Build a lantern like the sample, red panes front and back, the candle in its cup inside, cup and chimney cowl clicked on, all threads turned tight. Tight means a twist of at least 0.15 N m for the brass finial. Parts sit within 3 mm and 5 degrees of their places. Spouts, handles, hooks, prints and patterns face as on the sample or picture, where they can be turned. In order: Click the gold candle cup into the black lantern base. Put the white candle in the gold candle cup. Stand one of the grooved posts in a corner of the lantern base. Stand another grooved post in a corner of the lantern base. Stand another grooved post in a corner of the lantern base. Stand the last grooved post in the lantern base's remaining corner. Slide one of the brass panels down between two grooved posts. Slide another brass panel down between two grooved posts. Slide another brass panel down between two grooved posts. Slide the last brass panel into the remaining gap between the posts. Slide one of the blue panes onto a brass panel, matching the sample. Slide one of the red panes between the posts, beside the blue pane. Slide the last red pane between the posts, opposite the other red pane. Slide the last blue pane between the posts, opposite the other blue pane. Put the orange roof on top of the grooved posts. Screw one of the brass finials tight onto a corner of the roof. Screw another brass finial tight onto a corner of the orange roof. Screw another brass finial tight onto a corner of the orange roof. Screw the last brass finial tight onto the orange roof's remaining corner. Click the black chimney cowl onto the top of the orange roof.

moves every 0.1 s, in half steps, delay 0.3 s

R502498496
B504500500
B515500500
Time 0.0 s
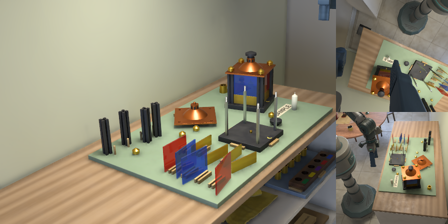C523 R624585629500600500446500416090e662471557

B529499500
B542499499
B550499499
B553499500
B551499500
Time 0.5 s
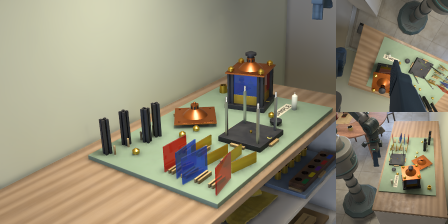C523 R615585635499600500446500416090e653471564

B545500500
R505494493 B535500500
B521500500
hold
hold
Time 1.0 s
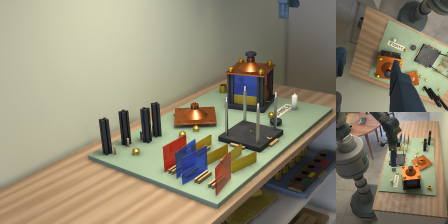C523 R592585650500600500446500416090e632471577

hold
hold
hold
hold
hold
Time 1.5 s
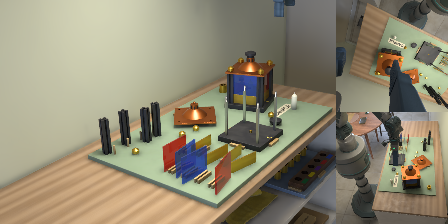C523 R592585650500600500446500416090e630471579

hold
hold
hold
hold
R502506496e498510502
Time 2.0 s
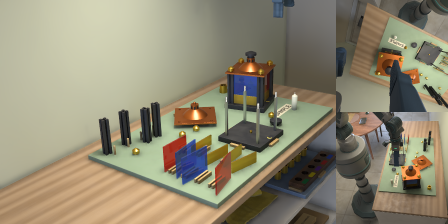C523 R592585650500600500446500416090e630471579

R502520496e498524502
R502534496e498538502
R500542498e496544504
R500548498e495546507
R500546496e497544506
R502542496e498542504
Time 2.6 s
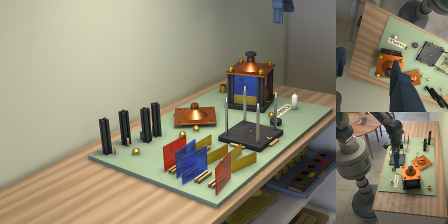C523 R592594651500600500446500416090e630478579

R502536496e498542502
R502536496e498542502
R500536496e498542502
R500536498e498542502
R502536498e498542502
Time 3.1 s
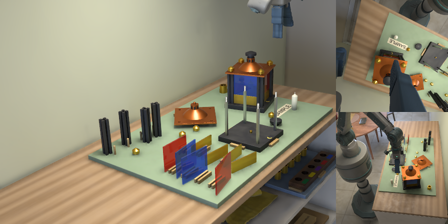C523 R592606650500600500446500416090e630490579

R502538496e498542502
R502538496e498542502
R500534496e498542502
R500524498e500540498
R502512498e500526498
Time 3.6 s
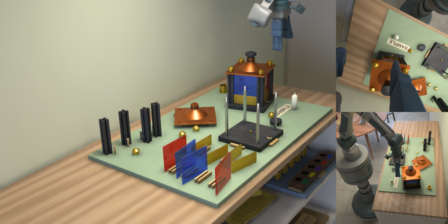C523 R592617650500600500446500416090e630501579

hold
hold
hold
hold
R500494496500500500460
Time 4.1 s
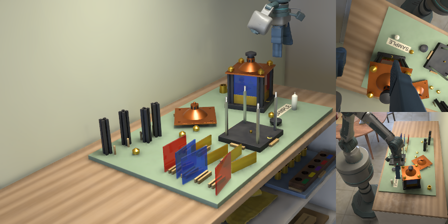C523 R592619650500600500446500416090e630506579

R498474500500506500460
R493454507500516500460
R480458520500540500468
R466474536500566500500
R459492545500580500500
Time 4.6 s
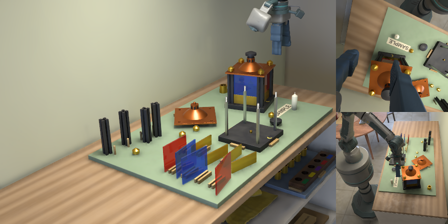C523 R591615651500600500441500419049e631505578

R459500545500582500500
R461502545502582500500
R461502545502582500500
R460502543502582500500
R460502543502582500500
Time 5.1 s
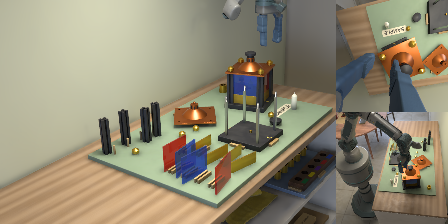C523 R580612663500600500403500477039e624512587

R461502545502582502500
R459502545502582502500
R461502545502582500500
R461504545502582500500
R459506545502582500500
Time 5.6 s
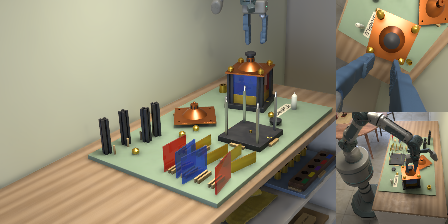C523 R569613676500600500415500553039e616522598

R458510543502582500500
R460520543502582500500
R460532543502580500500
R462554542502576500500
R466576538502570500500
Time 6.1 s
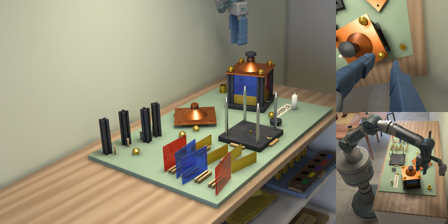C523 R557617691500600499486501599039e608538610

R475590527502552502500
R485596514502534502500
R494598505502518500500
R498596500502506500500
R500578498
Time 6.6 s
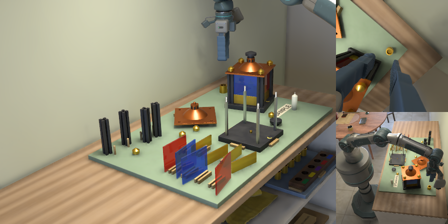C523 R550638699500600500534500594039e600559619

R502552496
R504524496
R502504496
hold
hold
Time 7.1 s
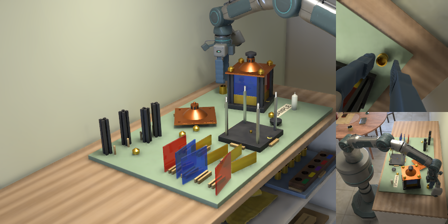C523 R549657699500600500536500593039e599567621

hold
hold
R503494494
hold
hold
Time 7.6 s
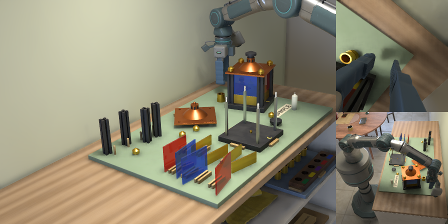C523 R549656699500600500536500593039e599567621

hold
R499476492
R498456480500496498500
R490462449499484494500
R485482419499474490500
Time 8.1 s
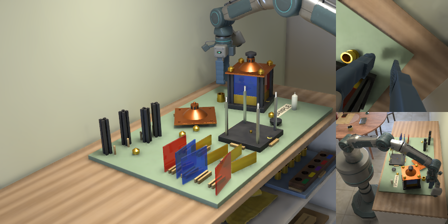C523 R549655699500600500536500593039e599565621

R479500406497470490500
R482512411497472490500
R489522437497480492500
R494524462498488496500
R500516484
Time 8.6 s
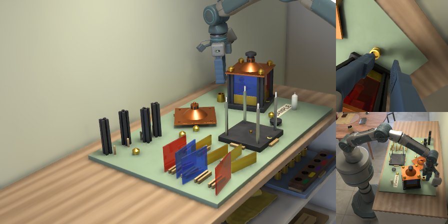C523 R545652679508600500515499599039e595551611

R501504494
R502498498500500500500
hold
R502500496
R500514498
R500530500
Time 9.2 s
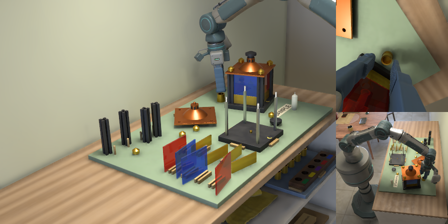C523 R544656675510600499509500600039e593551609

R500532496
R499522492
R501508492
R502500496
hold
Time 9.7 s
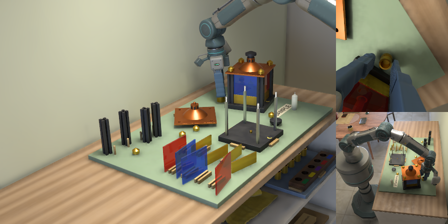C523 R544662675510600499510500600039e592554610

R502498498500500500461
hold
hold
hold
hold
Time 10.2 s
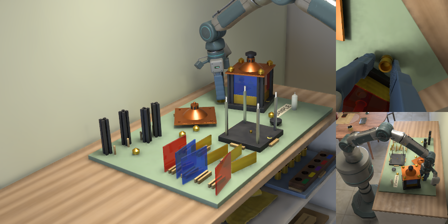C523 R544663675510600499510500600027e592554610

hold
R500470498
R500440498
R502412496
R502396496
R502388496
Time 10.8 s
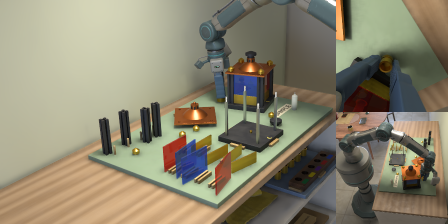C523 R544659675510600499510500600027e593551609

R501388492500498500500
R502392482500494500500
R504396465500490500500
R508408443500484500500
R512424422500476500500
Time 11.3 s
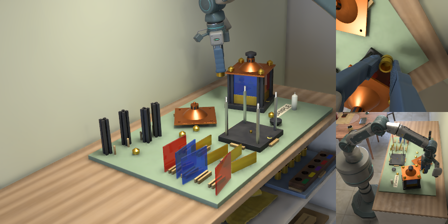C523 R544628673509600500507499600027e598538603

R514448406500470500500
R515470398500468500500
R514490392500468500500
R516500390498466500500
R516504390498466500500
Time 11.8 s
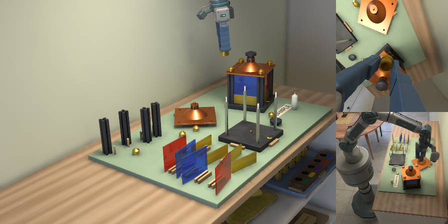C523 R547612655509600503487498599027e606519585

R516504392498466500500
R516506392500466500500
R516508392500468500500
R516516394500468500500
R517528400498468500500
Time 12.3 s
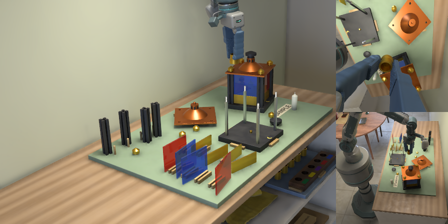C523 R551613622507600507453497588027e615507567

R514548408498472498500
R511566420500476498500
R509584439500480500500
R509594457498486500500
R507598475
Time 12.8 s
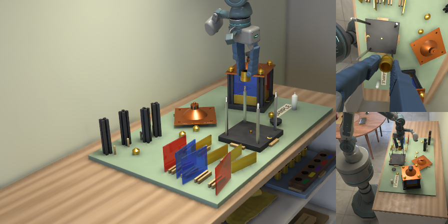C523 R555623598506599509432497573027e618503556

R505598487498498500500
R503580494500498502500
R502554498
R502524500
hold
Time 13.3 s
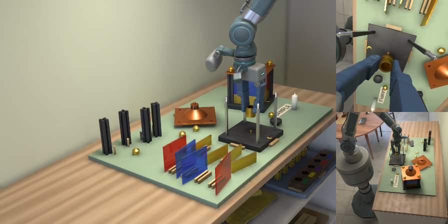C523 R556651590505599509425498567027e603510561

hold
hold
R502498500
hold
R502500500
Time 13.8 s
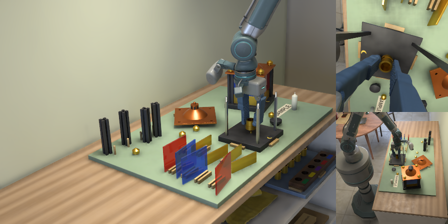C523 R556655590505599510425497566027e601512562

R502504500498500498500
R502508500
R502506500
R502504498
R502504498
hold
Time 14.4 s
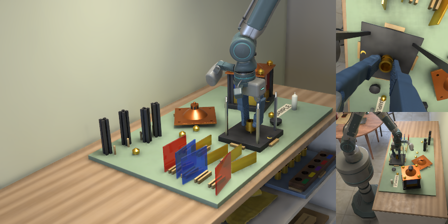C523 R556657590506599509425499566027e599513563

hold
R502498500500502500500
R502492500
hold
R504494500
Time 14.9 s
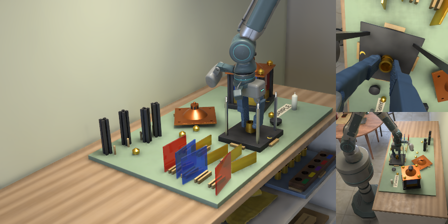C523 R556657590506599508426499567027e599513563

R504500500
R502502500
R502504500
R502502500
R502500500
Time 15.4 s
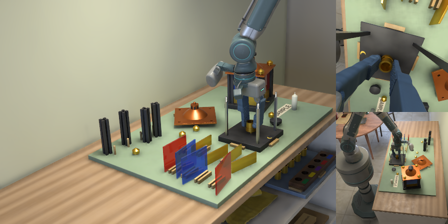C523 R556657590506599509426499567027e599513563

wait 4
R502498502
hold
hold
hold
R502502500
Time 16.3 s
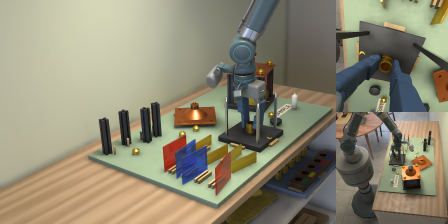C523 R556658590506599508426499567027e599514563

R502508500
R502510500
R502510500
R502516500
R502520500500498500500
hold
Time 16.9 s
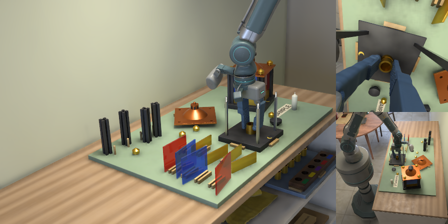C523 R556659590506599508426499567027e598514564

hold
hold
R502512502
R502506502
R502502502
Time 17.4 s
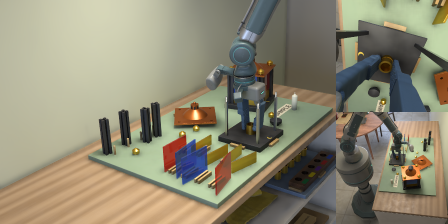C523 R556659590506599508425499567027e597515564

R502496502
hold
hold
R504496500
hold
hold
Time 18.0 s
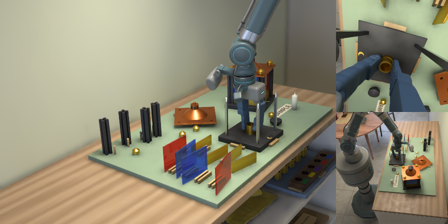C523 R556659590506599508425499566027e598515564

hold
R502496500500500500500
hold
hold
hold
R502498500500500500512
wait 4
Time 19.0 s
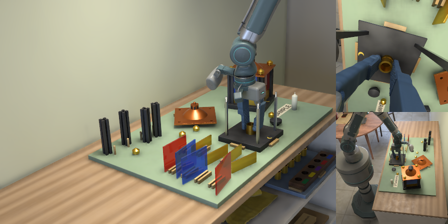C523 R556659590506599508425499567038e598514564

hold
R500472502
R498444504
R498416504
R502402502
R509394507500494500500
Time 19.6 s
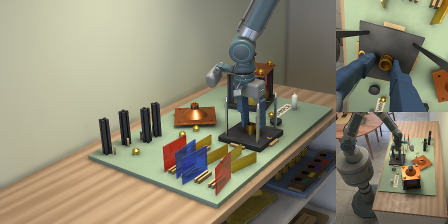C523 R555653591506599508425499567039e602512562

R516396516498484498500
R534410532496470498500
R550432549496454498492
R565464563494440497500
R572496570494434497500
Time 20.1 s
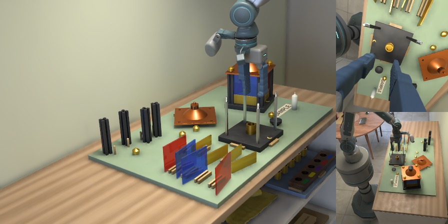C523 R559627594505600508418500557039e621502556

R574520572494432499500
R574532570496432498500
R574536568496432498500
R574538566496432498500
R572540568498434500500
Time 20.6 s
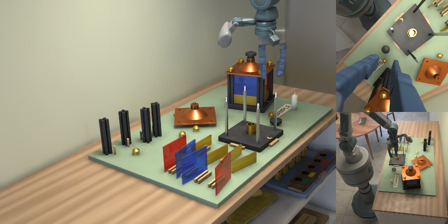C523 R580627615502600504400503492031e629501561

R570542567498434500500
R567546563498436500500
R561550558498442500500
R545548541500460500500
R527540523500478500500
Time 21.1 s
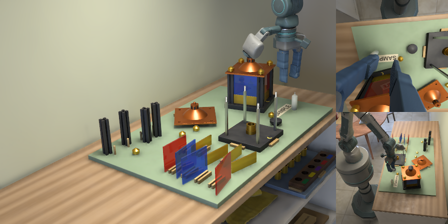C523 R599639634500600501423500436031e630505575

R511522507502490500500
hold
hold
R502498498500500498500
hold
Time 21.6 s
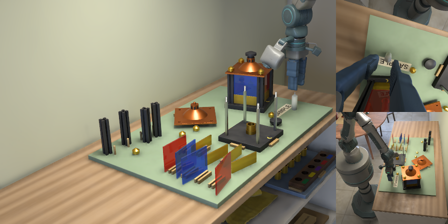C523 R604647639499600501434500424031e630509584

R500498498500500500500
R500500498
R500518498
R502540498
R502550496
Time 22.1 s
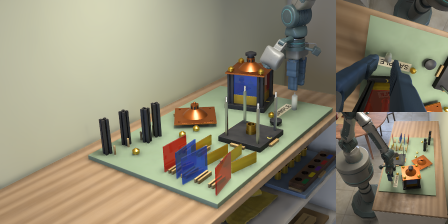C523 R604647639500600500435500424031e630509585

R502548496
R502536498
R504522502
R504510500
R502502498
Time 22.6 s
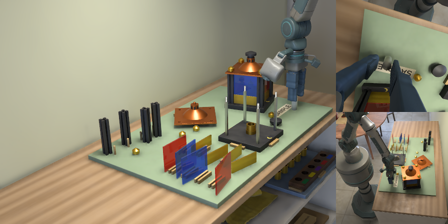C523 R604660639500600500435500424031e626515593

hold
R500496498500500500482
hold
hold
hold
hold
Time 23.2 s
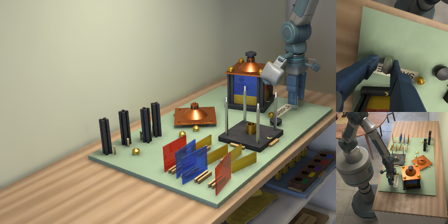C523 R604661639500600500435500424028e626515594

hold
R502498498500500500494
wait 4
R500498496
hold
R500498496
R500498496
hold
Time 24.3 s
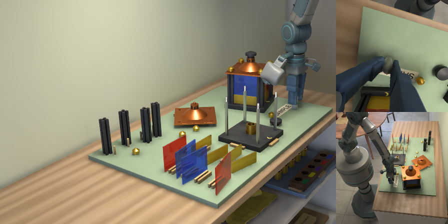C523 R604661639500600500435500424019e625515594

hold
R500474496
R495450491
R474446465
R449458441
R436470427
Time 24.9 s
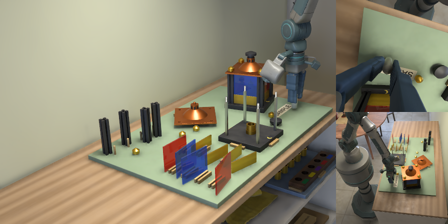C523 R603655639500600500434500424019e627513590

R433478423
R433482421
R431482419498502502500
R431482419
R431482421
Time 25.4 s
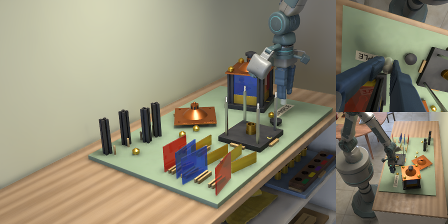C523 R587648620501600501434501424019e622507576

R431484421
R431486421
R431492421
R435500425500502502500
R451512443
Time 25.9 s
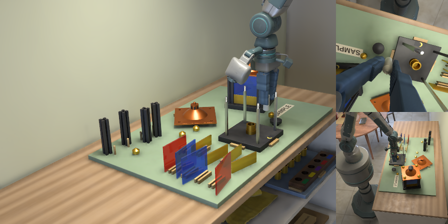C523 R566643596500600501434501425019e616505564

R470520465498500502500
R488516485
R498504496
hold
hold
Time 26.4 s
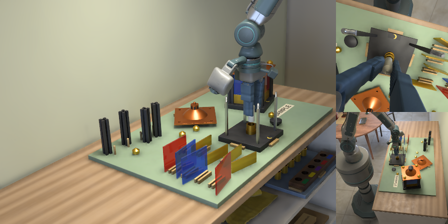C523 R556647585500600500433500426019e609507560

hold
hold
R502498502
hold
R502498502
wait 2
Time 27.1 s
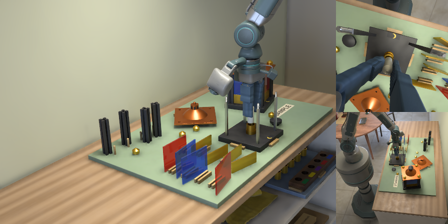C523 R556647586499600500433500426019e609507560

hold
R502502498
R504506498
R504506500
R502504500
R502504500
R502504500
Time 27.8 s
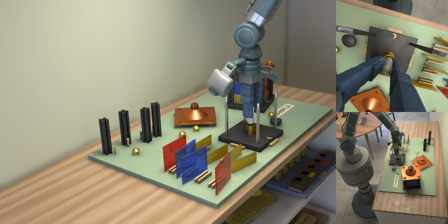C523 R556648586499600500433500426019e608508561

hold
hold
R502506500
R502512500
R502514500
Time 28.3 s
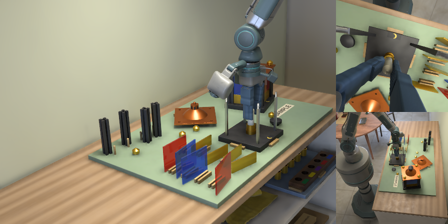C523 R556649586499600500433500426019e607508561

R502514500
R502518500
R502518500
hold
hold
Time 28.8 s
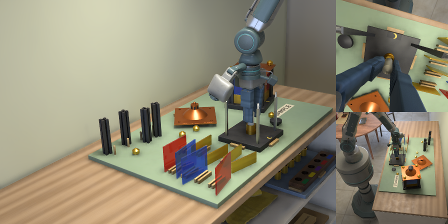C523 R557652586500600500433500426019e605510562

R502502498
R502500498500500500512
R502498500
hold
R502498500
hold
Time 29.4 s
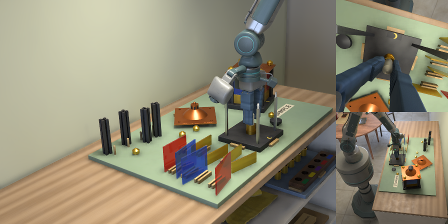C523 R556653586500600500433500426031e604510562

hold
R500482498
R500462496
R500438496
R500424498
R502418500
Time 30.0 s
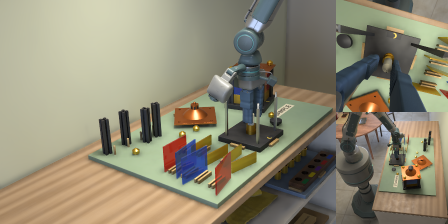C523 R556649585500600500433500426031e607508561

R502422500
R502440500
R502460500
R502480500
R500492500
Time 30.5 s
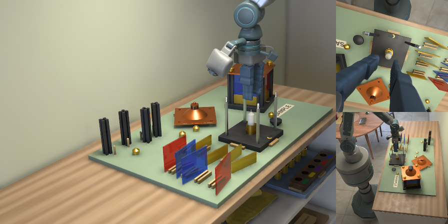C523 R556630585499600500433500426031e620502555

hold
hold
hold
hold
R504498498
hold
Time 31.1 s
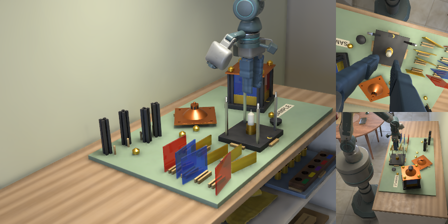C523 R556627585500600500433500426031e621501554

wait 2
B500503500
B499512500
B499524500
B498536500
B498546500
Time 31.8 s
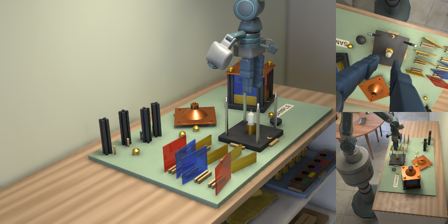C523 R556627584499600500433500426031e621501552

B497554500
B497560501
B497563501
B497563500
B497560500
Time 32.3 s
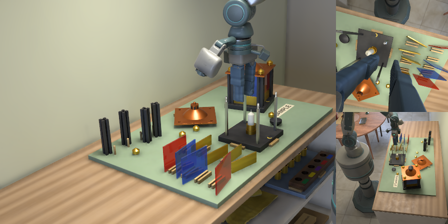C523 R542627561499600500433500426031e608501529

B497554501
B497547501
B498537500
B499526500
B499513500
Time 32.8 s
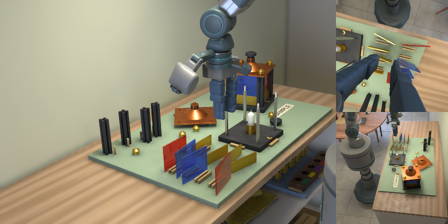C523 R528627535500600500433500425031e592501502

hold
hold
hold
hold
hold
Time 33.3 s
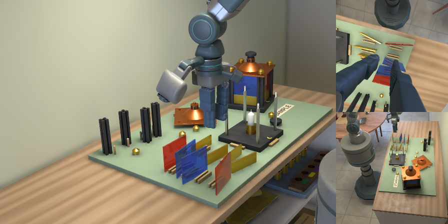C523 R523627527500600500433500425031e589501496

hold
R502494500
R499476506
R492462519500504500500
R475472547500508500500
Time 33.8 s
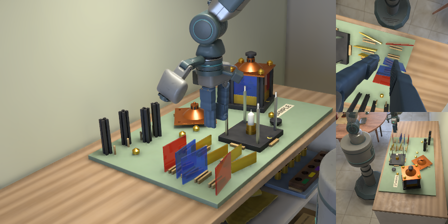C523 R523627527500600500433500425031e589501496

R458492573500512500500
R449506588500516500500
R449508588500516500500
R451506586502516502500
R451506586502516502500
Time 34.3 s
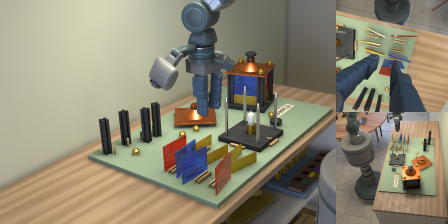C523 R516622539500600500428500430031e583505503

R451506588502516502500
R449508588502516502500
R449508586502514500500
R449508586502514500500
R449510586502516502500
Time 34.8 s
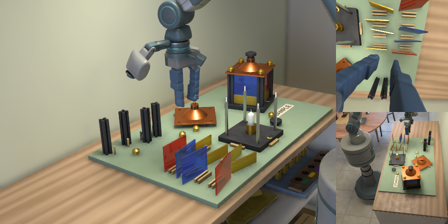C523 R502625564500600500418500442031e569516517

R451512586502516502500
R453518584502514502500
R454524578502514502500
R468528556500510502500
R481528530500506502500
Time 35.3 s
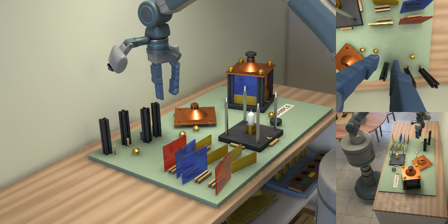C523 R487629590500600500410500456031e557535533

R493516511
hold
hold
hold
R500498498
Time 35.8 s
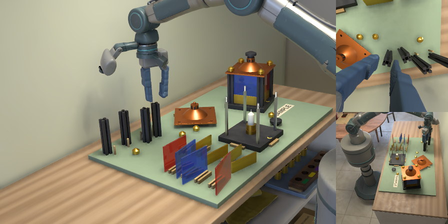C523 R481635599500600500408500461031e552546539

R500510498
R500530498502500500500
R500546498
R500552498
R504544498
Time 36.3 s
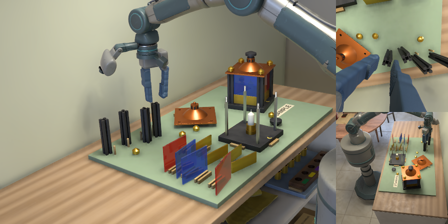C523 R481636599499600500408500461031e551547539

R506530499
R506516499
hold
hold
R502496498500500500469
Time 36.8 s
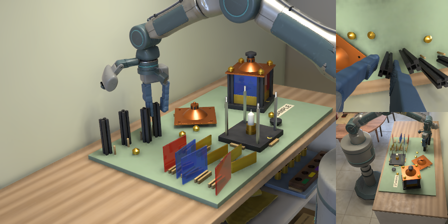C523 R481648600500600501408500461031e550551541

hold
hold
hold
hold
hold
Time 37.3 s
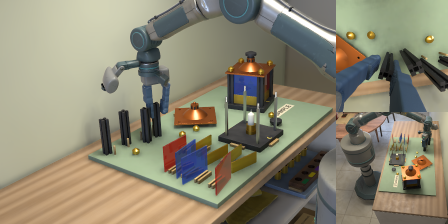C523 R481648600500600501408500461021e550551541

hold
hold
R502498496
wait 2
R502472496
R504444496
R511418495500496502500
R527408491500492500500
R555416484500488500500
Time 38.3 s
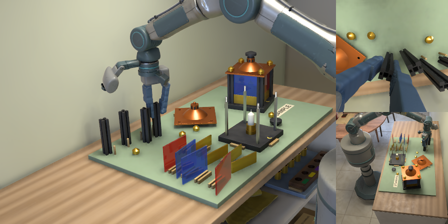C523 R481645599500600501408500461021e551548540

R578434475500482500500
R589444472500478498500
R589446472500478498500
R589448472500478498500
R591448472498478498500
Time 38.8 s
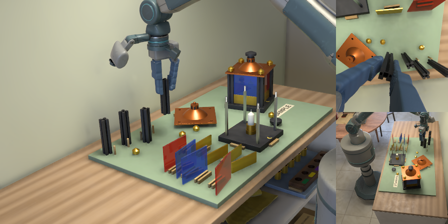C523 R495625595498600501413499450021e564528533

R591448472498478498500
R593452472500478498500
R595460471500476498500
R591472472500478498500
R568494478500484498500
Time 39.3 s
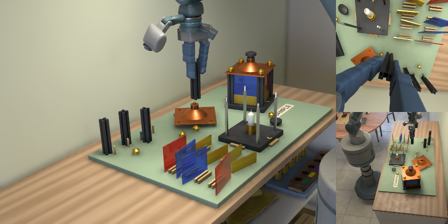C523 R522610587498600501427500431021e583511521

R541514487500490498500
R515516494
R504506498500498498500
hold
hold
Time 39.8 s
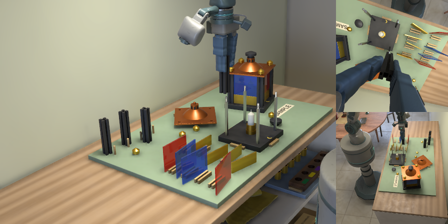C523 R538610583499600501437500422021e592505516

R502500496
R502504498
R502504498
R502504498
R502504496
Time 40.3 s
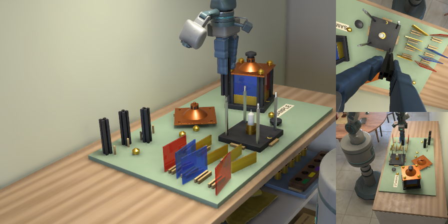C523 R538611583499600501438500422021e592505516

R502502496
R500500498
R500498498
hold
hold
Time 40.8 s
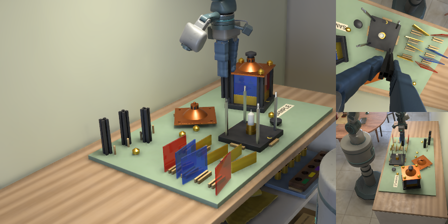C523 R538612583499600501438500422021e591506516

R502520498
R502546498
R502562498
R500566498
R502568496
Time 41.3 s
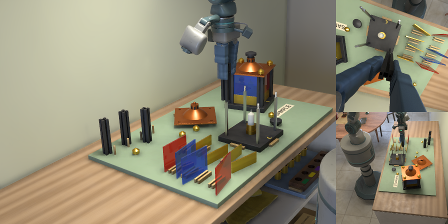C523 R538618583500600501438500422021e590507518

R502570496
R502568496500500500500
R500560496
R500542496
R502524496500500500510
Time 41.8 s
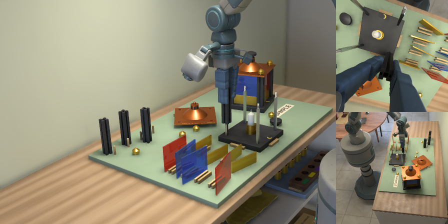C523 R538637583500600501437500422021e584512526

R502508496
hold
hold
R500498498
hold
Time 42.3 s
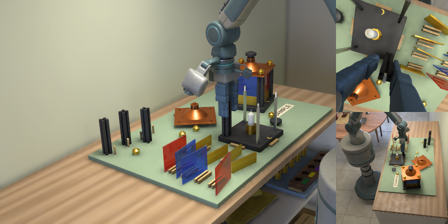C523 R538644583500600500437500422031e581515529

hold
hold
R500474496
R497446494
R499420494
R498406496
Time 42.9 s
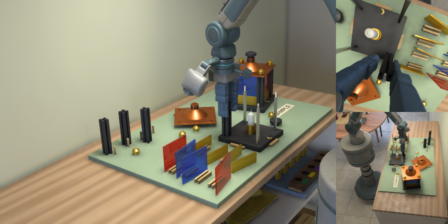C523 R537643583500600500437500422031e582514528

R484404500500498500500
R462416502500496500500
R432454504500492498500
R408492504500490498500
R398518505500490500500
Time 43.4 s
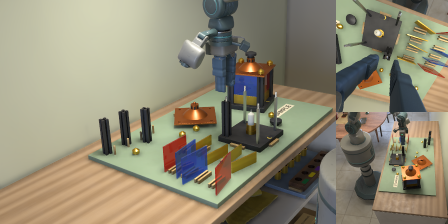C523 R531618583500600501439500421031e587508520

R400524505500488502500
R404522505500488502500
R404522505500490502500
R402524505500490502500
R402526505500490502500
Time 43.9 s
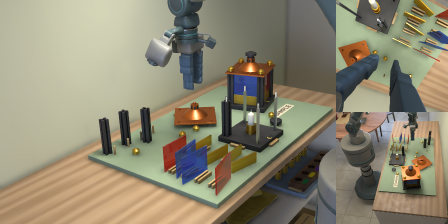C523 R507622585500600500447501415031e571519526

R404528505500490502500
R410530506500490502500
R434530503500492502500
R462530502
R486516500502498502500
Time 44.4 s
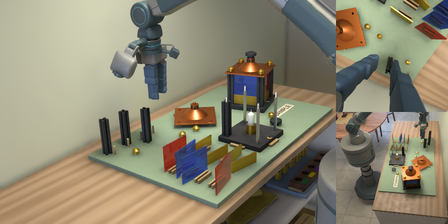C523 R480630587501600500455500411031e553538532

hold
hold
hold
hold
hold
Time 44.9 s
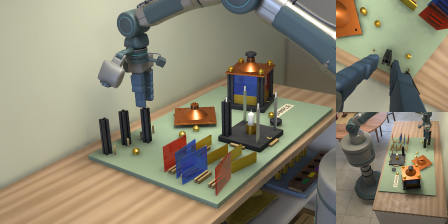C523 R475634587500600501457501410031e549543533

hold
R502498500
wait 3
R502520498
R502542498
R502554498498500500500
R502550500
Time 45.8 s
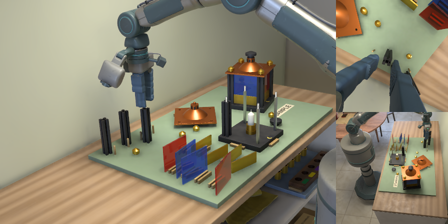C523 R475637587500600501457501410031e548544533

R504538502500500502500
R506524501
R504510500
hold
hold
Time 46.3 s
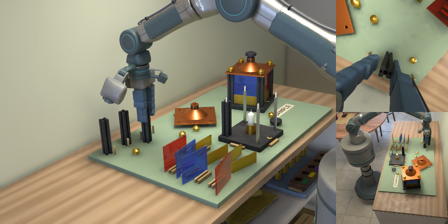C523 R475648588499600500457500410031e547548535

R502496498500500500469
hold
hold
hold
hold
hold
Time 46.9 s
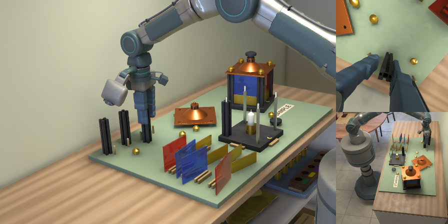C523 R475649588499600500457500410021e547549535

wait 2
R502472500
R504446500
R514422500
R528414503500502500500
R555424508500506500500
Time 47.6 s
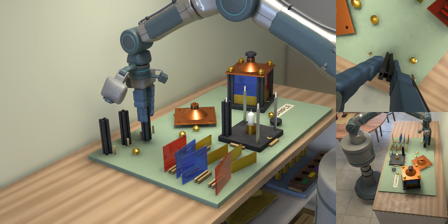C523 R475643588499600500457500410021e548546535

R582446515500508498500
R597460517500508498500
R597464517500508498500
R597464517500508498500
R597462517500508500500
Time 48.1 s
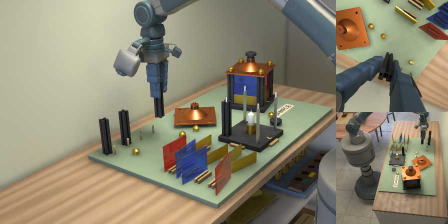C523 R492626591499600500453500412021e560531532

R597462517500508500500
R596462515500508498500
R595464518500508498500
R595464518502508498500
R597464517502508498500
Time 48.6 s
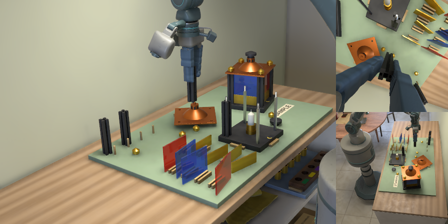C523 R518617597499600500446499416021e577518530

R596466515500508498500
R596472515500508498500
R592480516500508498500
R572498512
R545510507500504498500
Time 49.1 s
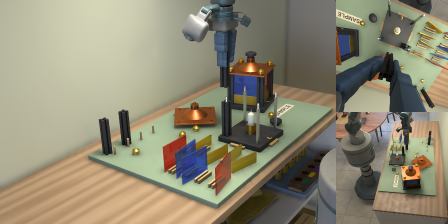C523 R547608603499600500439500421021e591510526

R518510500
hold
R502496496
hold
hold
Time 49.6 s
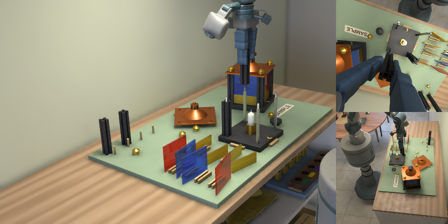C523 R555610604500600500437500422021e595509527

hold
R500498496
hold
R500496496
R500496496
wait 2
R502500496
R500504496
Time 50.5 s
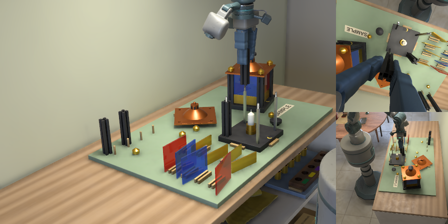C523 R555610604500600500437500422021e595509526

R500506498
R500504498
R502502496
R502502496502500500500
hold
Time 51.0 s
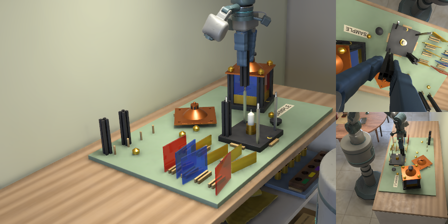C523 R555612604500600500437500422021e595509527

hold
hold
R502520498
R502546496
R500562498
R500568496
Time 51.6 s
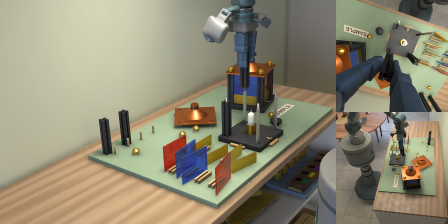C523 R555613604500600501437501422021e595510528

R500570496
R502568496
R500566496
R499560494
R499544494
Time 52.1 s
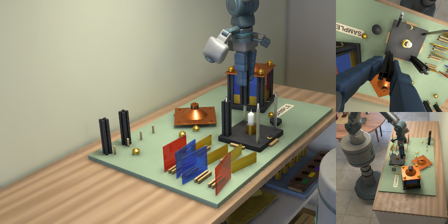C523 R555632605501600501437501422021e591515535

R499526494500498502510
hold
R500500496500500500500
hold
hold
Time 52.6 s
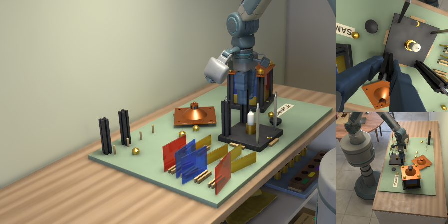C523 R555645604500600501438500422031e589519539

R502496498
hold
hold
hold
R500474496
R497446494
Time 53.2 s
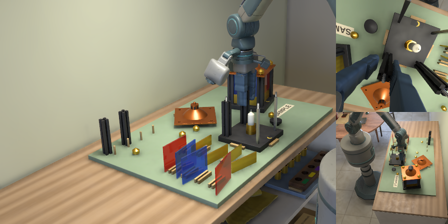C523 R555645604500600500438500422031e589519539

R497418494
R498404496
R481402494
R460414488
R432450483
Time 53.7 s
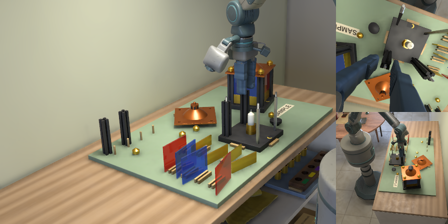C523 R554626604500600501438500422031e592513532

R409484480
R399508479
R399514479500498500500
R401514477
R401514477500498502500
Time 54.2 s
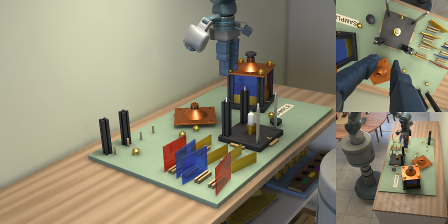C523 R532619599501600500438501422031e585514529

R399514477
R399516477
R399516479
R401514479500498502500
R401514477
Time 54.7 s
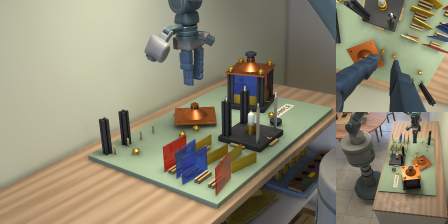C523 R507623594501600500439501421031e569523532

R401514477
R401514479
R401514479500498502500
R403518479
R409522480
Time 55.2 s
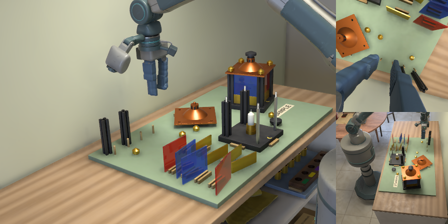C523 R479627589500600500439500421031e552539533

R434526485
R463526490
R485514496
hold
hold
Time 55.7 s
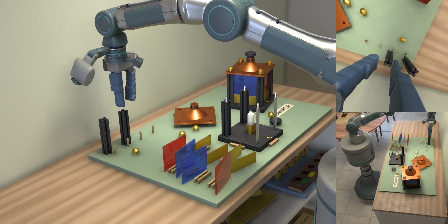C523 R457634585500600500440500420031e538562533

hold
hold
hold
R506498499
hold
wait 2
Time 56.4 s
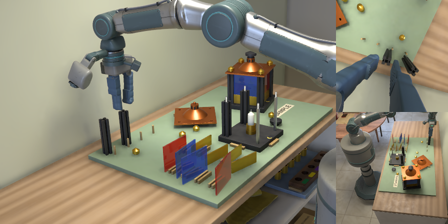C523 R457634585500600500440500420031e538563534

R506520497500496500500
R506542497500492500500
R504552498
R504550498
R506538499
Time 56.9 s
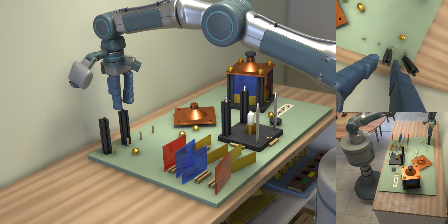C523 R458639585500600500442500418031e538563534

R506524501
R504510500
hold
R504496498
R504496500500500502469
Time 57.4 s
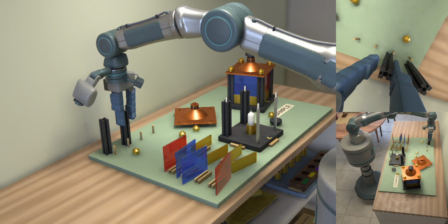C523 R458649585500600500443500418031e537566535

hold
R504498498500500500500
hold
hold
hold
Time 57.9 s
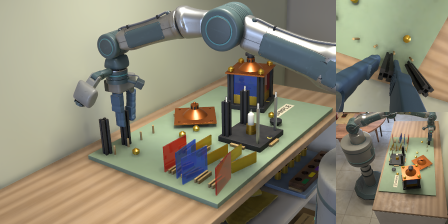C523 R458649586499600500443500418021e537565535

hold
hold
R502498496
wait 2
R504498498
hold
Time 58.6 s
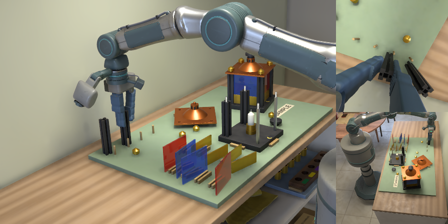C523 R458649585500600500443500418021e537566534

R504494498
R504474498
R504446498
R508418497
R518404496
R541408491
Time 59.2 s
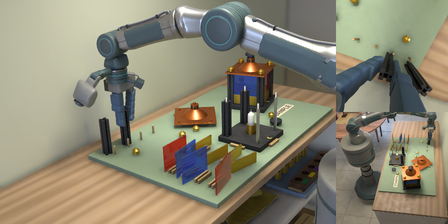C523 R458644585499600500443500418021e538563534

R565422487
R587444482500502500500
R598464479
R600474479500502498500
R600474479500502498500
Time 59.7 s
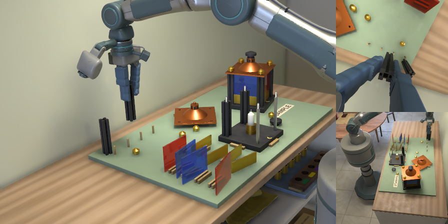C523 R468624583499600500443500418021e549540529

R602476481500502498500
R602476479500502498500
R600476479500502498500
R600476479500502498500
R602476479
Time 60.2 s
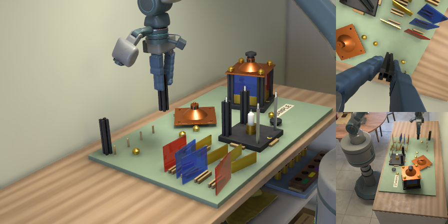C523 R499617577499600501441500419021e569518522

R600474479500502498500
R601474481
R601476481500502498500
R600478479498502498500
R600480479500504498500
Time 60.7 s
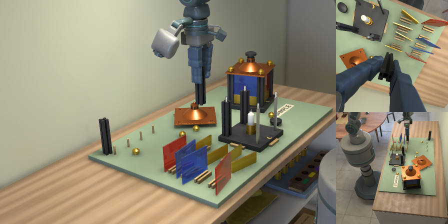C523 R523612572499600501440500420021e588505512

R600486479
R596494479500502498500
R573506484
R545516491
R520514498
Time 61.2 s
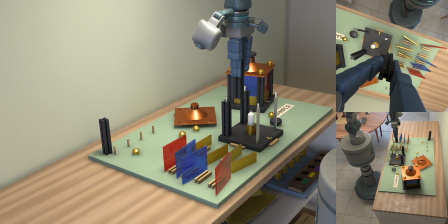C523 R551608567499600501438500422021e605498500

hold
hold
hold
hold
hold
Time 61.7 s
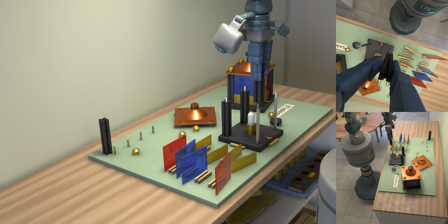C523 R559611566500600500438500422021e607498499

hold
R500496498
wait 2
R500498498
hold
R500500498
R502504498
R502506498
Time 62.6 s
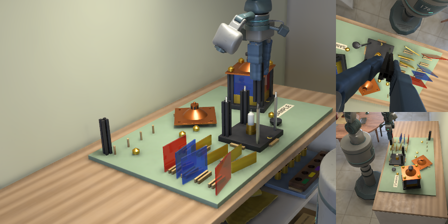C523 R559611566500600500438500422021e606498499

R502504498
R500502496
R502502496
R502502498
hold
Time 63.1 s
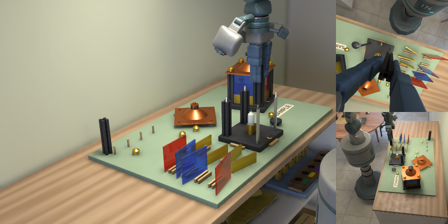C523 R559612566500600501438500422021e606498500

hold
hold
R502520498
R502546498
R500562498
R500568496
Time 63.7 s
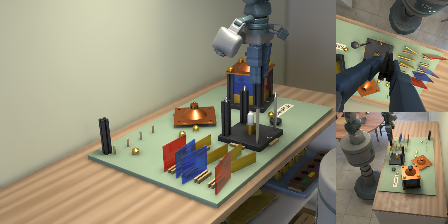C523 R559613566500600501438500422021e605499501

R502568496
R502568496
R500566498
R500562498
R500544496
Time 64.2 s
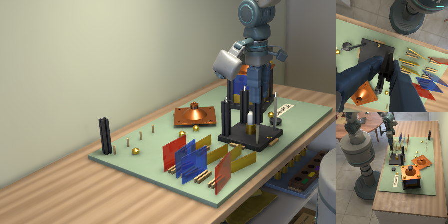C523 R559632566500600501438501422021e598502511

R500524496500502500510
R502508496
R502500496500500500500
hold
hold
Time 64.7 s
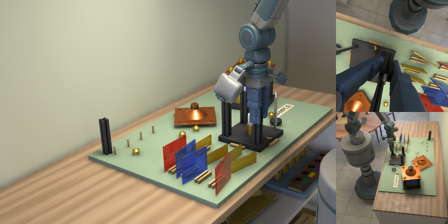C523 R559645566500600500437500422022e593506518

hold
R498472496
R497444494
R499418494
R498402496
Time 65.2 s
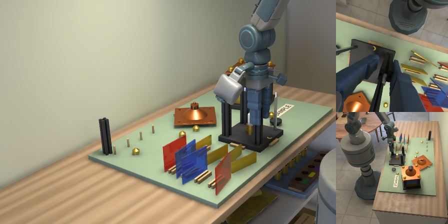C523 R558643566500600500437500422031e594505516

R478402500500502500500
R452416501502502500500
R422452505502504502500
R402486505502506502500
R394508506502506502500
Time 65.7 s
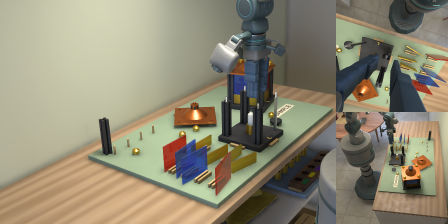C523 R551618566499600502436501423031e601500504

R394512504502506504500
R396512503505506506500
R396512503505506506500
R394514504503506506500
R394514506503506506500
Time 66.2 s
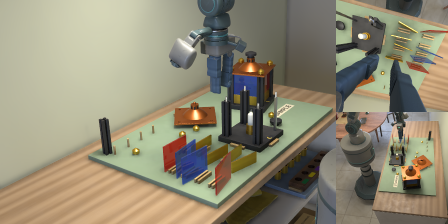C523 R522620567498600505431502427031e587505511

R394514506505506506500
R394514504505506506500
R394514504503506506500
R394514506503506506500
R394514508505506506500
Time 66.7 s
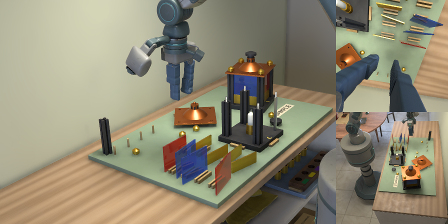C523 R496623569495600507427502431031e569516516

R394514506504506504500
R394512506503506506500
R394514506503506506500
R396516505505506506500
R402520507505506506500
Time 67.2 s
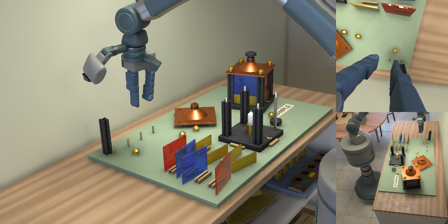C523 R463627570493599510423501436031e550533520

R428524504503504506500
R458526503502502504500
R484516502
R498504500500500502500
hold
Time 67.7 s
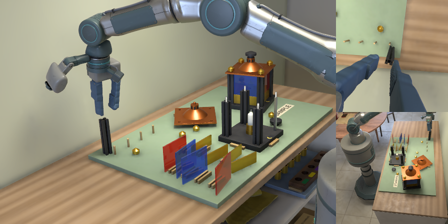C523 R444633571491599513420501440031e535555522

hold
hold
hold
R504498502
hold
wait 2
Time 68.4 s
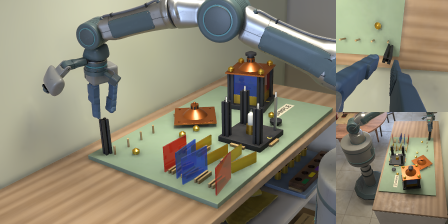C523 R443634572490599513420500440031e534557522

R504518500
R504542500
R504554500
R504548500
R506536501
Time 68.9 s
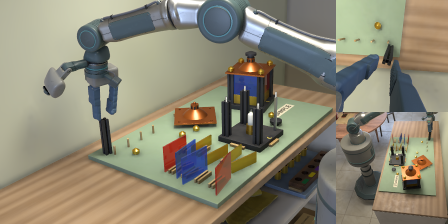C523 R443640572490599513420500440031e534558523

R506522501
R506510501
hold
hold
R504496498500500500469
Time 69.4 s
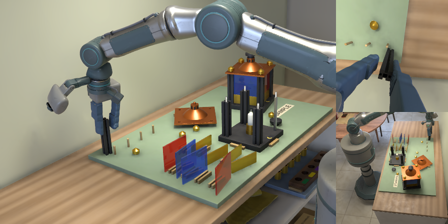C523 R443648572490599513420500440031e533561524

hold
hold
hold
hold
hold
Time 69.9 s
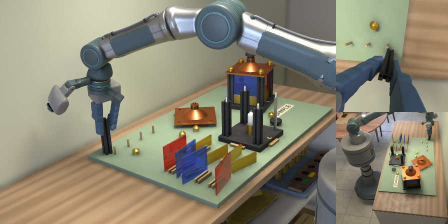C523 R444648572490599513420500440021e533561524

R504470500
R506440499
R516414502
R532406502
R563420507500498500500
R592446510500494500500
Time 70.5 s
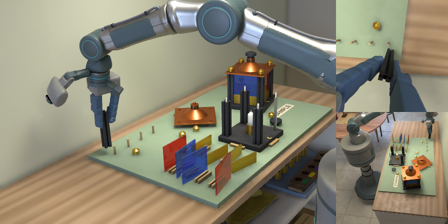C523 R445638572490599513420500439021e535555523

R606462512500494500500
R608468510500496498500
R608472510498494498500
R608470510498494498500
R608470510500496498500
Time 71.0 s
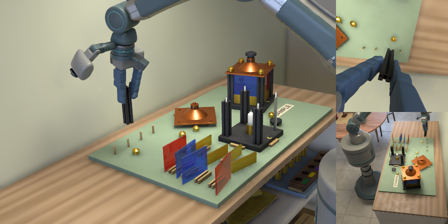C523 R471623575489599513423500436021e553530521

R608470510500496498500
R608470510500494498500
R606470512500494498500
R606470510500496498500
R606470510500496498500
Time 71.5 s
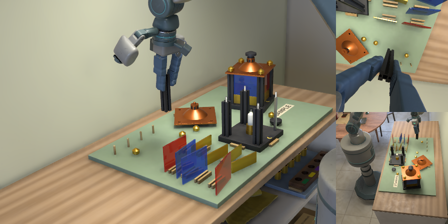C523 R497616578488599512427499432021e573513517

R608470510500494498500
R608470510500494498500
R606470512500496498500
R606470512500496498500
R606470510500494498500
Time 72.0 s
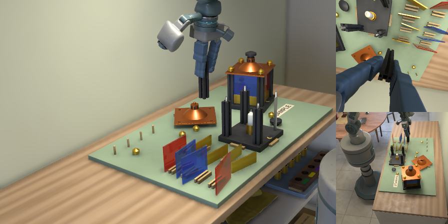C523 R529608582487599511431499428021e592504511

R608470510500494498500
R608476510500496498500
R608484510500496498500
R606502510502494496500
R596520510502494496500
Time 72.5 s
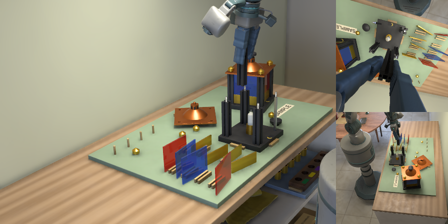C523 R555602585487599510434499425021e606499503

R563536507
R531540505500500498500
R510526501
R504506498
hold
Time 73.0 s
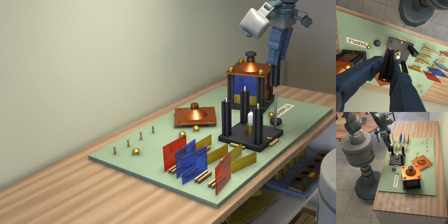C523 R576610588488599510437500422021e611498503

hold
hold
R500498498
R498498496
hold
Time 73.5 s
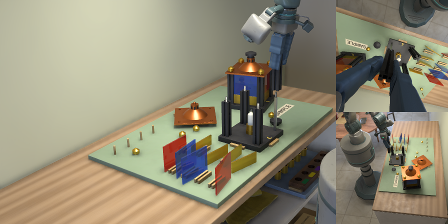C523 R576610588488599510437500422021e611498504

R498498496
hold
hold
hold
R502500498
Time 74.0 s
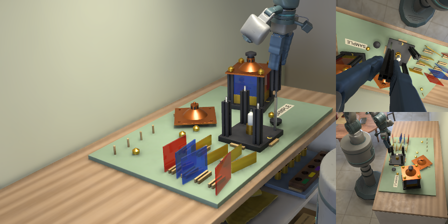C523 R576610588488599510437500422021e611499504

R502504498
R500506496
R500504496
R500504496
R502502496
R502500498
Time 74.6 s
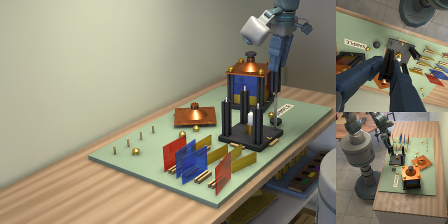C523 R576612588488599510437501422021e610499505

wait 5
R502496496
hold
R502496496
hold
hold
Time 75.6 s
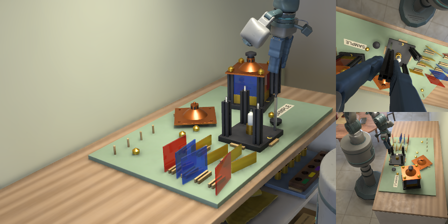C523 R576612588488599510437500422021e610499505

R500520496
R500544496
R500562498
R502568496500498502500
R502570496
R500568496
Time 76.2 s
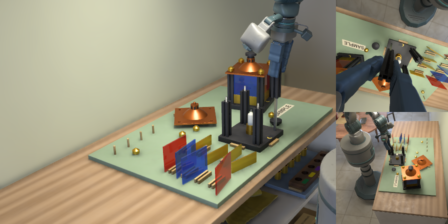C523 R576621588488599510437501422021e609500510

R499566494
R499562494
R499544494
R499526494500500500510
hold
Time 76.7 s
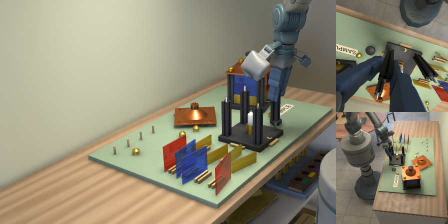C523 R576641588488599511438500422021e604505522

R500500496
hold
hold
hold
hold
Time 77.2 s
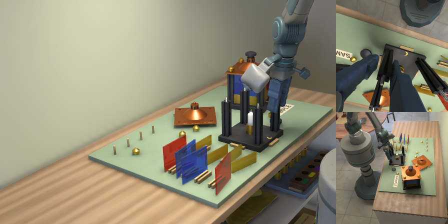C523 R575644588488599510438500422031e603507525

R499474494
R497448492
R499420494
R499406494500502500500
R488404485496516500500
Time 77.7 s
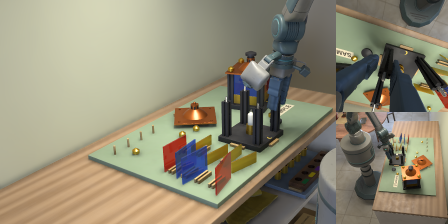C523 R575639587487599510438500422031e605504521

R473416473494532501480
R455456455490552499500
R441496440488570499500
R434520433488578499500
R434526431488580501500
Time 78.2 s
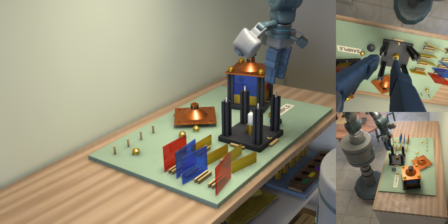C523 R570618581490599509421497439013e608499505

R434528431490580501500
R434530431490580499500
R434530433492580499500
R436534435494578499500
R447552443494568499500
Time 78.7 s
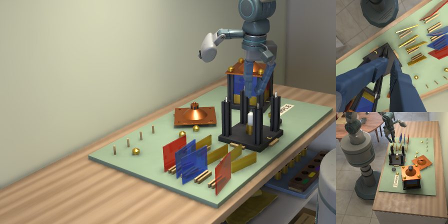C523 R551625563496600504401496510011e600500505

R459572456494552499500
R477588474496530498500
R491592489498512500500
R500576496
R504552498
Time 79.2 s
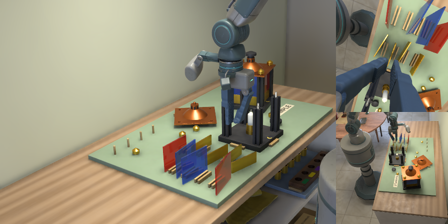C523 R538645550501600500421500561011e585506511

R504524498
hold
hold
hold
hold
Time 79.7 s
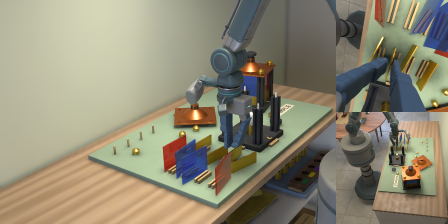C523 R538655550500600500421500562011e578511517

hold
R500500500
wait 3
R502518500
R502538500
R502540500
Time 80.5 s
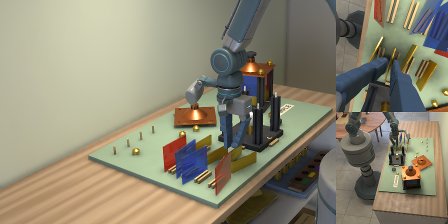C523 R538655550500600500421500562011e577511517

R502528498
R504512496
R502500498502500502500
hold
R502498498500500500489
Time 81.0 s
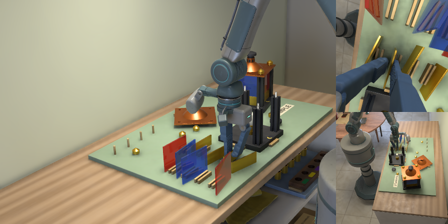C523 R538664551500600500421500562011e572516521

hold
hold
hold
hold
hold
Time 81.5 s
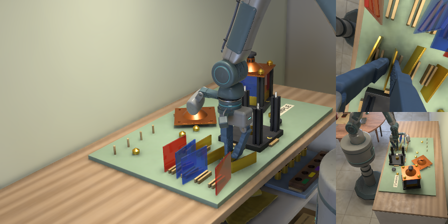C523 R538664551499600500421499562003e573516521

R502472500
R502442500
R503414510
R506402521
R509404543
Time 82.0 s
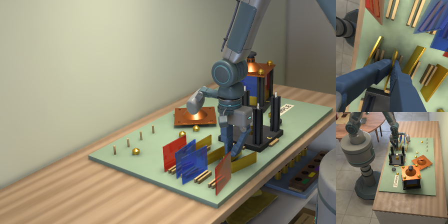C523 R538660551499600500421499562003e576512518

R513414563
R515424577502502500500
R517430583
R517432583
R517432583502500502500
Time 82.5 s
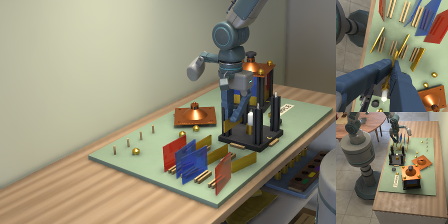C523 R540636562499600500421499562003e589505513

R517434585
R517444583
R514494569
R510544551
R505562526
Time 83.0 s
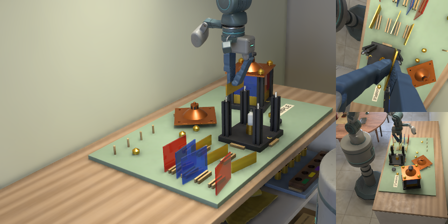C523 R545616587498600501422498562003e594506519

R503550506
R501526494
R499506494502500502500
hold
hold
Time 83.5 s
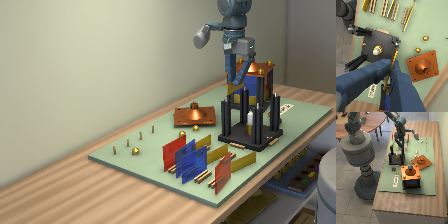C523 R547628595498600501422498562003e590511527

R500502496
R500506496
R500506496
R502502496
R502502496
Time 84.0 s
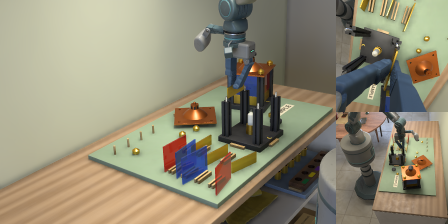C523 R546629595498600502422497562003e590511528

R502502498
hold
hold
hold
hold
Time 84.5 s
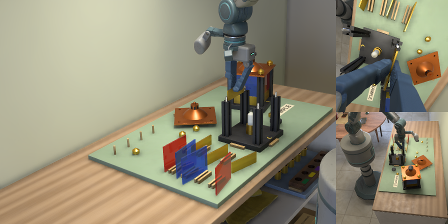C523 R546631595498600502422497562003e589512528

hold
R500496496
hold
hold
R502496496
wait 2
R500518498
R500540498
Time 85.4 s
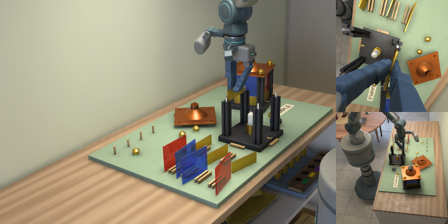C523 R546631595498600502422497562003e590511528

R500554498
R502558496
R502562496
R502562496
R500558498
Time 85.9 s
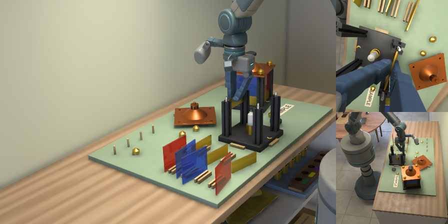C523 R546642595498600502422497562003e586516533

R500550498
R502534498
R502520496500500500510
R502506496500500500506
hold
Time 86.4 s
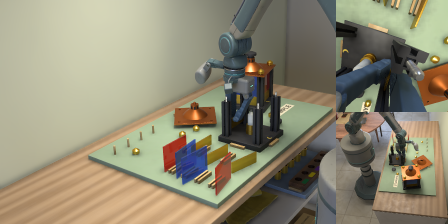C523 R546658595498600502422497562003e582522540

hold
hold
hold
R500474498
R498446498
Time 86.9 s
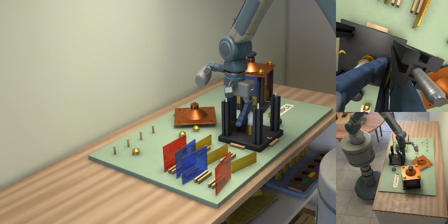C523 R546659595498600502422497562012e581523541

R500418498
R500402498
R498394496
R493394493500502500500
R482402482
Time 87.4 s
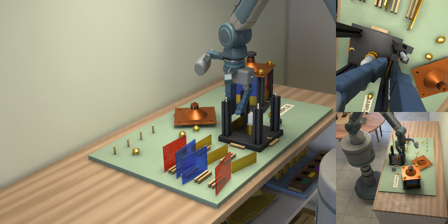C523 R546640595497600502422497562012e586516533

R466416468
R448462451498502498500
R433510441498504498500
R431546441
R438560445500502500500
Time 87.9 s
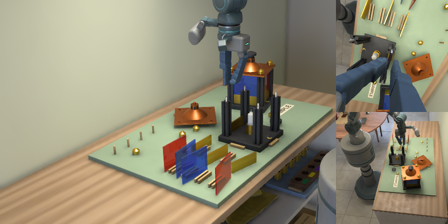C523 R539621588498600502423497563012e589508522

R446570448500504500500
R450576451498504500500
R457582460
R466584470
R480570480
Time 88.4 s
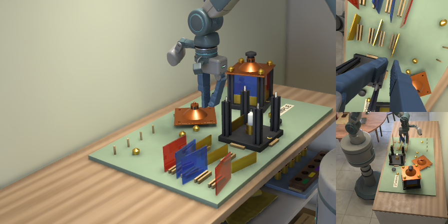C523 R522638574499600501425499566012e576514522

R493550489
R499524494
R502506498500502500500
hold
hold
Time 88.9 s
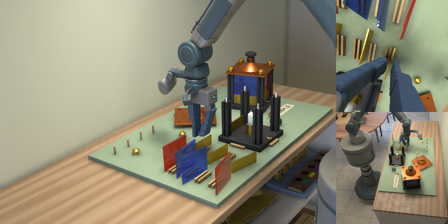C523 R516655569499600500425499566012e567522526

R502498498
hold
hold
R502498500
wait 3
R502518498
R502538498500498500500
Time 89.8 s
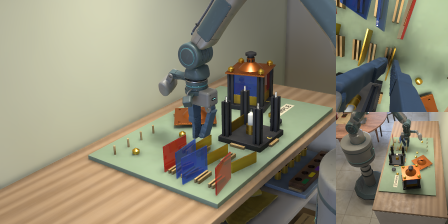C523 R516655570499600500425499567012e567522527

R502540498
R504526498
R504512498
hold
R502498498
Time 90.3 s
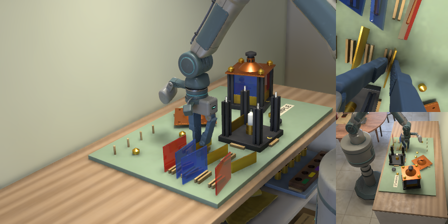C523 R517663570500600500425500566012e564526529

R502498498500500500488
hold
hold
hold
hold
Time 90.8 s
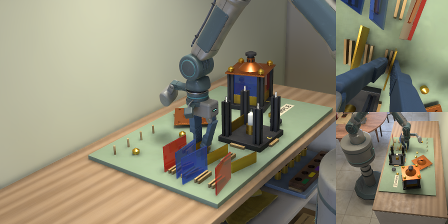C523 R517664570500600500425499566011e563526530

hold
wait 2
R502472498
R502444498500498500500
R508416499500492500500
R514400500500484500500
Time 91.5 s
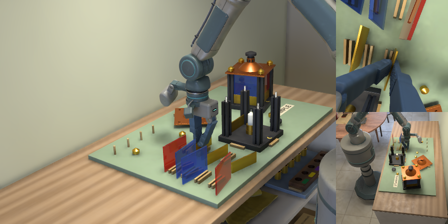C523 R517662570500600500425499566003e564525529

R522394502500474500500
R530396503500462500500
R541400506498446500500
R549406507498432500500
R557418508498424500500
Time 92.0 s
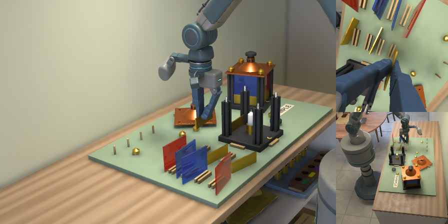C523 R523633570499600500410499544003e577512520

R561428507500420500500
R561440507500418500500
R563452507500418500500
R561474509498418500500
R559502508498420500500
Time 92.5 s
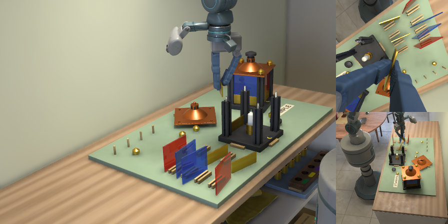C523 R537615572498600499402498479003e593504511

R547544505500436500500
R532574502502456500500
R518572500502476500500
R508552499500490500500
R504526498
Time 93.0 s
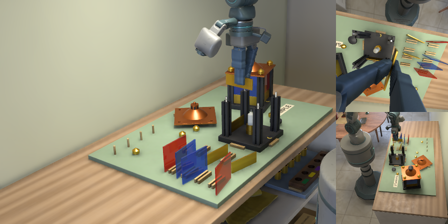C523 R550621575498600498434497425003e597503513

hold
R500496496
hold
hold
hold
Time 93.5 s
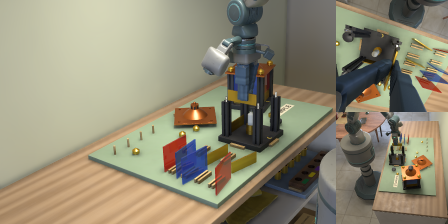C523 R551629575499600498437497422003e595505516

R502500498
R502504498
R500506498
R500504496
R502504496502500500500
R502502498
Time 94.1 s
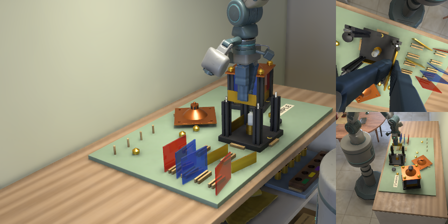C523 R551630575499600498437497422003e594505517

R500500498
R500498498
hold
hold
R502518498
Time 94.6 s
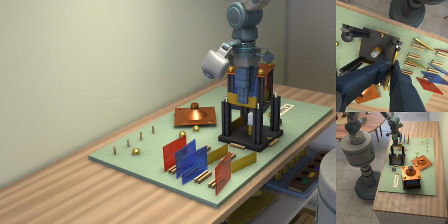C523 R551631575499600498437498422003e594505517

R502540498
R500554498
R500558498
R502562496500500502500
R502562496
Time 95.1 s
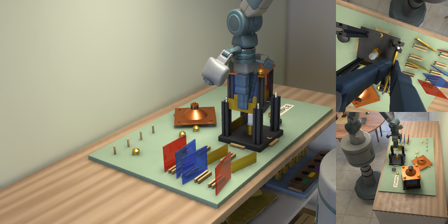C523 R551639575499600498437498422003e591508521

R502556498
R502550498
R502536496
R502520496500500500510
R500506498500500500506
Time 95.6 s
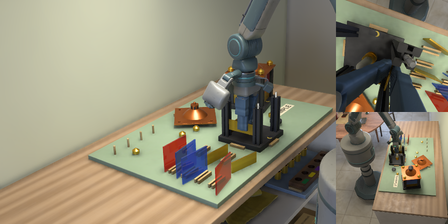C523 R551656575498600498437497422003e584515531

hold
hold
hold
hold
R500470496
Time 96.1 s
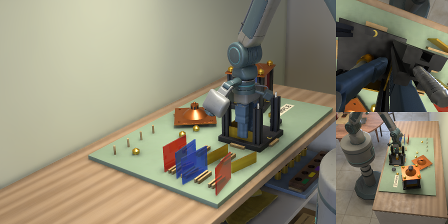C523 R551659575498600498437497422012e583517533

R499440494
R497412490502492500500
R491400487502482500500
R479410478502458500500
R468434467500434500500
R459474458500422500500
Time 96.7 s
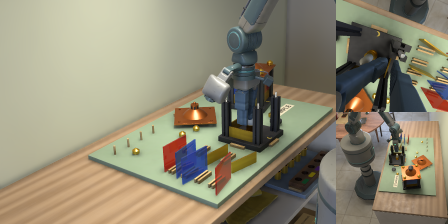C523 R550642574498600499442498418012e589509522

R457510454502416500500
R457536454502414500500
R459548456500414500500
R459560456500416500500
R461564460500420502500
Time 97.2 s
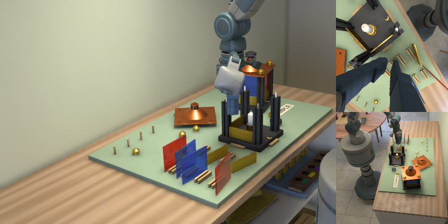C523 R539638563499600500512500401012e586507515

R472556469500442502500
R486544481500468500500
R497524490500486500500
hold
hold
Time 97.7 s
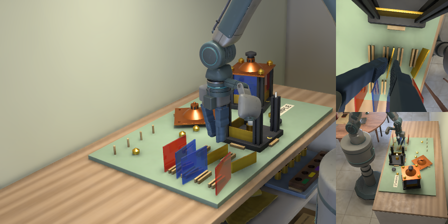C523 R530654554500600500567500426012e574513518

hold
R500498500
hold
R500498500
R500498500
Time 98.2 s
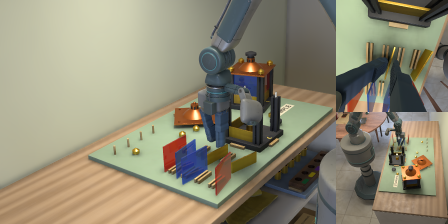C523 R530655554500600500568500427012e574514519

hold
hold
hold
R502518498
R502538500
R500540500502498500500
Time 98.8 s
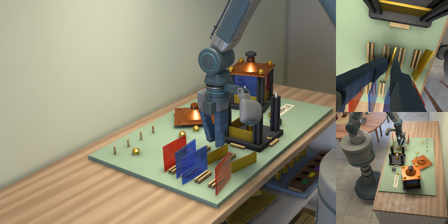C523 R530656554500600500568500427012e573514519

R500526500
R502512498
hold
hold
R502498500500500500488
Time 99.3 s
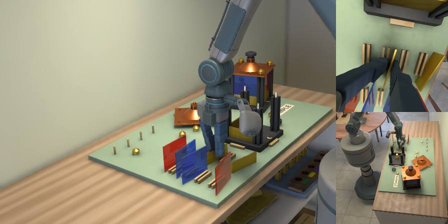C523 R530664555500600501569501427012e569518522

hold
hold
hold
hold
hold
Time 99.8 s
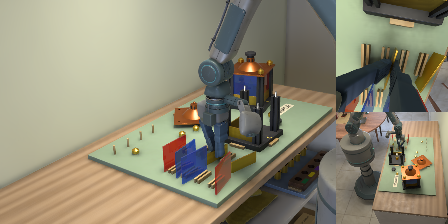C523 R530664555500600501569501427003e569519523

hold
hold
R502496498
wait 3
R502474498
R504446500
R517422508
R532410517500498500500
R545410525498496500500
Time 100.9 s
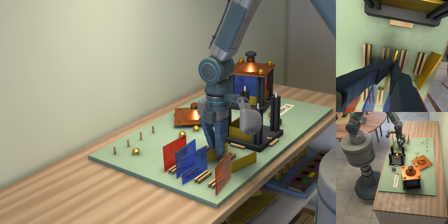C523 R531656555500600501569501427003e572515520

R554416532498494498500
R558420536500494498500
R558420536502494498500
R560420534500494498500
R560420534500494498500
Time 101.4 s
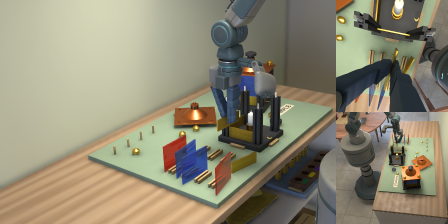C523 R542635562500600500572500430003e590505513

R560422536500494498500
R562430537500494498500
R569456543500494498500
R571488542502494498500
R554538530500496498500
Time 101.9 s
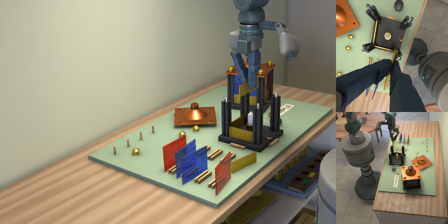C523 R561613573500600499576499435003e603500506

R530574517500498498500
R511576507502498498500
R504552500
R501524494
hold
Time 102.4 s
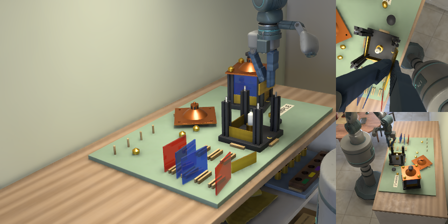C523 R571627580501600499578498437003e603502514

hold
hold
R502502498
R502506498
R502506498
R500504498
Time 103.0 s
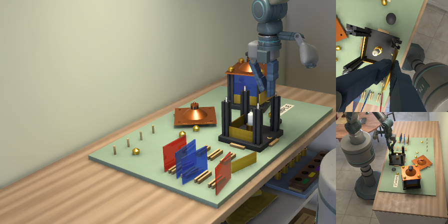C523 R571629580501600499578499437003e602503515

R500502498
R500502496
R502500496
hold
hold
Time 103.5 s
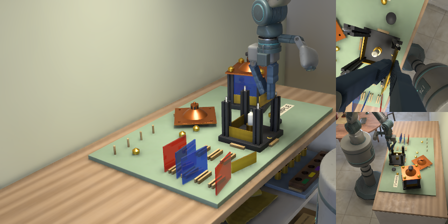C523 R571631580501600500578499437003e601503517

hold
hold
hold
R500496496
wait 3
R500518498
R500540498
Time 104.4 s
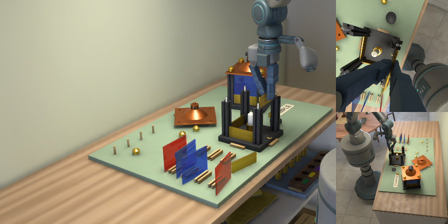C523 R571631580501600500578499437003e601503517

R500554498
R502558498
R502562496
R502562496500502500500
R500558496
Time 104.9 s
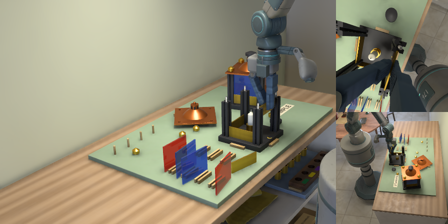C523 R571644580502600499578498437003e598507524

R502552498
R502536496
R502518496500500500510
R500506498500500500506
R500500498
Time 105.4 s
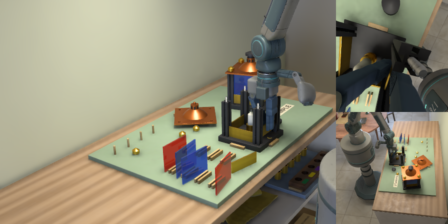C523 R571658580502600499577498437003e593514534

hold
hold
hold
R502472496
R504442496
R503414494
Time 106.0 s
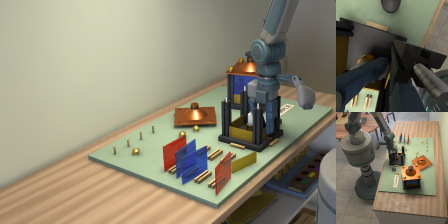C523 R571659580502600499577498437012e592515535

R499400494502506500500
R493392489502522498500
R488396483500540498500
R483416474500560500500
R480442466500578500500
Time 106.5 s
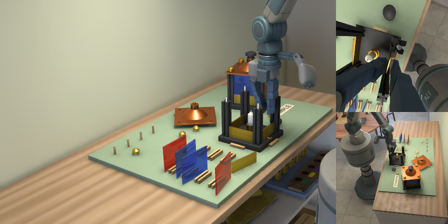C523 R570637578502600500573498431012e600505519

R478466464502584500500
R476484464502584500500
R476498462500584500500
R478506462500584502500
R478510464502584502500
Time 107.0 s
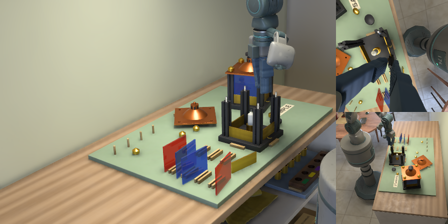C523 R565623570502600500511500401012e603500507

R478512464502584500500
R478514464500584500500
R478516464500584502500
R480514464502584502500
R480514464502584502500
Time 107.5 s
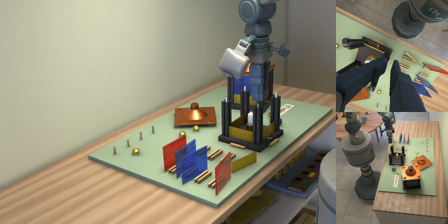C523 R558627560502600499430501428012e601500504

R478516462500584502500
R476518464500584502500
R478520464500586502500
R480524464500586500500
R478532464502584500500
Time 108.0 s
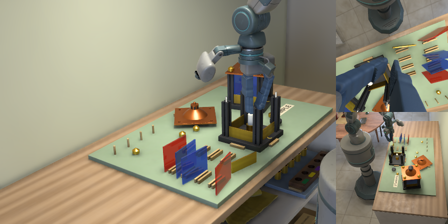C523 R552631552500600500400500493012e598500503

R478544464502582502500
R480564466500576502500
R485576472500566502500
R490570481500542500500
R497552490500520500500
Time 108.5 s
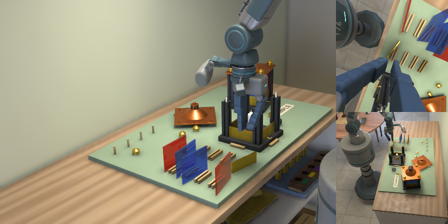C523 R545646541500600500428500570012e590503506

R502526496
R502506500
hold
hold
hold
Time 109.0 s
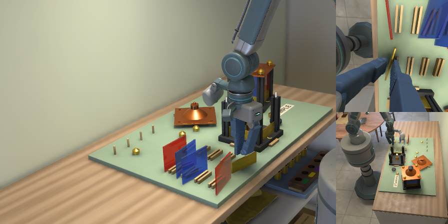C523 R544655540500600500439500580012e581508512

R502498498
hold
hold
R502498500
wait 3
R502520500
R502538500
R502538498
R504526496
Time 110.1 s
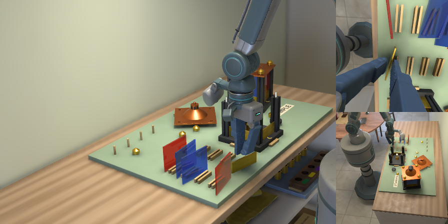C523 R544656540500600500439500579012e579509513

R506514495
hold
hold
R500498500500500502488
hold
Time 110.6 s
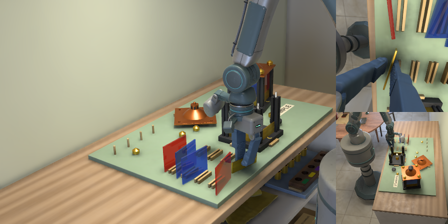C523 R545664540500600500439500579012e575512516

hold
hold
hold
hold
R502470498
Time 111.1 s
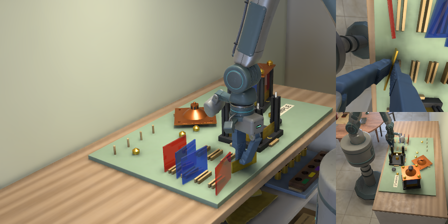C523 R544664540499600500439499579003e575512517

R502440500500502500500
R505412508500506500500
R508398519500512500500
R514396533500522498500
R519402546502532498500
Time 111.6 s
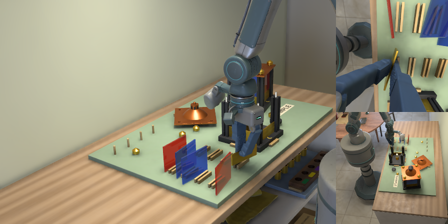C523 R545653541499600500441499581003e583506510

R523414562502540498500
R528422573502546500500
R531432583502552500500
R532438587502556498500
R532440587502556498500
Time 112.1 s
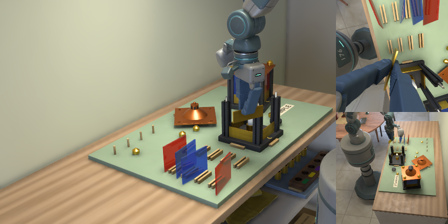C523 R551626557499600501474499597003e599500503

R534442589502556498500
R536446589502558498500
R534454591504560500500
R534484591504560500500
R532520587502556500500
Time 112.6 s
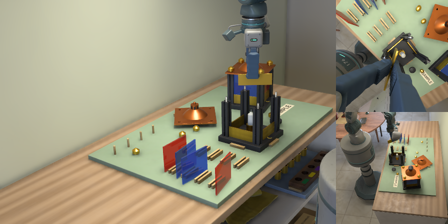C523 R560610581500600501528499596003e603500508

R523562564502542500500
R514588537502524500500
R506580513504510500500
R502558500
R502530496502500500500
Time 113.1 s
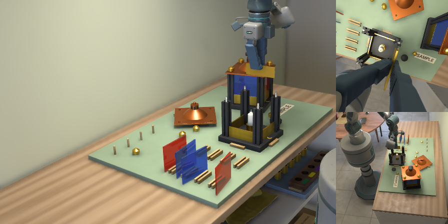C523 R566620599500600502562499578003e600507524

hold
R500498496
hold
hold
hold
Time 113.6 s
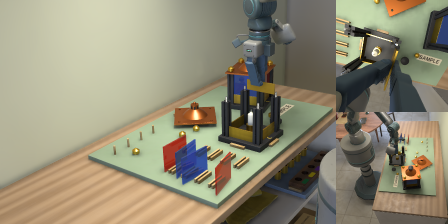C523 R567629599501600503563497577003e598509527

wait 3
R500500498
R500504498
R500506496
R500504496
R500502498
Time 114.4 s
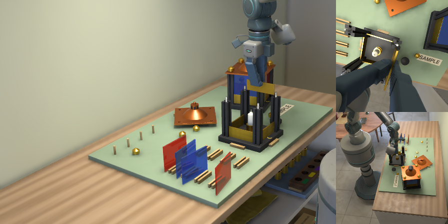C523 R566630600501600503563497578003e598509528

R500502498
hold
R502498496
hold
hold
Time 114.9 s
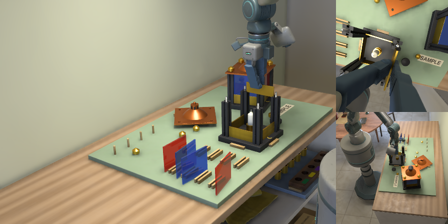C523 R566631600501600503563497578003e597510529

R500516498
R500538498
R500554498
R502560498500500500500
R502562496
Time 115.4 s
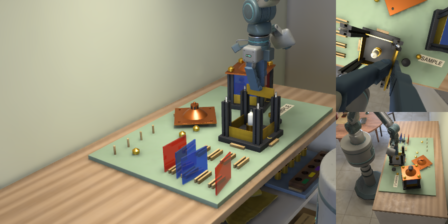C523 R566636600501600503563497578003e596511531

R502562496
R502558496
R500550498
R500534498
R500520498500500500510
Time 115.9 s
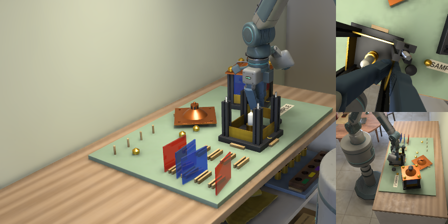C523 R566653600501600502563498578003e592518540

R502506496500500500506
hold
hold
hold
hold
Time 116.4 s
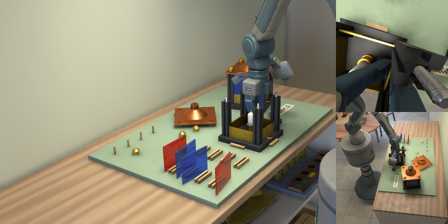C523 R566659600501600502563498578012e591521543

R502472498
R502444498
R497416492500496500500
R486406481500490500500
R465424456500474500500
R446456430498460498500
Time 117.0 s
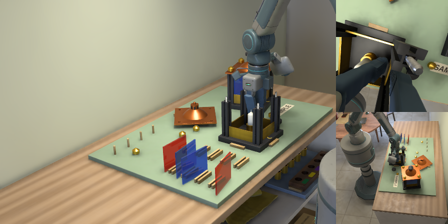C523 R566651600501600502563498578012e593516537

R436482416498452498500
R434496415498450500500
R434502413498450500500
R432502413498450500500
R432502413498450502500
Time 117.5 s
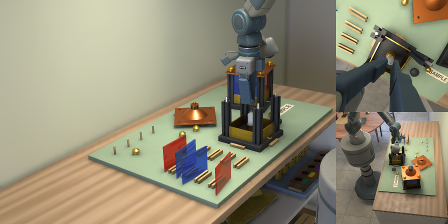C523 R552638582501600502530498595012e591509523

R432502413498448502500
R432502413498448500500
R432502411498450500500
R432502411496450502500
R432502413496450502500
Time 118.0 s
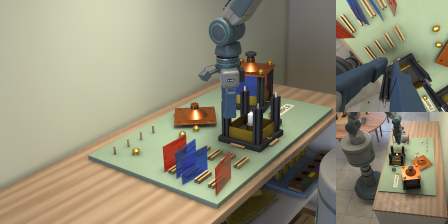C523 R535639561501600502487498599012e583507513

R432506415498450502500
R437510420498452502500
R453518439498464502500
R470522463498478502500
R488516483498490502500
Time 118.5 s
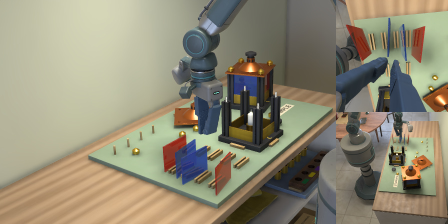C523 R516640537500600502443499582012e575509504

hold
R502498500
hold
hold
hold
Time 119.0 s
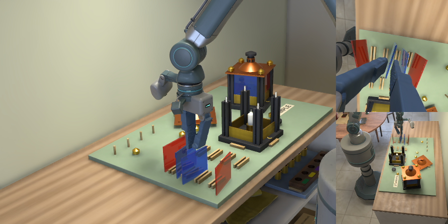C523 R511644530499600501431499573012e571510503

hold
R504498502
hold
hold
hold
R502518500
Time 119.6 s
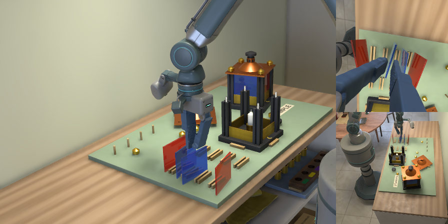C523 R511644531499600501432499573012e571510504

R502538500
R502548500498498498500
R502546498
R504536498
R506522497
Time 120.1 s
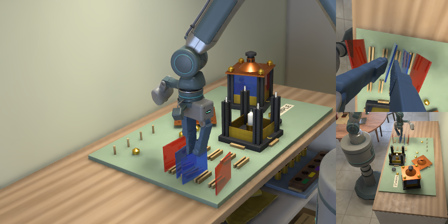C523 R511651531500600500431500573012e566513506

R504510498
hold
hold
R502496500500500500488
hold
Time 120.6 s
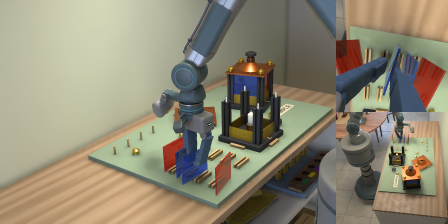C523 R511657530500600500431500572012e563516507

hold
hold
hold
hold
hold
hold
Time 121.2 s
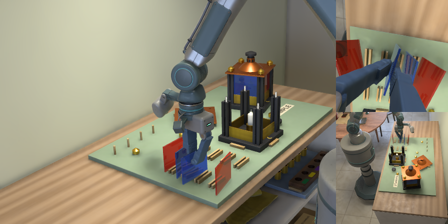C523 R511657530500600500431500572003e563516507

R504472500
R506446503500496502500
R518426520500478502500
R534418538500460500500
R546422555500444500500
R555432564500434500500
R558436566502430498500
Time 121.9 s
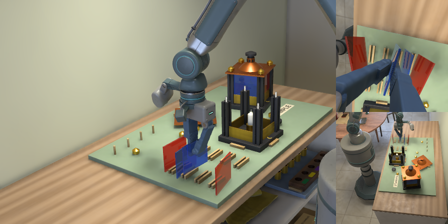C523 R515643535499600500420499560003e574509505

R558436566502428498500
R558436566502428500500
R558436566500430500500
R558436566500430500500
R556438566502428498500
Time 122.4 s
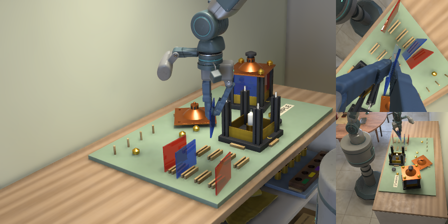C523 R530625553499600500400499498003e589503506

R556438568502426498500
R555452564502428498500
R546500551502442500500
R532550537500460500500
R516566518500480498500
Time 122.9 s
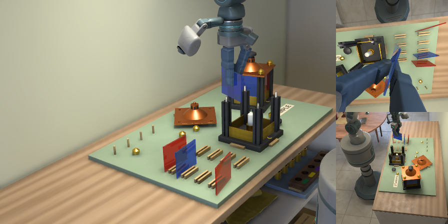C523 R544610569499600500420499441003e599501506

R506554503502494498500
R502526496
hold
hold
hold
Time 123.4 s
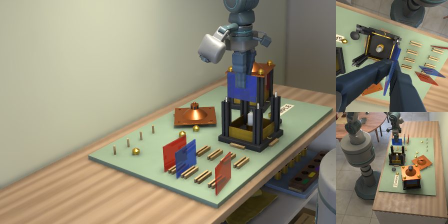C523 R550622577500600500437500422003e596503513

R500498498
hold
R500498496
hold
hold
R502496496
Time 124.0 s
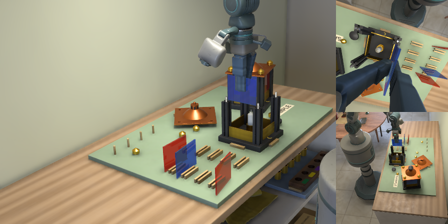C523 R550622577500600500437500422003e596503513

hold
hold
R502502498
R502506498
R502506496
R500504496
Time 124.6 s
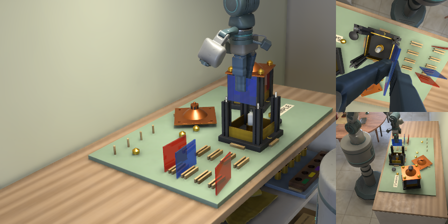C523 R550622576500600500437500422003e596503513

R500504496
R502504498
hold
hold
hold
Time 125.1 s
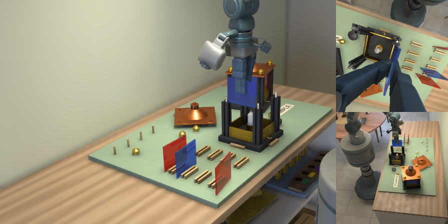C523 R550625576500600500437500422003e595504514

hold
R500516498
R500538498
R500552498
R502556498
R502554496
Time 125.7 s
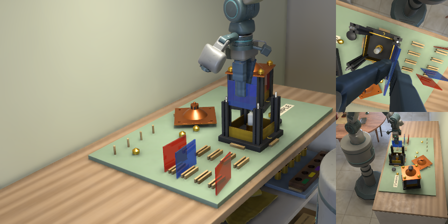C523 R550631576500600500437500422003e593505517

R502548496
R502532498
R500516498500500502510
R500506496500500502506
hold
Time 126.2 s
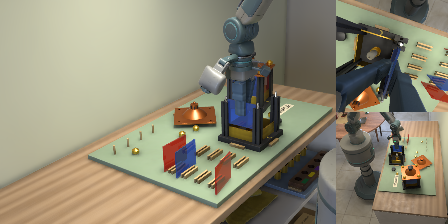C523 R550643576500600500437500422003e588510523

R502498498
hold
hold
hold
R500470496
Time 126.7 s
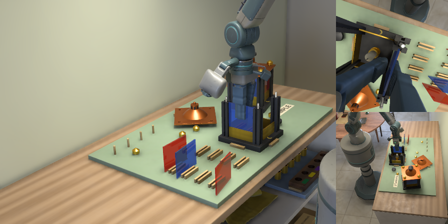C523 R550644576499600500437499422012e588510524

R499440494
R499412494502498500500
R491400493500492500500
R465418478500470500500
R438452463500444498500
R416492451500428498500
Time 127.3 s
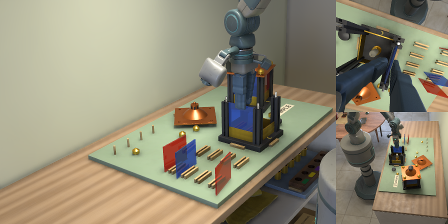C523 R549630576499600501438500421012e594504515

R410522448500422500500
R409536446500420500500
R409536446498420500500
R409536446498420500500
R410536448500422502500
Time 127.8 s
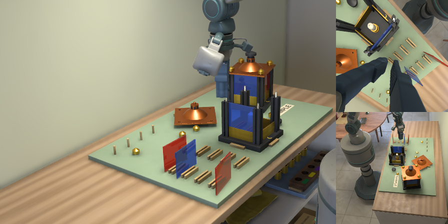C523 R530625565500600501492501400012e585506512

R414542449500424502500
R422546454498430502500
R446548470498452502500
R472544483500476502500
R493524493500492502500
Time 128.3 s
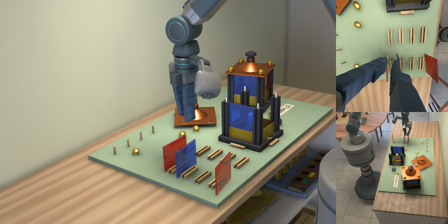C523 R505636551500600501562500422012e568514512

R502506498
hold
hold
R500498500500500500500
hold
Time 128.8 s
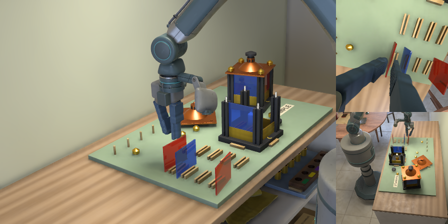C523 R499644547500600501575501433012e563518512

R502508500
R502528500
R502542502
R502548500
R502540500
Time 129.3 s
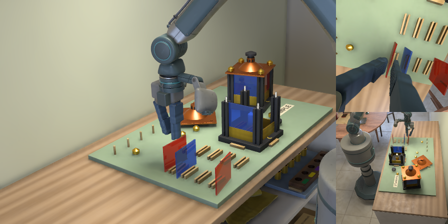C523 R499647548500600500575501433012e562519513

R500530500
R500516500
R502504500
hold
R502498500500500500488
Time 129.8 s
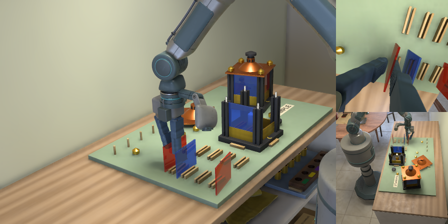C523 R499657548500600500575500433012e557524516

R502498500
hold
hold
hold
hold
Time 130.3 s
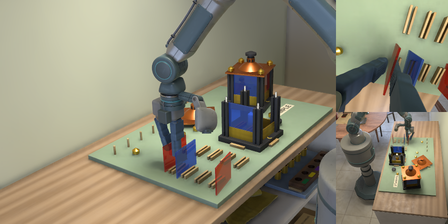C523 R499657548500600500575500433003e557524516

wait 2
R502496500
hold
R504496500
hold
R502496500
R502492500
R502472502
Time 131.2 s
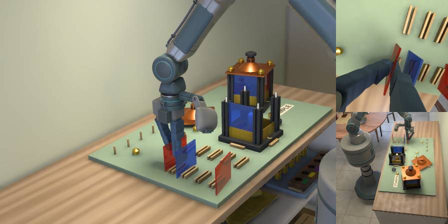C523 R499657548500600500575500433003e557524516

R509448505
R525428521
R544420537500498500500
R556422550
R560426556
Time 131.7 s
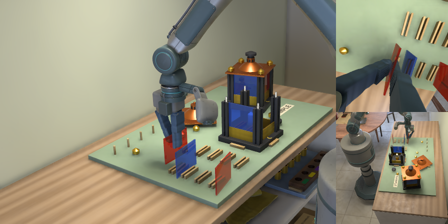C523 R501647550499600501575501434003e563519515

R561428558500498498500
R560428556
R560428556
R560428556502498500500
R560430556
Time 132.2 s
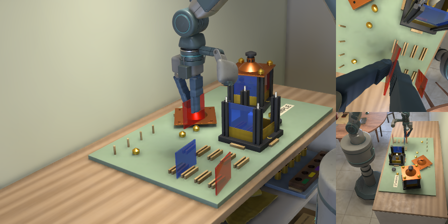C523 R517627565499600500576500435003e579510515

R560430556502498498500
R563432557
R565440559
R567466561502498500500
R565502561
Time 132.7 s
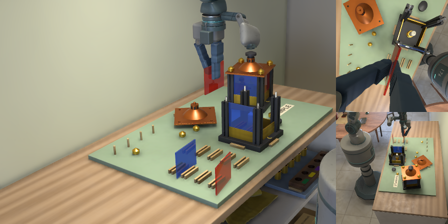C523 R534608581500600500577501436003e590505515

R549548545
R529580525
R513578509502498498500
R504554500
R502526496
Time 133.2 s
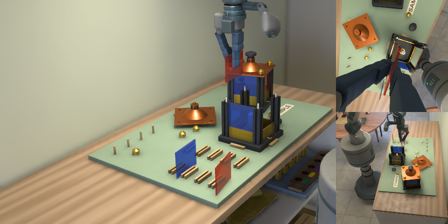C523 R548614595500600501578501437003e593508522

R500506496
hold
hold
hold
hold
hold
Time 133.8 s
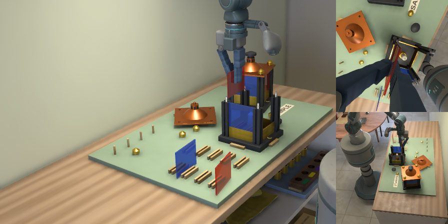C523 R548622596500600501578500438003e592509525

R499498494
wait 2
R502496498
hold
R500498498
R500502498500502500500
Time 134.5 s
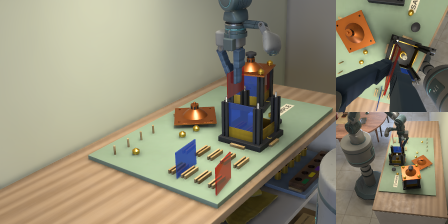C523 R548622595500600501578500438003e592509525

R500506496
R502506496
R502504496
R502502498
hold
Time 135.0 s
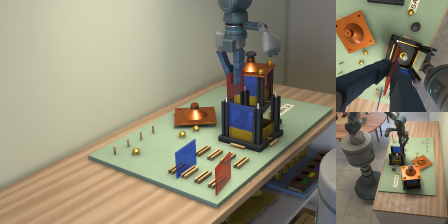C523 R548624595500600501578500437003e591510526

R500498496
hold
hold
R502496498
hold
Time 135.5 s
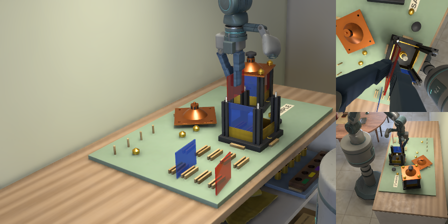C523 R548624595500600501578500437003e591510526

hold
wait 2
R502516498
R502536498
R502552498
R502556498
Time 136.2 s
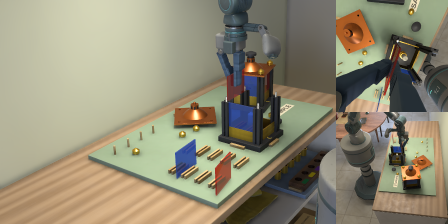C523 R548624595500600501578501437003e591510527

R500554496
R500548496
R502532496
R502518498500500502510
R502506498500500500506
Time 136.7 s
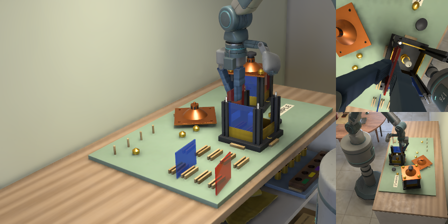C523 R548640596500600501578500437003e587515533

hold
hold
hold
hold
hold
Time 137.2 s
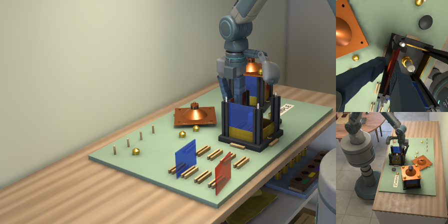C523 R548644596500600501578500437012e586517534

hold
R502472496
R501442494
R501414494
R501402488
R494414460500496500500
R484440429500494500500
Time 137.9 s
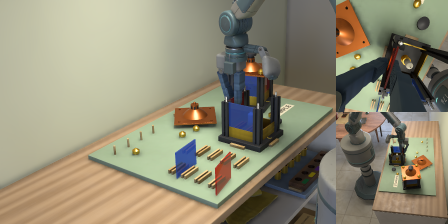C523 R549633595500600501578500437012e589512529

R478478408500494500500
R477508398500494500500
R478524396498494500500
R478526396498492500500
R478526396498492500500
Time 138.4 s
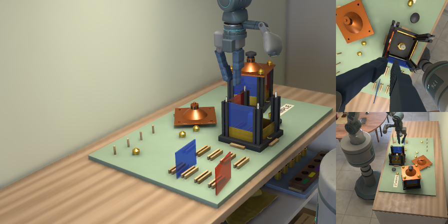C523 R544621576500600502580501441012e593504514

R476524394498494502500
R476524394498494502500
R478524396498492500500
R478526396498492500500
R476526396498494502500
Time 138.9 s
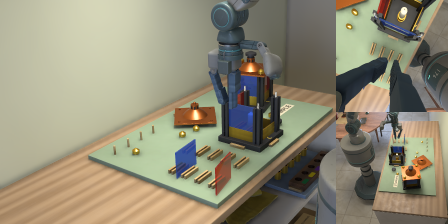C523 R538628551500600501584501445012e593501503

R477532400498494502500
R480538408498494500500
R487542435496496500500
R494540464
R498524486498498502500
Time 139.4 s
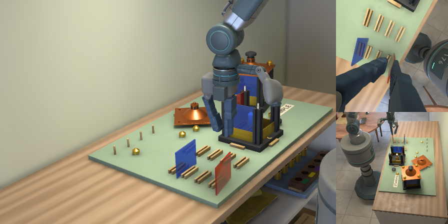C523 R532637523500600502587501451012e588501495

hold
hold
hold
hold
hold
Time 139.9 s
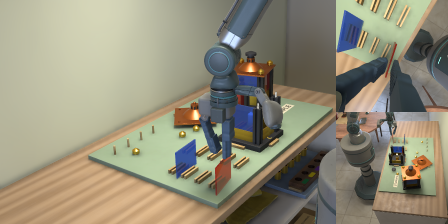C523 R530644516499600501588501453012e583503495

R500500502
hold
hold
hold
R502518500
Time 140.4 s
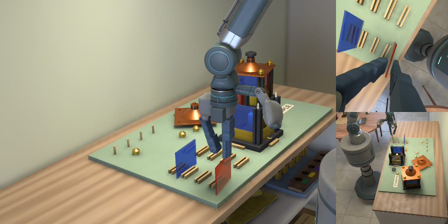C523 R530644516499600501588501453012e583503496

R502538500
R502548500500500498500
R502546500
R500536500
R500522500
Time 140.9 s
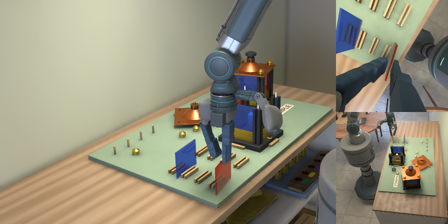C523 R530650517499600500588501453012e577506498

R502510500
hold
R502498500
R502496500500500500488
hold
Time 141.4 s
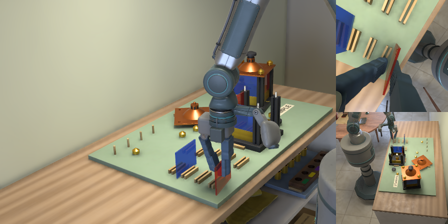C523 R529657517500600500588500453012e571509500

R502498500
hold
hold
hold
R502474502
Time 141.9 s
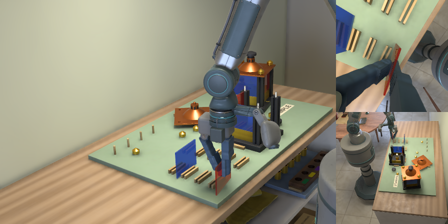C523 R529657517500600500588500453003e571509500

R505450506
R517432522500502502500
R531426543500504500500
R541428558500506500500
R543434566500506500500
R546436567500506498500
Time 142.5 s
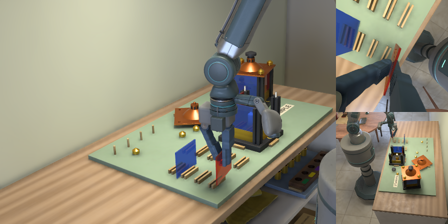C523 R532646520499600500588501452003e584503498

R546436567502506498500
R546436567502506498500
R546434567502506500500
R546434567502506500500
R546436567502506498500
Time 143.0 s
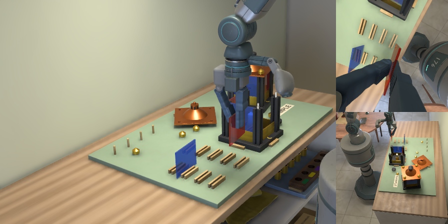C523 R543628538499600500585501447003e600499497

R544436568502506498500
R544438568502506498500
R548442571502506498500
R548452573502506498500
R548484573502508500500
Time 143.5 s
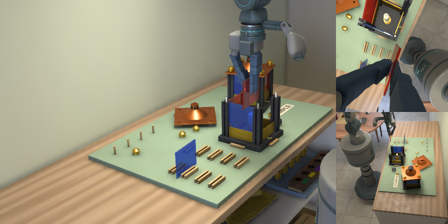C523 R556611557499600500582501442003e609497495

R546522569502506500500
R534560551502504498500
R519582528
R507574509
R502552500
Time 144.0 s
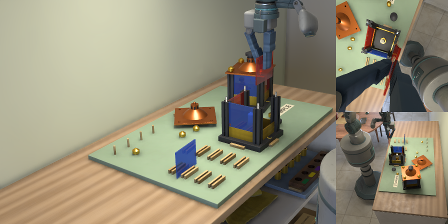C523 R568607576499600500578501438003e607499504

R501524494
R502506496
hold
hold
hold
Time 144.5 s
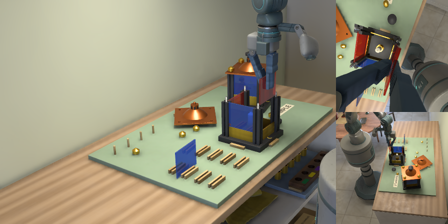C523 R570622578500600501578500437003e604501510

hold
R499496494
hold
hold
hold
R502502496500502500500
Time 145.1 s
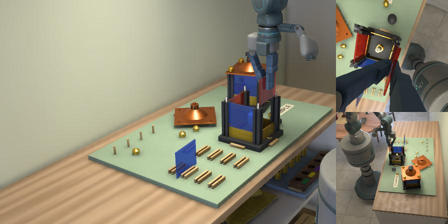C523 R570622578500600501578500437003e604501510

R500506496
R500506498
R502504498
R502502496
R502502496
hold
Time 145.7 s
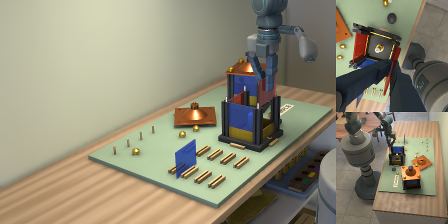C523 R569624578500600500577500437003e604501511

hold
R500498498
hold
R500500498
R502516496
R502536496
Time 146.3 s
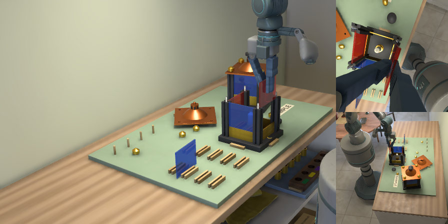C523 R570625578500600500577500437003e603501512

R500550498
R500556498
R502554498
R502546496
R502532496502500502500
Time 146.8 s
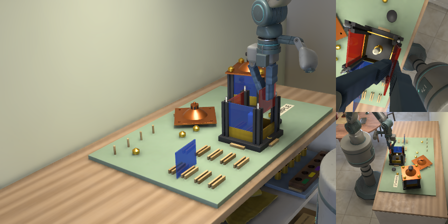C523 R569634578500600500577500437003e600504518

R502518496502500502510
R502506496500500500506
R500500498
hold
hold
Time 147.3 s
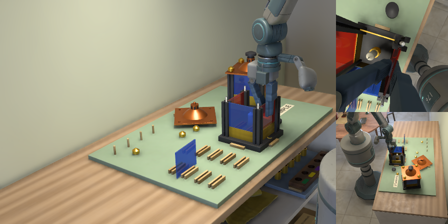C523 R570644578500600501577501437010e597507523

hold
hold
hold
R502474496
R502446496
R502420496
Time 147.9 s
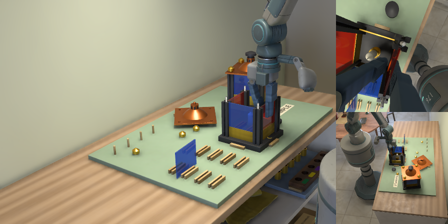C523 R569644578500600501577501437012e597507524

R497408492
R476414483500498500500
R452434469
R431472455
R420504449500498500500
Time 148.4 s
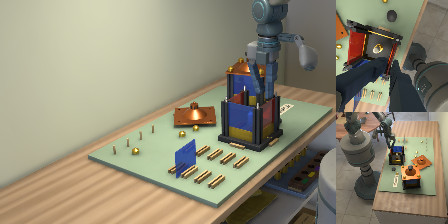C523 R568624576500600501578501437012e603501510

R415522445
R415526443498496502500
R417528445
R417528445
R415528445498498502500
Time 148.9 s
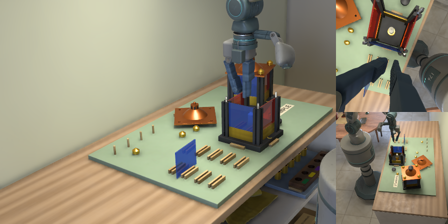C523 R544625562500600501579501439012e596502507

R415526445500496502500
R415528445
R416528447498498502500
R420534449
R428540454498496502500
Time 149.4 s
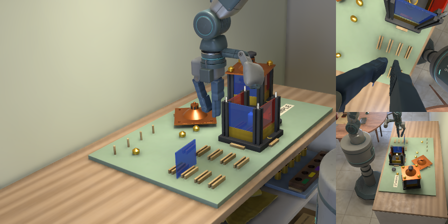C523 R523632549500600502580501440012e582506507

R452544467
R476540483
R493524493
hold
R502500500
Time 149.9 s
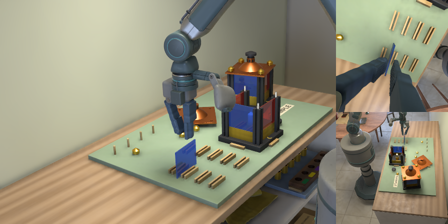C523 R506643539500600501581501442012e569513507

hold
hold
hold
hold
R504498502
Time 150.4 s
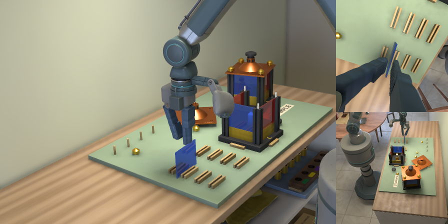C523 R506644539499600500581501442012e568513508

hold
hold
hold
R502518500
R502538500
R502548500
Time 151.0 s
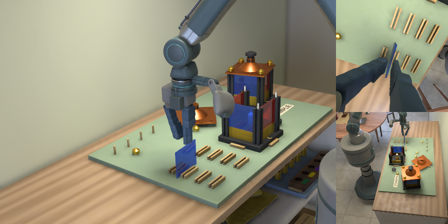C523 R507644539499600500581501442012e568513508

R502544500
R502534500
R500522500
R500510500
hold
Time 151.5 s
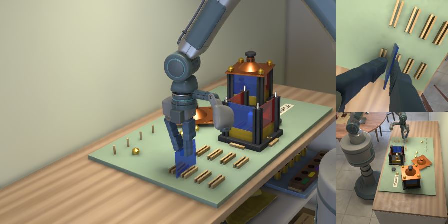C523 R506656539499600500581501442012e562518511

R502498500
R502498500500500500488
hold
hold
hold
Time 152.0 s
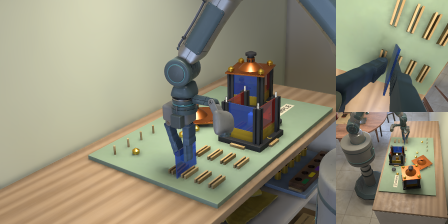C523 R506657539499600500581501442012e561519512

hold
hold
hold
hold
R502472500
R506444503502504500500
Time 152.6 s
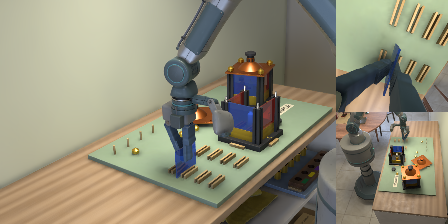C523 R506657540499600500581501442003e561519512

R520422514500514500500
R533414529500524500500
R549422547500536500500
R563436557500546498500
R567444563500550498500
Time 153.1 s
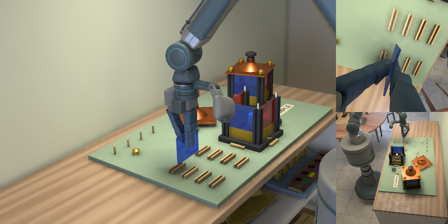C523 R510642543499600501575501434003e571512509

R570446565500552498500
R569446563500552498500
R569446563502552500500
R569446563502552500500
R569446563502552498500
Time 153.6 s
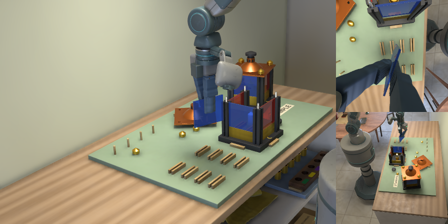C523 R528626560500600500537500407003e586505510

R567446563502552498500
R567446563500552498500
R570448565500552498500
R570456565502552498500
R572474567502554498500
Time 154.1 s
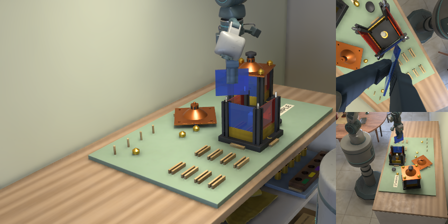C523 R548611579500600499483499402003e597502511

R572498567502554500500
R556540552502544500500
R538570534502530498500
R518572516502514498500
R506554503502504500500
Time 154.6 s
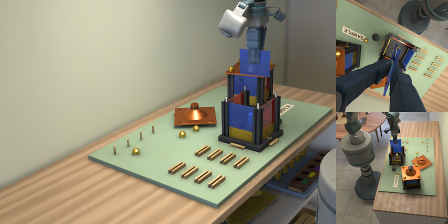C523 R565610595499600500443499418003e601504518

R502526496
hold
hold
hold
R500498498
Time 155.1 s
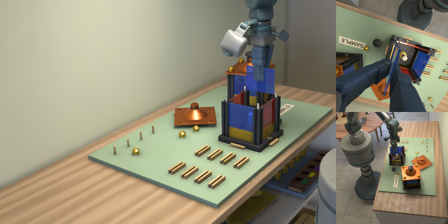C523 R567622598500600500437500422003e600507524

hold
hold
R500496496
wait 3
R502502496
R500506496
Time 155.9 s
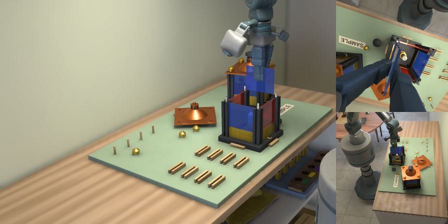C523 R567622598500600500437500422003e600507524

R500506496500502500500
R500504496
R502502496
R502502496
hold
hold
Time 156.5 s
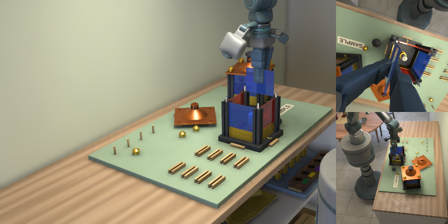C523 R567624597500600500437500423003e599507525

R502498498
R502494498
hold
hold
R500498498
R500502498
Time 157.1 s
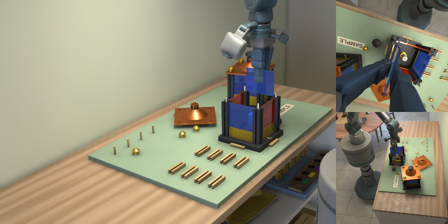C523 R567624598500600500437500423003e599507525

R502504496
R502502496
hold
hold
R500518496
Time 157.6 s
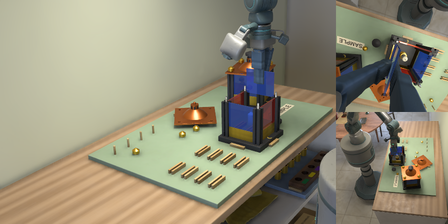C523 R567625598500600500437500423003e599508525

R500538498
R500552498
R502554498500500500500
R502554496
R502548496
R502532496
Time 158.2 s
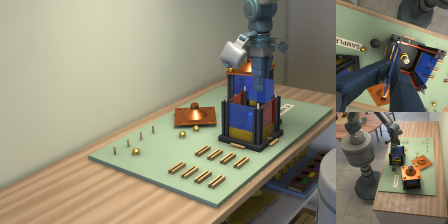C523 R567636598501600500437500423003e597511531

R500518498500500500510
R500506498500500500506
hold
hold
hold
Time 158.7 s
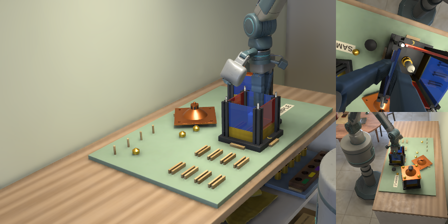C523 R567644598501600500437500423016e595514535

hold
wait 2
R500474496
R499446494
R499420494
R496408498
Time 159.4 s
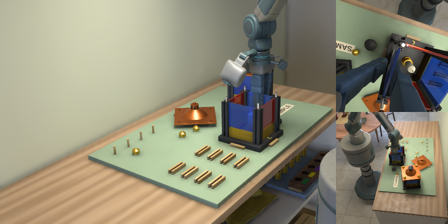C523 R567641598501600500437500423012e595513534

R475416513500500500500
R451438526500500500527
R430480536
R418516543
R416534545
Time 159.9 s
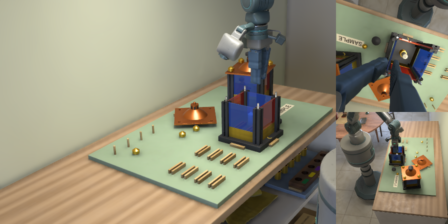C523 R561622600500600500437500423012e597509527

R418536543502502502500
R418536543
R416536543
R416536543
R418538543
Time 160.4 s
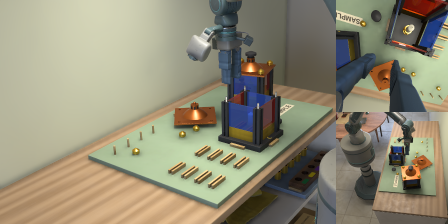C523 R539629613501600500436500423039e583522541

R424542543502502502500
R432548536
R452548523
R475540511
R492520503
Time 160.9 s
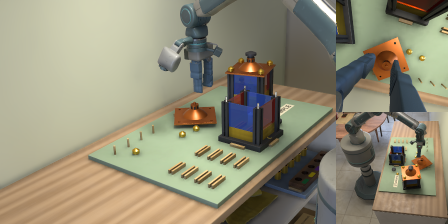C523 R516642626501600500435500424039e569543552

hold
R502498498500500502500
hold
hold
R500512496
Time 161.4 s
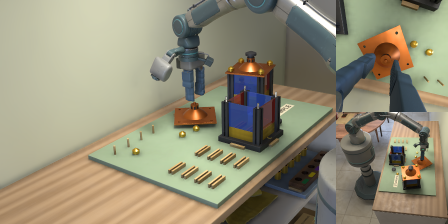C523 R514647627500600500435500424039e566548554

R502528496
R502534496
R502528498
R502520500
R504512502
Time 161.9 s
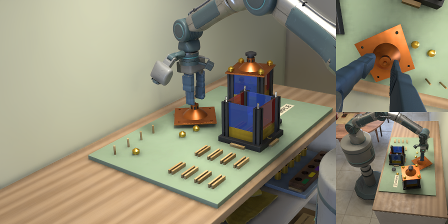C523 R514652627500600500435500424039e566551555

R504504500
R502500498
hold
R500498498500500500461
hold
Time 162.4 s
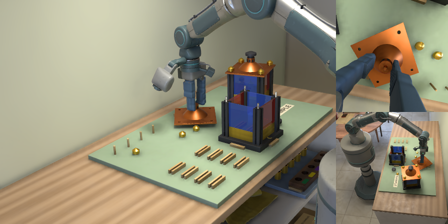C523 R514656628500600500435500424039e565553557

hold
R502498496
hold
hold
R502470496
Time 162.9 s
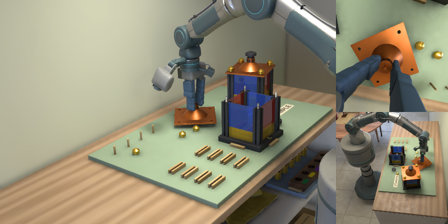C523 R514656628500600500435500424027e565553557

R503440494
R507408491502502500500
R514392484502506500500
R525388471500512500500
R540398459500518500500
R553414448500524500500
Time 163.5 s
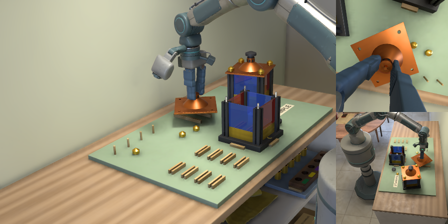C523 R516636625500600501433500426027e568543552

R561428437500528500500
R570446428498530500500
R574460423498534498500
R578472421498536498500
R578480419500536498500
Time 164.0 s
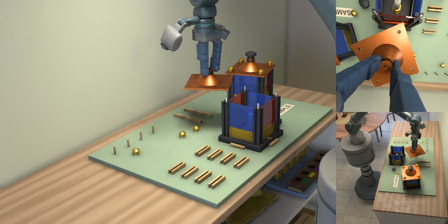C523 R530619611499600501418499442027e581520537

R580490419500534498500
R574502425498532498500
R554518446498524498500
R530528466500514498500
R512520485500506498500
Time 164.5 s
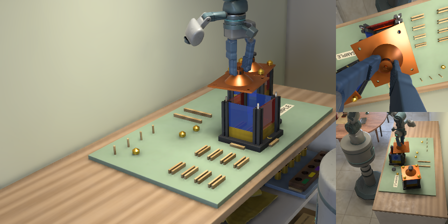C523 R551616591499600500404499472027e596506520

hold
hold
hold
hold
R502500498
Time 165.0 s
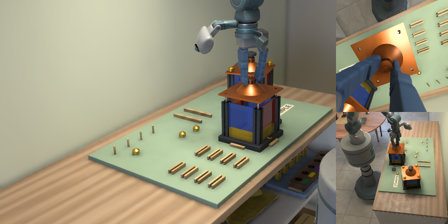C523 R555620587500600500402499478027e597505518

R502504498
R502504496
R502502496
R502500496
R502500498
hold
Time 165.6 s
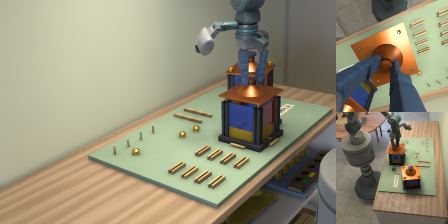C523 R555622587500600500402499478027e596505519

hold
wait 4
R502494496
hold
hold
hold
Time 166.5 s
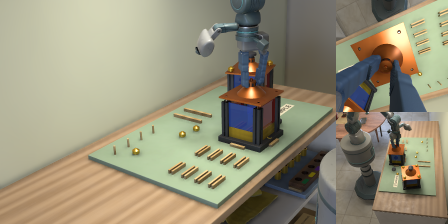C523 R556623587500600500402499478027e596505519

R500502496
R500508496
R502512498
R502512498500500500512
hold
hold
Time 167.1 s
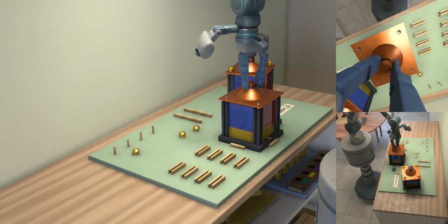C523 R556625587500600500402499478027e596506520

hold
hold
R500500498
hold
hold
hold
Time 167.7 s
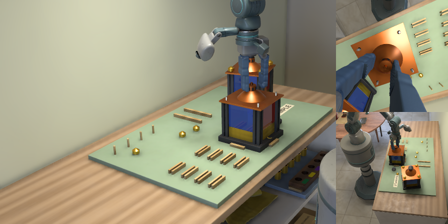C523 R555626587500600500402499478039e595506521

R500472496
R494446497500498500500
R482430502500484502500
R467434510496466500491
R448480520492444501500
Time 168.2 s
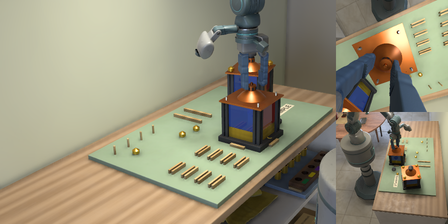C523 R555620587500600500402499478039e597505518

R433534528490428503500
R425564530490422503500
R427566528491420505500
R428566526491420509500
R428568526491422511500
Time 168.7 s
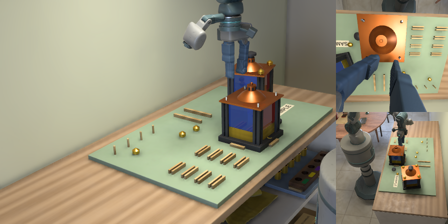C523 R538622594501600492434494425030e587512528

R430572526491426511500
R438576525491432509500
R456586517495450509500
R471590509497468506500
R488574501
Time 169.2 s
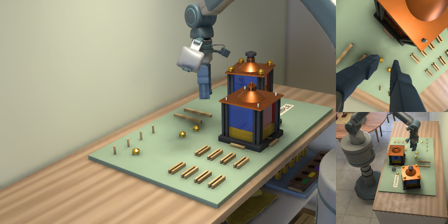C523 R519642601501598483497483402030e571532544

R496554498502496502500
R502526498502500502500
hold
R502496498
hold
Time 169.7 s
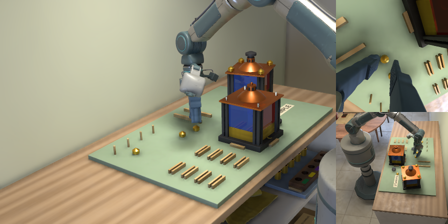C523 R516658602501598482508482402030e565544550

R500500496
R500518498
R502534498
R502534500
R500524502
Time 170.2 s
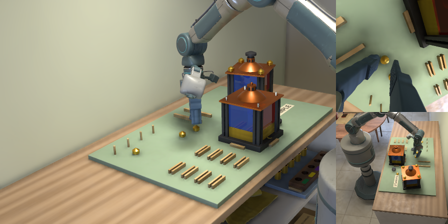C523 R516660602501598482508482402030e565545551

R500512500
hold
hold
R502498498500500500483
hold
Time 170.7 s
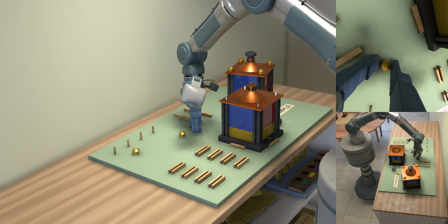C523 R516666603501598482508482402030e564548553

hold
hold
hold
R500496496
hold
hold
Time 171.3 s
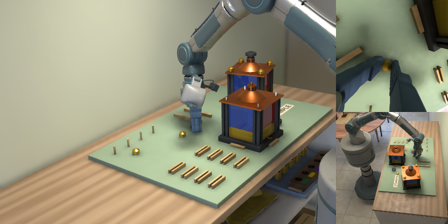C523 R517666603501598482508482402021e564548553

hold
R502474498
R502448498500498500500
R505422493500494500500
R511408489502488500500
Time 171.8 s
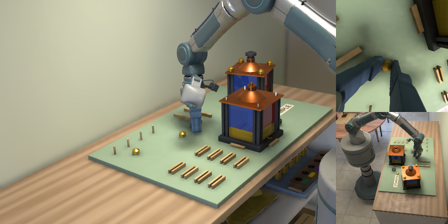C523 R516663603501598482508482402021e564547552

R520402484502478500500
R528404477502466500500
R541414467502452500500
R552424460502440498500
R559436455500430498500
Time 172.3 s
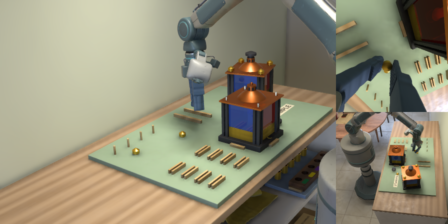C523 R522638599504599485529484406021e570532544

R561446453498424496500
R563460451497424494500
R559476453497430494500
R544500465495448494500
R524518479496470496500
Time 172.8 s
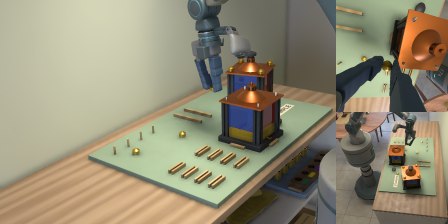C523 R538624587514599491582483445021e580516530

R509518491498488498500
hold
hold
hold
R500502498
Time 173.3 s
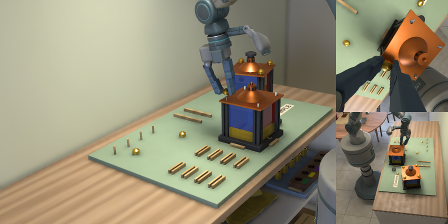C523 R542627584518598492591480462021e582514527

R500506500502500500500
R502506500
R502504498
R502502496
R500502496
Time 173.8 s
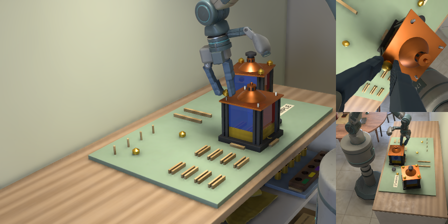C523 R543629584518598493591481462021e582514527

hold
hold
hold
R502498498
hold
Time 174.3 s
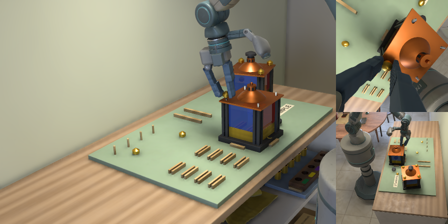C523 R542630584518598493591481462021e581514527

hold
R502504496
R502510496500508500500
R499506492500546500500
R497502488500590500500
R494502487498610500500
R493502489498612500500
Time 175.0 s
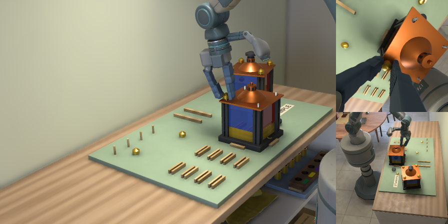C523 R542631584517598490584481449021e581515528

R491502491500612500500
R489502493500614500500
R490502497500614500500
R490502499498614500500
R492502501498614500500
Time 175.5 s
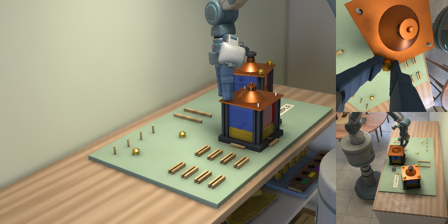C523 R539631582497598481488481403021e585514530

R492502503500614500500
R494502505500612500500
R497502506500612500500
R501502508500614500500
R503502508500612500500
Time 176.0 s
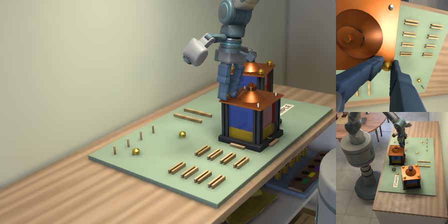C523 R537631584482598492413480454021e590510526

R505502508500606500500
R507502505500602500500
R509502505500598500500
R508502503500596500500
R510502501500596500500
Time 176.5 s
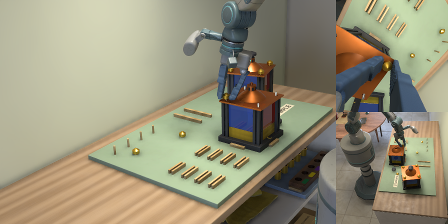C523 R537631587483598511416480550021e591508521

R512502499500596500500
R512502499500598500500
R514500496500604500500
R513498494500602500500
R509498495500566500500
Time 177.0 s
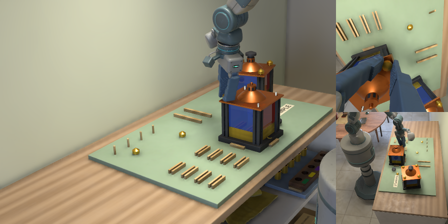C523 R539631589498598520489479597021e588508519

hold
R502498496
hold
R502498496500500500510
R502498496500500500509
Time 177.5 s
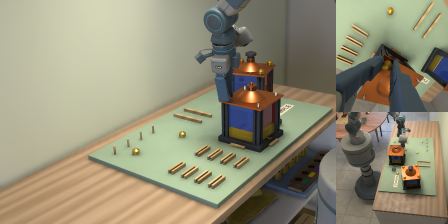C523 R541631588507598519536480591021e585509520

hold
hold
R500498496500492500500
R496498498500454500500
R492496501498414500500
R488496499498400500500
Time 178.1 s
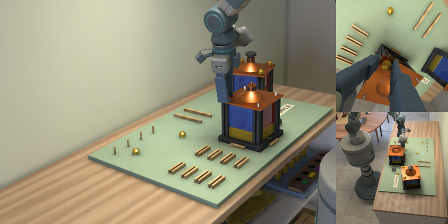C523 R541631589507598519534480592030e585509520

R488496497498400502500
R489498493498400502500
R491498491500402500500
R491498489500402500500
R492498487498398500500
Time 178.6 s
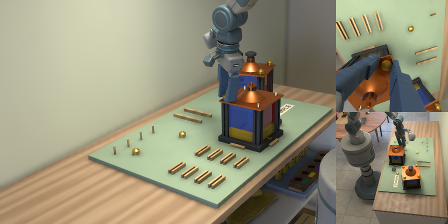C523 R538631588491598516450481585030e589508520

R494498487498396500500
R498498486500392498500
R500498482500388498500
R504498481500388498500
R506500483500388500500
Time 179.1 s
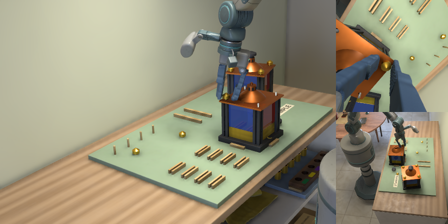C523 R536631586483599502402483506030e590509523

R509498487500386500500
R513498487500386498500
R515498488500388498500
R513498492500388500500
R516498496500388500500
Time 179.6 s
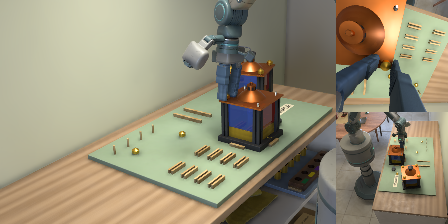C523 R538631582491599487448485416030e587512527

R516498498500388498500
R514498500500386498500
R513498505500386500500
R513496507500388500500
R509496509500388500500
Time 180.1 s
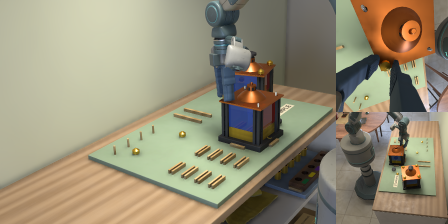C523 R542632582509599488559485420030e584514528

R505498511502388500500
R503500512502388500500
R499500510502388498500
R493498507502398500484
R494496503502440500500
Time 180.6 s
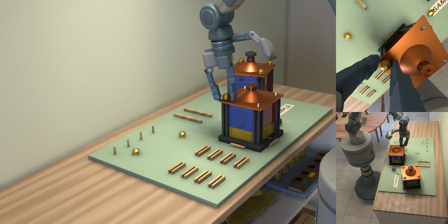C523 R543632586515599502598485514030e583513525

R498496500
R498498498500498500500
R500498498
hold
R500498498500514500500
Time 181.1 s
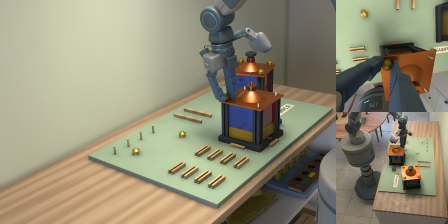C523 R542632587514599508586484549021e583512523

R501500494500554500490
R503502488502594502500
R500504486502612500500
R498504486500616500500
R499504488498616500500
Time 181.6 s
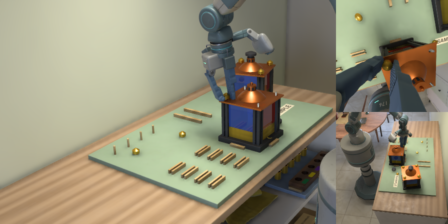C523 R543632585515599503598485514021e583512525

R497504488498616500500
R495502491498616500500
R493502491498614500500
R493504493498614500500
R493504495498616500500
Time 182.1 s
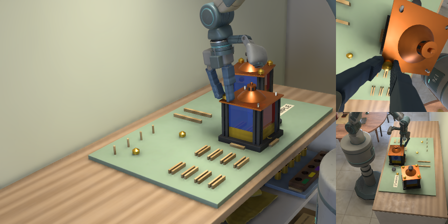C523 R541632583509599488559486420021e583514528

R494504497498616500500
R494504499498616500500
R494504501498616500500
R496504502498616500500
R498504504498616500500
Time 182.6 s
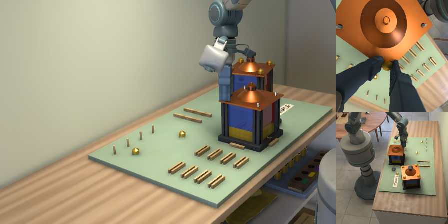C523 R537632583492599488449485415021e586513528

R500504504498616502500
R503504506500614502500
R505504506500614500500
R506504503498614500500
R506504503498610502500
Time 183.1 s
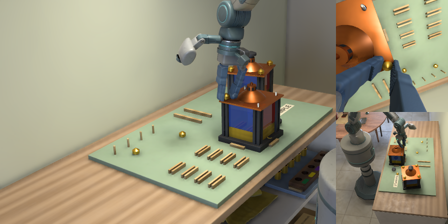C523 R536632586485599502401485505021e589510524

R508504501500606502500
R510504501500606500500
R510504499500608500500
R510504497500608500500
R511502495500610500500
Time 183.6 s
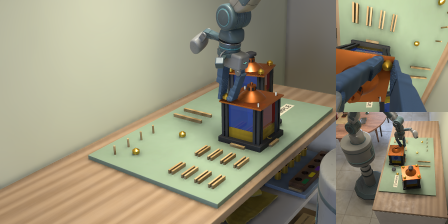C523 R538632588491599513444484581021e589509521

R511500495500612500500
R507498493500582500500
R504498496500536500500
hold
hold
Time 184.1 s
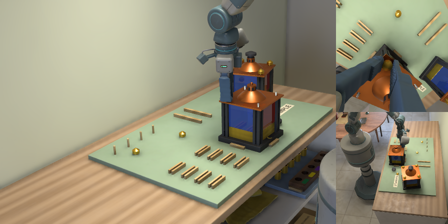C523 R541632588505599515535485592021e586510521

R500498496500502500510
R500498496500502500508
hold
hold
R498498496500486500500
R492496501500442500500
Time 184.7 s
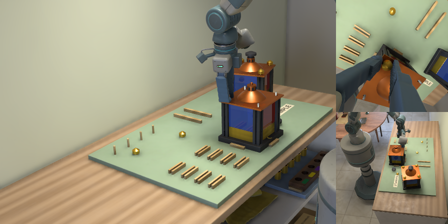C523 R541632588505599515536485592029e586510521

R488496501500406500500
R488496499500392500500
R489498495500392502500
R489498491500392502500
R491496489500392502500
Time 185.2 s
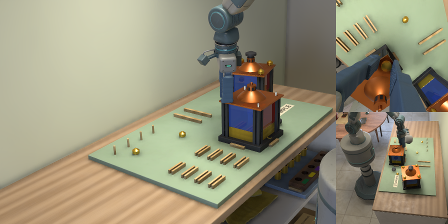C523 R538632589495599515468485593029e587509521

R492496487500392500500
R494496487500392500500
R496498484500390502500
R498498484500388502500
R502498482500388500500
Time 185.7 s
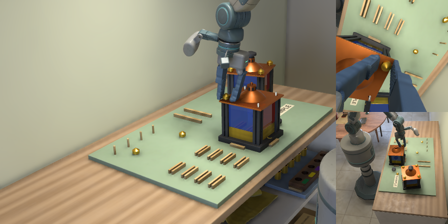C523 R536632586485599504403485521029e589509523

R506498483498388500500
R508496485498386500500
R513498487500386500500
R513498489500388500500
R515498490500388500500
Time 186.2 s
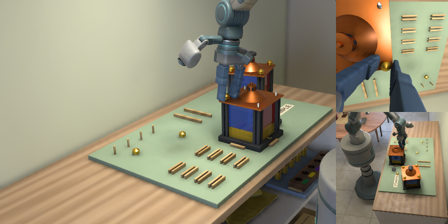C523 R537632583488599490428484432029e588511527

R515498494500386498500
R516498498500386498500
R514496500500388498500
R515496504500388500500
R513498507500388500500
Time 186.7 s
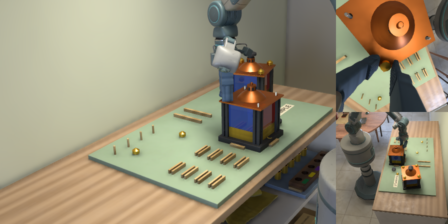C523 R540632582503599485526485405029e584514528

R509498509502388500500
R505498509502388500500
R503498512502388498500
R499500510502388498500
R493498509500392500484
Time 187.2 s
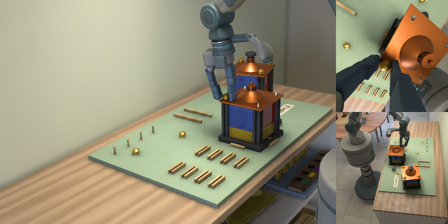C523 R543632584514599497596486478029e583513526

R496498504500430500500
R498498500
hold
R500498498502506500500
R501500494500544500500
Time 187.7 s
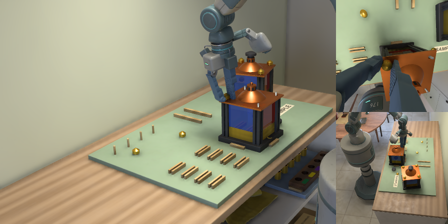C523 R542632587513599508586484549022e583512524

R503502490500588502500
R501502488500610500500
R500502486500612500500
R499502490500588500500
R499502494500558498500
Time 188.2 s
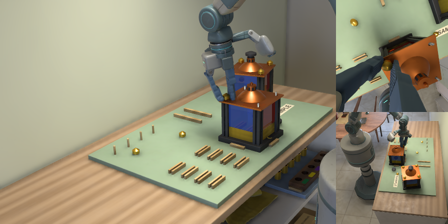C523 R542632585515599499598485487021e582513526

R499502494500542500500
R500502496500538500500
R500502496498538500500
R499502494498544500500
R497502494500568500500
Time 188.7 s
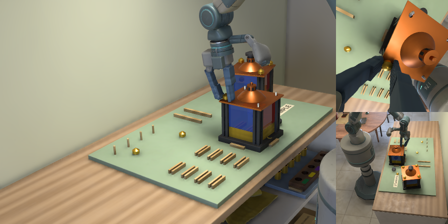C523 R542632583512599492582486445021e582514527

R495502492500598498500
R493502493498612500500
R491502495498612500500
R496502496498586500500
R498502498498558500500
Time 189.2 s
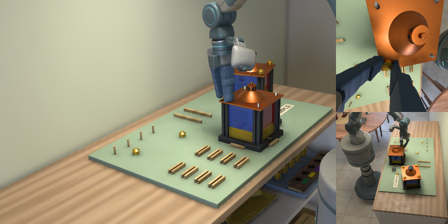C523 R539632582502599486515486402021e584514529

R500502498498544500500
R500502498498540500500
R500502498498538500500
R500502498498542500500
R498502500498568500500
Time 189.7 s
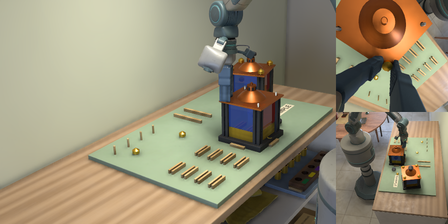C523 R538632583494599486466485407021e586513528

R496502502500598500500
R496502504500612502500
R499502506500616502500
R501502506498616500500
R503502506498612502500
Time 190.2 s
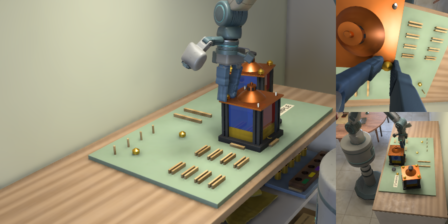C523 R536632584487599493415485450021e588511526

R504502504500586502500
R504502500500554502500
R504502498500540500500
R504502498500538500500
R504502498500538500500
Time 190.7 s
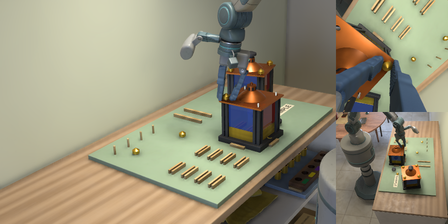C523 R536632587485599505406484531021e589509523

R504502498500538502500
R504502498500554502500
R508504499500582500500
R510504501500600500500
R510504499500606500500
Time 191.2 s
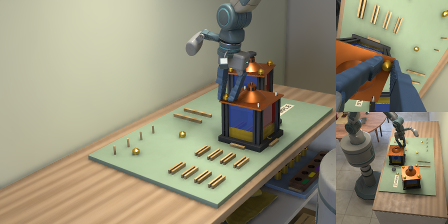C523 R537632588488599511426484565021e589509522

R512502497500610500500
R511500495500614500500
R509498495500598500500
R506498495500554500500
hold
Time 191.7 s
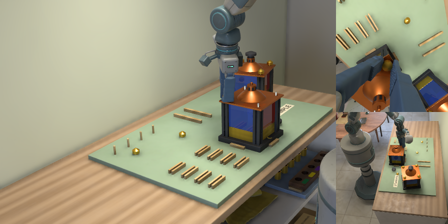C523 R540632589502599516514484598021e586509521

hold
R500498496500502500510
R500498496500502500508
hold
R500500496500500500500
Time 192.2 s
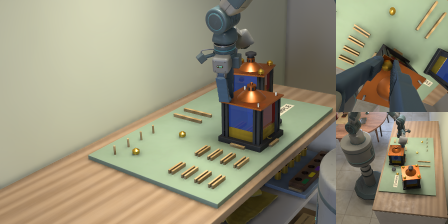C523 R541632588505599515536484592021e585510521

R500500496500496500500
R496498498500462500500
R492498501500418500500
R490498499500394500500
R490498497500392502500
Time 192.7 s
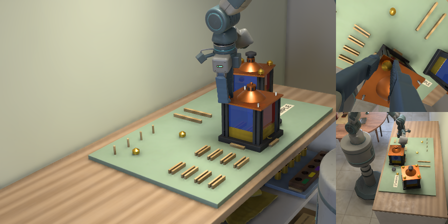C523 R540632589504599515525484596029e586510521

R489498495500392502500
R489498491500392502500
R491498489500392502500
R492498487500392500500
R496498486500392500500
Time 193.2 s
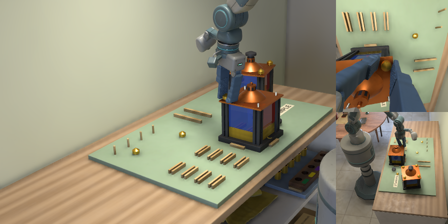C523 R537632588489599511432484572029e588509522

R498496484500390502500
R502496482500386502500
R504498481500386500500
R506498483498388500500
R510496485498388500500
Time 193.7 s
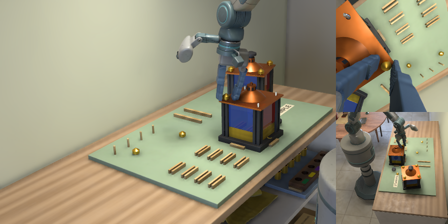C523 R536632584485599497404484477029e589510525

R513496489500386500500
R515498490500386500500
R515498494500388500500
R516498496500388498500
R514498500500388498500
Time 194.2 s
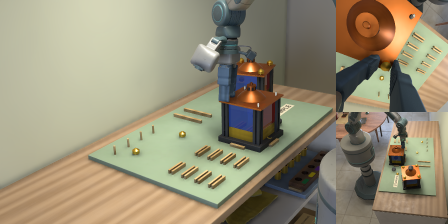C523 R538632582495599486475485404029e586513528

R514498502500388500500
R513498505500386500500
R511496507502386500500
R507498509502388498500
R505498511502388498500
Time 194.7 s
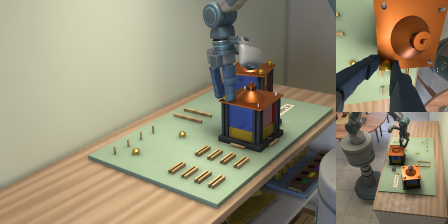C523 R542632583512599491580485441029e583514528

R501500512500388500500
R495498511500388500500
R495498507502414500484
R498498500502460500500
hold
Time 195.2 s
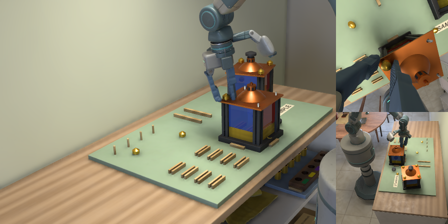C523 R543632587514599506590485540029e583512524

R500498498500500500500
R502500496500526500500
R503502490500572500500
R503504488500604500500
R500504486500614500500
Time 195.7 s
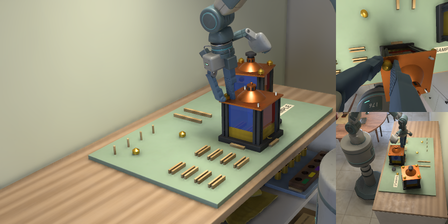C523 R542632586514599506592485535022e583512524

R498504486500614500500
R496504486500614500500
R495504491500598500500
R497504492498568500500
R497504494498546500500
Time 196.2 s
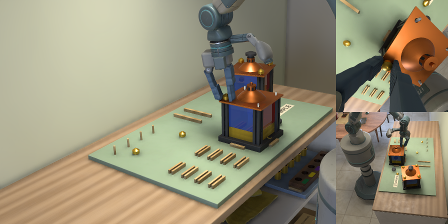C523 R542632583513599492582485445022e582514528

R500504496500540500500
R500504496500540500500
R500504496500538500500
R498504496498556500500
R494504497498586500500
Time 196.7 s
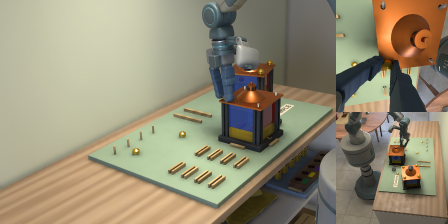C523 R541632582506599487544486411022e583514529

R492504497500608500500
R492504499498614500500
R494504501498598500500
R498504500498566500500
R500504500498546500500
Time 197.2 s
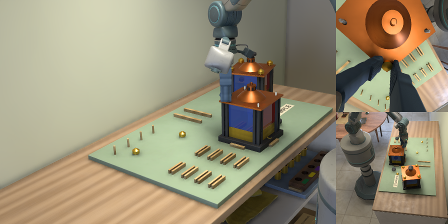C523 R538632582495599486470485406022e586513528

R500504500498540500500
R500504500498540500500
R500504500500540500500
R500504500500556502500
R498504504500586502500
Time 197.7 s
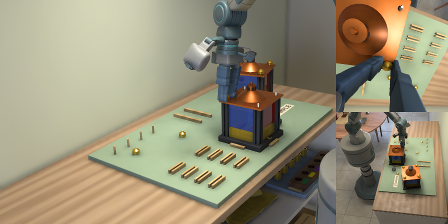C523 R537632583489599490429485431022e587512527

R501504506498606500500
R501504508500614500500
R502498496500480500500
hold
hold
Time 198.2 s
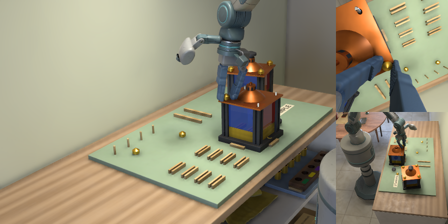C523 R536632586485599501401485503022e589510524

hold
hold
R502500500500532502500
R502500502500558502500
R502500500500542502500
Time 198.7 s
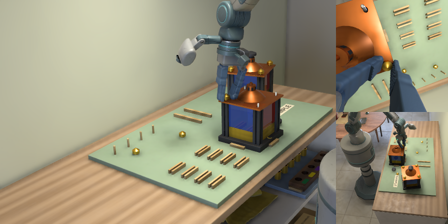C523 R536632585485599496405485473022e589511525

hold
hold
hold
R504500500500544502500
R504502504500588502500
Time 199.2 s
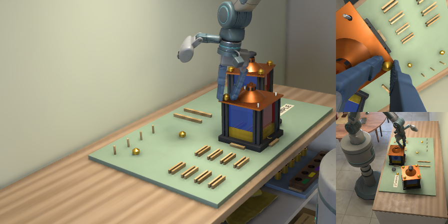C523 R536632586484599500401484500022e589510524

R506502503500602500500
R508502503500598500500
R506502499502574500500
R506502497502548500500
R504502498500536500500
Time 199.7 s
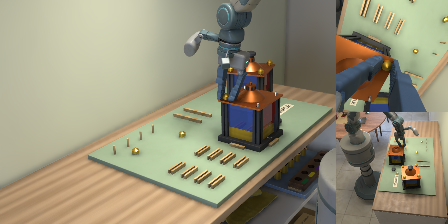C523 R537632588489599511429484569022e589509522

R504502496500536500500
R504502496500536500500
R504502496500534500500
R504502496500534500500
R504502496500534500500
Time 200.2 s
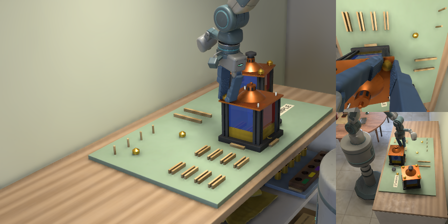C523 R538632588492599514454484587022e588509521

R504502496500534500500
R504502496500534500500
R504502496500534500500
R506500495500540500500
R507498493500564500500
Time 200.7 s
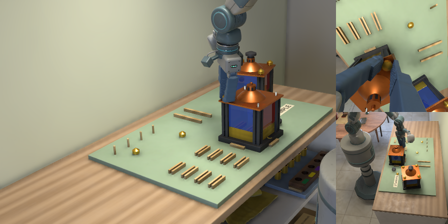C523 R539632589497599516484484597022e587509521

R509496493500582500500
R505496493500558500500
R500496496500482500500
hold
hold
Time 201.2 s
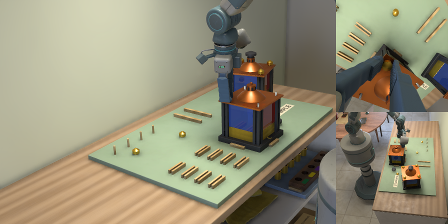C523 R541632588505599515533484593022e585510521

hold
R500498496500500500490
R500498496500500500510
R500498498500500500508
hold
hold
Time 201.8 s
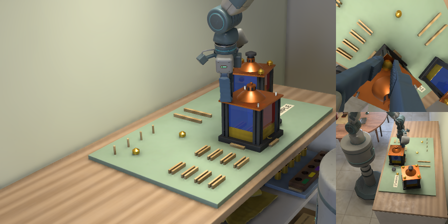C523 R540632588503599516520484597021e586509521

R500498496500492500500
R496496498500462500500
R492496501500432502500
R490496499502418502500
R490498497502418502500
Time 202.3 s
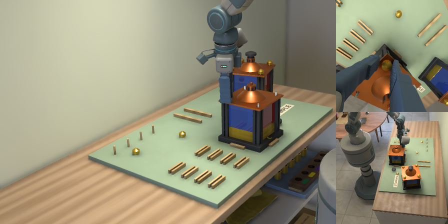C523 R540632589501599515508484598029e586509521

R493498493500418500500
R497498490500426500484
R499498492500456502500
R499498494500484500500
hold
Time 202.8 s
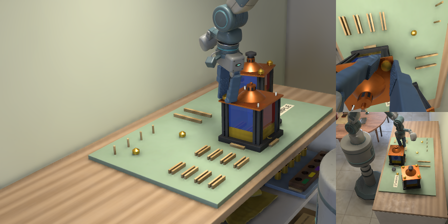C523 R538632588491599513443484581029e589508521

hold
hold
R502498496500508500491
R504500498500534500500
R506502499500554500500
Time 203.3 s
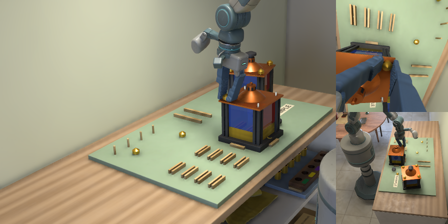C523 R537632588489599512433484573021e589508521

R504502500500540500500
hold
hold
hold
R502500498
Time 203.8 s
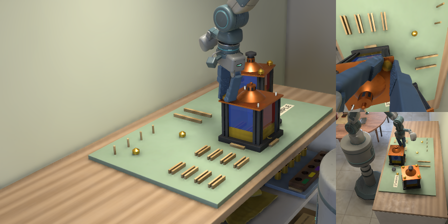C523 R538632588492599514455484588021e588509521

R502498498500502500510
R502498498500502500509
hold
R502498496
hold
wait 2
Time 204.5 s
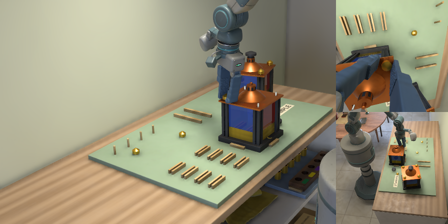C523 R538632588493599514456484588030e588508521

hold
R500476498
R496452500500496500500
R480434502500478500500
R464436506498458498500
R447470508498440498500
R437512509496428498500
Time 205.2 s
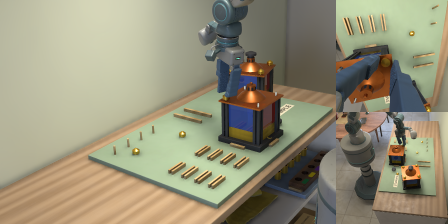C523 R535622589491599513446484583030e590507518

R433538509496424498500
R433546511498424502500
R433552509501424506500
R434560507501424506500
R438570507501428506500
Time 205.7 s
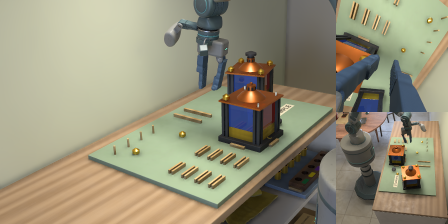C523 R519626592488599504408488537030e580515527

R445578508501436508500
R458584507501450508500
R470584503501464506500
R484568500502480504500
R494548499502492504500
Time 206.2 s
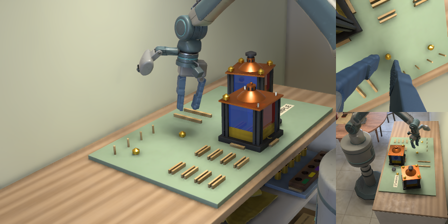C523 R503647595484599495405483476030e567531539

R500522498
hold
hold
R502518498
R502536498
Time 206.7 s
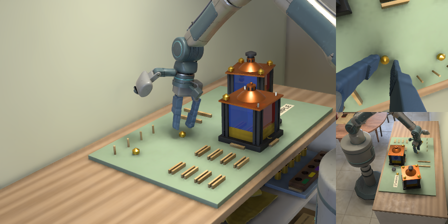C523 R501658595482598494408481466030e563537543

R502536500
R504524500500500500500
R506512497
hold
hold
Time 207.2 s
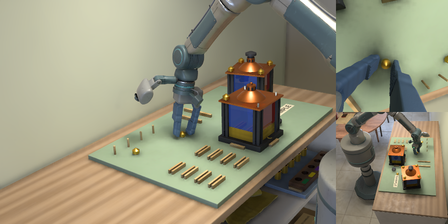C523 R501666595482598494408481466030e562541545

R502500498500500500484
hold
hold
hold
hold
hold
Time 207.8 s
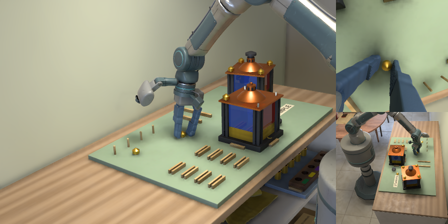C523 R501666595483598494408482466022e562541545

R500474498
R502448498500498500500
R510420497502492500500
R520406500502484498500
R534404502502468496500
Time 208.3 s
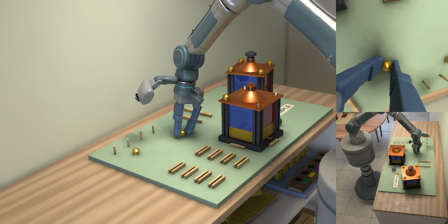C523 R501661596482598494408481466022e563539544

R551414504504454496500
R565428507503440494500
R579442507503428494500
R583456509501422494500
R586466511499422494500
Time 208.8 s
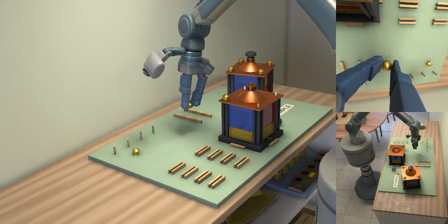C523 R515637597489599492430486430022e573526538

R584470511497422494500
R585472509497422494500
R585472509495422494500
R585476509494422497500
R584482511492422497500
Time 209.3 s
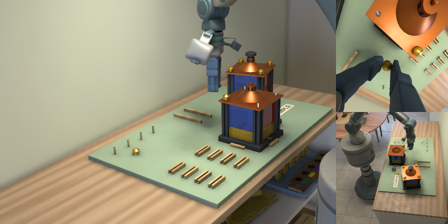C523 R536629600499599488489488401022e582520538

R580488509492426497500
R559504506492446497500
R538516502494466499500
R518514500498484498500
hold
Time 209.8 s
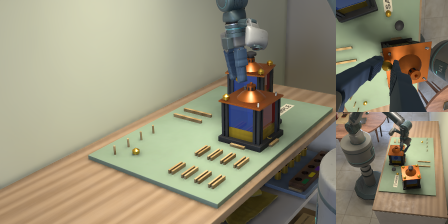C523 R556625603510598484552481417022e589518539

R500496496502500500500
hold
hold
R500502498
R500506498
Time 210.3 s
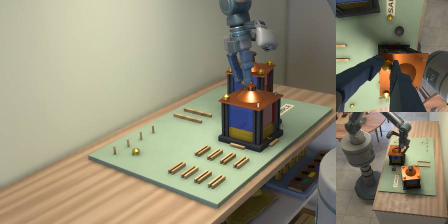C523 R559627604512598484558480421022e589519540

R500506498
R502502498
R502502496
R502502496
hold
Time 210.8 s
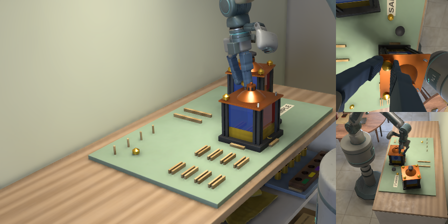C523 R559629604512598484558480421022e589520540

hold
hold
R500504496
R500510496500506500500
R495508494500542500500
R491502493500582500500
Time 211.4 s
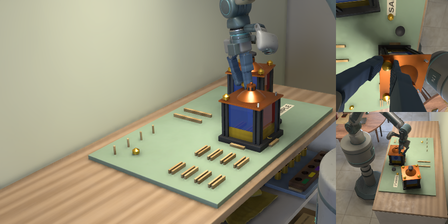C523 R559630604512598484558480421022e588520541

R489502493500602500500
R489502495500604502500
R490502497500604502500
R490502499500606500500
R490502501500606500500
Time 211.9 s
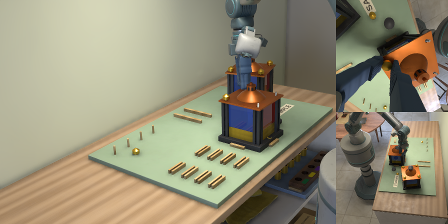C523 R556631604496598480483480404022e591520542

R492502503500604500500
R494502505500604500500
R497502506500604500500
R499502506500604500500
R501502506500604500500
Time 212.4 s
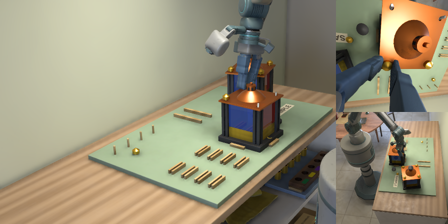C523 R554631605482598491414480453022e596516538

R503502506500606500500
R505502506500604500500
R507502505500602500500
R508502503500600500500
R508502501500600502500
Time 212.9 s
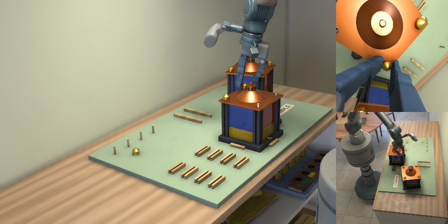C523 R554631609483598512418479553022e597512532

R510502499500600502500
R510502497500600500500
R509502495500600500500
R511502493500600500500
R509500491500602500500
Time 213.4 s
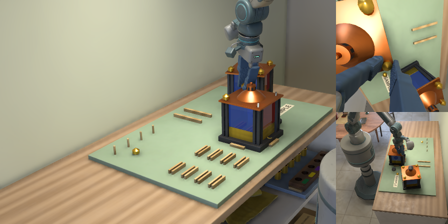C523 R557631610499598521496479598021e594511529

R507498491500574500500
R503498494500532500500
hold
hold
R500498496500500500510
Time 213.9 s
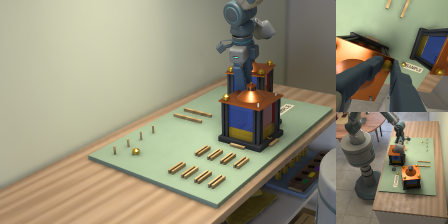C523 R559631609511598518553479582022e590513531

R500498496500500500508
hold
hold
R498498496500486500500
R494498501498444500500
R488498503498408500500
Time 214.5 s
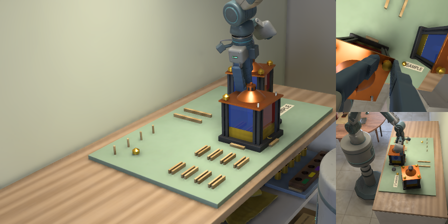C523 R559631609511598518553479582030e590513531

R488498501498396502500
R488496497498396502500
R487496495498398500500
R489498493498398500500
R489500489498394500500
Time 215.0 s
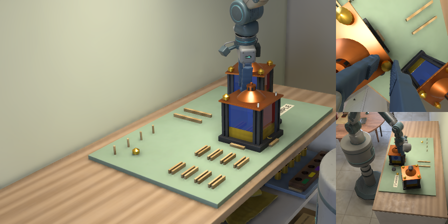C523 R556631610496598518480481596030e594511530

R491498487500392500500
R494496485500392498500
R496498482500392498500
R498500482498392498500
R502498484498392498500
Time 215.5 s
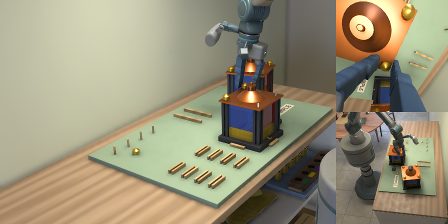C523 R553631608485599507408483535030e595513533

R504496485500392500500
R508498483500392500500
R510498485498394500500
R511498487498394500500
R513498492500392500500
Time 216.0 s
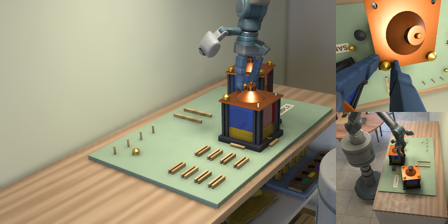C523 R554631604488599492422485439030e594515537

R515498492500392500500
R513498494500392500500
R514498498500392500500
R513498505500394498500
R509498507500402498484
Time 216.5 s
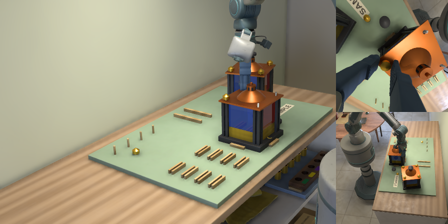C523 R557632603503599485522485404030e591518539

R504498504500438500500
R502498500
hold
R502498498502508500500
R497500494502546500500
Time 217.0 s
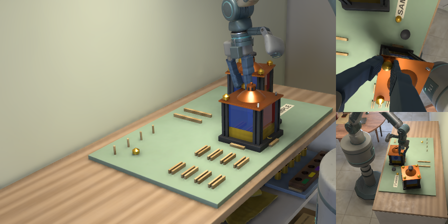C523 R559632604511599489572485432021e589518539

R493502493500588500500
R491502493498606500500
R491502495500608500500
R492504497500608500500
R492504497498610500500
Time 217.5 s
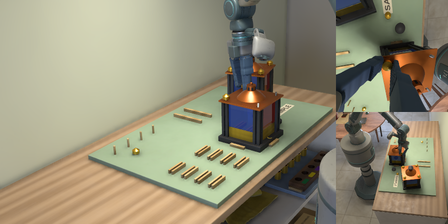C523 R557632604502599486516485402021e590519540

R492504499498610500500
R492504501500608500500
R494504503500608500500
R496504502498610502500
R498504504500610502500
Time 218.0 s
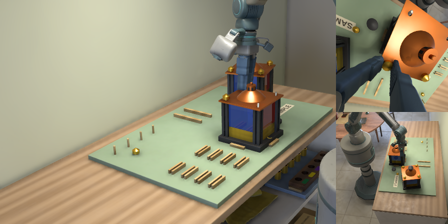C523 R554632605489599491425486435021e593517538

R500504504500610500500
R502504504500610500500
R502504504500608502500
R504504502500608502500
R506504501500610502500
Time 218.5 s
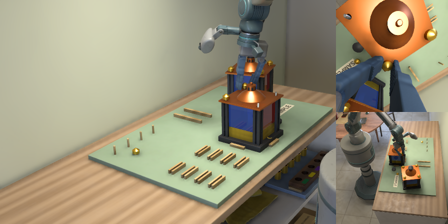C523 R554632608485599504403485521021e595513534

R508504499500610502500
R508504497500608500500
R508504497500608500500
R508502495500610500500
R507500493500610500500
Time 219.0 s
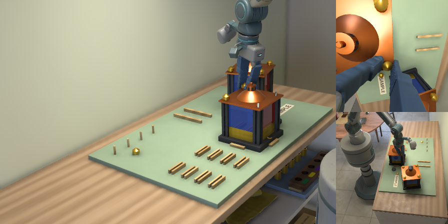C523 R557632610497599515477484596021e594512532

R507498491502602500500
R503498494502562500500
R499498494502522500500
R498498496
hold
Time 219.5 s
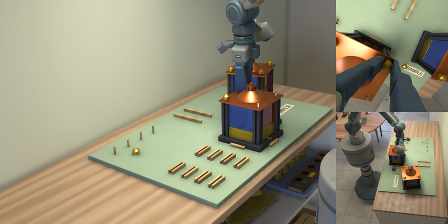C523 R559632609508599513552484584021e591514532

R500498496500500500500
hold
hold
hold
R502498498
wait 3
R500498496500500500510
R500498498500500500508
hold
R502496496
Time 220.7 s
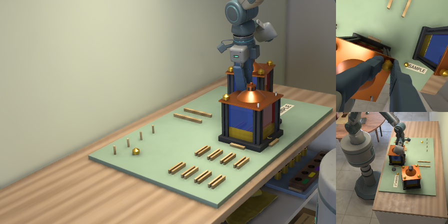C523 R559632609508599513553485583021e591514533

hold
R496496498502472500500
R490496503502428502500
R486498502500400502500
R486498500500392500500
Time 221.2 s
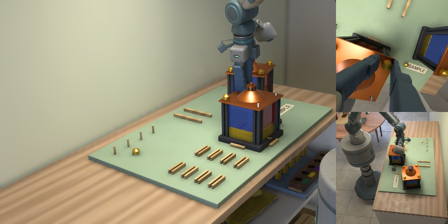C523 R559632609508599513551485585029e591513532

R488496497500392500500
R487496495502392502500
R489496491502392502500
R491496487500392500500
R492496487500392500500
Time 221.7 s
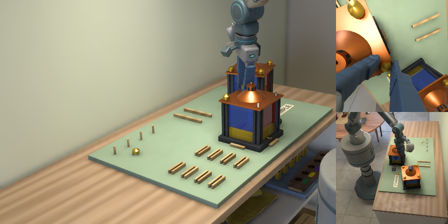C523 R555632610492599514452484586029e594512532

R494498485500392502500
R498498482498392500500
R500496482498392500500
R502496484500392500500
R506498485500392500500
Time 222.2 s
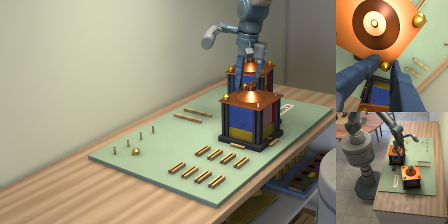C523 R553632607485599503402484513029e595514535

R510498485498394500500
R511498487498394500500
R513498489500392500500
R513498491500392500500
R513496494500392500500
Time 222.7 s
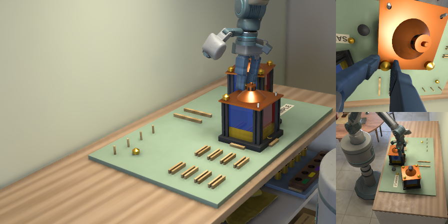C523 R554631604490599488437485423029e593517538

R514498498500392500500
R514500502500394498500
R511500507500394498484
R507498505500422500500
R504496502500466500500
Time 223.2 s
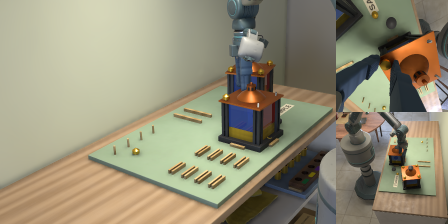C523 R558632603504599486534485407029e590518539

R502496500
hold
R500498498502500500500
hold
R497500494500528500500
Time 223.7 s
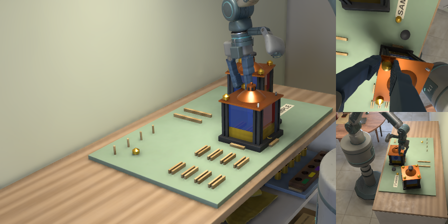C523 R559632604511599489571485431021e589518539

R493502493500572500500
R491502491500600500500
R489504493500608500500
R489504495500610500500
R490504497500610502500
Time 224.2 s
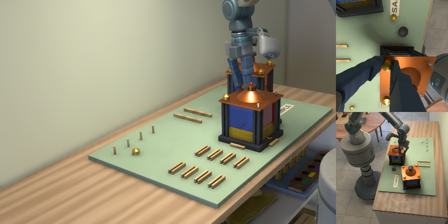C523 R558632604505599486534485407021e590519540

R490504499500608502500
R492504501498608500500
R492502503498610500500
R494504503498610502500
R496504504500608502500
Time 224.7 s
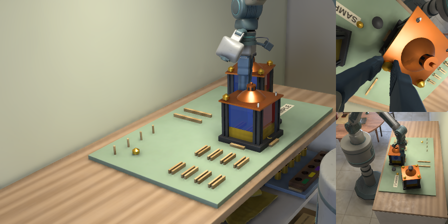C523 R555632604492599488446486417021e593517539

R498504504500608502500
R501504506500608500500
R503504506498610500500
R504504504500610502500
R506502503502608502500
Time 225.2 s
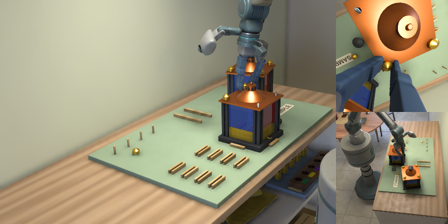C523 R554632607485599503402485513021e595514535

R508502501500608500500
R508504501500608500500
R510504499500608500500
R510504497502610500500
R509502493502610500500
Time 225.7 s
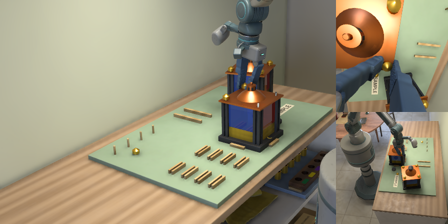C523 R555632610492599513451485586021e594512532

R509498491500608500500
R507498491500580500500
R501498494502536500500
hold
hold
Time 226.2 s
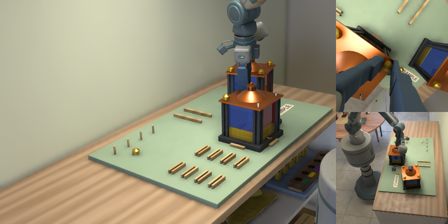C523 R558632609507599514546485587021e591514532

R500498498500500500500
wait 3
R500498496500500500510
R500498496500500500508
hold
hold
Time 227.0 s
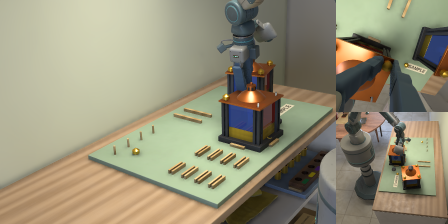C523 R559632609508599513553485583021e591514533

R500498496502496500500
R496498498502460500500
R490498501500416500500
R488498499500396500500
R488496497500392502500
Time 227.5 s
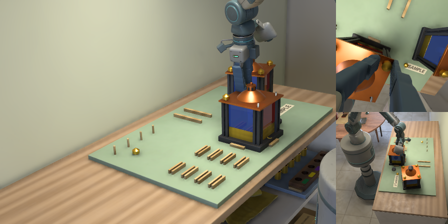C523 R558632610506599515542484589029e591513532

R489496495500392502500
R489496493502392502500
R489498489500392500500
R489496487500392500500
R492496487500392502500
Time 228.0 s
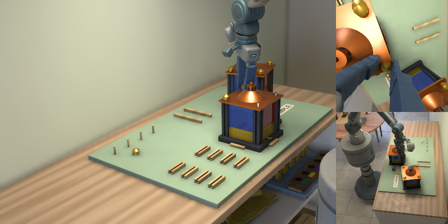C523 R555632610492599513447484583029e594512532

R496496484500392502500
R498498484500392500500
R500498484500392500500
R504498483498392500500
R508498483498392500500
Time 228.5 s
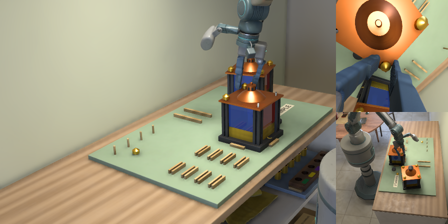C523 R553632607485599502401485507029e595514535

R510498485500394500500
R511496487500394500500
R513496491500392500500
R513498492498392500500
R514498496500392498500
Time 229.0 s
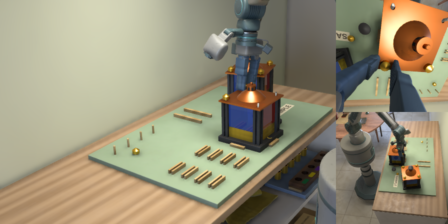C523 R554632603491599488442485420029e593517538

R514500498500392498500
R512500503500394500500
R511498507500398500484
R504498504500434498500
R502496500500476498500
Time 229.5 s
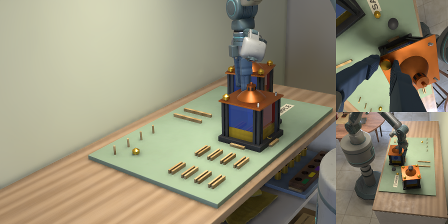C523 R558632603506599486539485409029e590518539

hold
R500498498502506500500
R495500494502542502500
R493502493500584502500
R489502493500604500500
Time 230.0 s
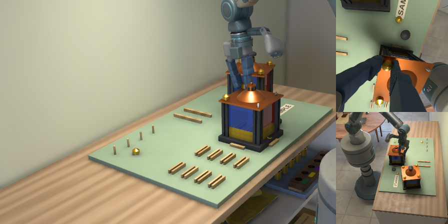C523 R559632604511599489571484432022e589519539

R489502495500610500500
R489502495500610500500
R490502497500608500500
R492502499500608500500
R492502501500610502500
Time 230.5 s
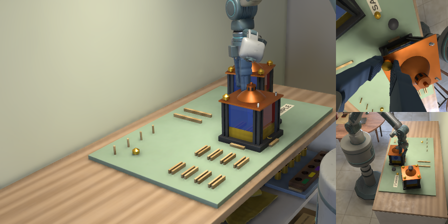C523 R556632603500599486498486401022e591518540

R494502503500610502500
R494502503498608502500
R496502504498608500500
R498502504498610500500
R500502504500610502500
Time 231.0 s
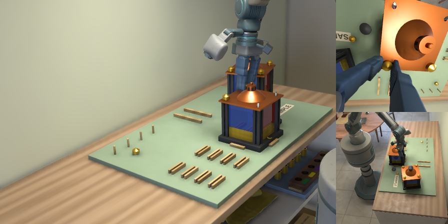C523 R554632606486599495410485459022e594515537

R502502504500608502500
R504502502500608502500
R506502501500610502500
R506504499500610500500
R508504497500608500500
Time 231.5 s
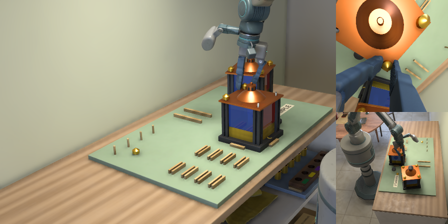C523 R554632609487599508413485547022e595513533

R508504495500608500500
R507504493500610500500
R507502491500610500500
R507498491502604500500
R503498492502568500500
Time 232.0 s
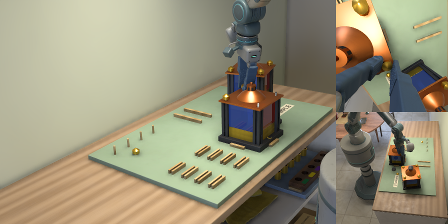C523 R557632610499599515495485599022e592513532

R499498494500526500500
hold
hold
R500498498
hold
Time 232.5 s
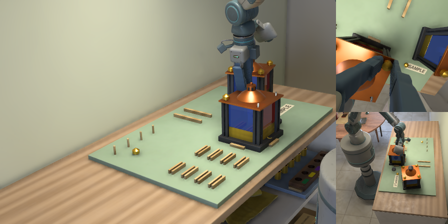C523 R559632609508599513553485583022e591514533

hold
hold
R502498498
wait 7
R502498498500500500510
R502498498500500500507
hold
hold
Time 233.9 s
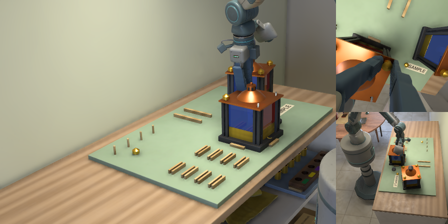C523 R559632609508599513553485583023e591514533

R499500494502498500500
R494498499502464500500
R488498503500420500500
R488498501500396500500
R488498497502392500500
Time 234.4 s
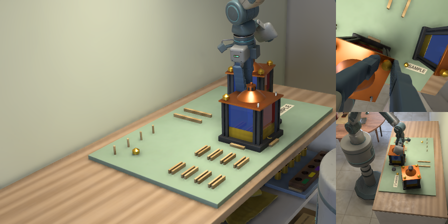C523 R559632609507599514550485585029e591513532

R489498495502392502500
R489498493500392502500
R491498491500392500500
R491498489500392500500
R492496487500392502500
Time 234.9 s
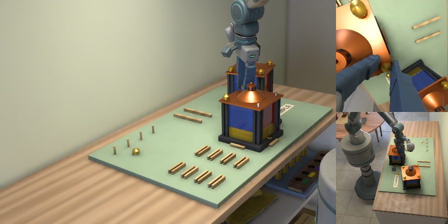C523 R555632610493599514458484589028e594512532

R494496485500392502500
R498496484500392502500
R500496482500392500500
R504496483500392500500
R506498483498392500500
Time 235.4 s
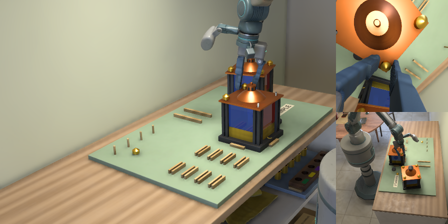C523 R553632607485599502402485510029e595514535

R508498485498392500500
R511498489500392500500
R513498491500394500500
R515498490498394500500
R515498494500392498500
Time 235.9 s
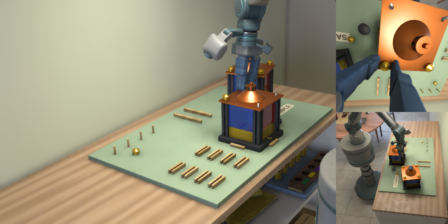C523 R554632603490599488441485421029e593517538

R514498498500392498500
R512498503500392500500
R509498507500396500484
R504498504500430500500
R502498500
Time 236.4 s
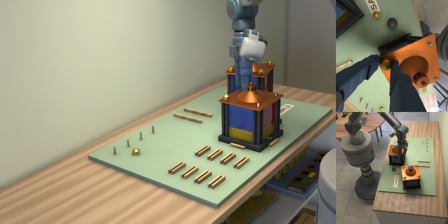C523 R558632603505599486537485409029e590518539

R502498500502496500500
hold
hold
R502498498500504500500
R500500496500538500500
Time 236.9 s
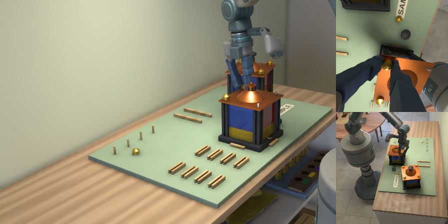C523 R559632604511599490572485432021e589518539

R495502494500582500500
R493504493500604500500
R491504495500608500500
R492504497500608500500
R492504497498610500500
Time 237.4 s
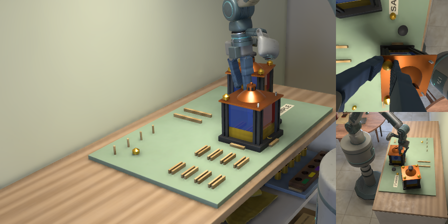C523 R557632603504599486530485406021e590519540

R492504499498610500500
R494504501498608500500
R496504500500608500500
R496504502500610500500
R498504502498610502500
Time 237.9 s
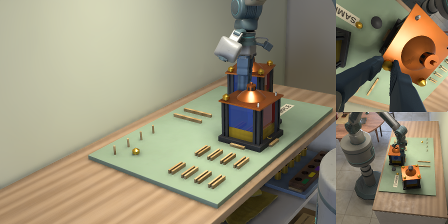C523 R554632605490599489436485425021e593517539

R500504502500610502500
R500504502500608502500
R502504502500608502500
R504504502500610502500
R506504501500610500500
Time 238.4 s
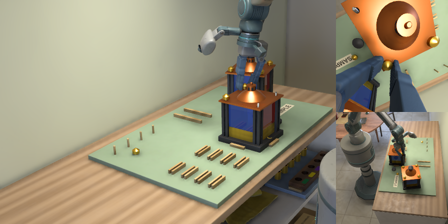C523 R554632608485599503402485515021e595514535

R506504499500610500500
R506504497500606502500
R504504496500572502500
R499504494500530500500
hold
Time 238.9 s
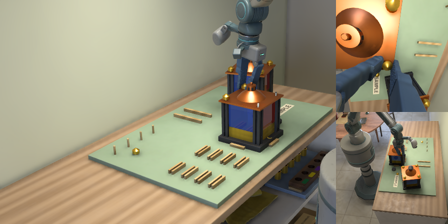C523 R556632610493599514453484587021e594512532

hold
R501504494500544500500
R503504494500580500500
R501504494500560500500
hold
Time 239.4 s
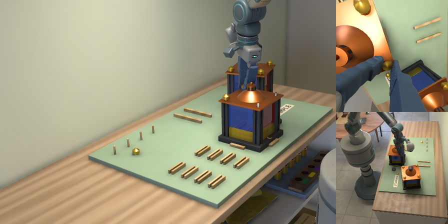C523 R557632610497599515478484596021e593512532

hold
hold
R501504494500546502500
R505504491500582500500
R501504494500560500500
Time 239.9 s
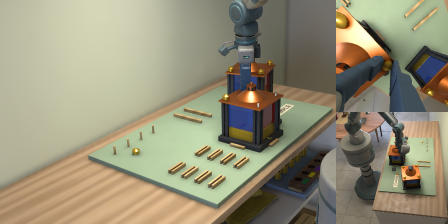C523 R558632610502599516511484598021e592513532

hold
hold
hold
R498502496
R498500496500504500510
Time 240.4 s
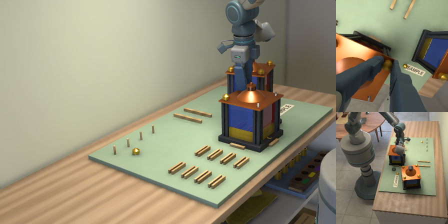C523 R559632609507599514547485587021e591514533

R498500496500504500508
hold
hold
R497500494502494500500
R494500499502462500500
R492498501500426500500
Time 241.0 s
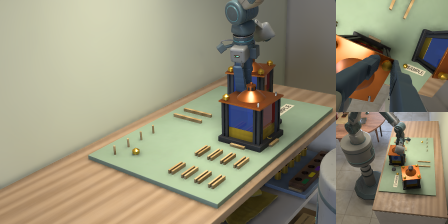C523 R558632610508599514548485586028e591514533

R492498499500410500500
R492500497500406502500
R493500493500406502500
R495500491500414500485
R499500492500446500500
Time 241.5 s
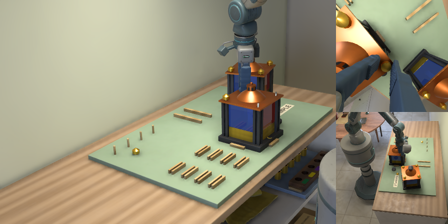C523 R556632610498599516487484598029e593513532

hold
hold
R502498496500506500500
R504502498500530500500
R506504497500554500490
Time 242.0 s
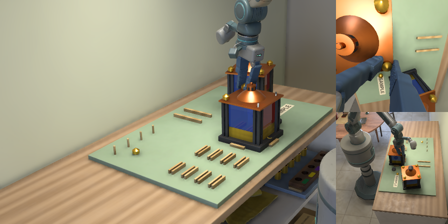C523 R555632609492599513449484584021e594512532

R506504497502542500500
hold
R502504496
hold
hold
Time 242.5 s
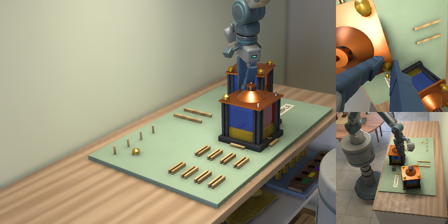C523 R556632610496599516473484595021e593512532

hold
R506504495500534502500
R508504497500560502500
R506504495500544500500
R504504496500518500500
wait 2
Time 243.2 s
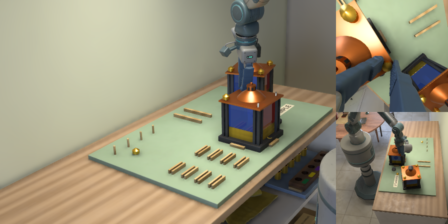C523 R557632610499599516498484599021e593512532

R502502496
R501500494500504500510
R501500494500504500509
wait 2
R501502494
hold
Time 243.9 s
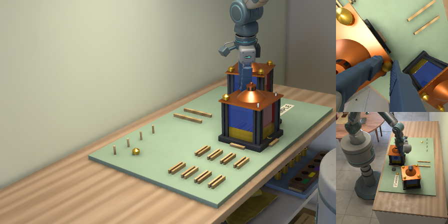C523 R557632610500599516501484599029e593512531

hold
R502478496
R500452496500498500500
R487424491500488498500
R470418485498476496500
R443452472493452495500
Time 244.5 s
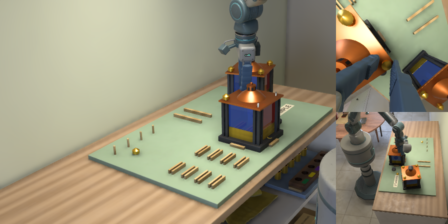C523 R557627610500599516500484599030e594511529

R419498459491432495500
R408524454491422495500
R410530454491422495500
R410532454492422497500
R410534454492422499500
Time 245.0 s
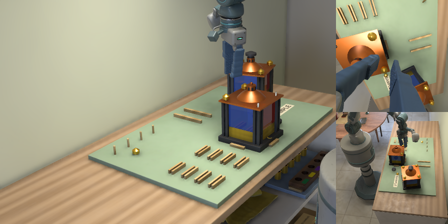C523 R537620601499600509446492584030e588511526

R410534454492422501500
R410532454492422503500
R410532454492422505500
R410532454493422507500
R410532454495422507500
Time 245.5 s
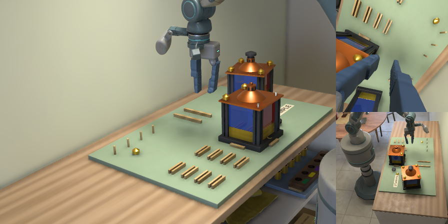C523 R515629590497600501405497532030e574519529

R410532454495422509500
R410532454493424509500
R413534455495424511500
R413534455495424513500
R415536455495426513500
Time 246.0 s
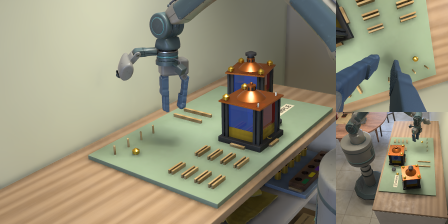C523 R490638578495600492409492459030e559530530

R425550462495434513500
R442564470497448510500
R466562484499470508500
R487548491498488504500
R500524496
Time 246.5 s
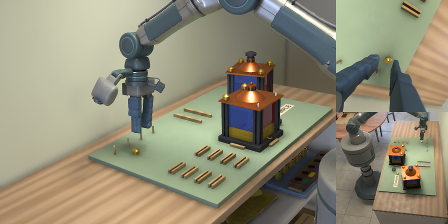C523 R467653567493599484456483412030e545547530

hold
hold
hold
hold
R502498502
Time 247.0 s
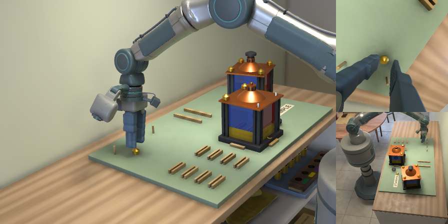C523 R466658566492598484458482411030e542551531

R504498502
hold
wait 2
R502518500
R502536500500500502500
R502536502
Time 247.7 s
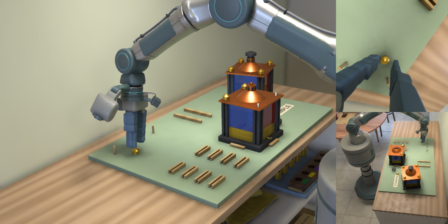C523 R466659567492598484458482411030e542551531

R504524502
R504510502
hold
R502502498500500500484
hold
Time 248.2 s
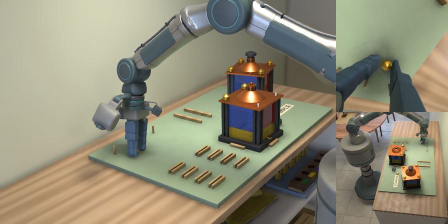C523 R466666567492598484458482411029e541555533

hold
hold
hold
hold
hold
R502498498500500500490
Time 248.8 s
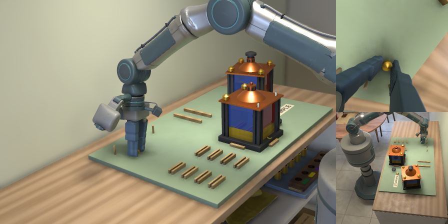C523 R466666567492598484458482411021e541555533

hold
hold
R504474498
R510452499500494500500
R538438500504474502500
R568440500508452503500
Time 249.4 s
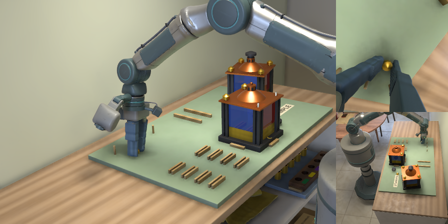C523 R467666567492598484458482411021e541554532

R589446500510440501500
R597454499510434499500
R599460501508430499500
R599460501508430497500
R599460501508430495500
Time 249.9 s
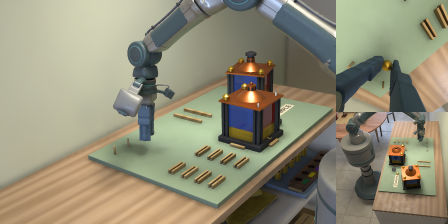C523 R482652567495599488495488401021e553535528

R599458501506430495500
R599458501504430496500
R599460501503430494500
R599460501503432492500
R599460499503432492500
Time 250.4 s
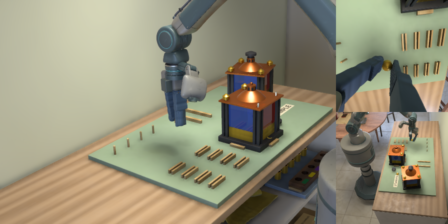C523 R508641568502600494557494418021e569519523

R601458501501430492500
R601458501501430490500
R599462501501430488500
R599466501499430488500
R599474501497430488500
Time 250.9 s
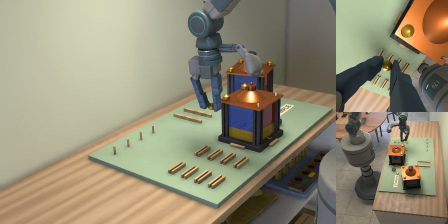C523 R535631568509600500595491471021e585507515

R593486500497434488500
R566506501499454490500
R538522500499474492500
R516518500500488496500
hold
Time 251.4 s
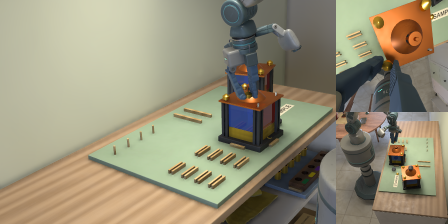C523 R561625569516598507593483533021e597501508

hold
hold
hold
hold
R500498498
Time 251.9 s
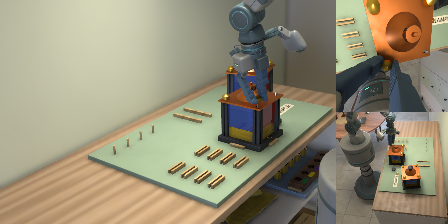C523 R564628569518598508590481540021e597502509

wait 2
R500502498
R500506498
R502506498
R502504498
R502504498
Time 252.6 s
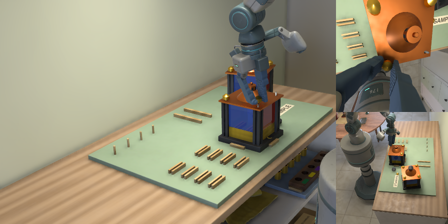C523 R563629569518598508590481540021e596502509

R502504496
hold
hold
R500498498
hold
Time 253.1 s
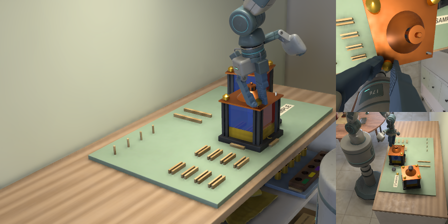C523 R564631569518598508590481540021e596502510

hold
R502504498
R502508496500508500500
R501506492500548500500
R500506486500590498500
R500506484500608498500
R496506484500612500500
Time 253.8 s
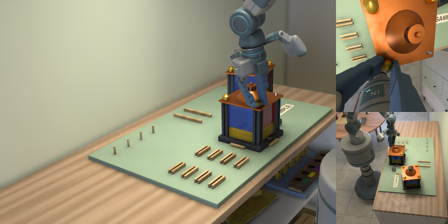C523 R564631568519598503597481517021e595503512

R494506485500614500500
R492506487500612500500
R491506489500612500500
R489506491498614500500
R487506493498614500500
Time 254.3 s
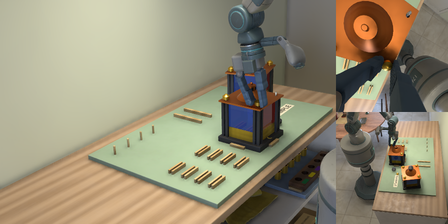C523 R563631566513598487570481431020e594505516

R487506495498612500500
R488506499498612500500
R488506501500614500500
R488506503500614500500
R491506507498612500500
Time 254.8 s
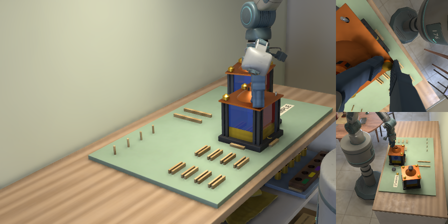C523 R559631565492598482464481409020e598504517

R493506509498612502500
R495506509500614502500
R499506510500614502500
R501506510500612502500
R503506508500602500500
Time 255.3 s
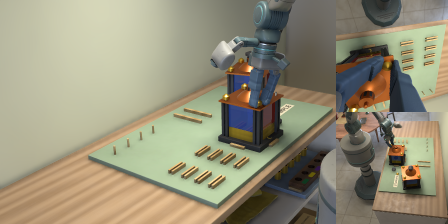C523 R557631568481598496405480477020e602502511

R505506508500594502500
R507506505500590502500
R506506503500588502500
R508506503500588502500
R508506501500588502500
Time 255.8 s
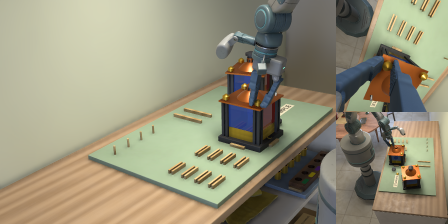C523 R559631571487598515431480570020e603500507

R510506499502590500500
R510506497502592500500
R511504495500598500500
R509502495500590502500
R506502495502552500500
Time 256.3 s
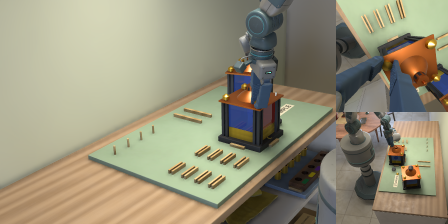C523 R561631571502598520508480598020e600500506

hold
hold
R502498498500500500500
hold
hold
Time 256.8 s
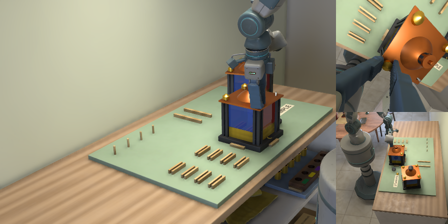C523 R562631571508598518538480590020e599501507

hold
hold
R500498498500500500510
R500498498500500500509
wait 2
R498498498500478500500
R492498501500438502500
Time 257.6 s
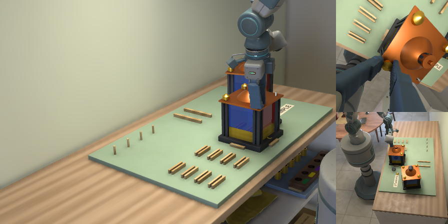C523 R562631571508598518538480590030e599501507

R490498501498412502500
R490498499498406500500
R490498497500408500500
R489498495500408500500
R489498493498408500500
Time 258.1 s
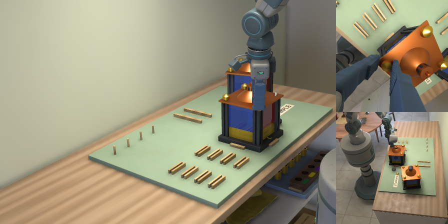C523 R560632572497598518483481597030e601500506

R491498491498406500500
R493498489498400500500
R494498485500396498500
R496500482500392498500
R500500482498388498500
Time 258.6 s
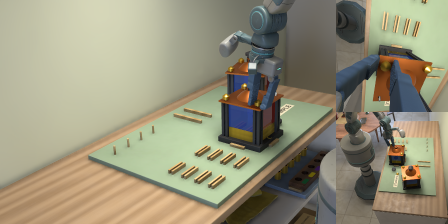C523 R557632570486598510419483556030e602501508

R504498483498388500500
R506498483500388500500
R508496485500386500500
R511498487498386500500
R513498491498388500500
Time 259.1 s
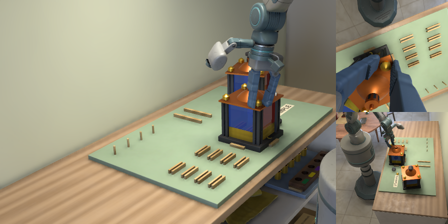C523 R557632566486599494411484458030e601502512

R515498492500388500500
R515498494500388500500
R516500496500388500500
R512500503500388498500
R509498507500398498484
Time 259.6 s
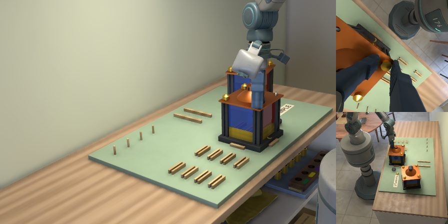C523 R561632564500599485506485401030e598504515

R505498506500440500500
hold
R502498500502498500500
R500500498500512500500
R498502496500550500500
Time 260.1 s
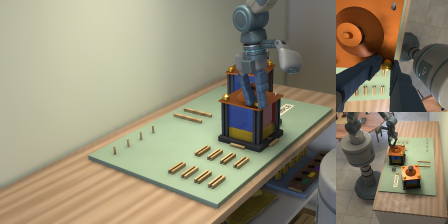C523 R562632565510599489568485429022e596504515

R493504495500588500500
R491504495500604500500
R492504497500606500500
R492504499500606500500
R492504499500606500500
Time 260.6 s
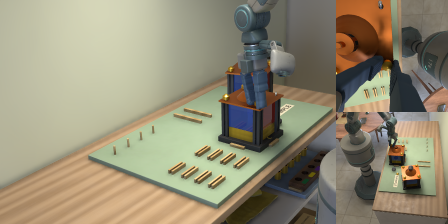C523 R561632565503599485522485404022e597504516

R494504501500606500500
R494504503500606500500
R496504502500606502500
R496504504500606502500
R498504504498606500500
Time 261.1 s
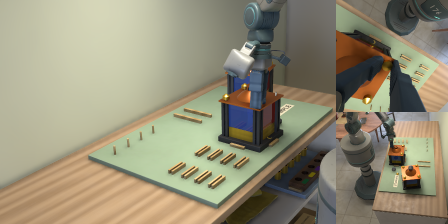C523 R558632566491599489439485422022e600503514

R500504504498606500500
R502504504500606502500
R504504504500606502500
R504504504500604502500
R506504501500602502500
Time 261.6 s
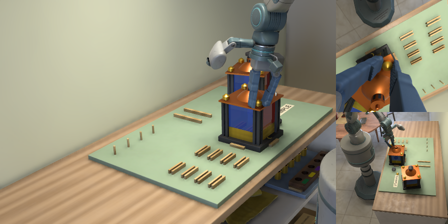C523 R557632569485599502401485507022e602501510

R506504499500600502500
R508504499500602500500
R508504497500602500500
R510504497500602500490
R509502495500602500500
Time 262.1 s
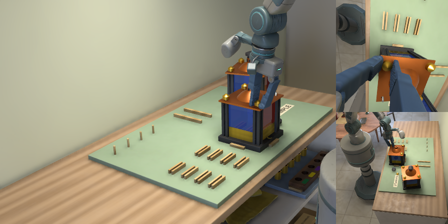C523 R559632571492599514449484584022e601501507

R509500493502602500500
R507498493502570500500
R501498494502528500500
hold
hold
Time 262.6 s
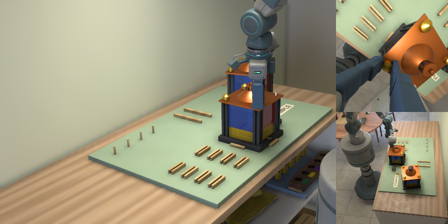C523 R562632571506599515539484591021e598501508

hold
hold
R500498496500500500500
hold
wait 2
R502498498500500500500
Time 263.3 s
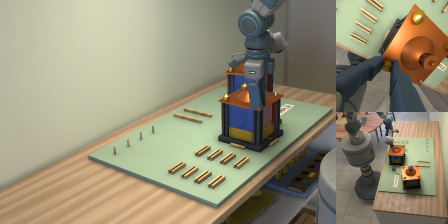C523 R562632571507599514540484590021e598501508

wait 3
R500498498500500500510
R500498498500500500508
hold
R502498496
R500498496502498500500
R496498498502464502500
R492498501500422502500
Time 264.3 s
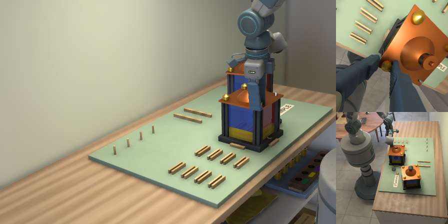C523 R562632571507599514540484590029e598501509

R490498499500402500500
R490498499500398500500
R490498497500398502500
R489498493500400502500
R491496491502400502500
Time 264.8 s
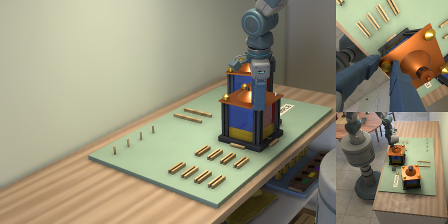C523 R559632571497599515475485596029e600501508

R493496489500400502500
R494498487500400500500
R496498484500398500500
R498496484500396502500
R500498486498396502500
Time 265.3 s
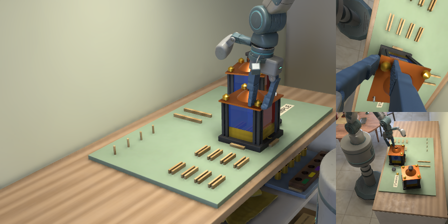C523 R557632570486599508411484544029e602501509

R504498485498396500500
R506498485500398500500
R508498485500398500500
R511498487500396500500
R513498491500396500500
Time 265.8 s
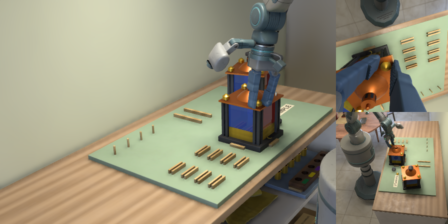C523 R557632566486599493415484450029e601502513

R515498492500396498500
R514498496500398498500
R514500498500398500500
R512500501500398500500
R511498505500398498484
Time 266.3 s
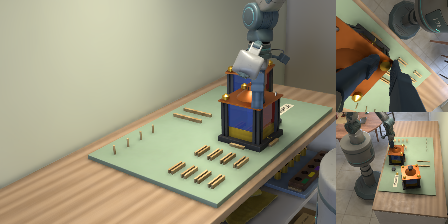C523 R560632564500599485504485401029e598504515

R505498506500428498500
R502498502500470500500
hold
R500498498500502500500
R498500496500534500500
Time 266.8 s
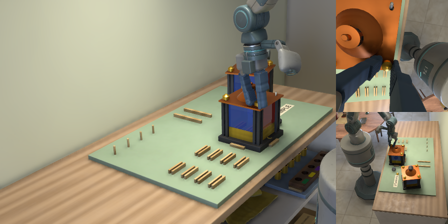C523 R563632565511599489568485428022e596504515

R493502493500576500500
R491504493500598500500
R491504495500604500500
R490504497500604500500
R490504499498604500500
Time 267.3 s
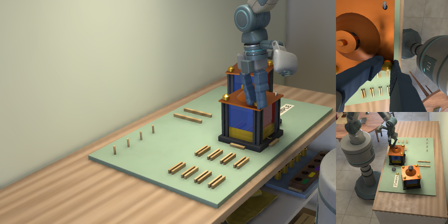C523 R562632565506599486538485409021e596504516

R492504501498606500500
R492504501500606500500
R494504503500604500500
R494504505500604502500
R496504504498606502500
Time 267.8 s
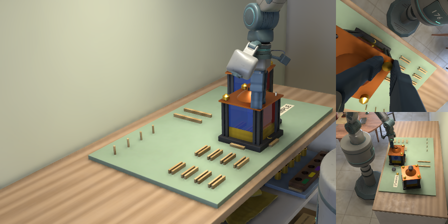C523 R558632566490599489437485423021e599503514

R499504506498606502500
R501504506500604500500
R503504506500604500500
R505504506500604502500
R506504503500602502500
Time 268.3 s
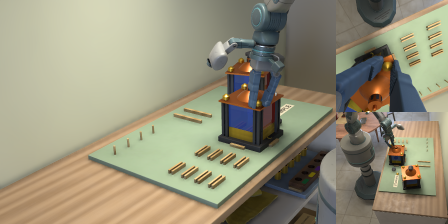C523 R557632568484599500401484500021e602501510

R506504503500600500500
R508504501500600500500
R508504499502600500500
R510504497502600500500
R510504497500602500500
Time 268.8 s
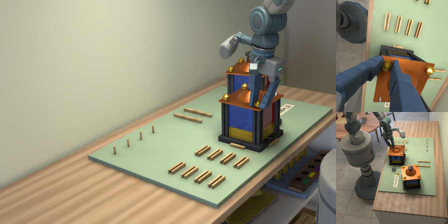C523 R559632571492599513451484586021e601501508

R509500495500604500500
R507500493502584500500
R503498494502544500500
hold
hold
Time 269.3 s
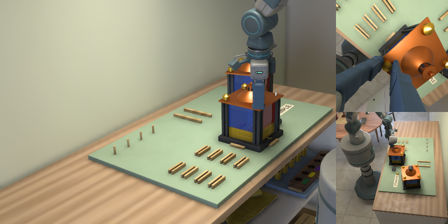C523 R562632571505599515532484594021e599501508

R502498496500500500500
hold
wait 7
R502498498500500500510
R502498498500500500508
hold
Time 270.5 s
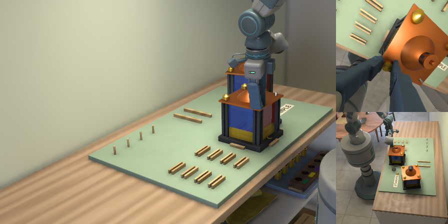C523 R562632571506599514542485590021e598501508

hold
R498498498502476500500
R492498501502436500500
R488498501500406500500
R488500499500396500500
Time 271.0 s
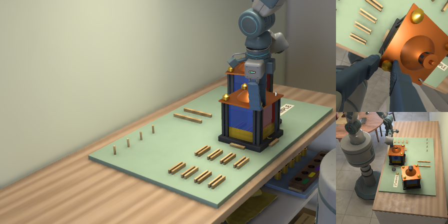C523 R562632571506599515536484592029e599501508

R490498497500396502500
R491498495500400502500
R491498493502402502500
R491498489502400502500
R492496487500400502500
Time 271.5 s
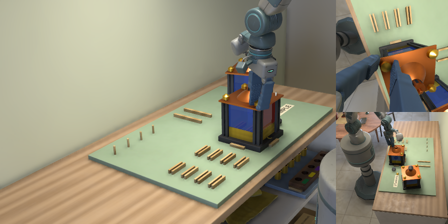C523 R559632571492599513447485584029e601501508

R494496487498398500500
R498498484500398500500
R500498484500396500500
R502498486498396500500
R504498485498396500500
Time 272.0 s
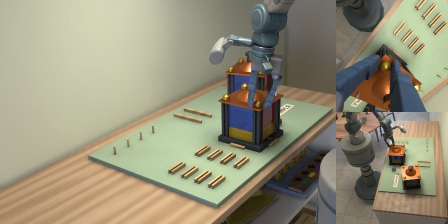C523 R557632568484599500401484495029e602501510

R509498487500396502500
R511498487500396500500
R513498489500398500500
R513498491498398500500
R513498494498396500500
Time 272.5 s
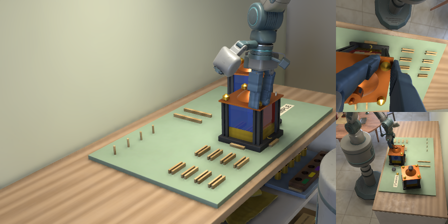C523 R558632565492599488450485415029e600503514

R514500496500396500500
R514500500500398498500
R509500505500398498500
R505500506500414500485
R502500502500452500500
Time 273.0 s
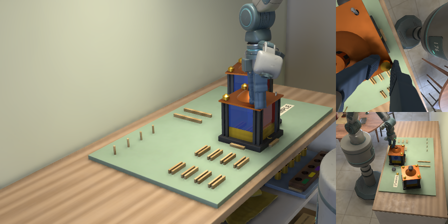C523 R562632565506599486543485411029e597504516

hold
hold
hold
hold
R500500496502518500490
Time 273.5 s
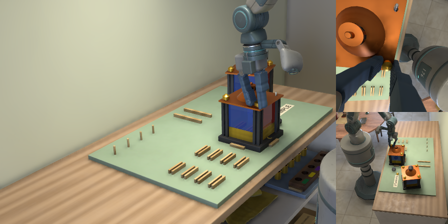C523 R563632566511599488568484429021e595504516

R495502494502558500500
R491504493500592500500
R489504493500604502500
R489504495500606502500
R490504497500606500500
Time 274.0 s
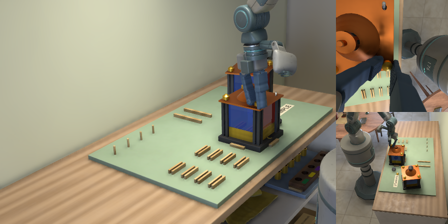C523 R562632565506599486537485408021e596504516

R490504499498606500500
R492504501498608500500
R492504503500608500500
R494504505500606500500
R496504504500606502500
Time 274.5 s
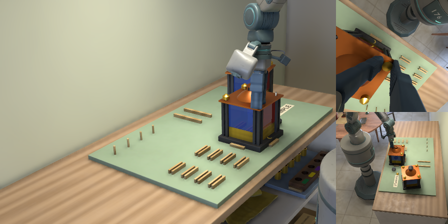C523 R559632566491599488444485418021e599503515

R499504506500606502500
R499504506500606500500
R501504506500606500500
R503504506500606502500
R505504506500604502500
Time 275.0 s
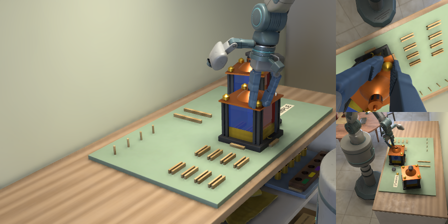C523 R557632569485599502402485511021e601501511

R506504503502602502500
R508504503502602502500
R508506501500602502500
R510506499500602500500
R510504497500602500500
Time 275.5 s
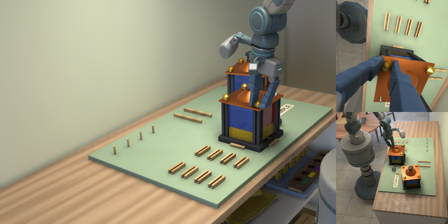C523 R559632571491599513444484582021e601501508

R509502495500602500500
R509500493500598500500
R505500493500564500500
hold
hold
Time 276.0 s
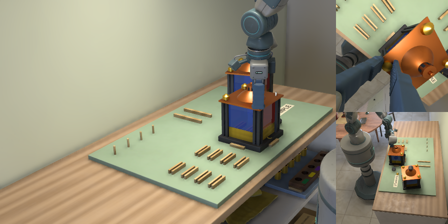C523 R562632571506599515538484591021e599501508

R500500496
R500498498500500500500
hold
hold
hold
R502498498500500500500
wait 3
R502498498500500500510
R502498498500500500509
hold
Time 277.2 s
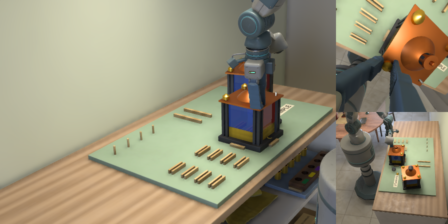C523 R562632571506599514540484590021e598501509

hold
R500498496
R498498498502476500500
R492498501502434502500
R490500501500406502500
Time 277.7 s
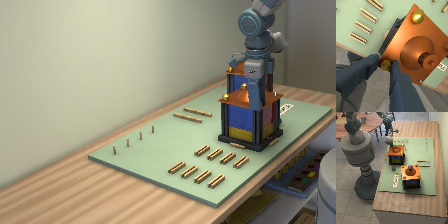C523 R562632571506599514540485590030e598501509

R490500499500396500500
R490500497502396500500
R491500495502398502500
R493500493500400502500
R493498491500400500500
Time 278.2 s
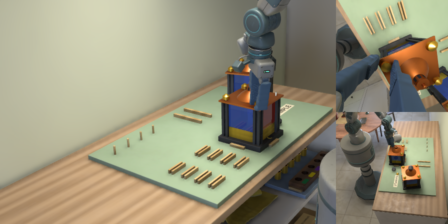C523 R558632571493599514454484587030e601501508

R493498489502400500500
R494498487500398502500
R498498486500398502500
R501500488500396502500
R502500486500396500500
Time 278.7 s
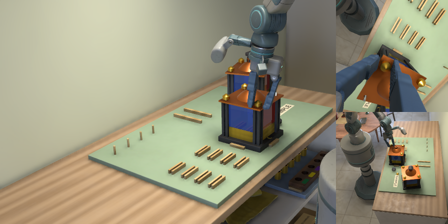C523 R557632568485599503402484513030e602501509

R504500485498396500500
R507498487498396502500
R511498489500396502500
R511500491500396500500
R513500492500396500500
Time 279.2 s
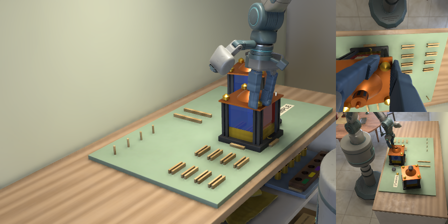C523 R558632565489599490428485432030e600502513

R513500494498396500500
R514500496498396500500
R510502501500396500500
R508502503500396500500
R504502504500416500484
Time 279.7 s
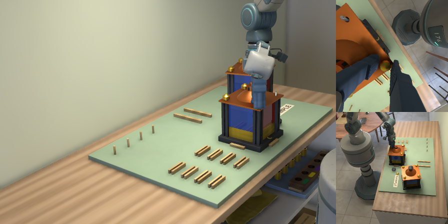C523 R561632564502599485517485403030e597504515

R500500502500458500500
R500500498498488498500
hold
R498500496500520500500
R495504492500562500500
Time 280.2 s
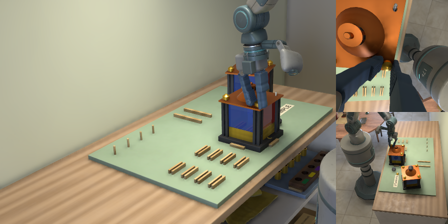C523 R563632566511599489568485428021e595504516

R491504493500592500490
R491506493500602500500
R489506495500604500500
R490506497500604500500
R490506499500604500500
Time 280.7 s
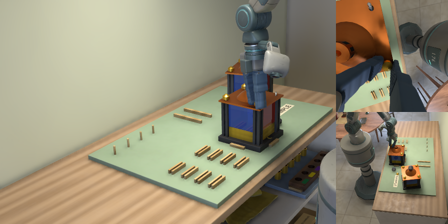C523 R561632565503599485517485403021e597504516

R490506501500606500500
R492506503500606500500
R494506505500604500500
R494506505500604500500
R497506506500604500500
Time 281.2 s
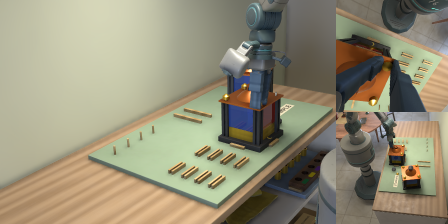C523 R558632566488599490429484431021e600503514

R499506506500604500500
R501506506500606500500
R503506506500604500500
R505506506500602500500
R506506503500600500500
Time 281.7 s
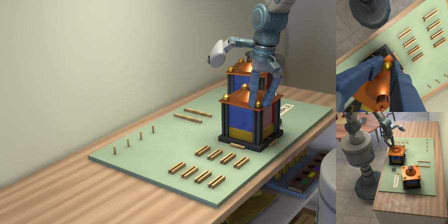C523 R558632569485599503403484519021e602501510

R506506503500600500500
R506506501500588502500
R504506500502550502500
R500506498502518500500
R500506496
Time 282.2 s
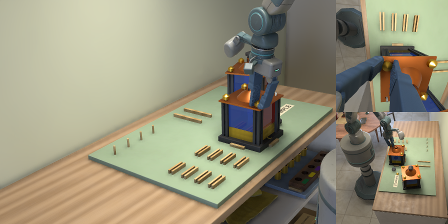C523 R559632571493599514455484588021e601501508

hold
R500506496500510500500
R504506498500538500500
R506506497500556500500
R504506498502538500500
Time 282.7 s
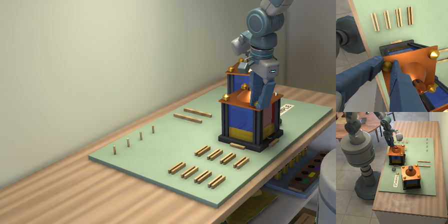C523 R560632571494599515463484592020e601501508

hold
hold
R502506496500534500500
R506506495500560500500
R504506496502544500500
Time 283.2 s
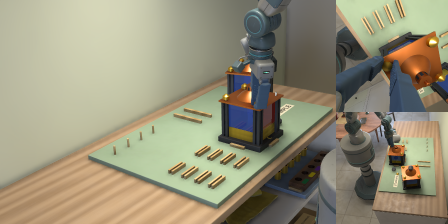C523 R560632571498599516487484598020e600501508

hold
hold
hold
R504506496500534500500
R505506493500560500500
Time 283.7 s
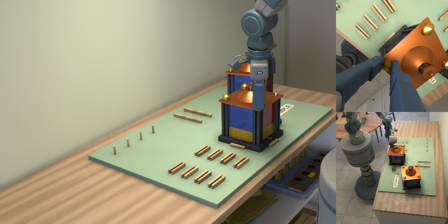C523 R561632571502599516514484598020e599501508

R504506496500546500500
R502506496
hold
hold
R502504496
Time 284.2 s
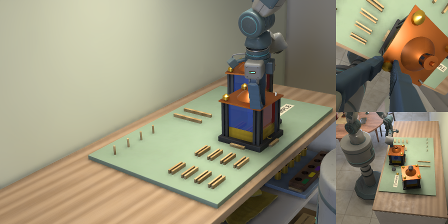C523 R562632571506599514541484590021e598501509

R500502496502504500510
R500502496502502500509
R500502496500502500500
R501502494
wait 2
R502476496
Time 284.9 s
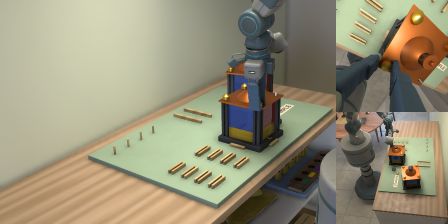C523 R562632571506599514541484590030e598501509

R504448500
R505418506502502502500
R508404517
R517414542502502502500
R526438570504504504500
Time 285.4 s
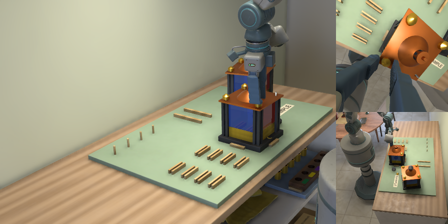C523 R562622572506599515542484589030e603499503

R530478587505506506500
R535514595505506506500
R534540593505506506500
R534550589507504505500
R532554585506504503500
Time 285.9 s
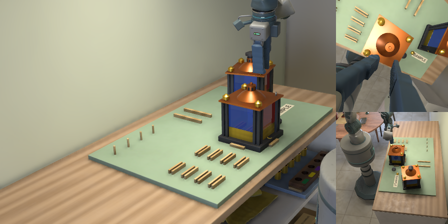C523 R569611591503598517546484587030e605500507

R531556583506506503500
R529562579507506505500
R528570573507504505500
R525578566506504503500
R520586556504502504500
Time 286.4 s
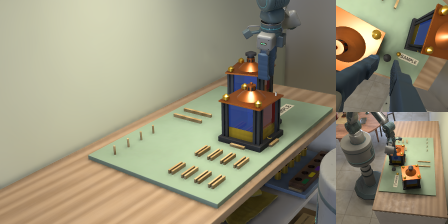C523 R577626615499598521551483585030e603508528

R515594543504502504500
R511596529
R508580513
R502556504
R500526498
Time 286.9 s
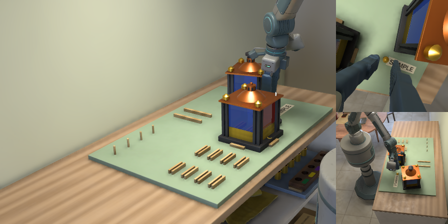C523 R583650630497597523553482583030e602522548

R500506496
hold
hold
R500518498502500502500
R500536496
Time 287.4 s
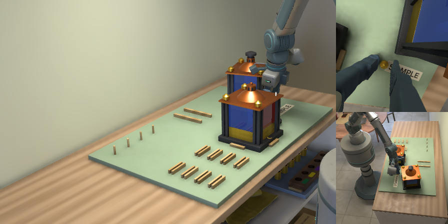C523 R583658631497597524553482583030e601526552

R499536494
R499524494
R499510494
hold
R502502496500500500484
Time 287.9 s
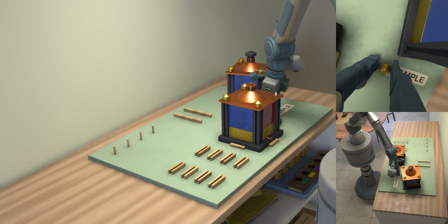C523 R582666630496597525553481583029e600530556

hold
hold
hold
hold
hold
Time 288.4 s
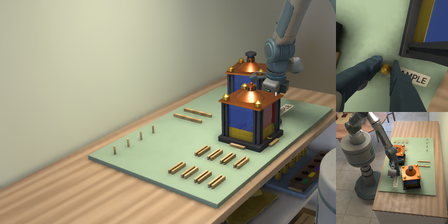C523 R582666630496597524553482583022e600530556

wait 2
R500474498
R502446496500494498500
R500422486499472492500
R500414478498450484500
R499428474496434480500
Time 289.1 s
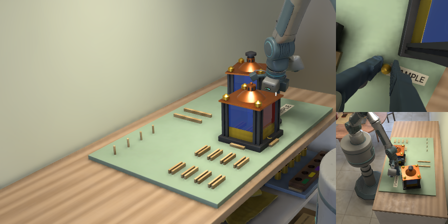C523 R583659630496597524549481585022e601527553

R501452472494424479500
R501470470494420479500
R498474468494418479500
R498476468492418481500
R500476468490418481500
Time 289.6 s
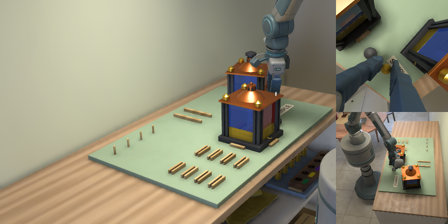C523 R582645623500598519488481597022e601518543

R501478470490418483500
R501476470488418485500
R500476468488420485500
R498476468488420485500
R498474468486418485500
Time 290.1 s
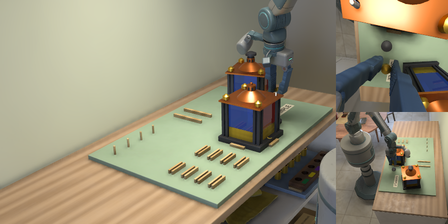C523 R582639614506599512416498554022e601514538

R500476468485418488500
R500476468485418490500
R500476468483418490500
R500476468483418490500
R501476470483418492500
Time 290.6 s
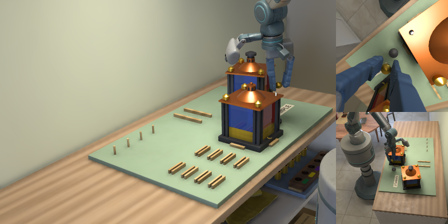C523 R582633607510599507402511486022e600511532

R501476470481418492500
R500476468479420492500
R498478468479420494500
R500480468479418496500
R500482468477418496500
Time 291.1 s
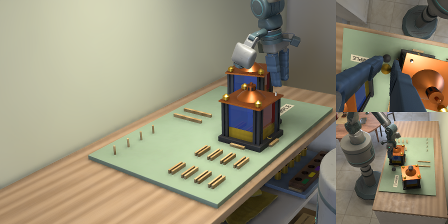C523 R582627598517599500449508415022e600508527

R500484468477420496500
R499490470475420497500
R501498470476422499500
R501514476480438500500
R500522482488458501500
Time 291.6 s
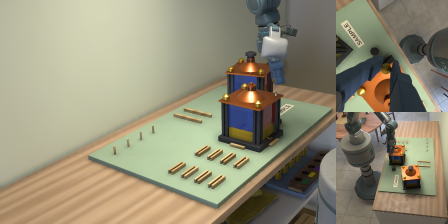C523 R581623591522597494516491402022e600507524

R501516490494480501500
hold
R502498496500500500500
hold
hold
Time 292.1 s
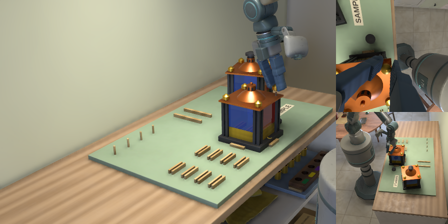C523 R582627588524597492548481415022e598507525

hold
R500502498
R500504498
R500504496
R502504496
R502504496
R502504498
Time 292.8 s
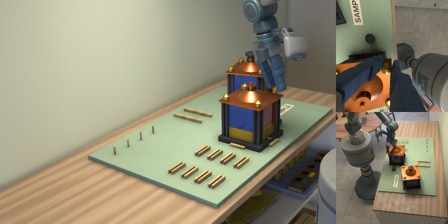C523 R581628588524597492548481415022e598508525

hold
hold
hold
R500498496
hold
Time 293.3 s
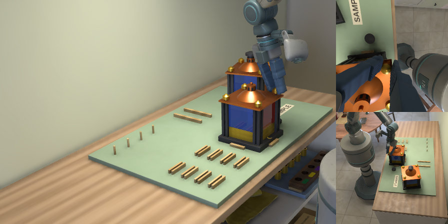C523 R581630588524597492548481415022e598508526

hold
R499498494
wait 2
R499504494
R499508494500506500500
R497506490500542500500
R494504487498582500500
R490504485498602500500
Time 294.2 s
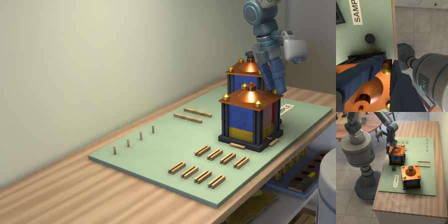C523 R581631588524597492547481414022e597508526

R489504487500606500500
R489504489500604500500
R487504491500604500500
R487504493500604500500
R487504495500604500500
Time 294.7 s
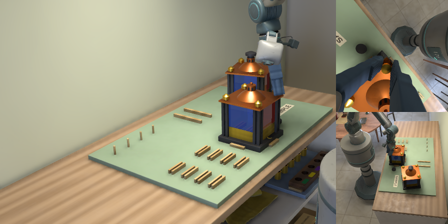C523 R579631586510597477471481406021e600510531

R488504497498606500500
R488504501498606500500
R490504503500604500500
R492504505500604500500
R494504505498604500500
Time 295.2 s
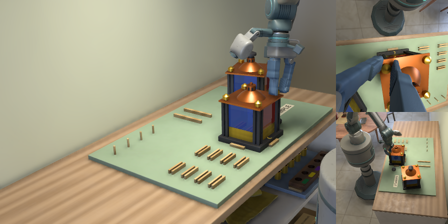C523 R575631587484597481404481482021e605508529

R497504506498606500500
R501504506500606500500
R503504506500604500500
R505504506500600500500
R506504503500596500500
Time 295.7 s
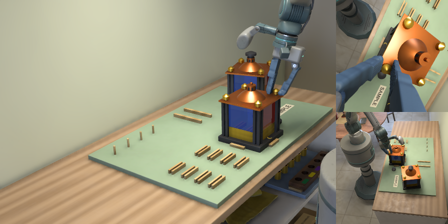C523 R574631590475597500425480563021e608504521

R506504501500590502500
R508504499500582502500
R508504499500578502500
R508502497500578500500
R508502495500578500500
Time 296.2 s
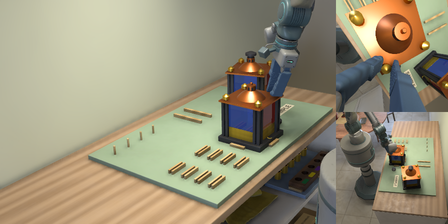C523 R576631593484597520503480598021e607502515

R506500495500562502500
R501500494500532502500
R499500494
hold
hold
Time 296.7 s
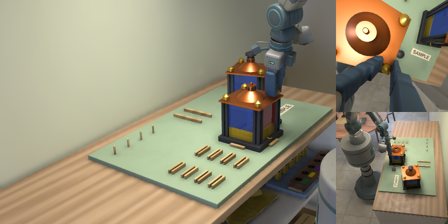C523 R578631593499596526561480577021e605502514

R500498496
hold
hold
hold
R502498498
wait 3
R500498496500500500510
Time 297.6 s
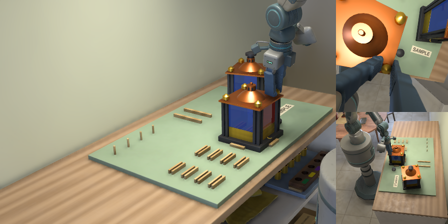C523 R578631593499597526562480576021e605502514

R500498496500500500508
hold
hold
R500498496500494500500
R496498496498464498500
R492498497498430496500
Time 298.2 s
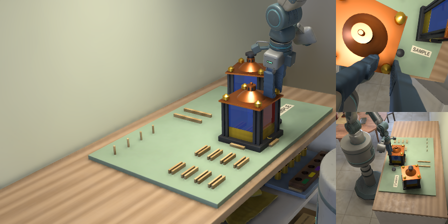C523 R579631593499597526562480576030e605502514

R490498497497414494500
R491500495497410494500
R491500493499406494500
R493498491501400494500
R493498489501394494500
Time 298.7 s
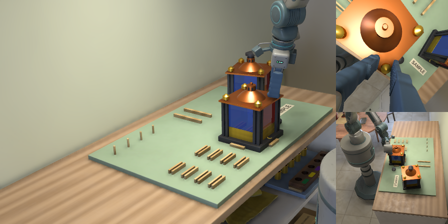C523 R576631593489598519506481598030e606502516

R493500489501390494500
R495500489503388494500
R496500484506388495500
R498498484506388497500
R500498484506388497500
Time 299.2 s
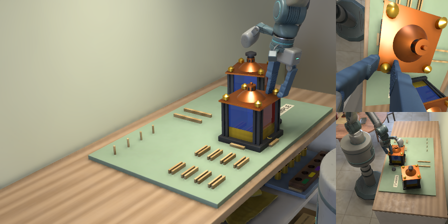C523 R574632591483598506419483557030e606504520

R502498486504386500500
R504498483502386500500
R508498483500388500500
R511498487500388500500
R513498489500386500500
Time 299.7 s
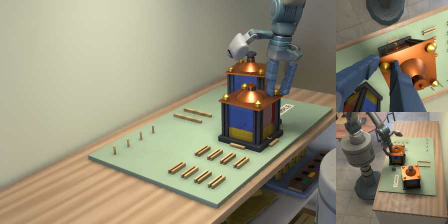C523 R574632587486599493412485455030e605506524

R513498491498386500500
R515498492498388500500
R516498498500388500500
R514498500500388500500
R513500505500388500500
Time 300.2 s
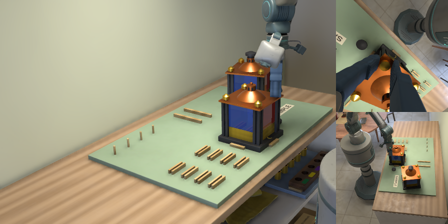C523 R578632585499599485498485401030e603507526

R509500509502392500484
R502498504502430498500
R500498498500474498500
hold
R500498496500506500500
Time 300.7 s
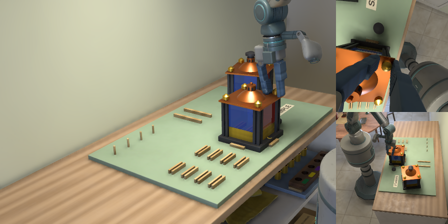C523 R580632587513599492580485442022e600507525

R497500492500544500500
R493502491500590500490
R491502491500610500500
R491502491500614500500
R489502493500614500500
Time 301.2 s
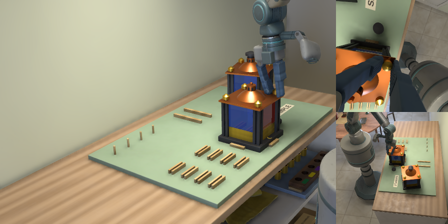C523 R579632586508599487547485413021e601508527

R489502495498616500500
R492502497498616502500
R492502499498614502500
R494502501498614500500
R496502500498616500500
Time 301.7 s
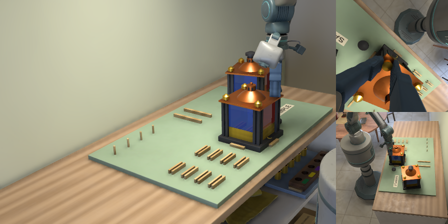C523 R576632587493599487455485412021e604507526

R496502502498616500500
R498504502500614502500
R500504502500614502500
R502504502498614502500
R504504502498612502500
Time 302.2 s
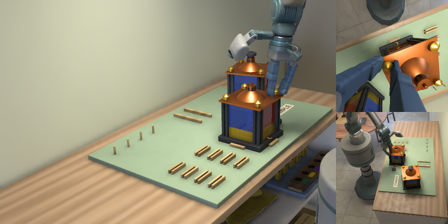C523 R575632590485599502402485508021e606505522

R506504499500608502500
R506504497500604500500
R508504495500602500500
R508504495500602502500
R507504493500602502500
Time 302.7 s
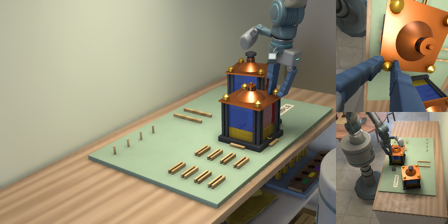C523 R577632592492599513447484583021e605504519

R507502491500604500500
R507500489500610500500
R507498489500600500500
R503498490500558500500
hold
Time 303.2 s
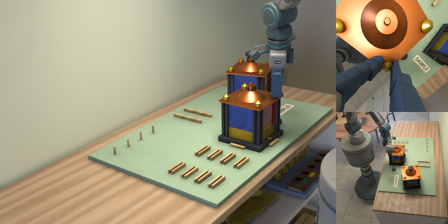C523 R580632592507599514548484586021e603504519

R497498494
hold
R500498496
hold
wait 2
R502498498
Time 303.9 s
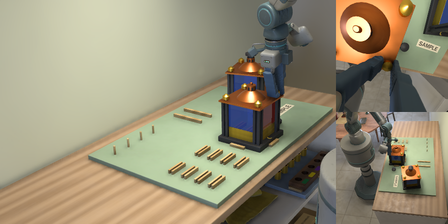C523 R580632592509599513561484578021e602504519

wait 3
R500498498500500500510
R500498498500500500508
hold
hold
R500498496500498500500
R496498498502462500500
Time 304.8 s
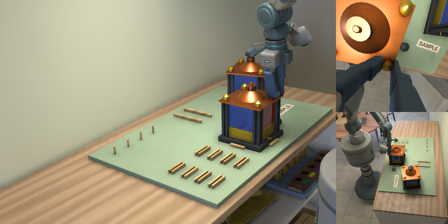C523 R580632592509599513561485578028e602504520

R490500501502418500500
R488500499500396500500
R488500497500394500500
R487498495502394500500
R489498493502396502500
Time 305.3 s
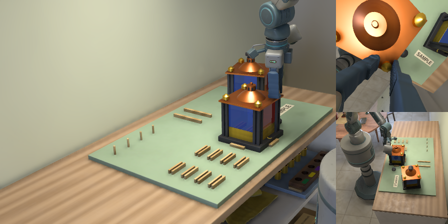C523 R578632593501599515506485599029e603504518

R491498493500396502500
R491498491500396500500
R491498487500396500500
R492496485500392500500
R496496482500388502500
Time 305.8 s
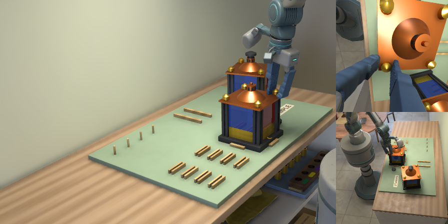C523 R575632592489599511427484567029e606504519

R500498482498386502500
R502498482498386500500
R504498485500386500500
R508498485500386500500
R511496487500388500500
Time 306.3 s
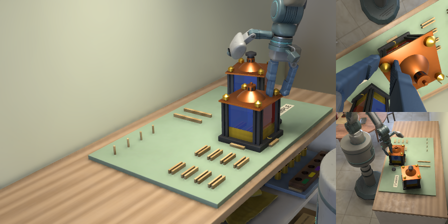C523 R574632588485599495406485469029e605505523

R513498487498388500500
R515498490498386500500
R515498494500386500500
R516498498500388500500
R514500502500388498500
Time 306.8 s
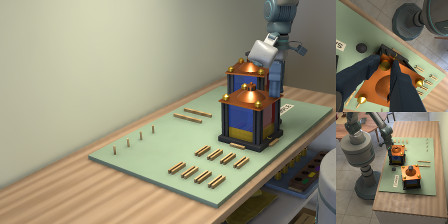C523 R578632585499599485494485401029e603507526

R511500507502388498500
R505500508500402500485
R502500502500444500500
R500500498500482500500
R500498496
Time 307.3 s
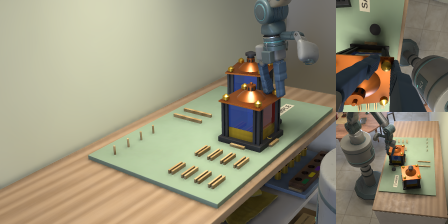C523 R580632587512599490575485436029e601507526

R499498494500516500500
R495502492500558500500
R493502489500598500490
R491504491500612500500
R489504491498614500500
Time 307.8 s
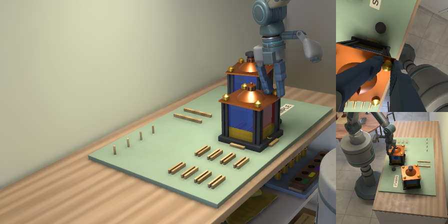C523 R580632587509599489560485422021e601508526

R489504493498616500500
R489504495498616500500
R492504497498616500500
R492504499500616500500
R494504501500616500500
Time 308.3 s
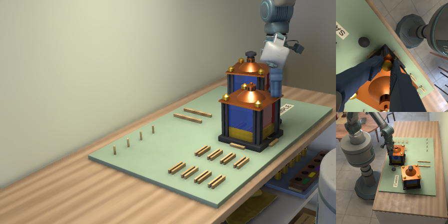C523 R577632586495599486470485406021e603507527

R496504502498616502500
R498504502498616502500
R500504504500616502500
R502504504500616502500
R504504502500614502500
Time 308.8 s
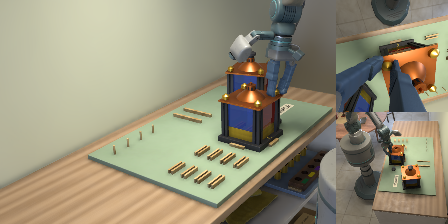C523 R575632589485599498403485483021e606505523

R506504501500610502500
R506504499500606502500
R508504497500602502500
R508504497500602502500
R508504495500602500500
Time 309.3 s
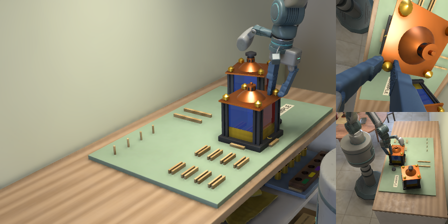C523 R576632592490599512436484575021e606504519

R509504493500604500500
R509504491500608500500
R509502489500612500500
R505500489500588500500
R501500492500542500500
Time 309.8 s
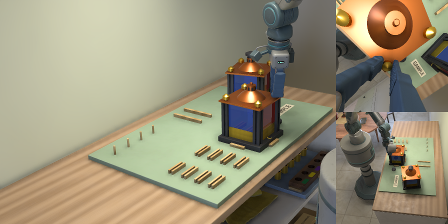C523 R580632592506599515536484592021e603504518

R499500494500512500500
hold
hold
R500498498500500500500
hold
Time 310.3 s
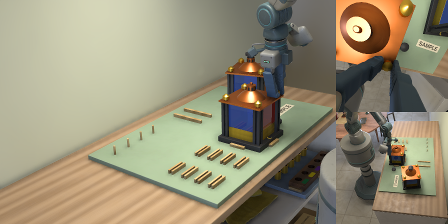C523 R580632592510599513561484578021e602504519

hold
hold
R502498498
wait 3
R500498498500500500510
R500498498500500500508
hold
hold
R500500496502490500500
R494500501502450500500
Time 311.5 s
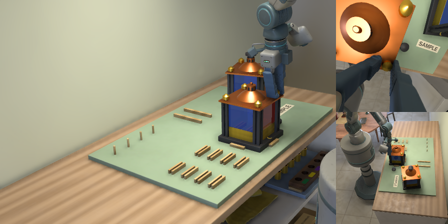C523 R580632592509599513561484578029e602504520

R490500501500408500500
R490500499500394500500
R488500497500394500500
R487500495500396500500
R489500493502396502500
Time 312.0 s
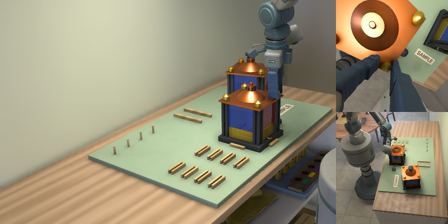C523 R579632593503599516519484597029e604504518

R491498491502396502500
R493498491500396500500
R493498489500394500500
R494498485500390502500
R496496484500388502500
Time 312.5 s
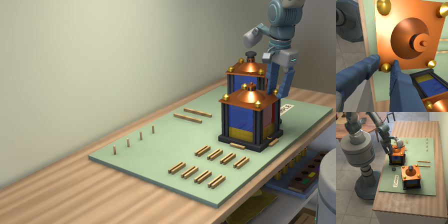C523 R575632591489599511430484569029e606504519

R500498484500386502500
R502498482500386500500
R506498483500386500500
R508498485498386500500
R511498487498388500500
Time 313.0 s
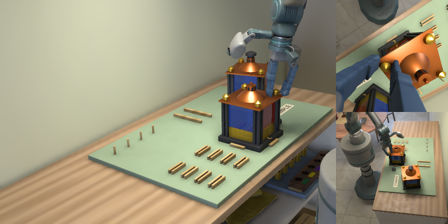C523 R574632588486599495408485463029e605505523

R513498489500388500500
R515498492500388500500
R515498494500386500500
R514500498500386500500
R512500503500388498500
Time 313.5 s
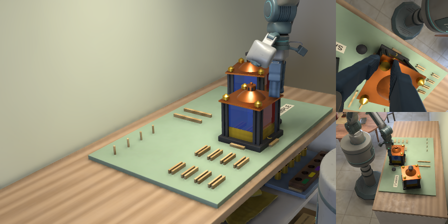C523 R577632585497599485479485403029e603507526

R509500507500388498500
R505500506500412500485
R502500500500458500500
R500500498500490498500
hold
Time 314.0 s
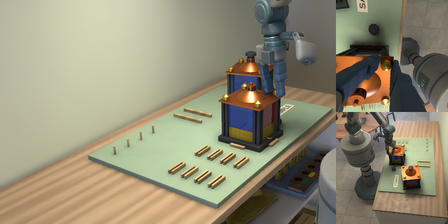C523 R580632587512599491577485438028e601507526

R499500494500526500500
R495502491500572500500
R491504491500604500500
R491504491500614500500
R489504493500616500490
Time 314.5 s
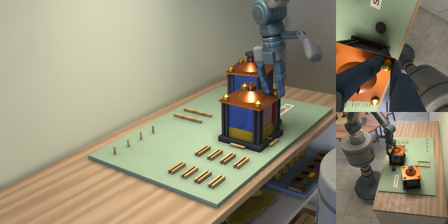C523 R580632587511599490571485431022e601508526

R489504495500616500500
R492504497498616500500
R492504499498616500500
R494504499498616500500
R494504501500616502500
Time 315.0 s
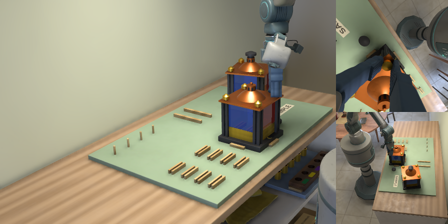C523 R577632586496599486474486405021e603507527

R496504502500614502500
R498504502498614500500
R500506504498616500500
R502506504500616502500
R504506502500614502500
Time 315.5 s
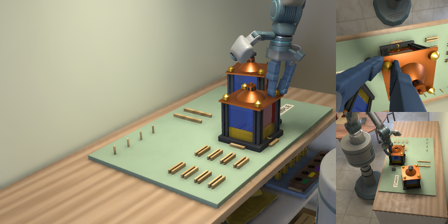C523 R575632589485599497404485478021e606505523

R506506501500608500500
R506506499500604500500
R508506497500604502500
R508506495500602502500
R509506495500602500500
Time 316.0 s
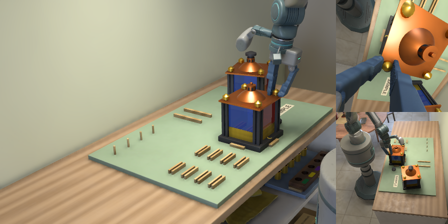C523 R576632592491599513440484578021e605504519

R509506493500604500500
R509504491500608500500
R509502489500610500500
R505500489500576500500
R501500492500532500500
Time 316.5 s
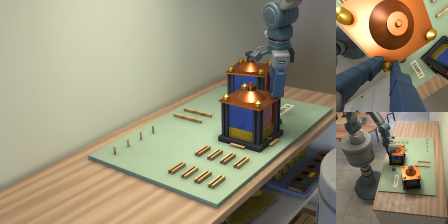C523 R579632592503599516522484596021e603504519

hold
hold
R500498496
R500498496500500500500
hold
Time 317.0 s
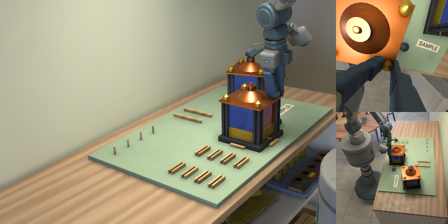C523 R580632592510599513561484578021e602504519

hold
R500498498
hold
hold
hold
hold
R500498498500500500510
R500498498500500500509
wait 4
R500500496500480500500
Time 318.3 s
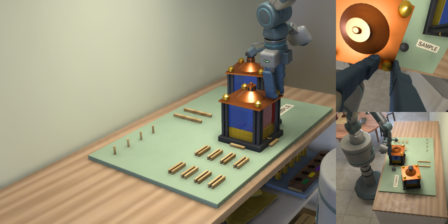C523 R580632592510599513561484578029e602504520

R494500501500434500500
R490502501500402500500
R490500497502394500500
R491500495502394500500
R491500495500396500500
R491500493500396500500
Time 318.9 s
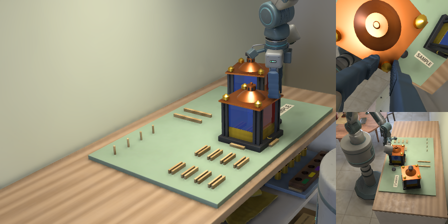C523 R577632593500599516504484599030e604504518

R491500491500396502500
R493500489500396502500
R492498487500394502500
R492498483500388502500
R496498484500386502500
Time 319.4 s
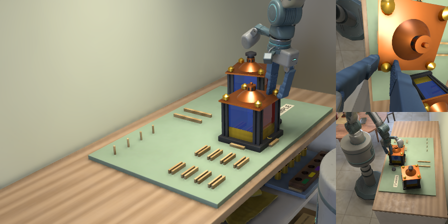C523 R575632591488599510426485565030e606504520

R500500486500386502500
R504500485500386502500
R506500485500386500500
R509500487500386500500
R511500487500386500500
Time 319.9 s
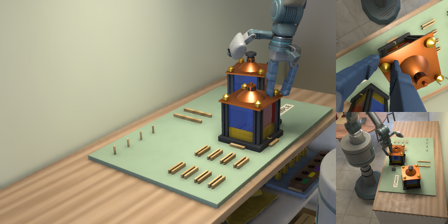C523 R575632587486599493411485457030e605506524

R515498488498386500500
R515498490498386500500
R512500497498386500500
R512502501500386500500
R510502503500386500500
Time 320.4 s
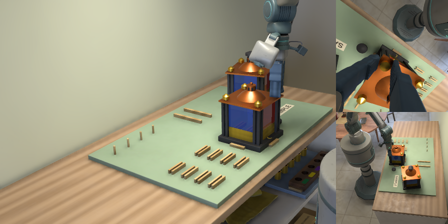C523 R578632585498599485485485402030e603507526

R506502503498390500484
R502502502498424498500
R502502498500470498500
hold
R500500496500504500500
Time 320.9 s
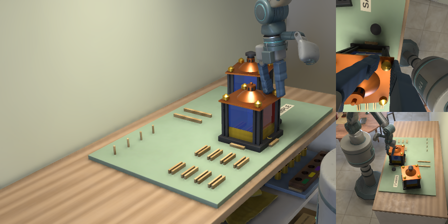C523 R580632587511599490576485437028e600507526

R497502494500536500500
R495504491500578500500
R493506491500600500500
R491506491500604500500
R491506493500604500500
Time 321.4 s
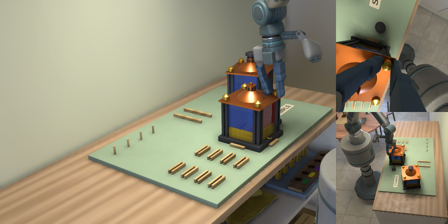C523 R580632586510599488561485422022e600508527

R491506495500606500500
R492506497500606500500
R494506497500606500500
R494506499500606500500
R496506498498606500500
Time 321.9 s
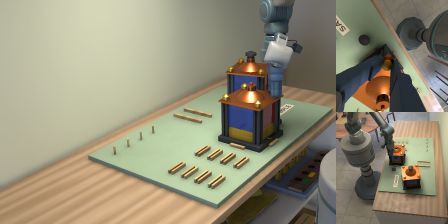C523 R577632586497599485479485403022e603507527

R496506500498606500500
R498506500498606500500
R500506502500606502500
R502506502500606502500
R504506502498606500500
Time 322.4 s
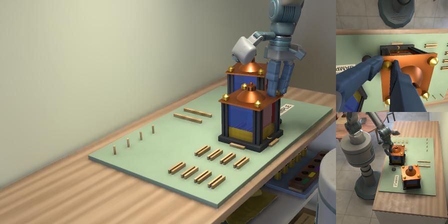C523 R575632589486599495408485463022e606506524

R504506500498606500500
R506506499500604502500
R508506497500604502500
R508506497500604500500
R509506495500602500500
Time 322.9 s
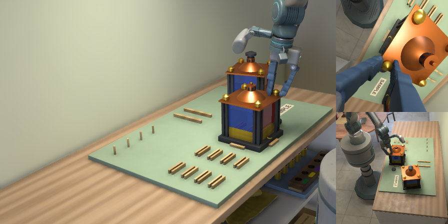C523 R576632591487599509418484556022e606504519

R505506493500572500500
R501506492500530500500
R499506492500508502500
R499506492500504502490
hold
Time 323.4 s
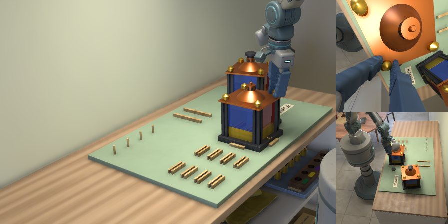C523 R578632593497599516482484597022e604503518

hold
R501506492500524500500
R505506491500554500500
R503506492500550500500
R501506492
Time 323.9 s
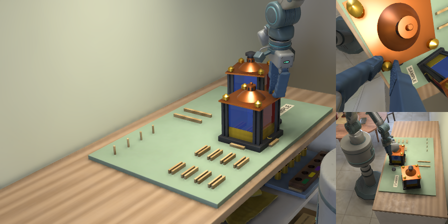C523 R578632593497599516485483597022e604503518

hold
hold
R503506492500546500500
R507506489500582500500
R505506489500560500500
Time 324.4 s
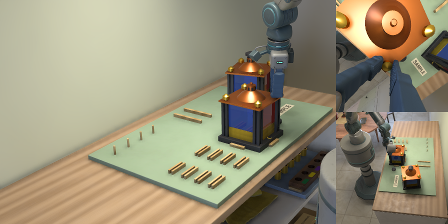C523 R579632593502599517510483598021e604504518

R501506492500524500500
hold
hold
R499504492
R499502492500502502510
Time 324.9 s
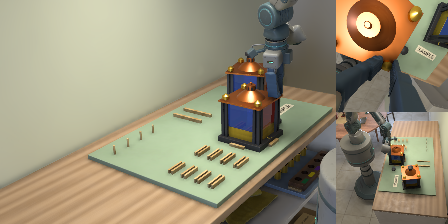C523 R580632592508599515547483587021e602504519

R499502492500502502508
hold
hold
R497504492500494500500
R494504497500458500500
R492502499500418500500
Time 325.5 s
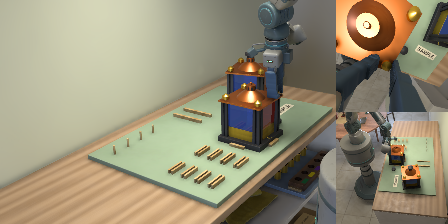C523 R580632592507599515547484587029e603504518

R492502499500400500500
R492502497500398500500
R491502495500400500500
R493500493502400502500
R493500491502398502500
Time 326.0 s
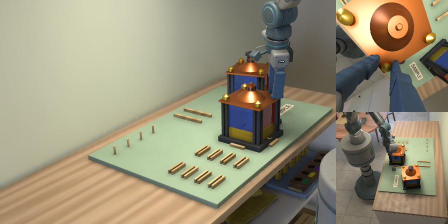C523 R577632592497599515480485597029e604504518

R495500491502398502500
R492498487500396502500
R494498485500392500500
R496500486500390500500
R500500486500390502500
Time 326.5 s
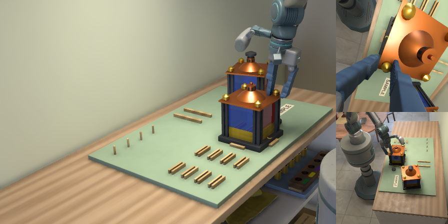C523 R575632590485599506409484538030e606504520

R502500486500390502500
R506500483500390502500
R507500487498390502500
R511500489498388502500
R513498491500390500500
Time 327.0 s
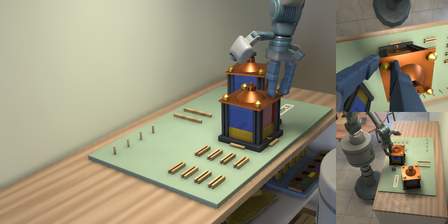C523 R575632586489599490428485432029e605506524

R513498491500390500500
R511500493500390500500
R512500499500390500500
R512500501500390498500
R512500503498390498500
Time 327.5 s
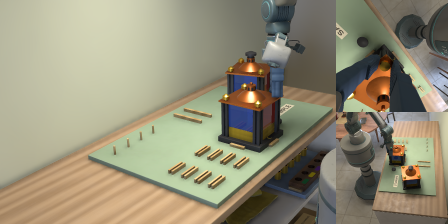C523 R579632585503599486522485404029e602507526

R510500503498388498500
R509502507500388500500
R505502508500390500500
R499502506500390498500
R496502504500410498484
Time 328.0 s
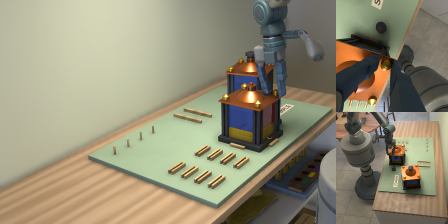C523 R581632588514599495591485461029e601507525

R498502498500454498500
hold
hold
hold
hold
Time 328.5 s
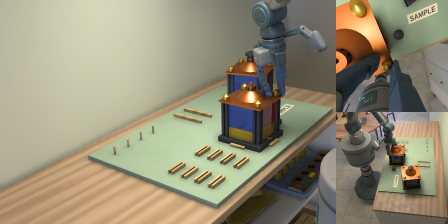C523 R581632590515599504596484522022e600506522

R499502492500522502500
R498504486500568502500
R498506484500602500500
R496506482500614500500
R494506483500616500500
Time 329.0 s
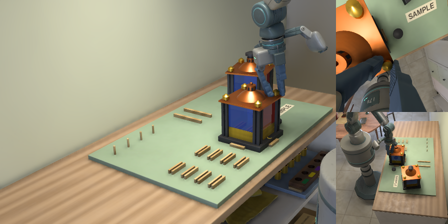C523 R581632589515599501599485499021e600506523

R492506485498616500500
R491506487498614500500
R491506489498614500500
R489506491498616500500
R489506493498618500500
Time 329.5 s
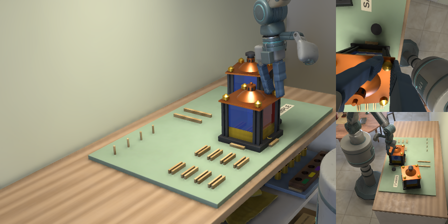C523 R579632586507599487547485413021e601508527

R504498498500480500500
hold
hold
hold
hold
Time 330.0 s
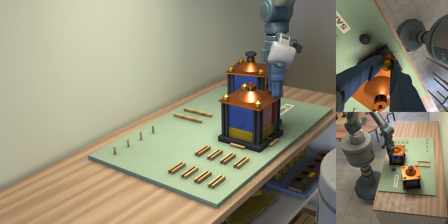C523 R578632586502599485517485403021e602508527

R500500496500534500491
R498502496500558500500
R500502496500544500500
hold
hold
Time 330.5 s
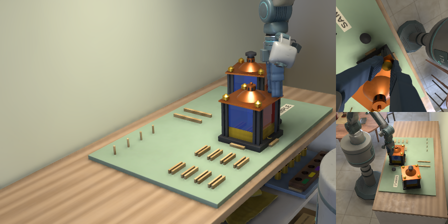C523 R578632586499599485496485401022e603508527

hold
R500502498
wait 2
R500500498
R500498498500502498510
R500498498500502498508
R500498498500502500500
hold
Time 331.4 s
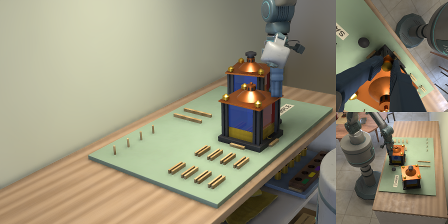C523 R578632586499599485489485402022e603508527

hold
hold
R502474496
R502446496500498500500
R506418503502486502500
R512412517506470503521
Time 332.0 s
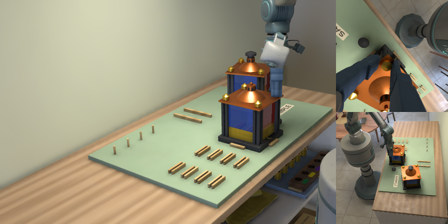C523 R578632586498599485489485402030e603507526

R520456538511446505500
R526514553511428507500
R527560559511424505500
R526582553512428503500
R523594540512438503500
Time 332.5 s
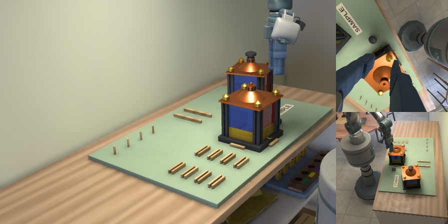C523 R582618594499600491527492404051e606505522

R517600530510452501500
R513604523508466499500
R510602515506476499500
R505582506504488500500
R502558500502496500500
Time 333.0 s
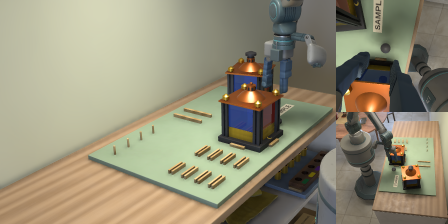C523 R587641605499600499570499429051e604515539

R502528496
hold
hold
hold
hold
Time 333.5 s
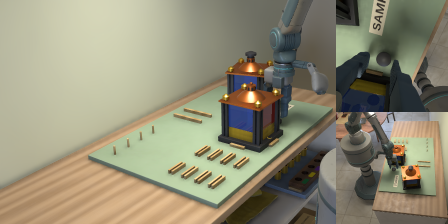C523 R588658607500600500576500435051e602521547

R500498498
R500498500
hold
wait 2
R500512498502500500500
R500526498
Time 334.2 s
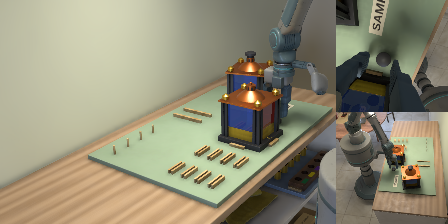C523 R588658607500600500576500435051e602521547

R500530498
R500526498
R498520500
R496514500
hold
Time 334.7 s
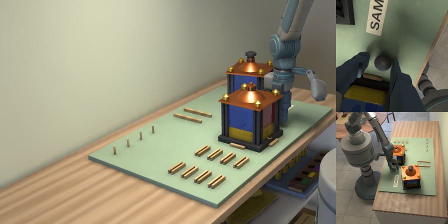C523 R587664607500600501576501435051e601524551

hold
hold
R502498498500498500460
R502498498500498500460
R500498498500500500460
hold
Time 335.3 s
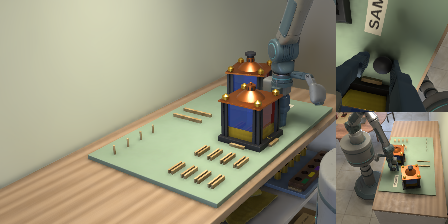C523 R587667608500600501576501435051e601526552

R500496496500500500461
hold
R502498498
hold
hold
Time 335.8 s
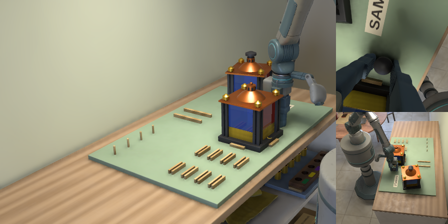C523 R587667608500600501577500436038e601526552

hold
R500470498
R500440496
R499410494
R499394494
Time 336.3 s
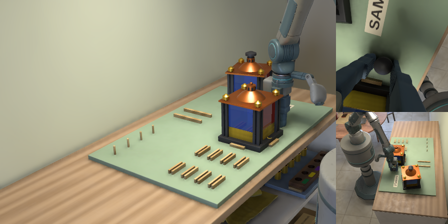C523 R587665608500600501577500436038e601525551

R493388491500502500500
R486390485
R475396475500502500500
R466402464500504500500
R450416449498506500500
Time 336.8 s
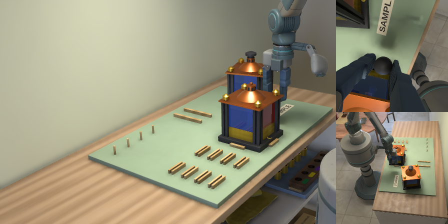C523 R585637606500600501576501435038e604512535

R439432438498508500500
R430452431498508500500
R430470431498508502500
R446496446498506502500
R466514464
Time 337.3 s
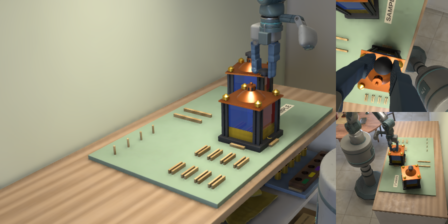C523 R571617592501600501572500431038e603503517

R484514482
hold
R502500498500502500500
hold
hold
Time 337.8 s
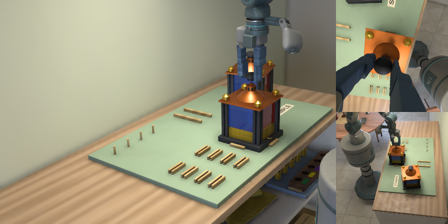C523 R562618584500600500570500429038e601502514

R502502498
R502506498
R502506498
R500504496
R500504496
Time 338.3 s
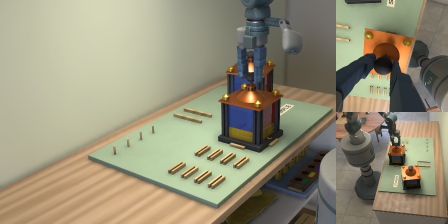C523 R562619584500600500570500428038e601503514

hold
R502500498
hold
hold
hold
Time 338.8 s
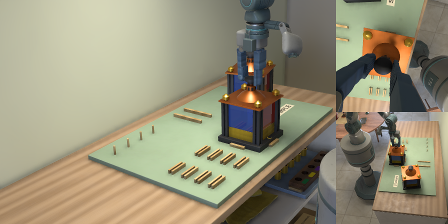C523 R562621584500600500570500428038e600503515

hold
hold
R502496496
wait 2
R502502498
R502506498
R502510498
R502510496
R502514496500500500500
R502518496
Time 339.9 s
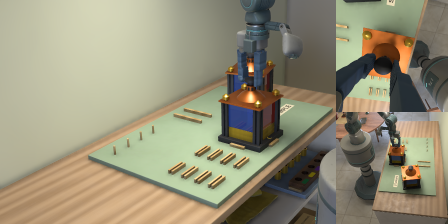C523 R562622584500600500570500428038e600503515

hold
hold
R504512496
R504506496
R504500496
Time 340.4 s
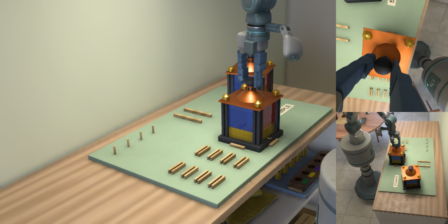C523 R562622584499600502570502428038e600503515

R504496496
R504494496
hold
hold
R502496496500500500500
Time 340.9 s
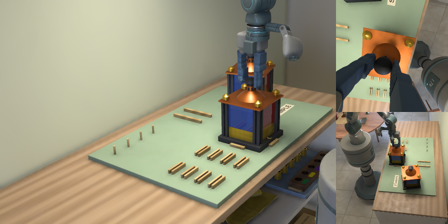C523 R562622584499600501570501428038e600503515

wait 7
R502498496500500500513
hold
hold
hold
R500496498
hold
hold
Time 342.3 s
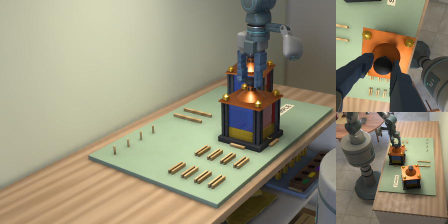C523 R562622584499600501570501428051e600503515

hold
R504476496
R507450493500500498500
R511426489
R515414488500500500519
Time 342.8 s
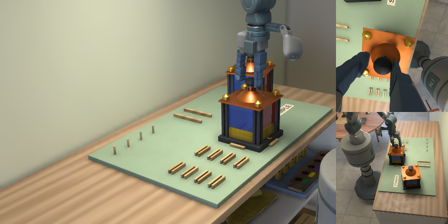C523 R562620584499600501570501428051e601503514

R532418480
R547432473
R545450473
R534466478
R517484488
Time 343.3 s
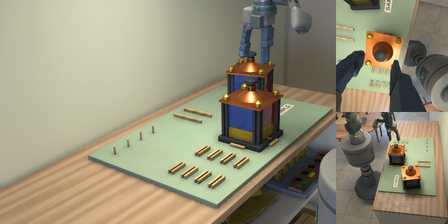C523 R569600580500600501570501428070e609498501

R506494495
hold
hold
hold
hold
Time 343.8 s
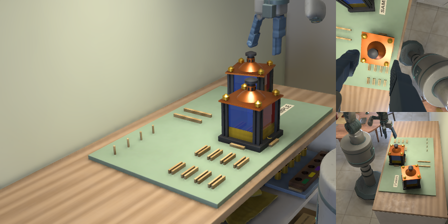C523 R574596577500600501570501428070e612497497

hold
hold
hold
hold
hold
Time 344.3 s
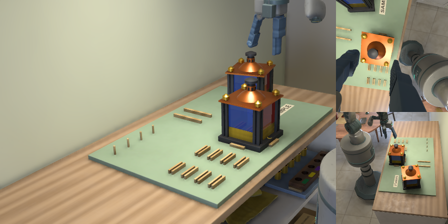C523 R574596577500600501570501428070e612497497

hold
hold
hold
hold
hold
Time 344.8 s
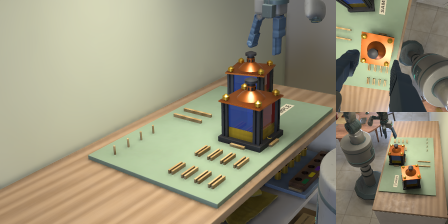C523 R574596577500600501570501428070e612497497

done
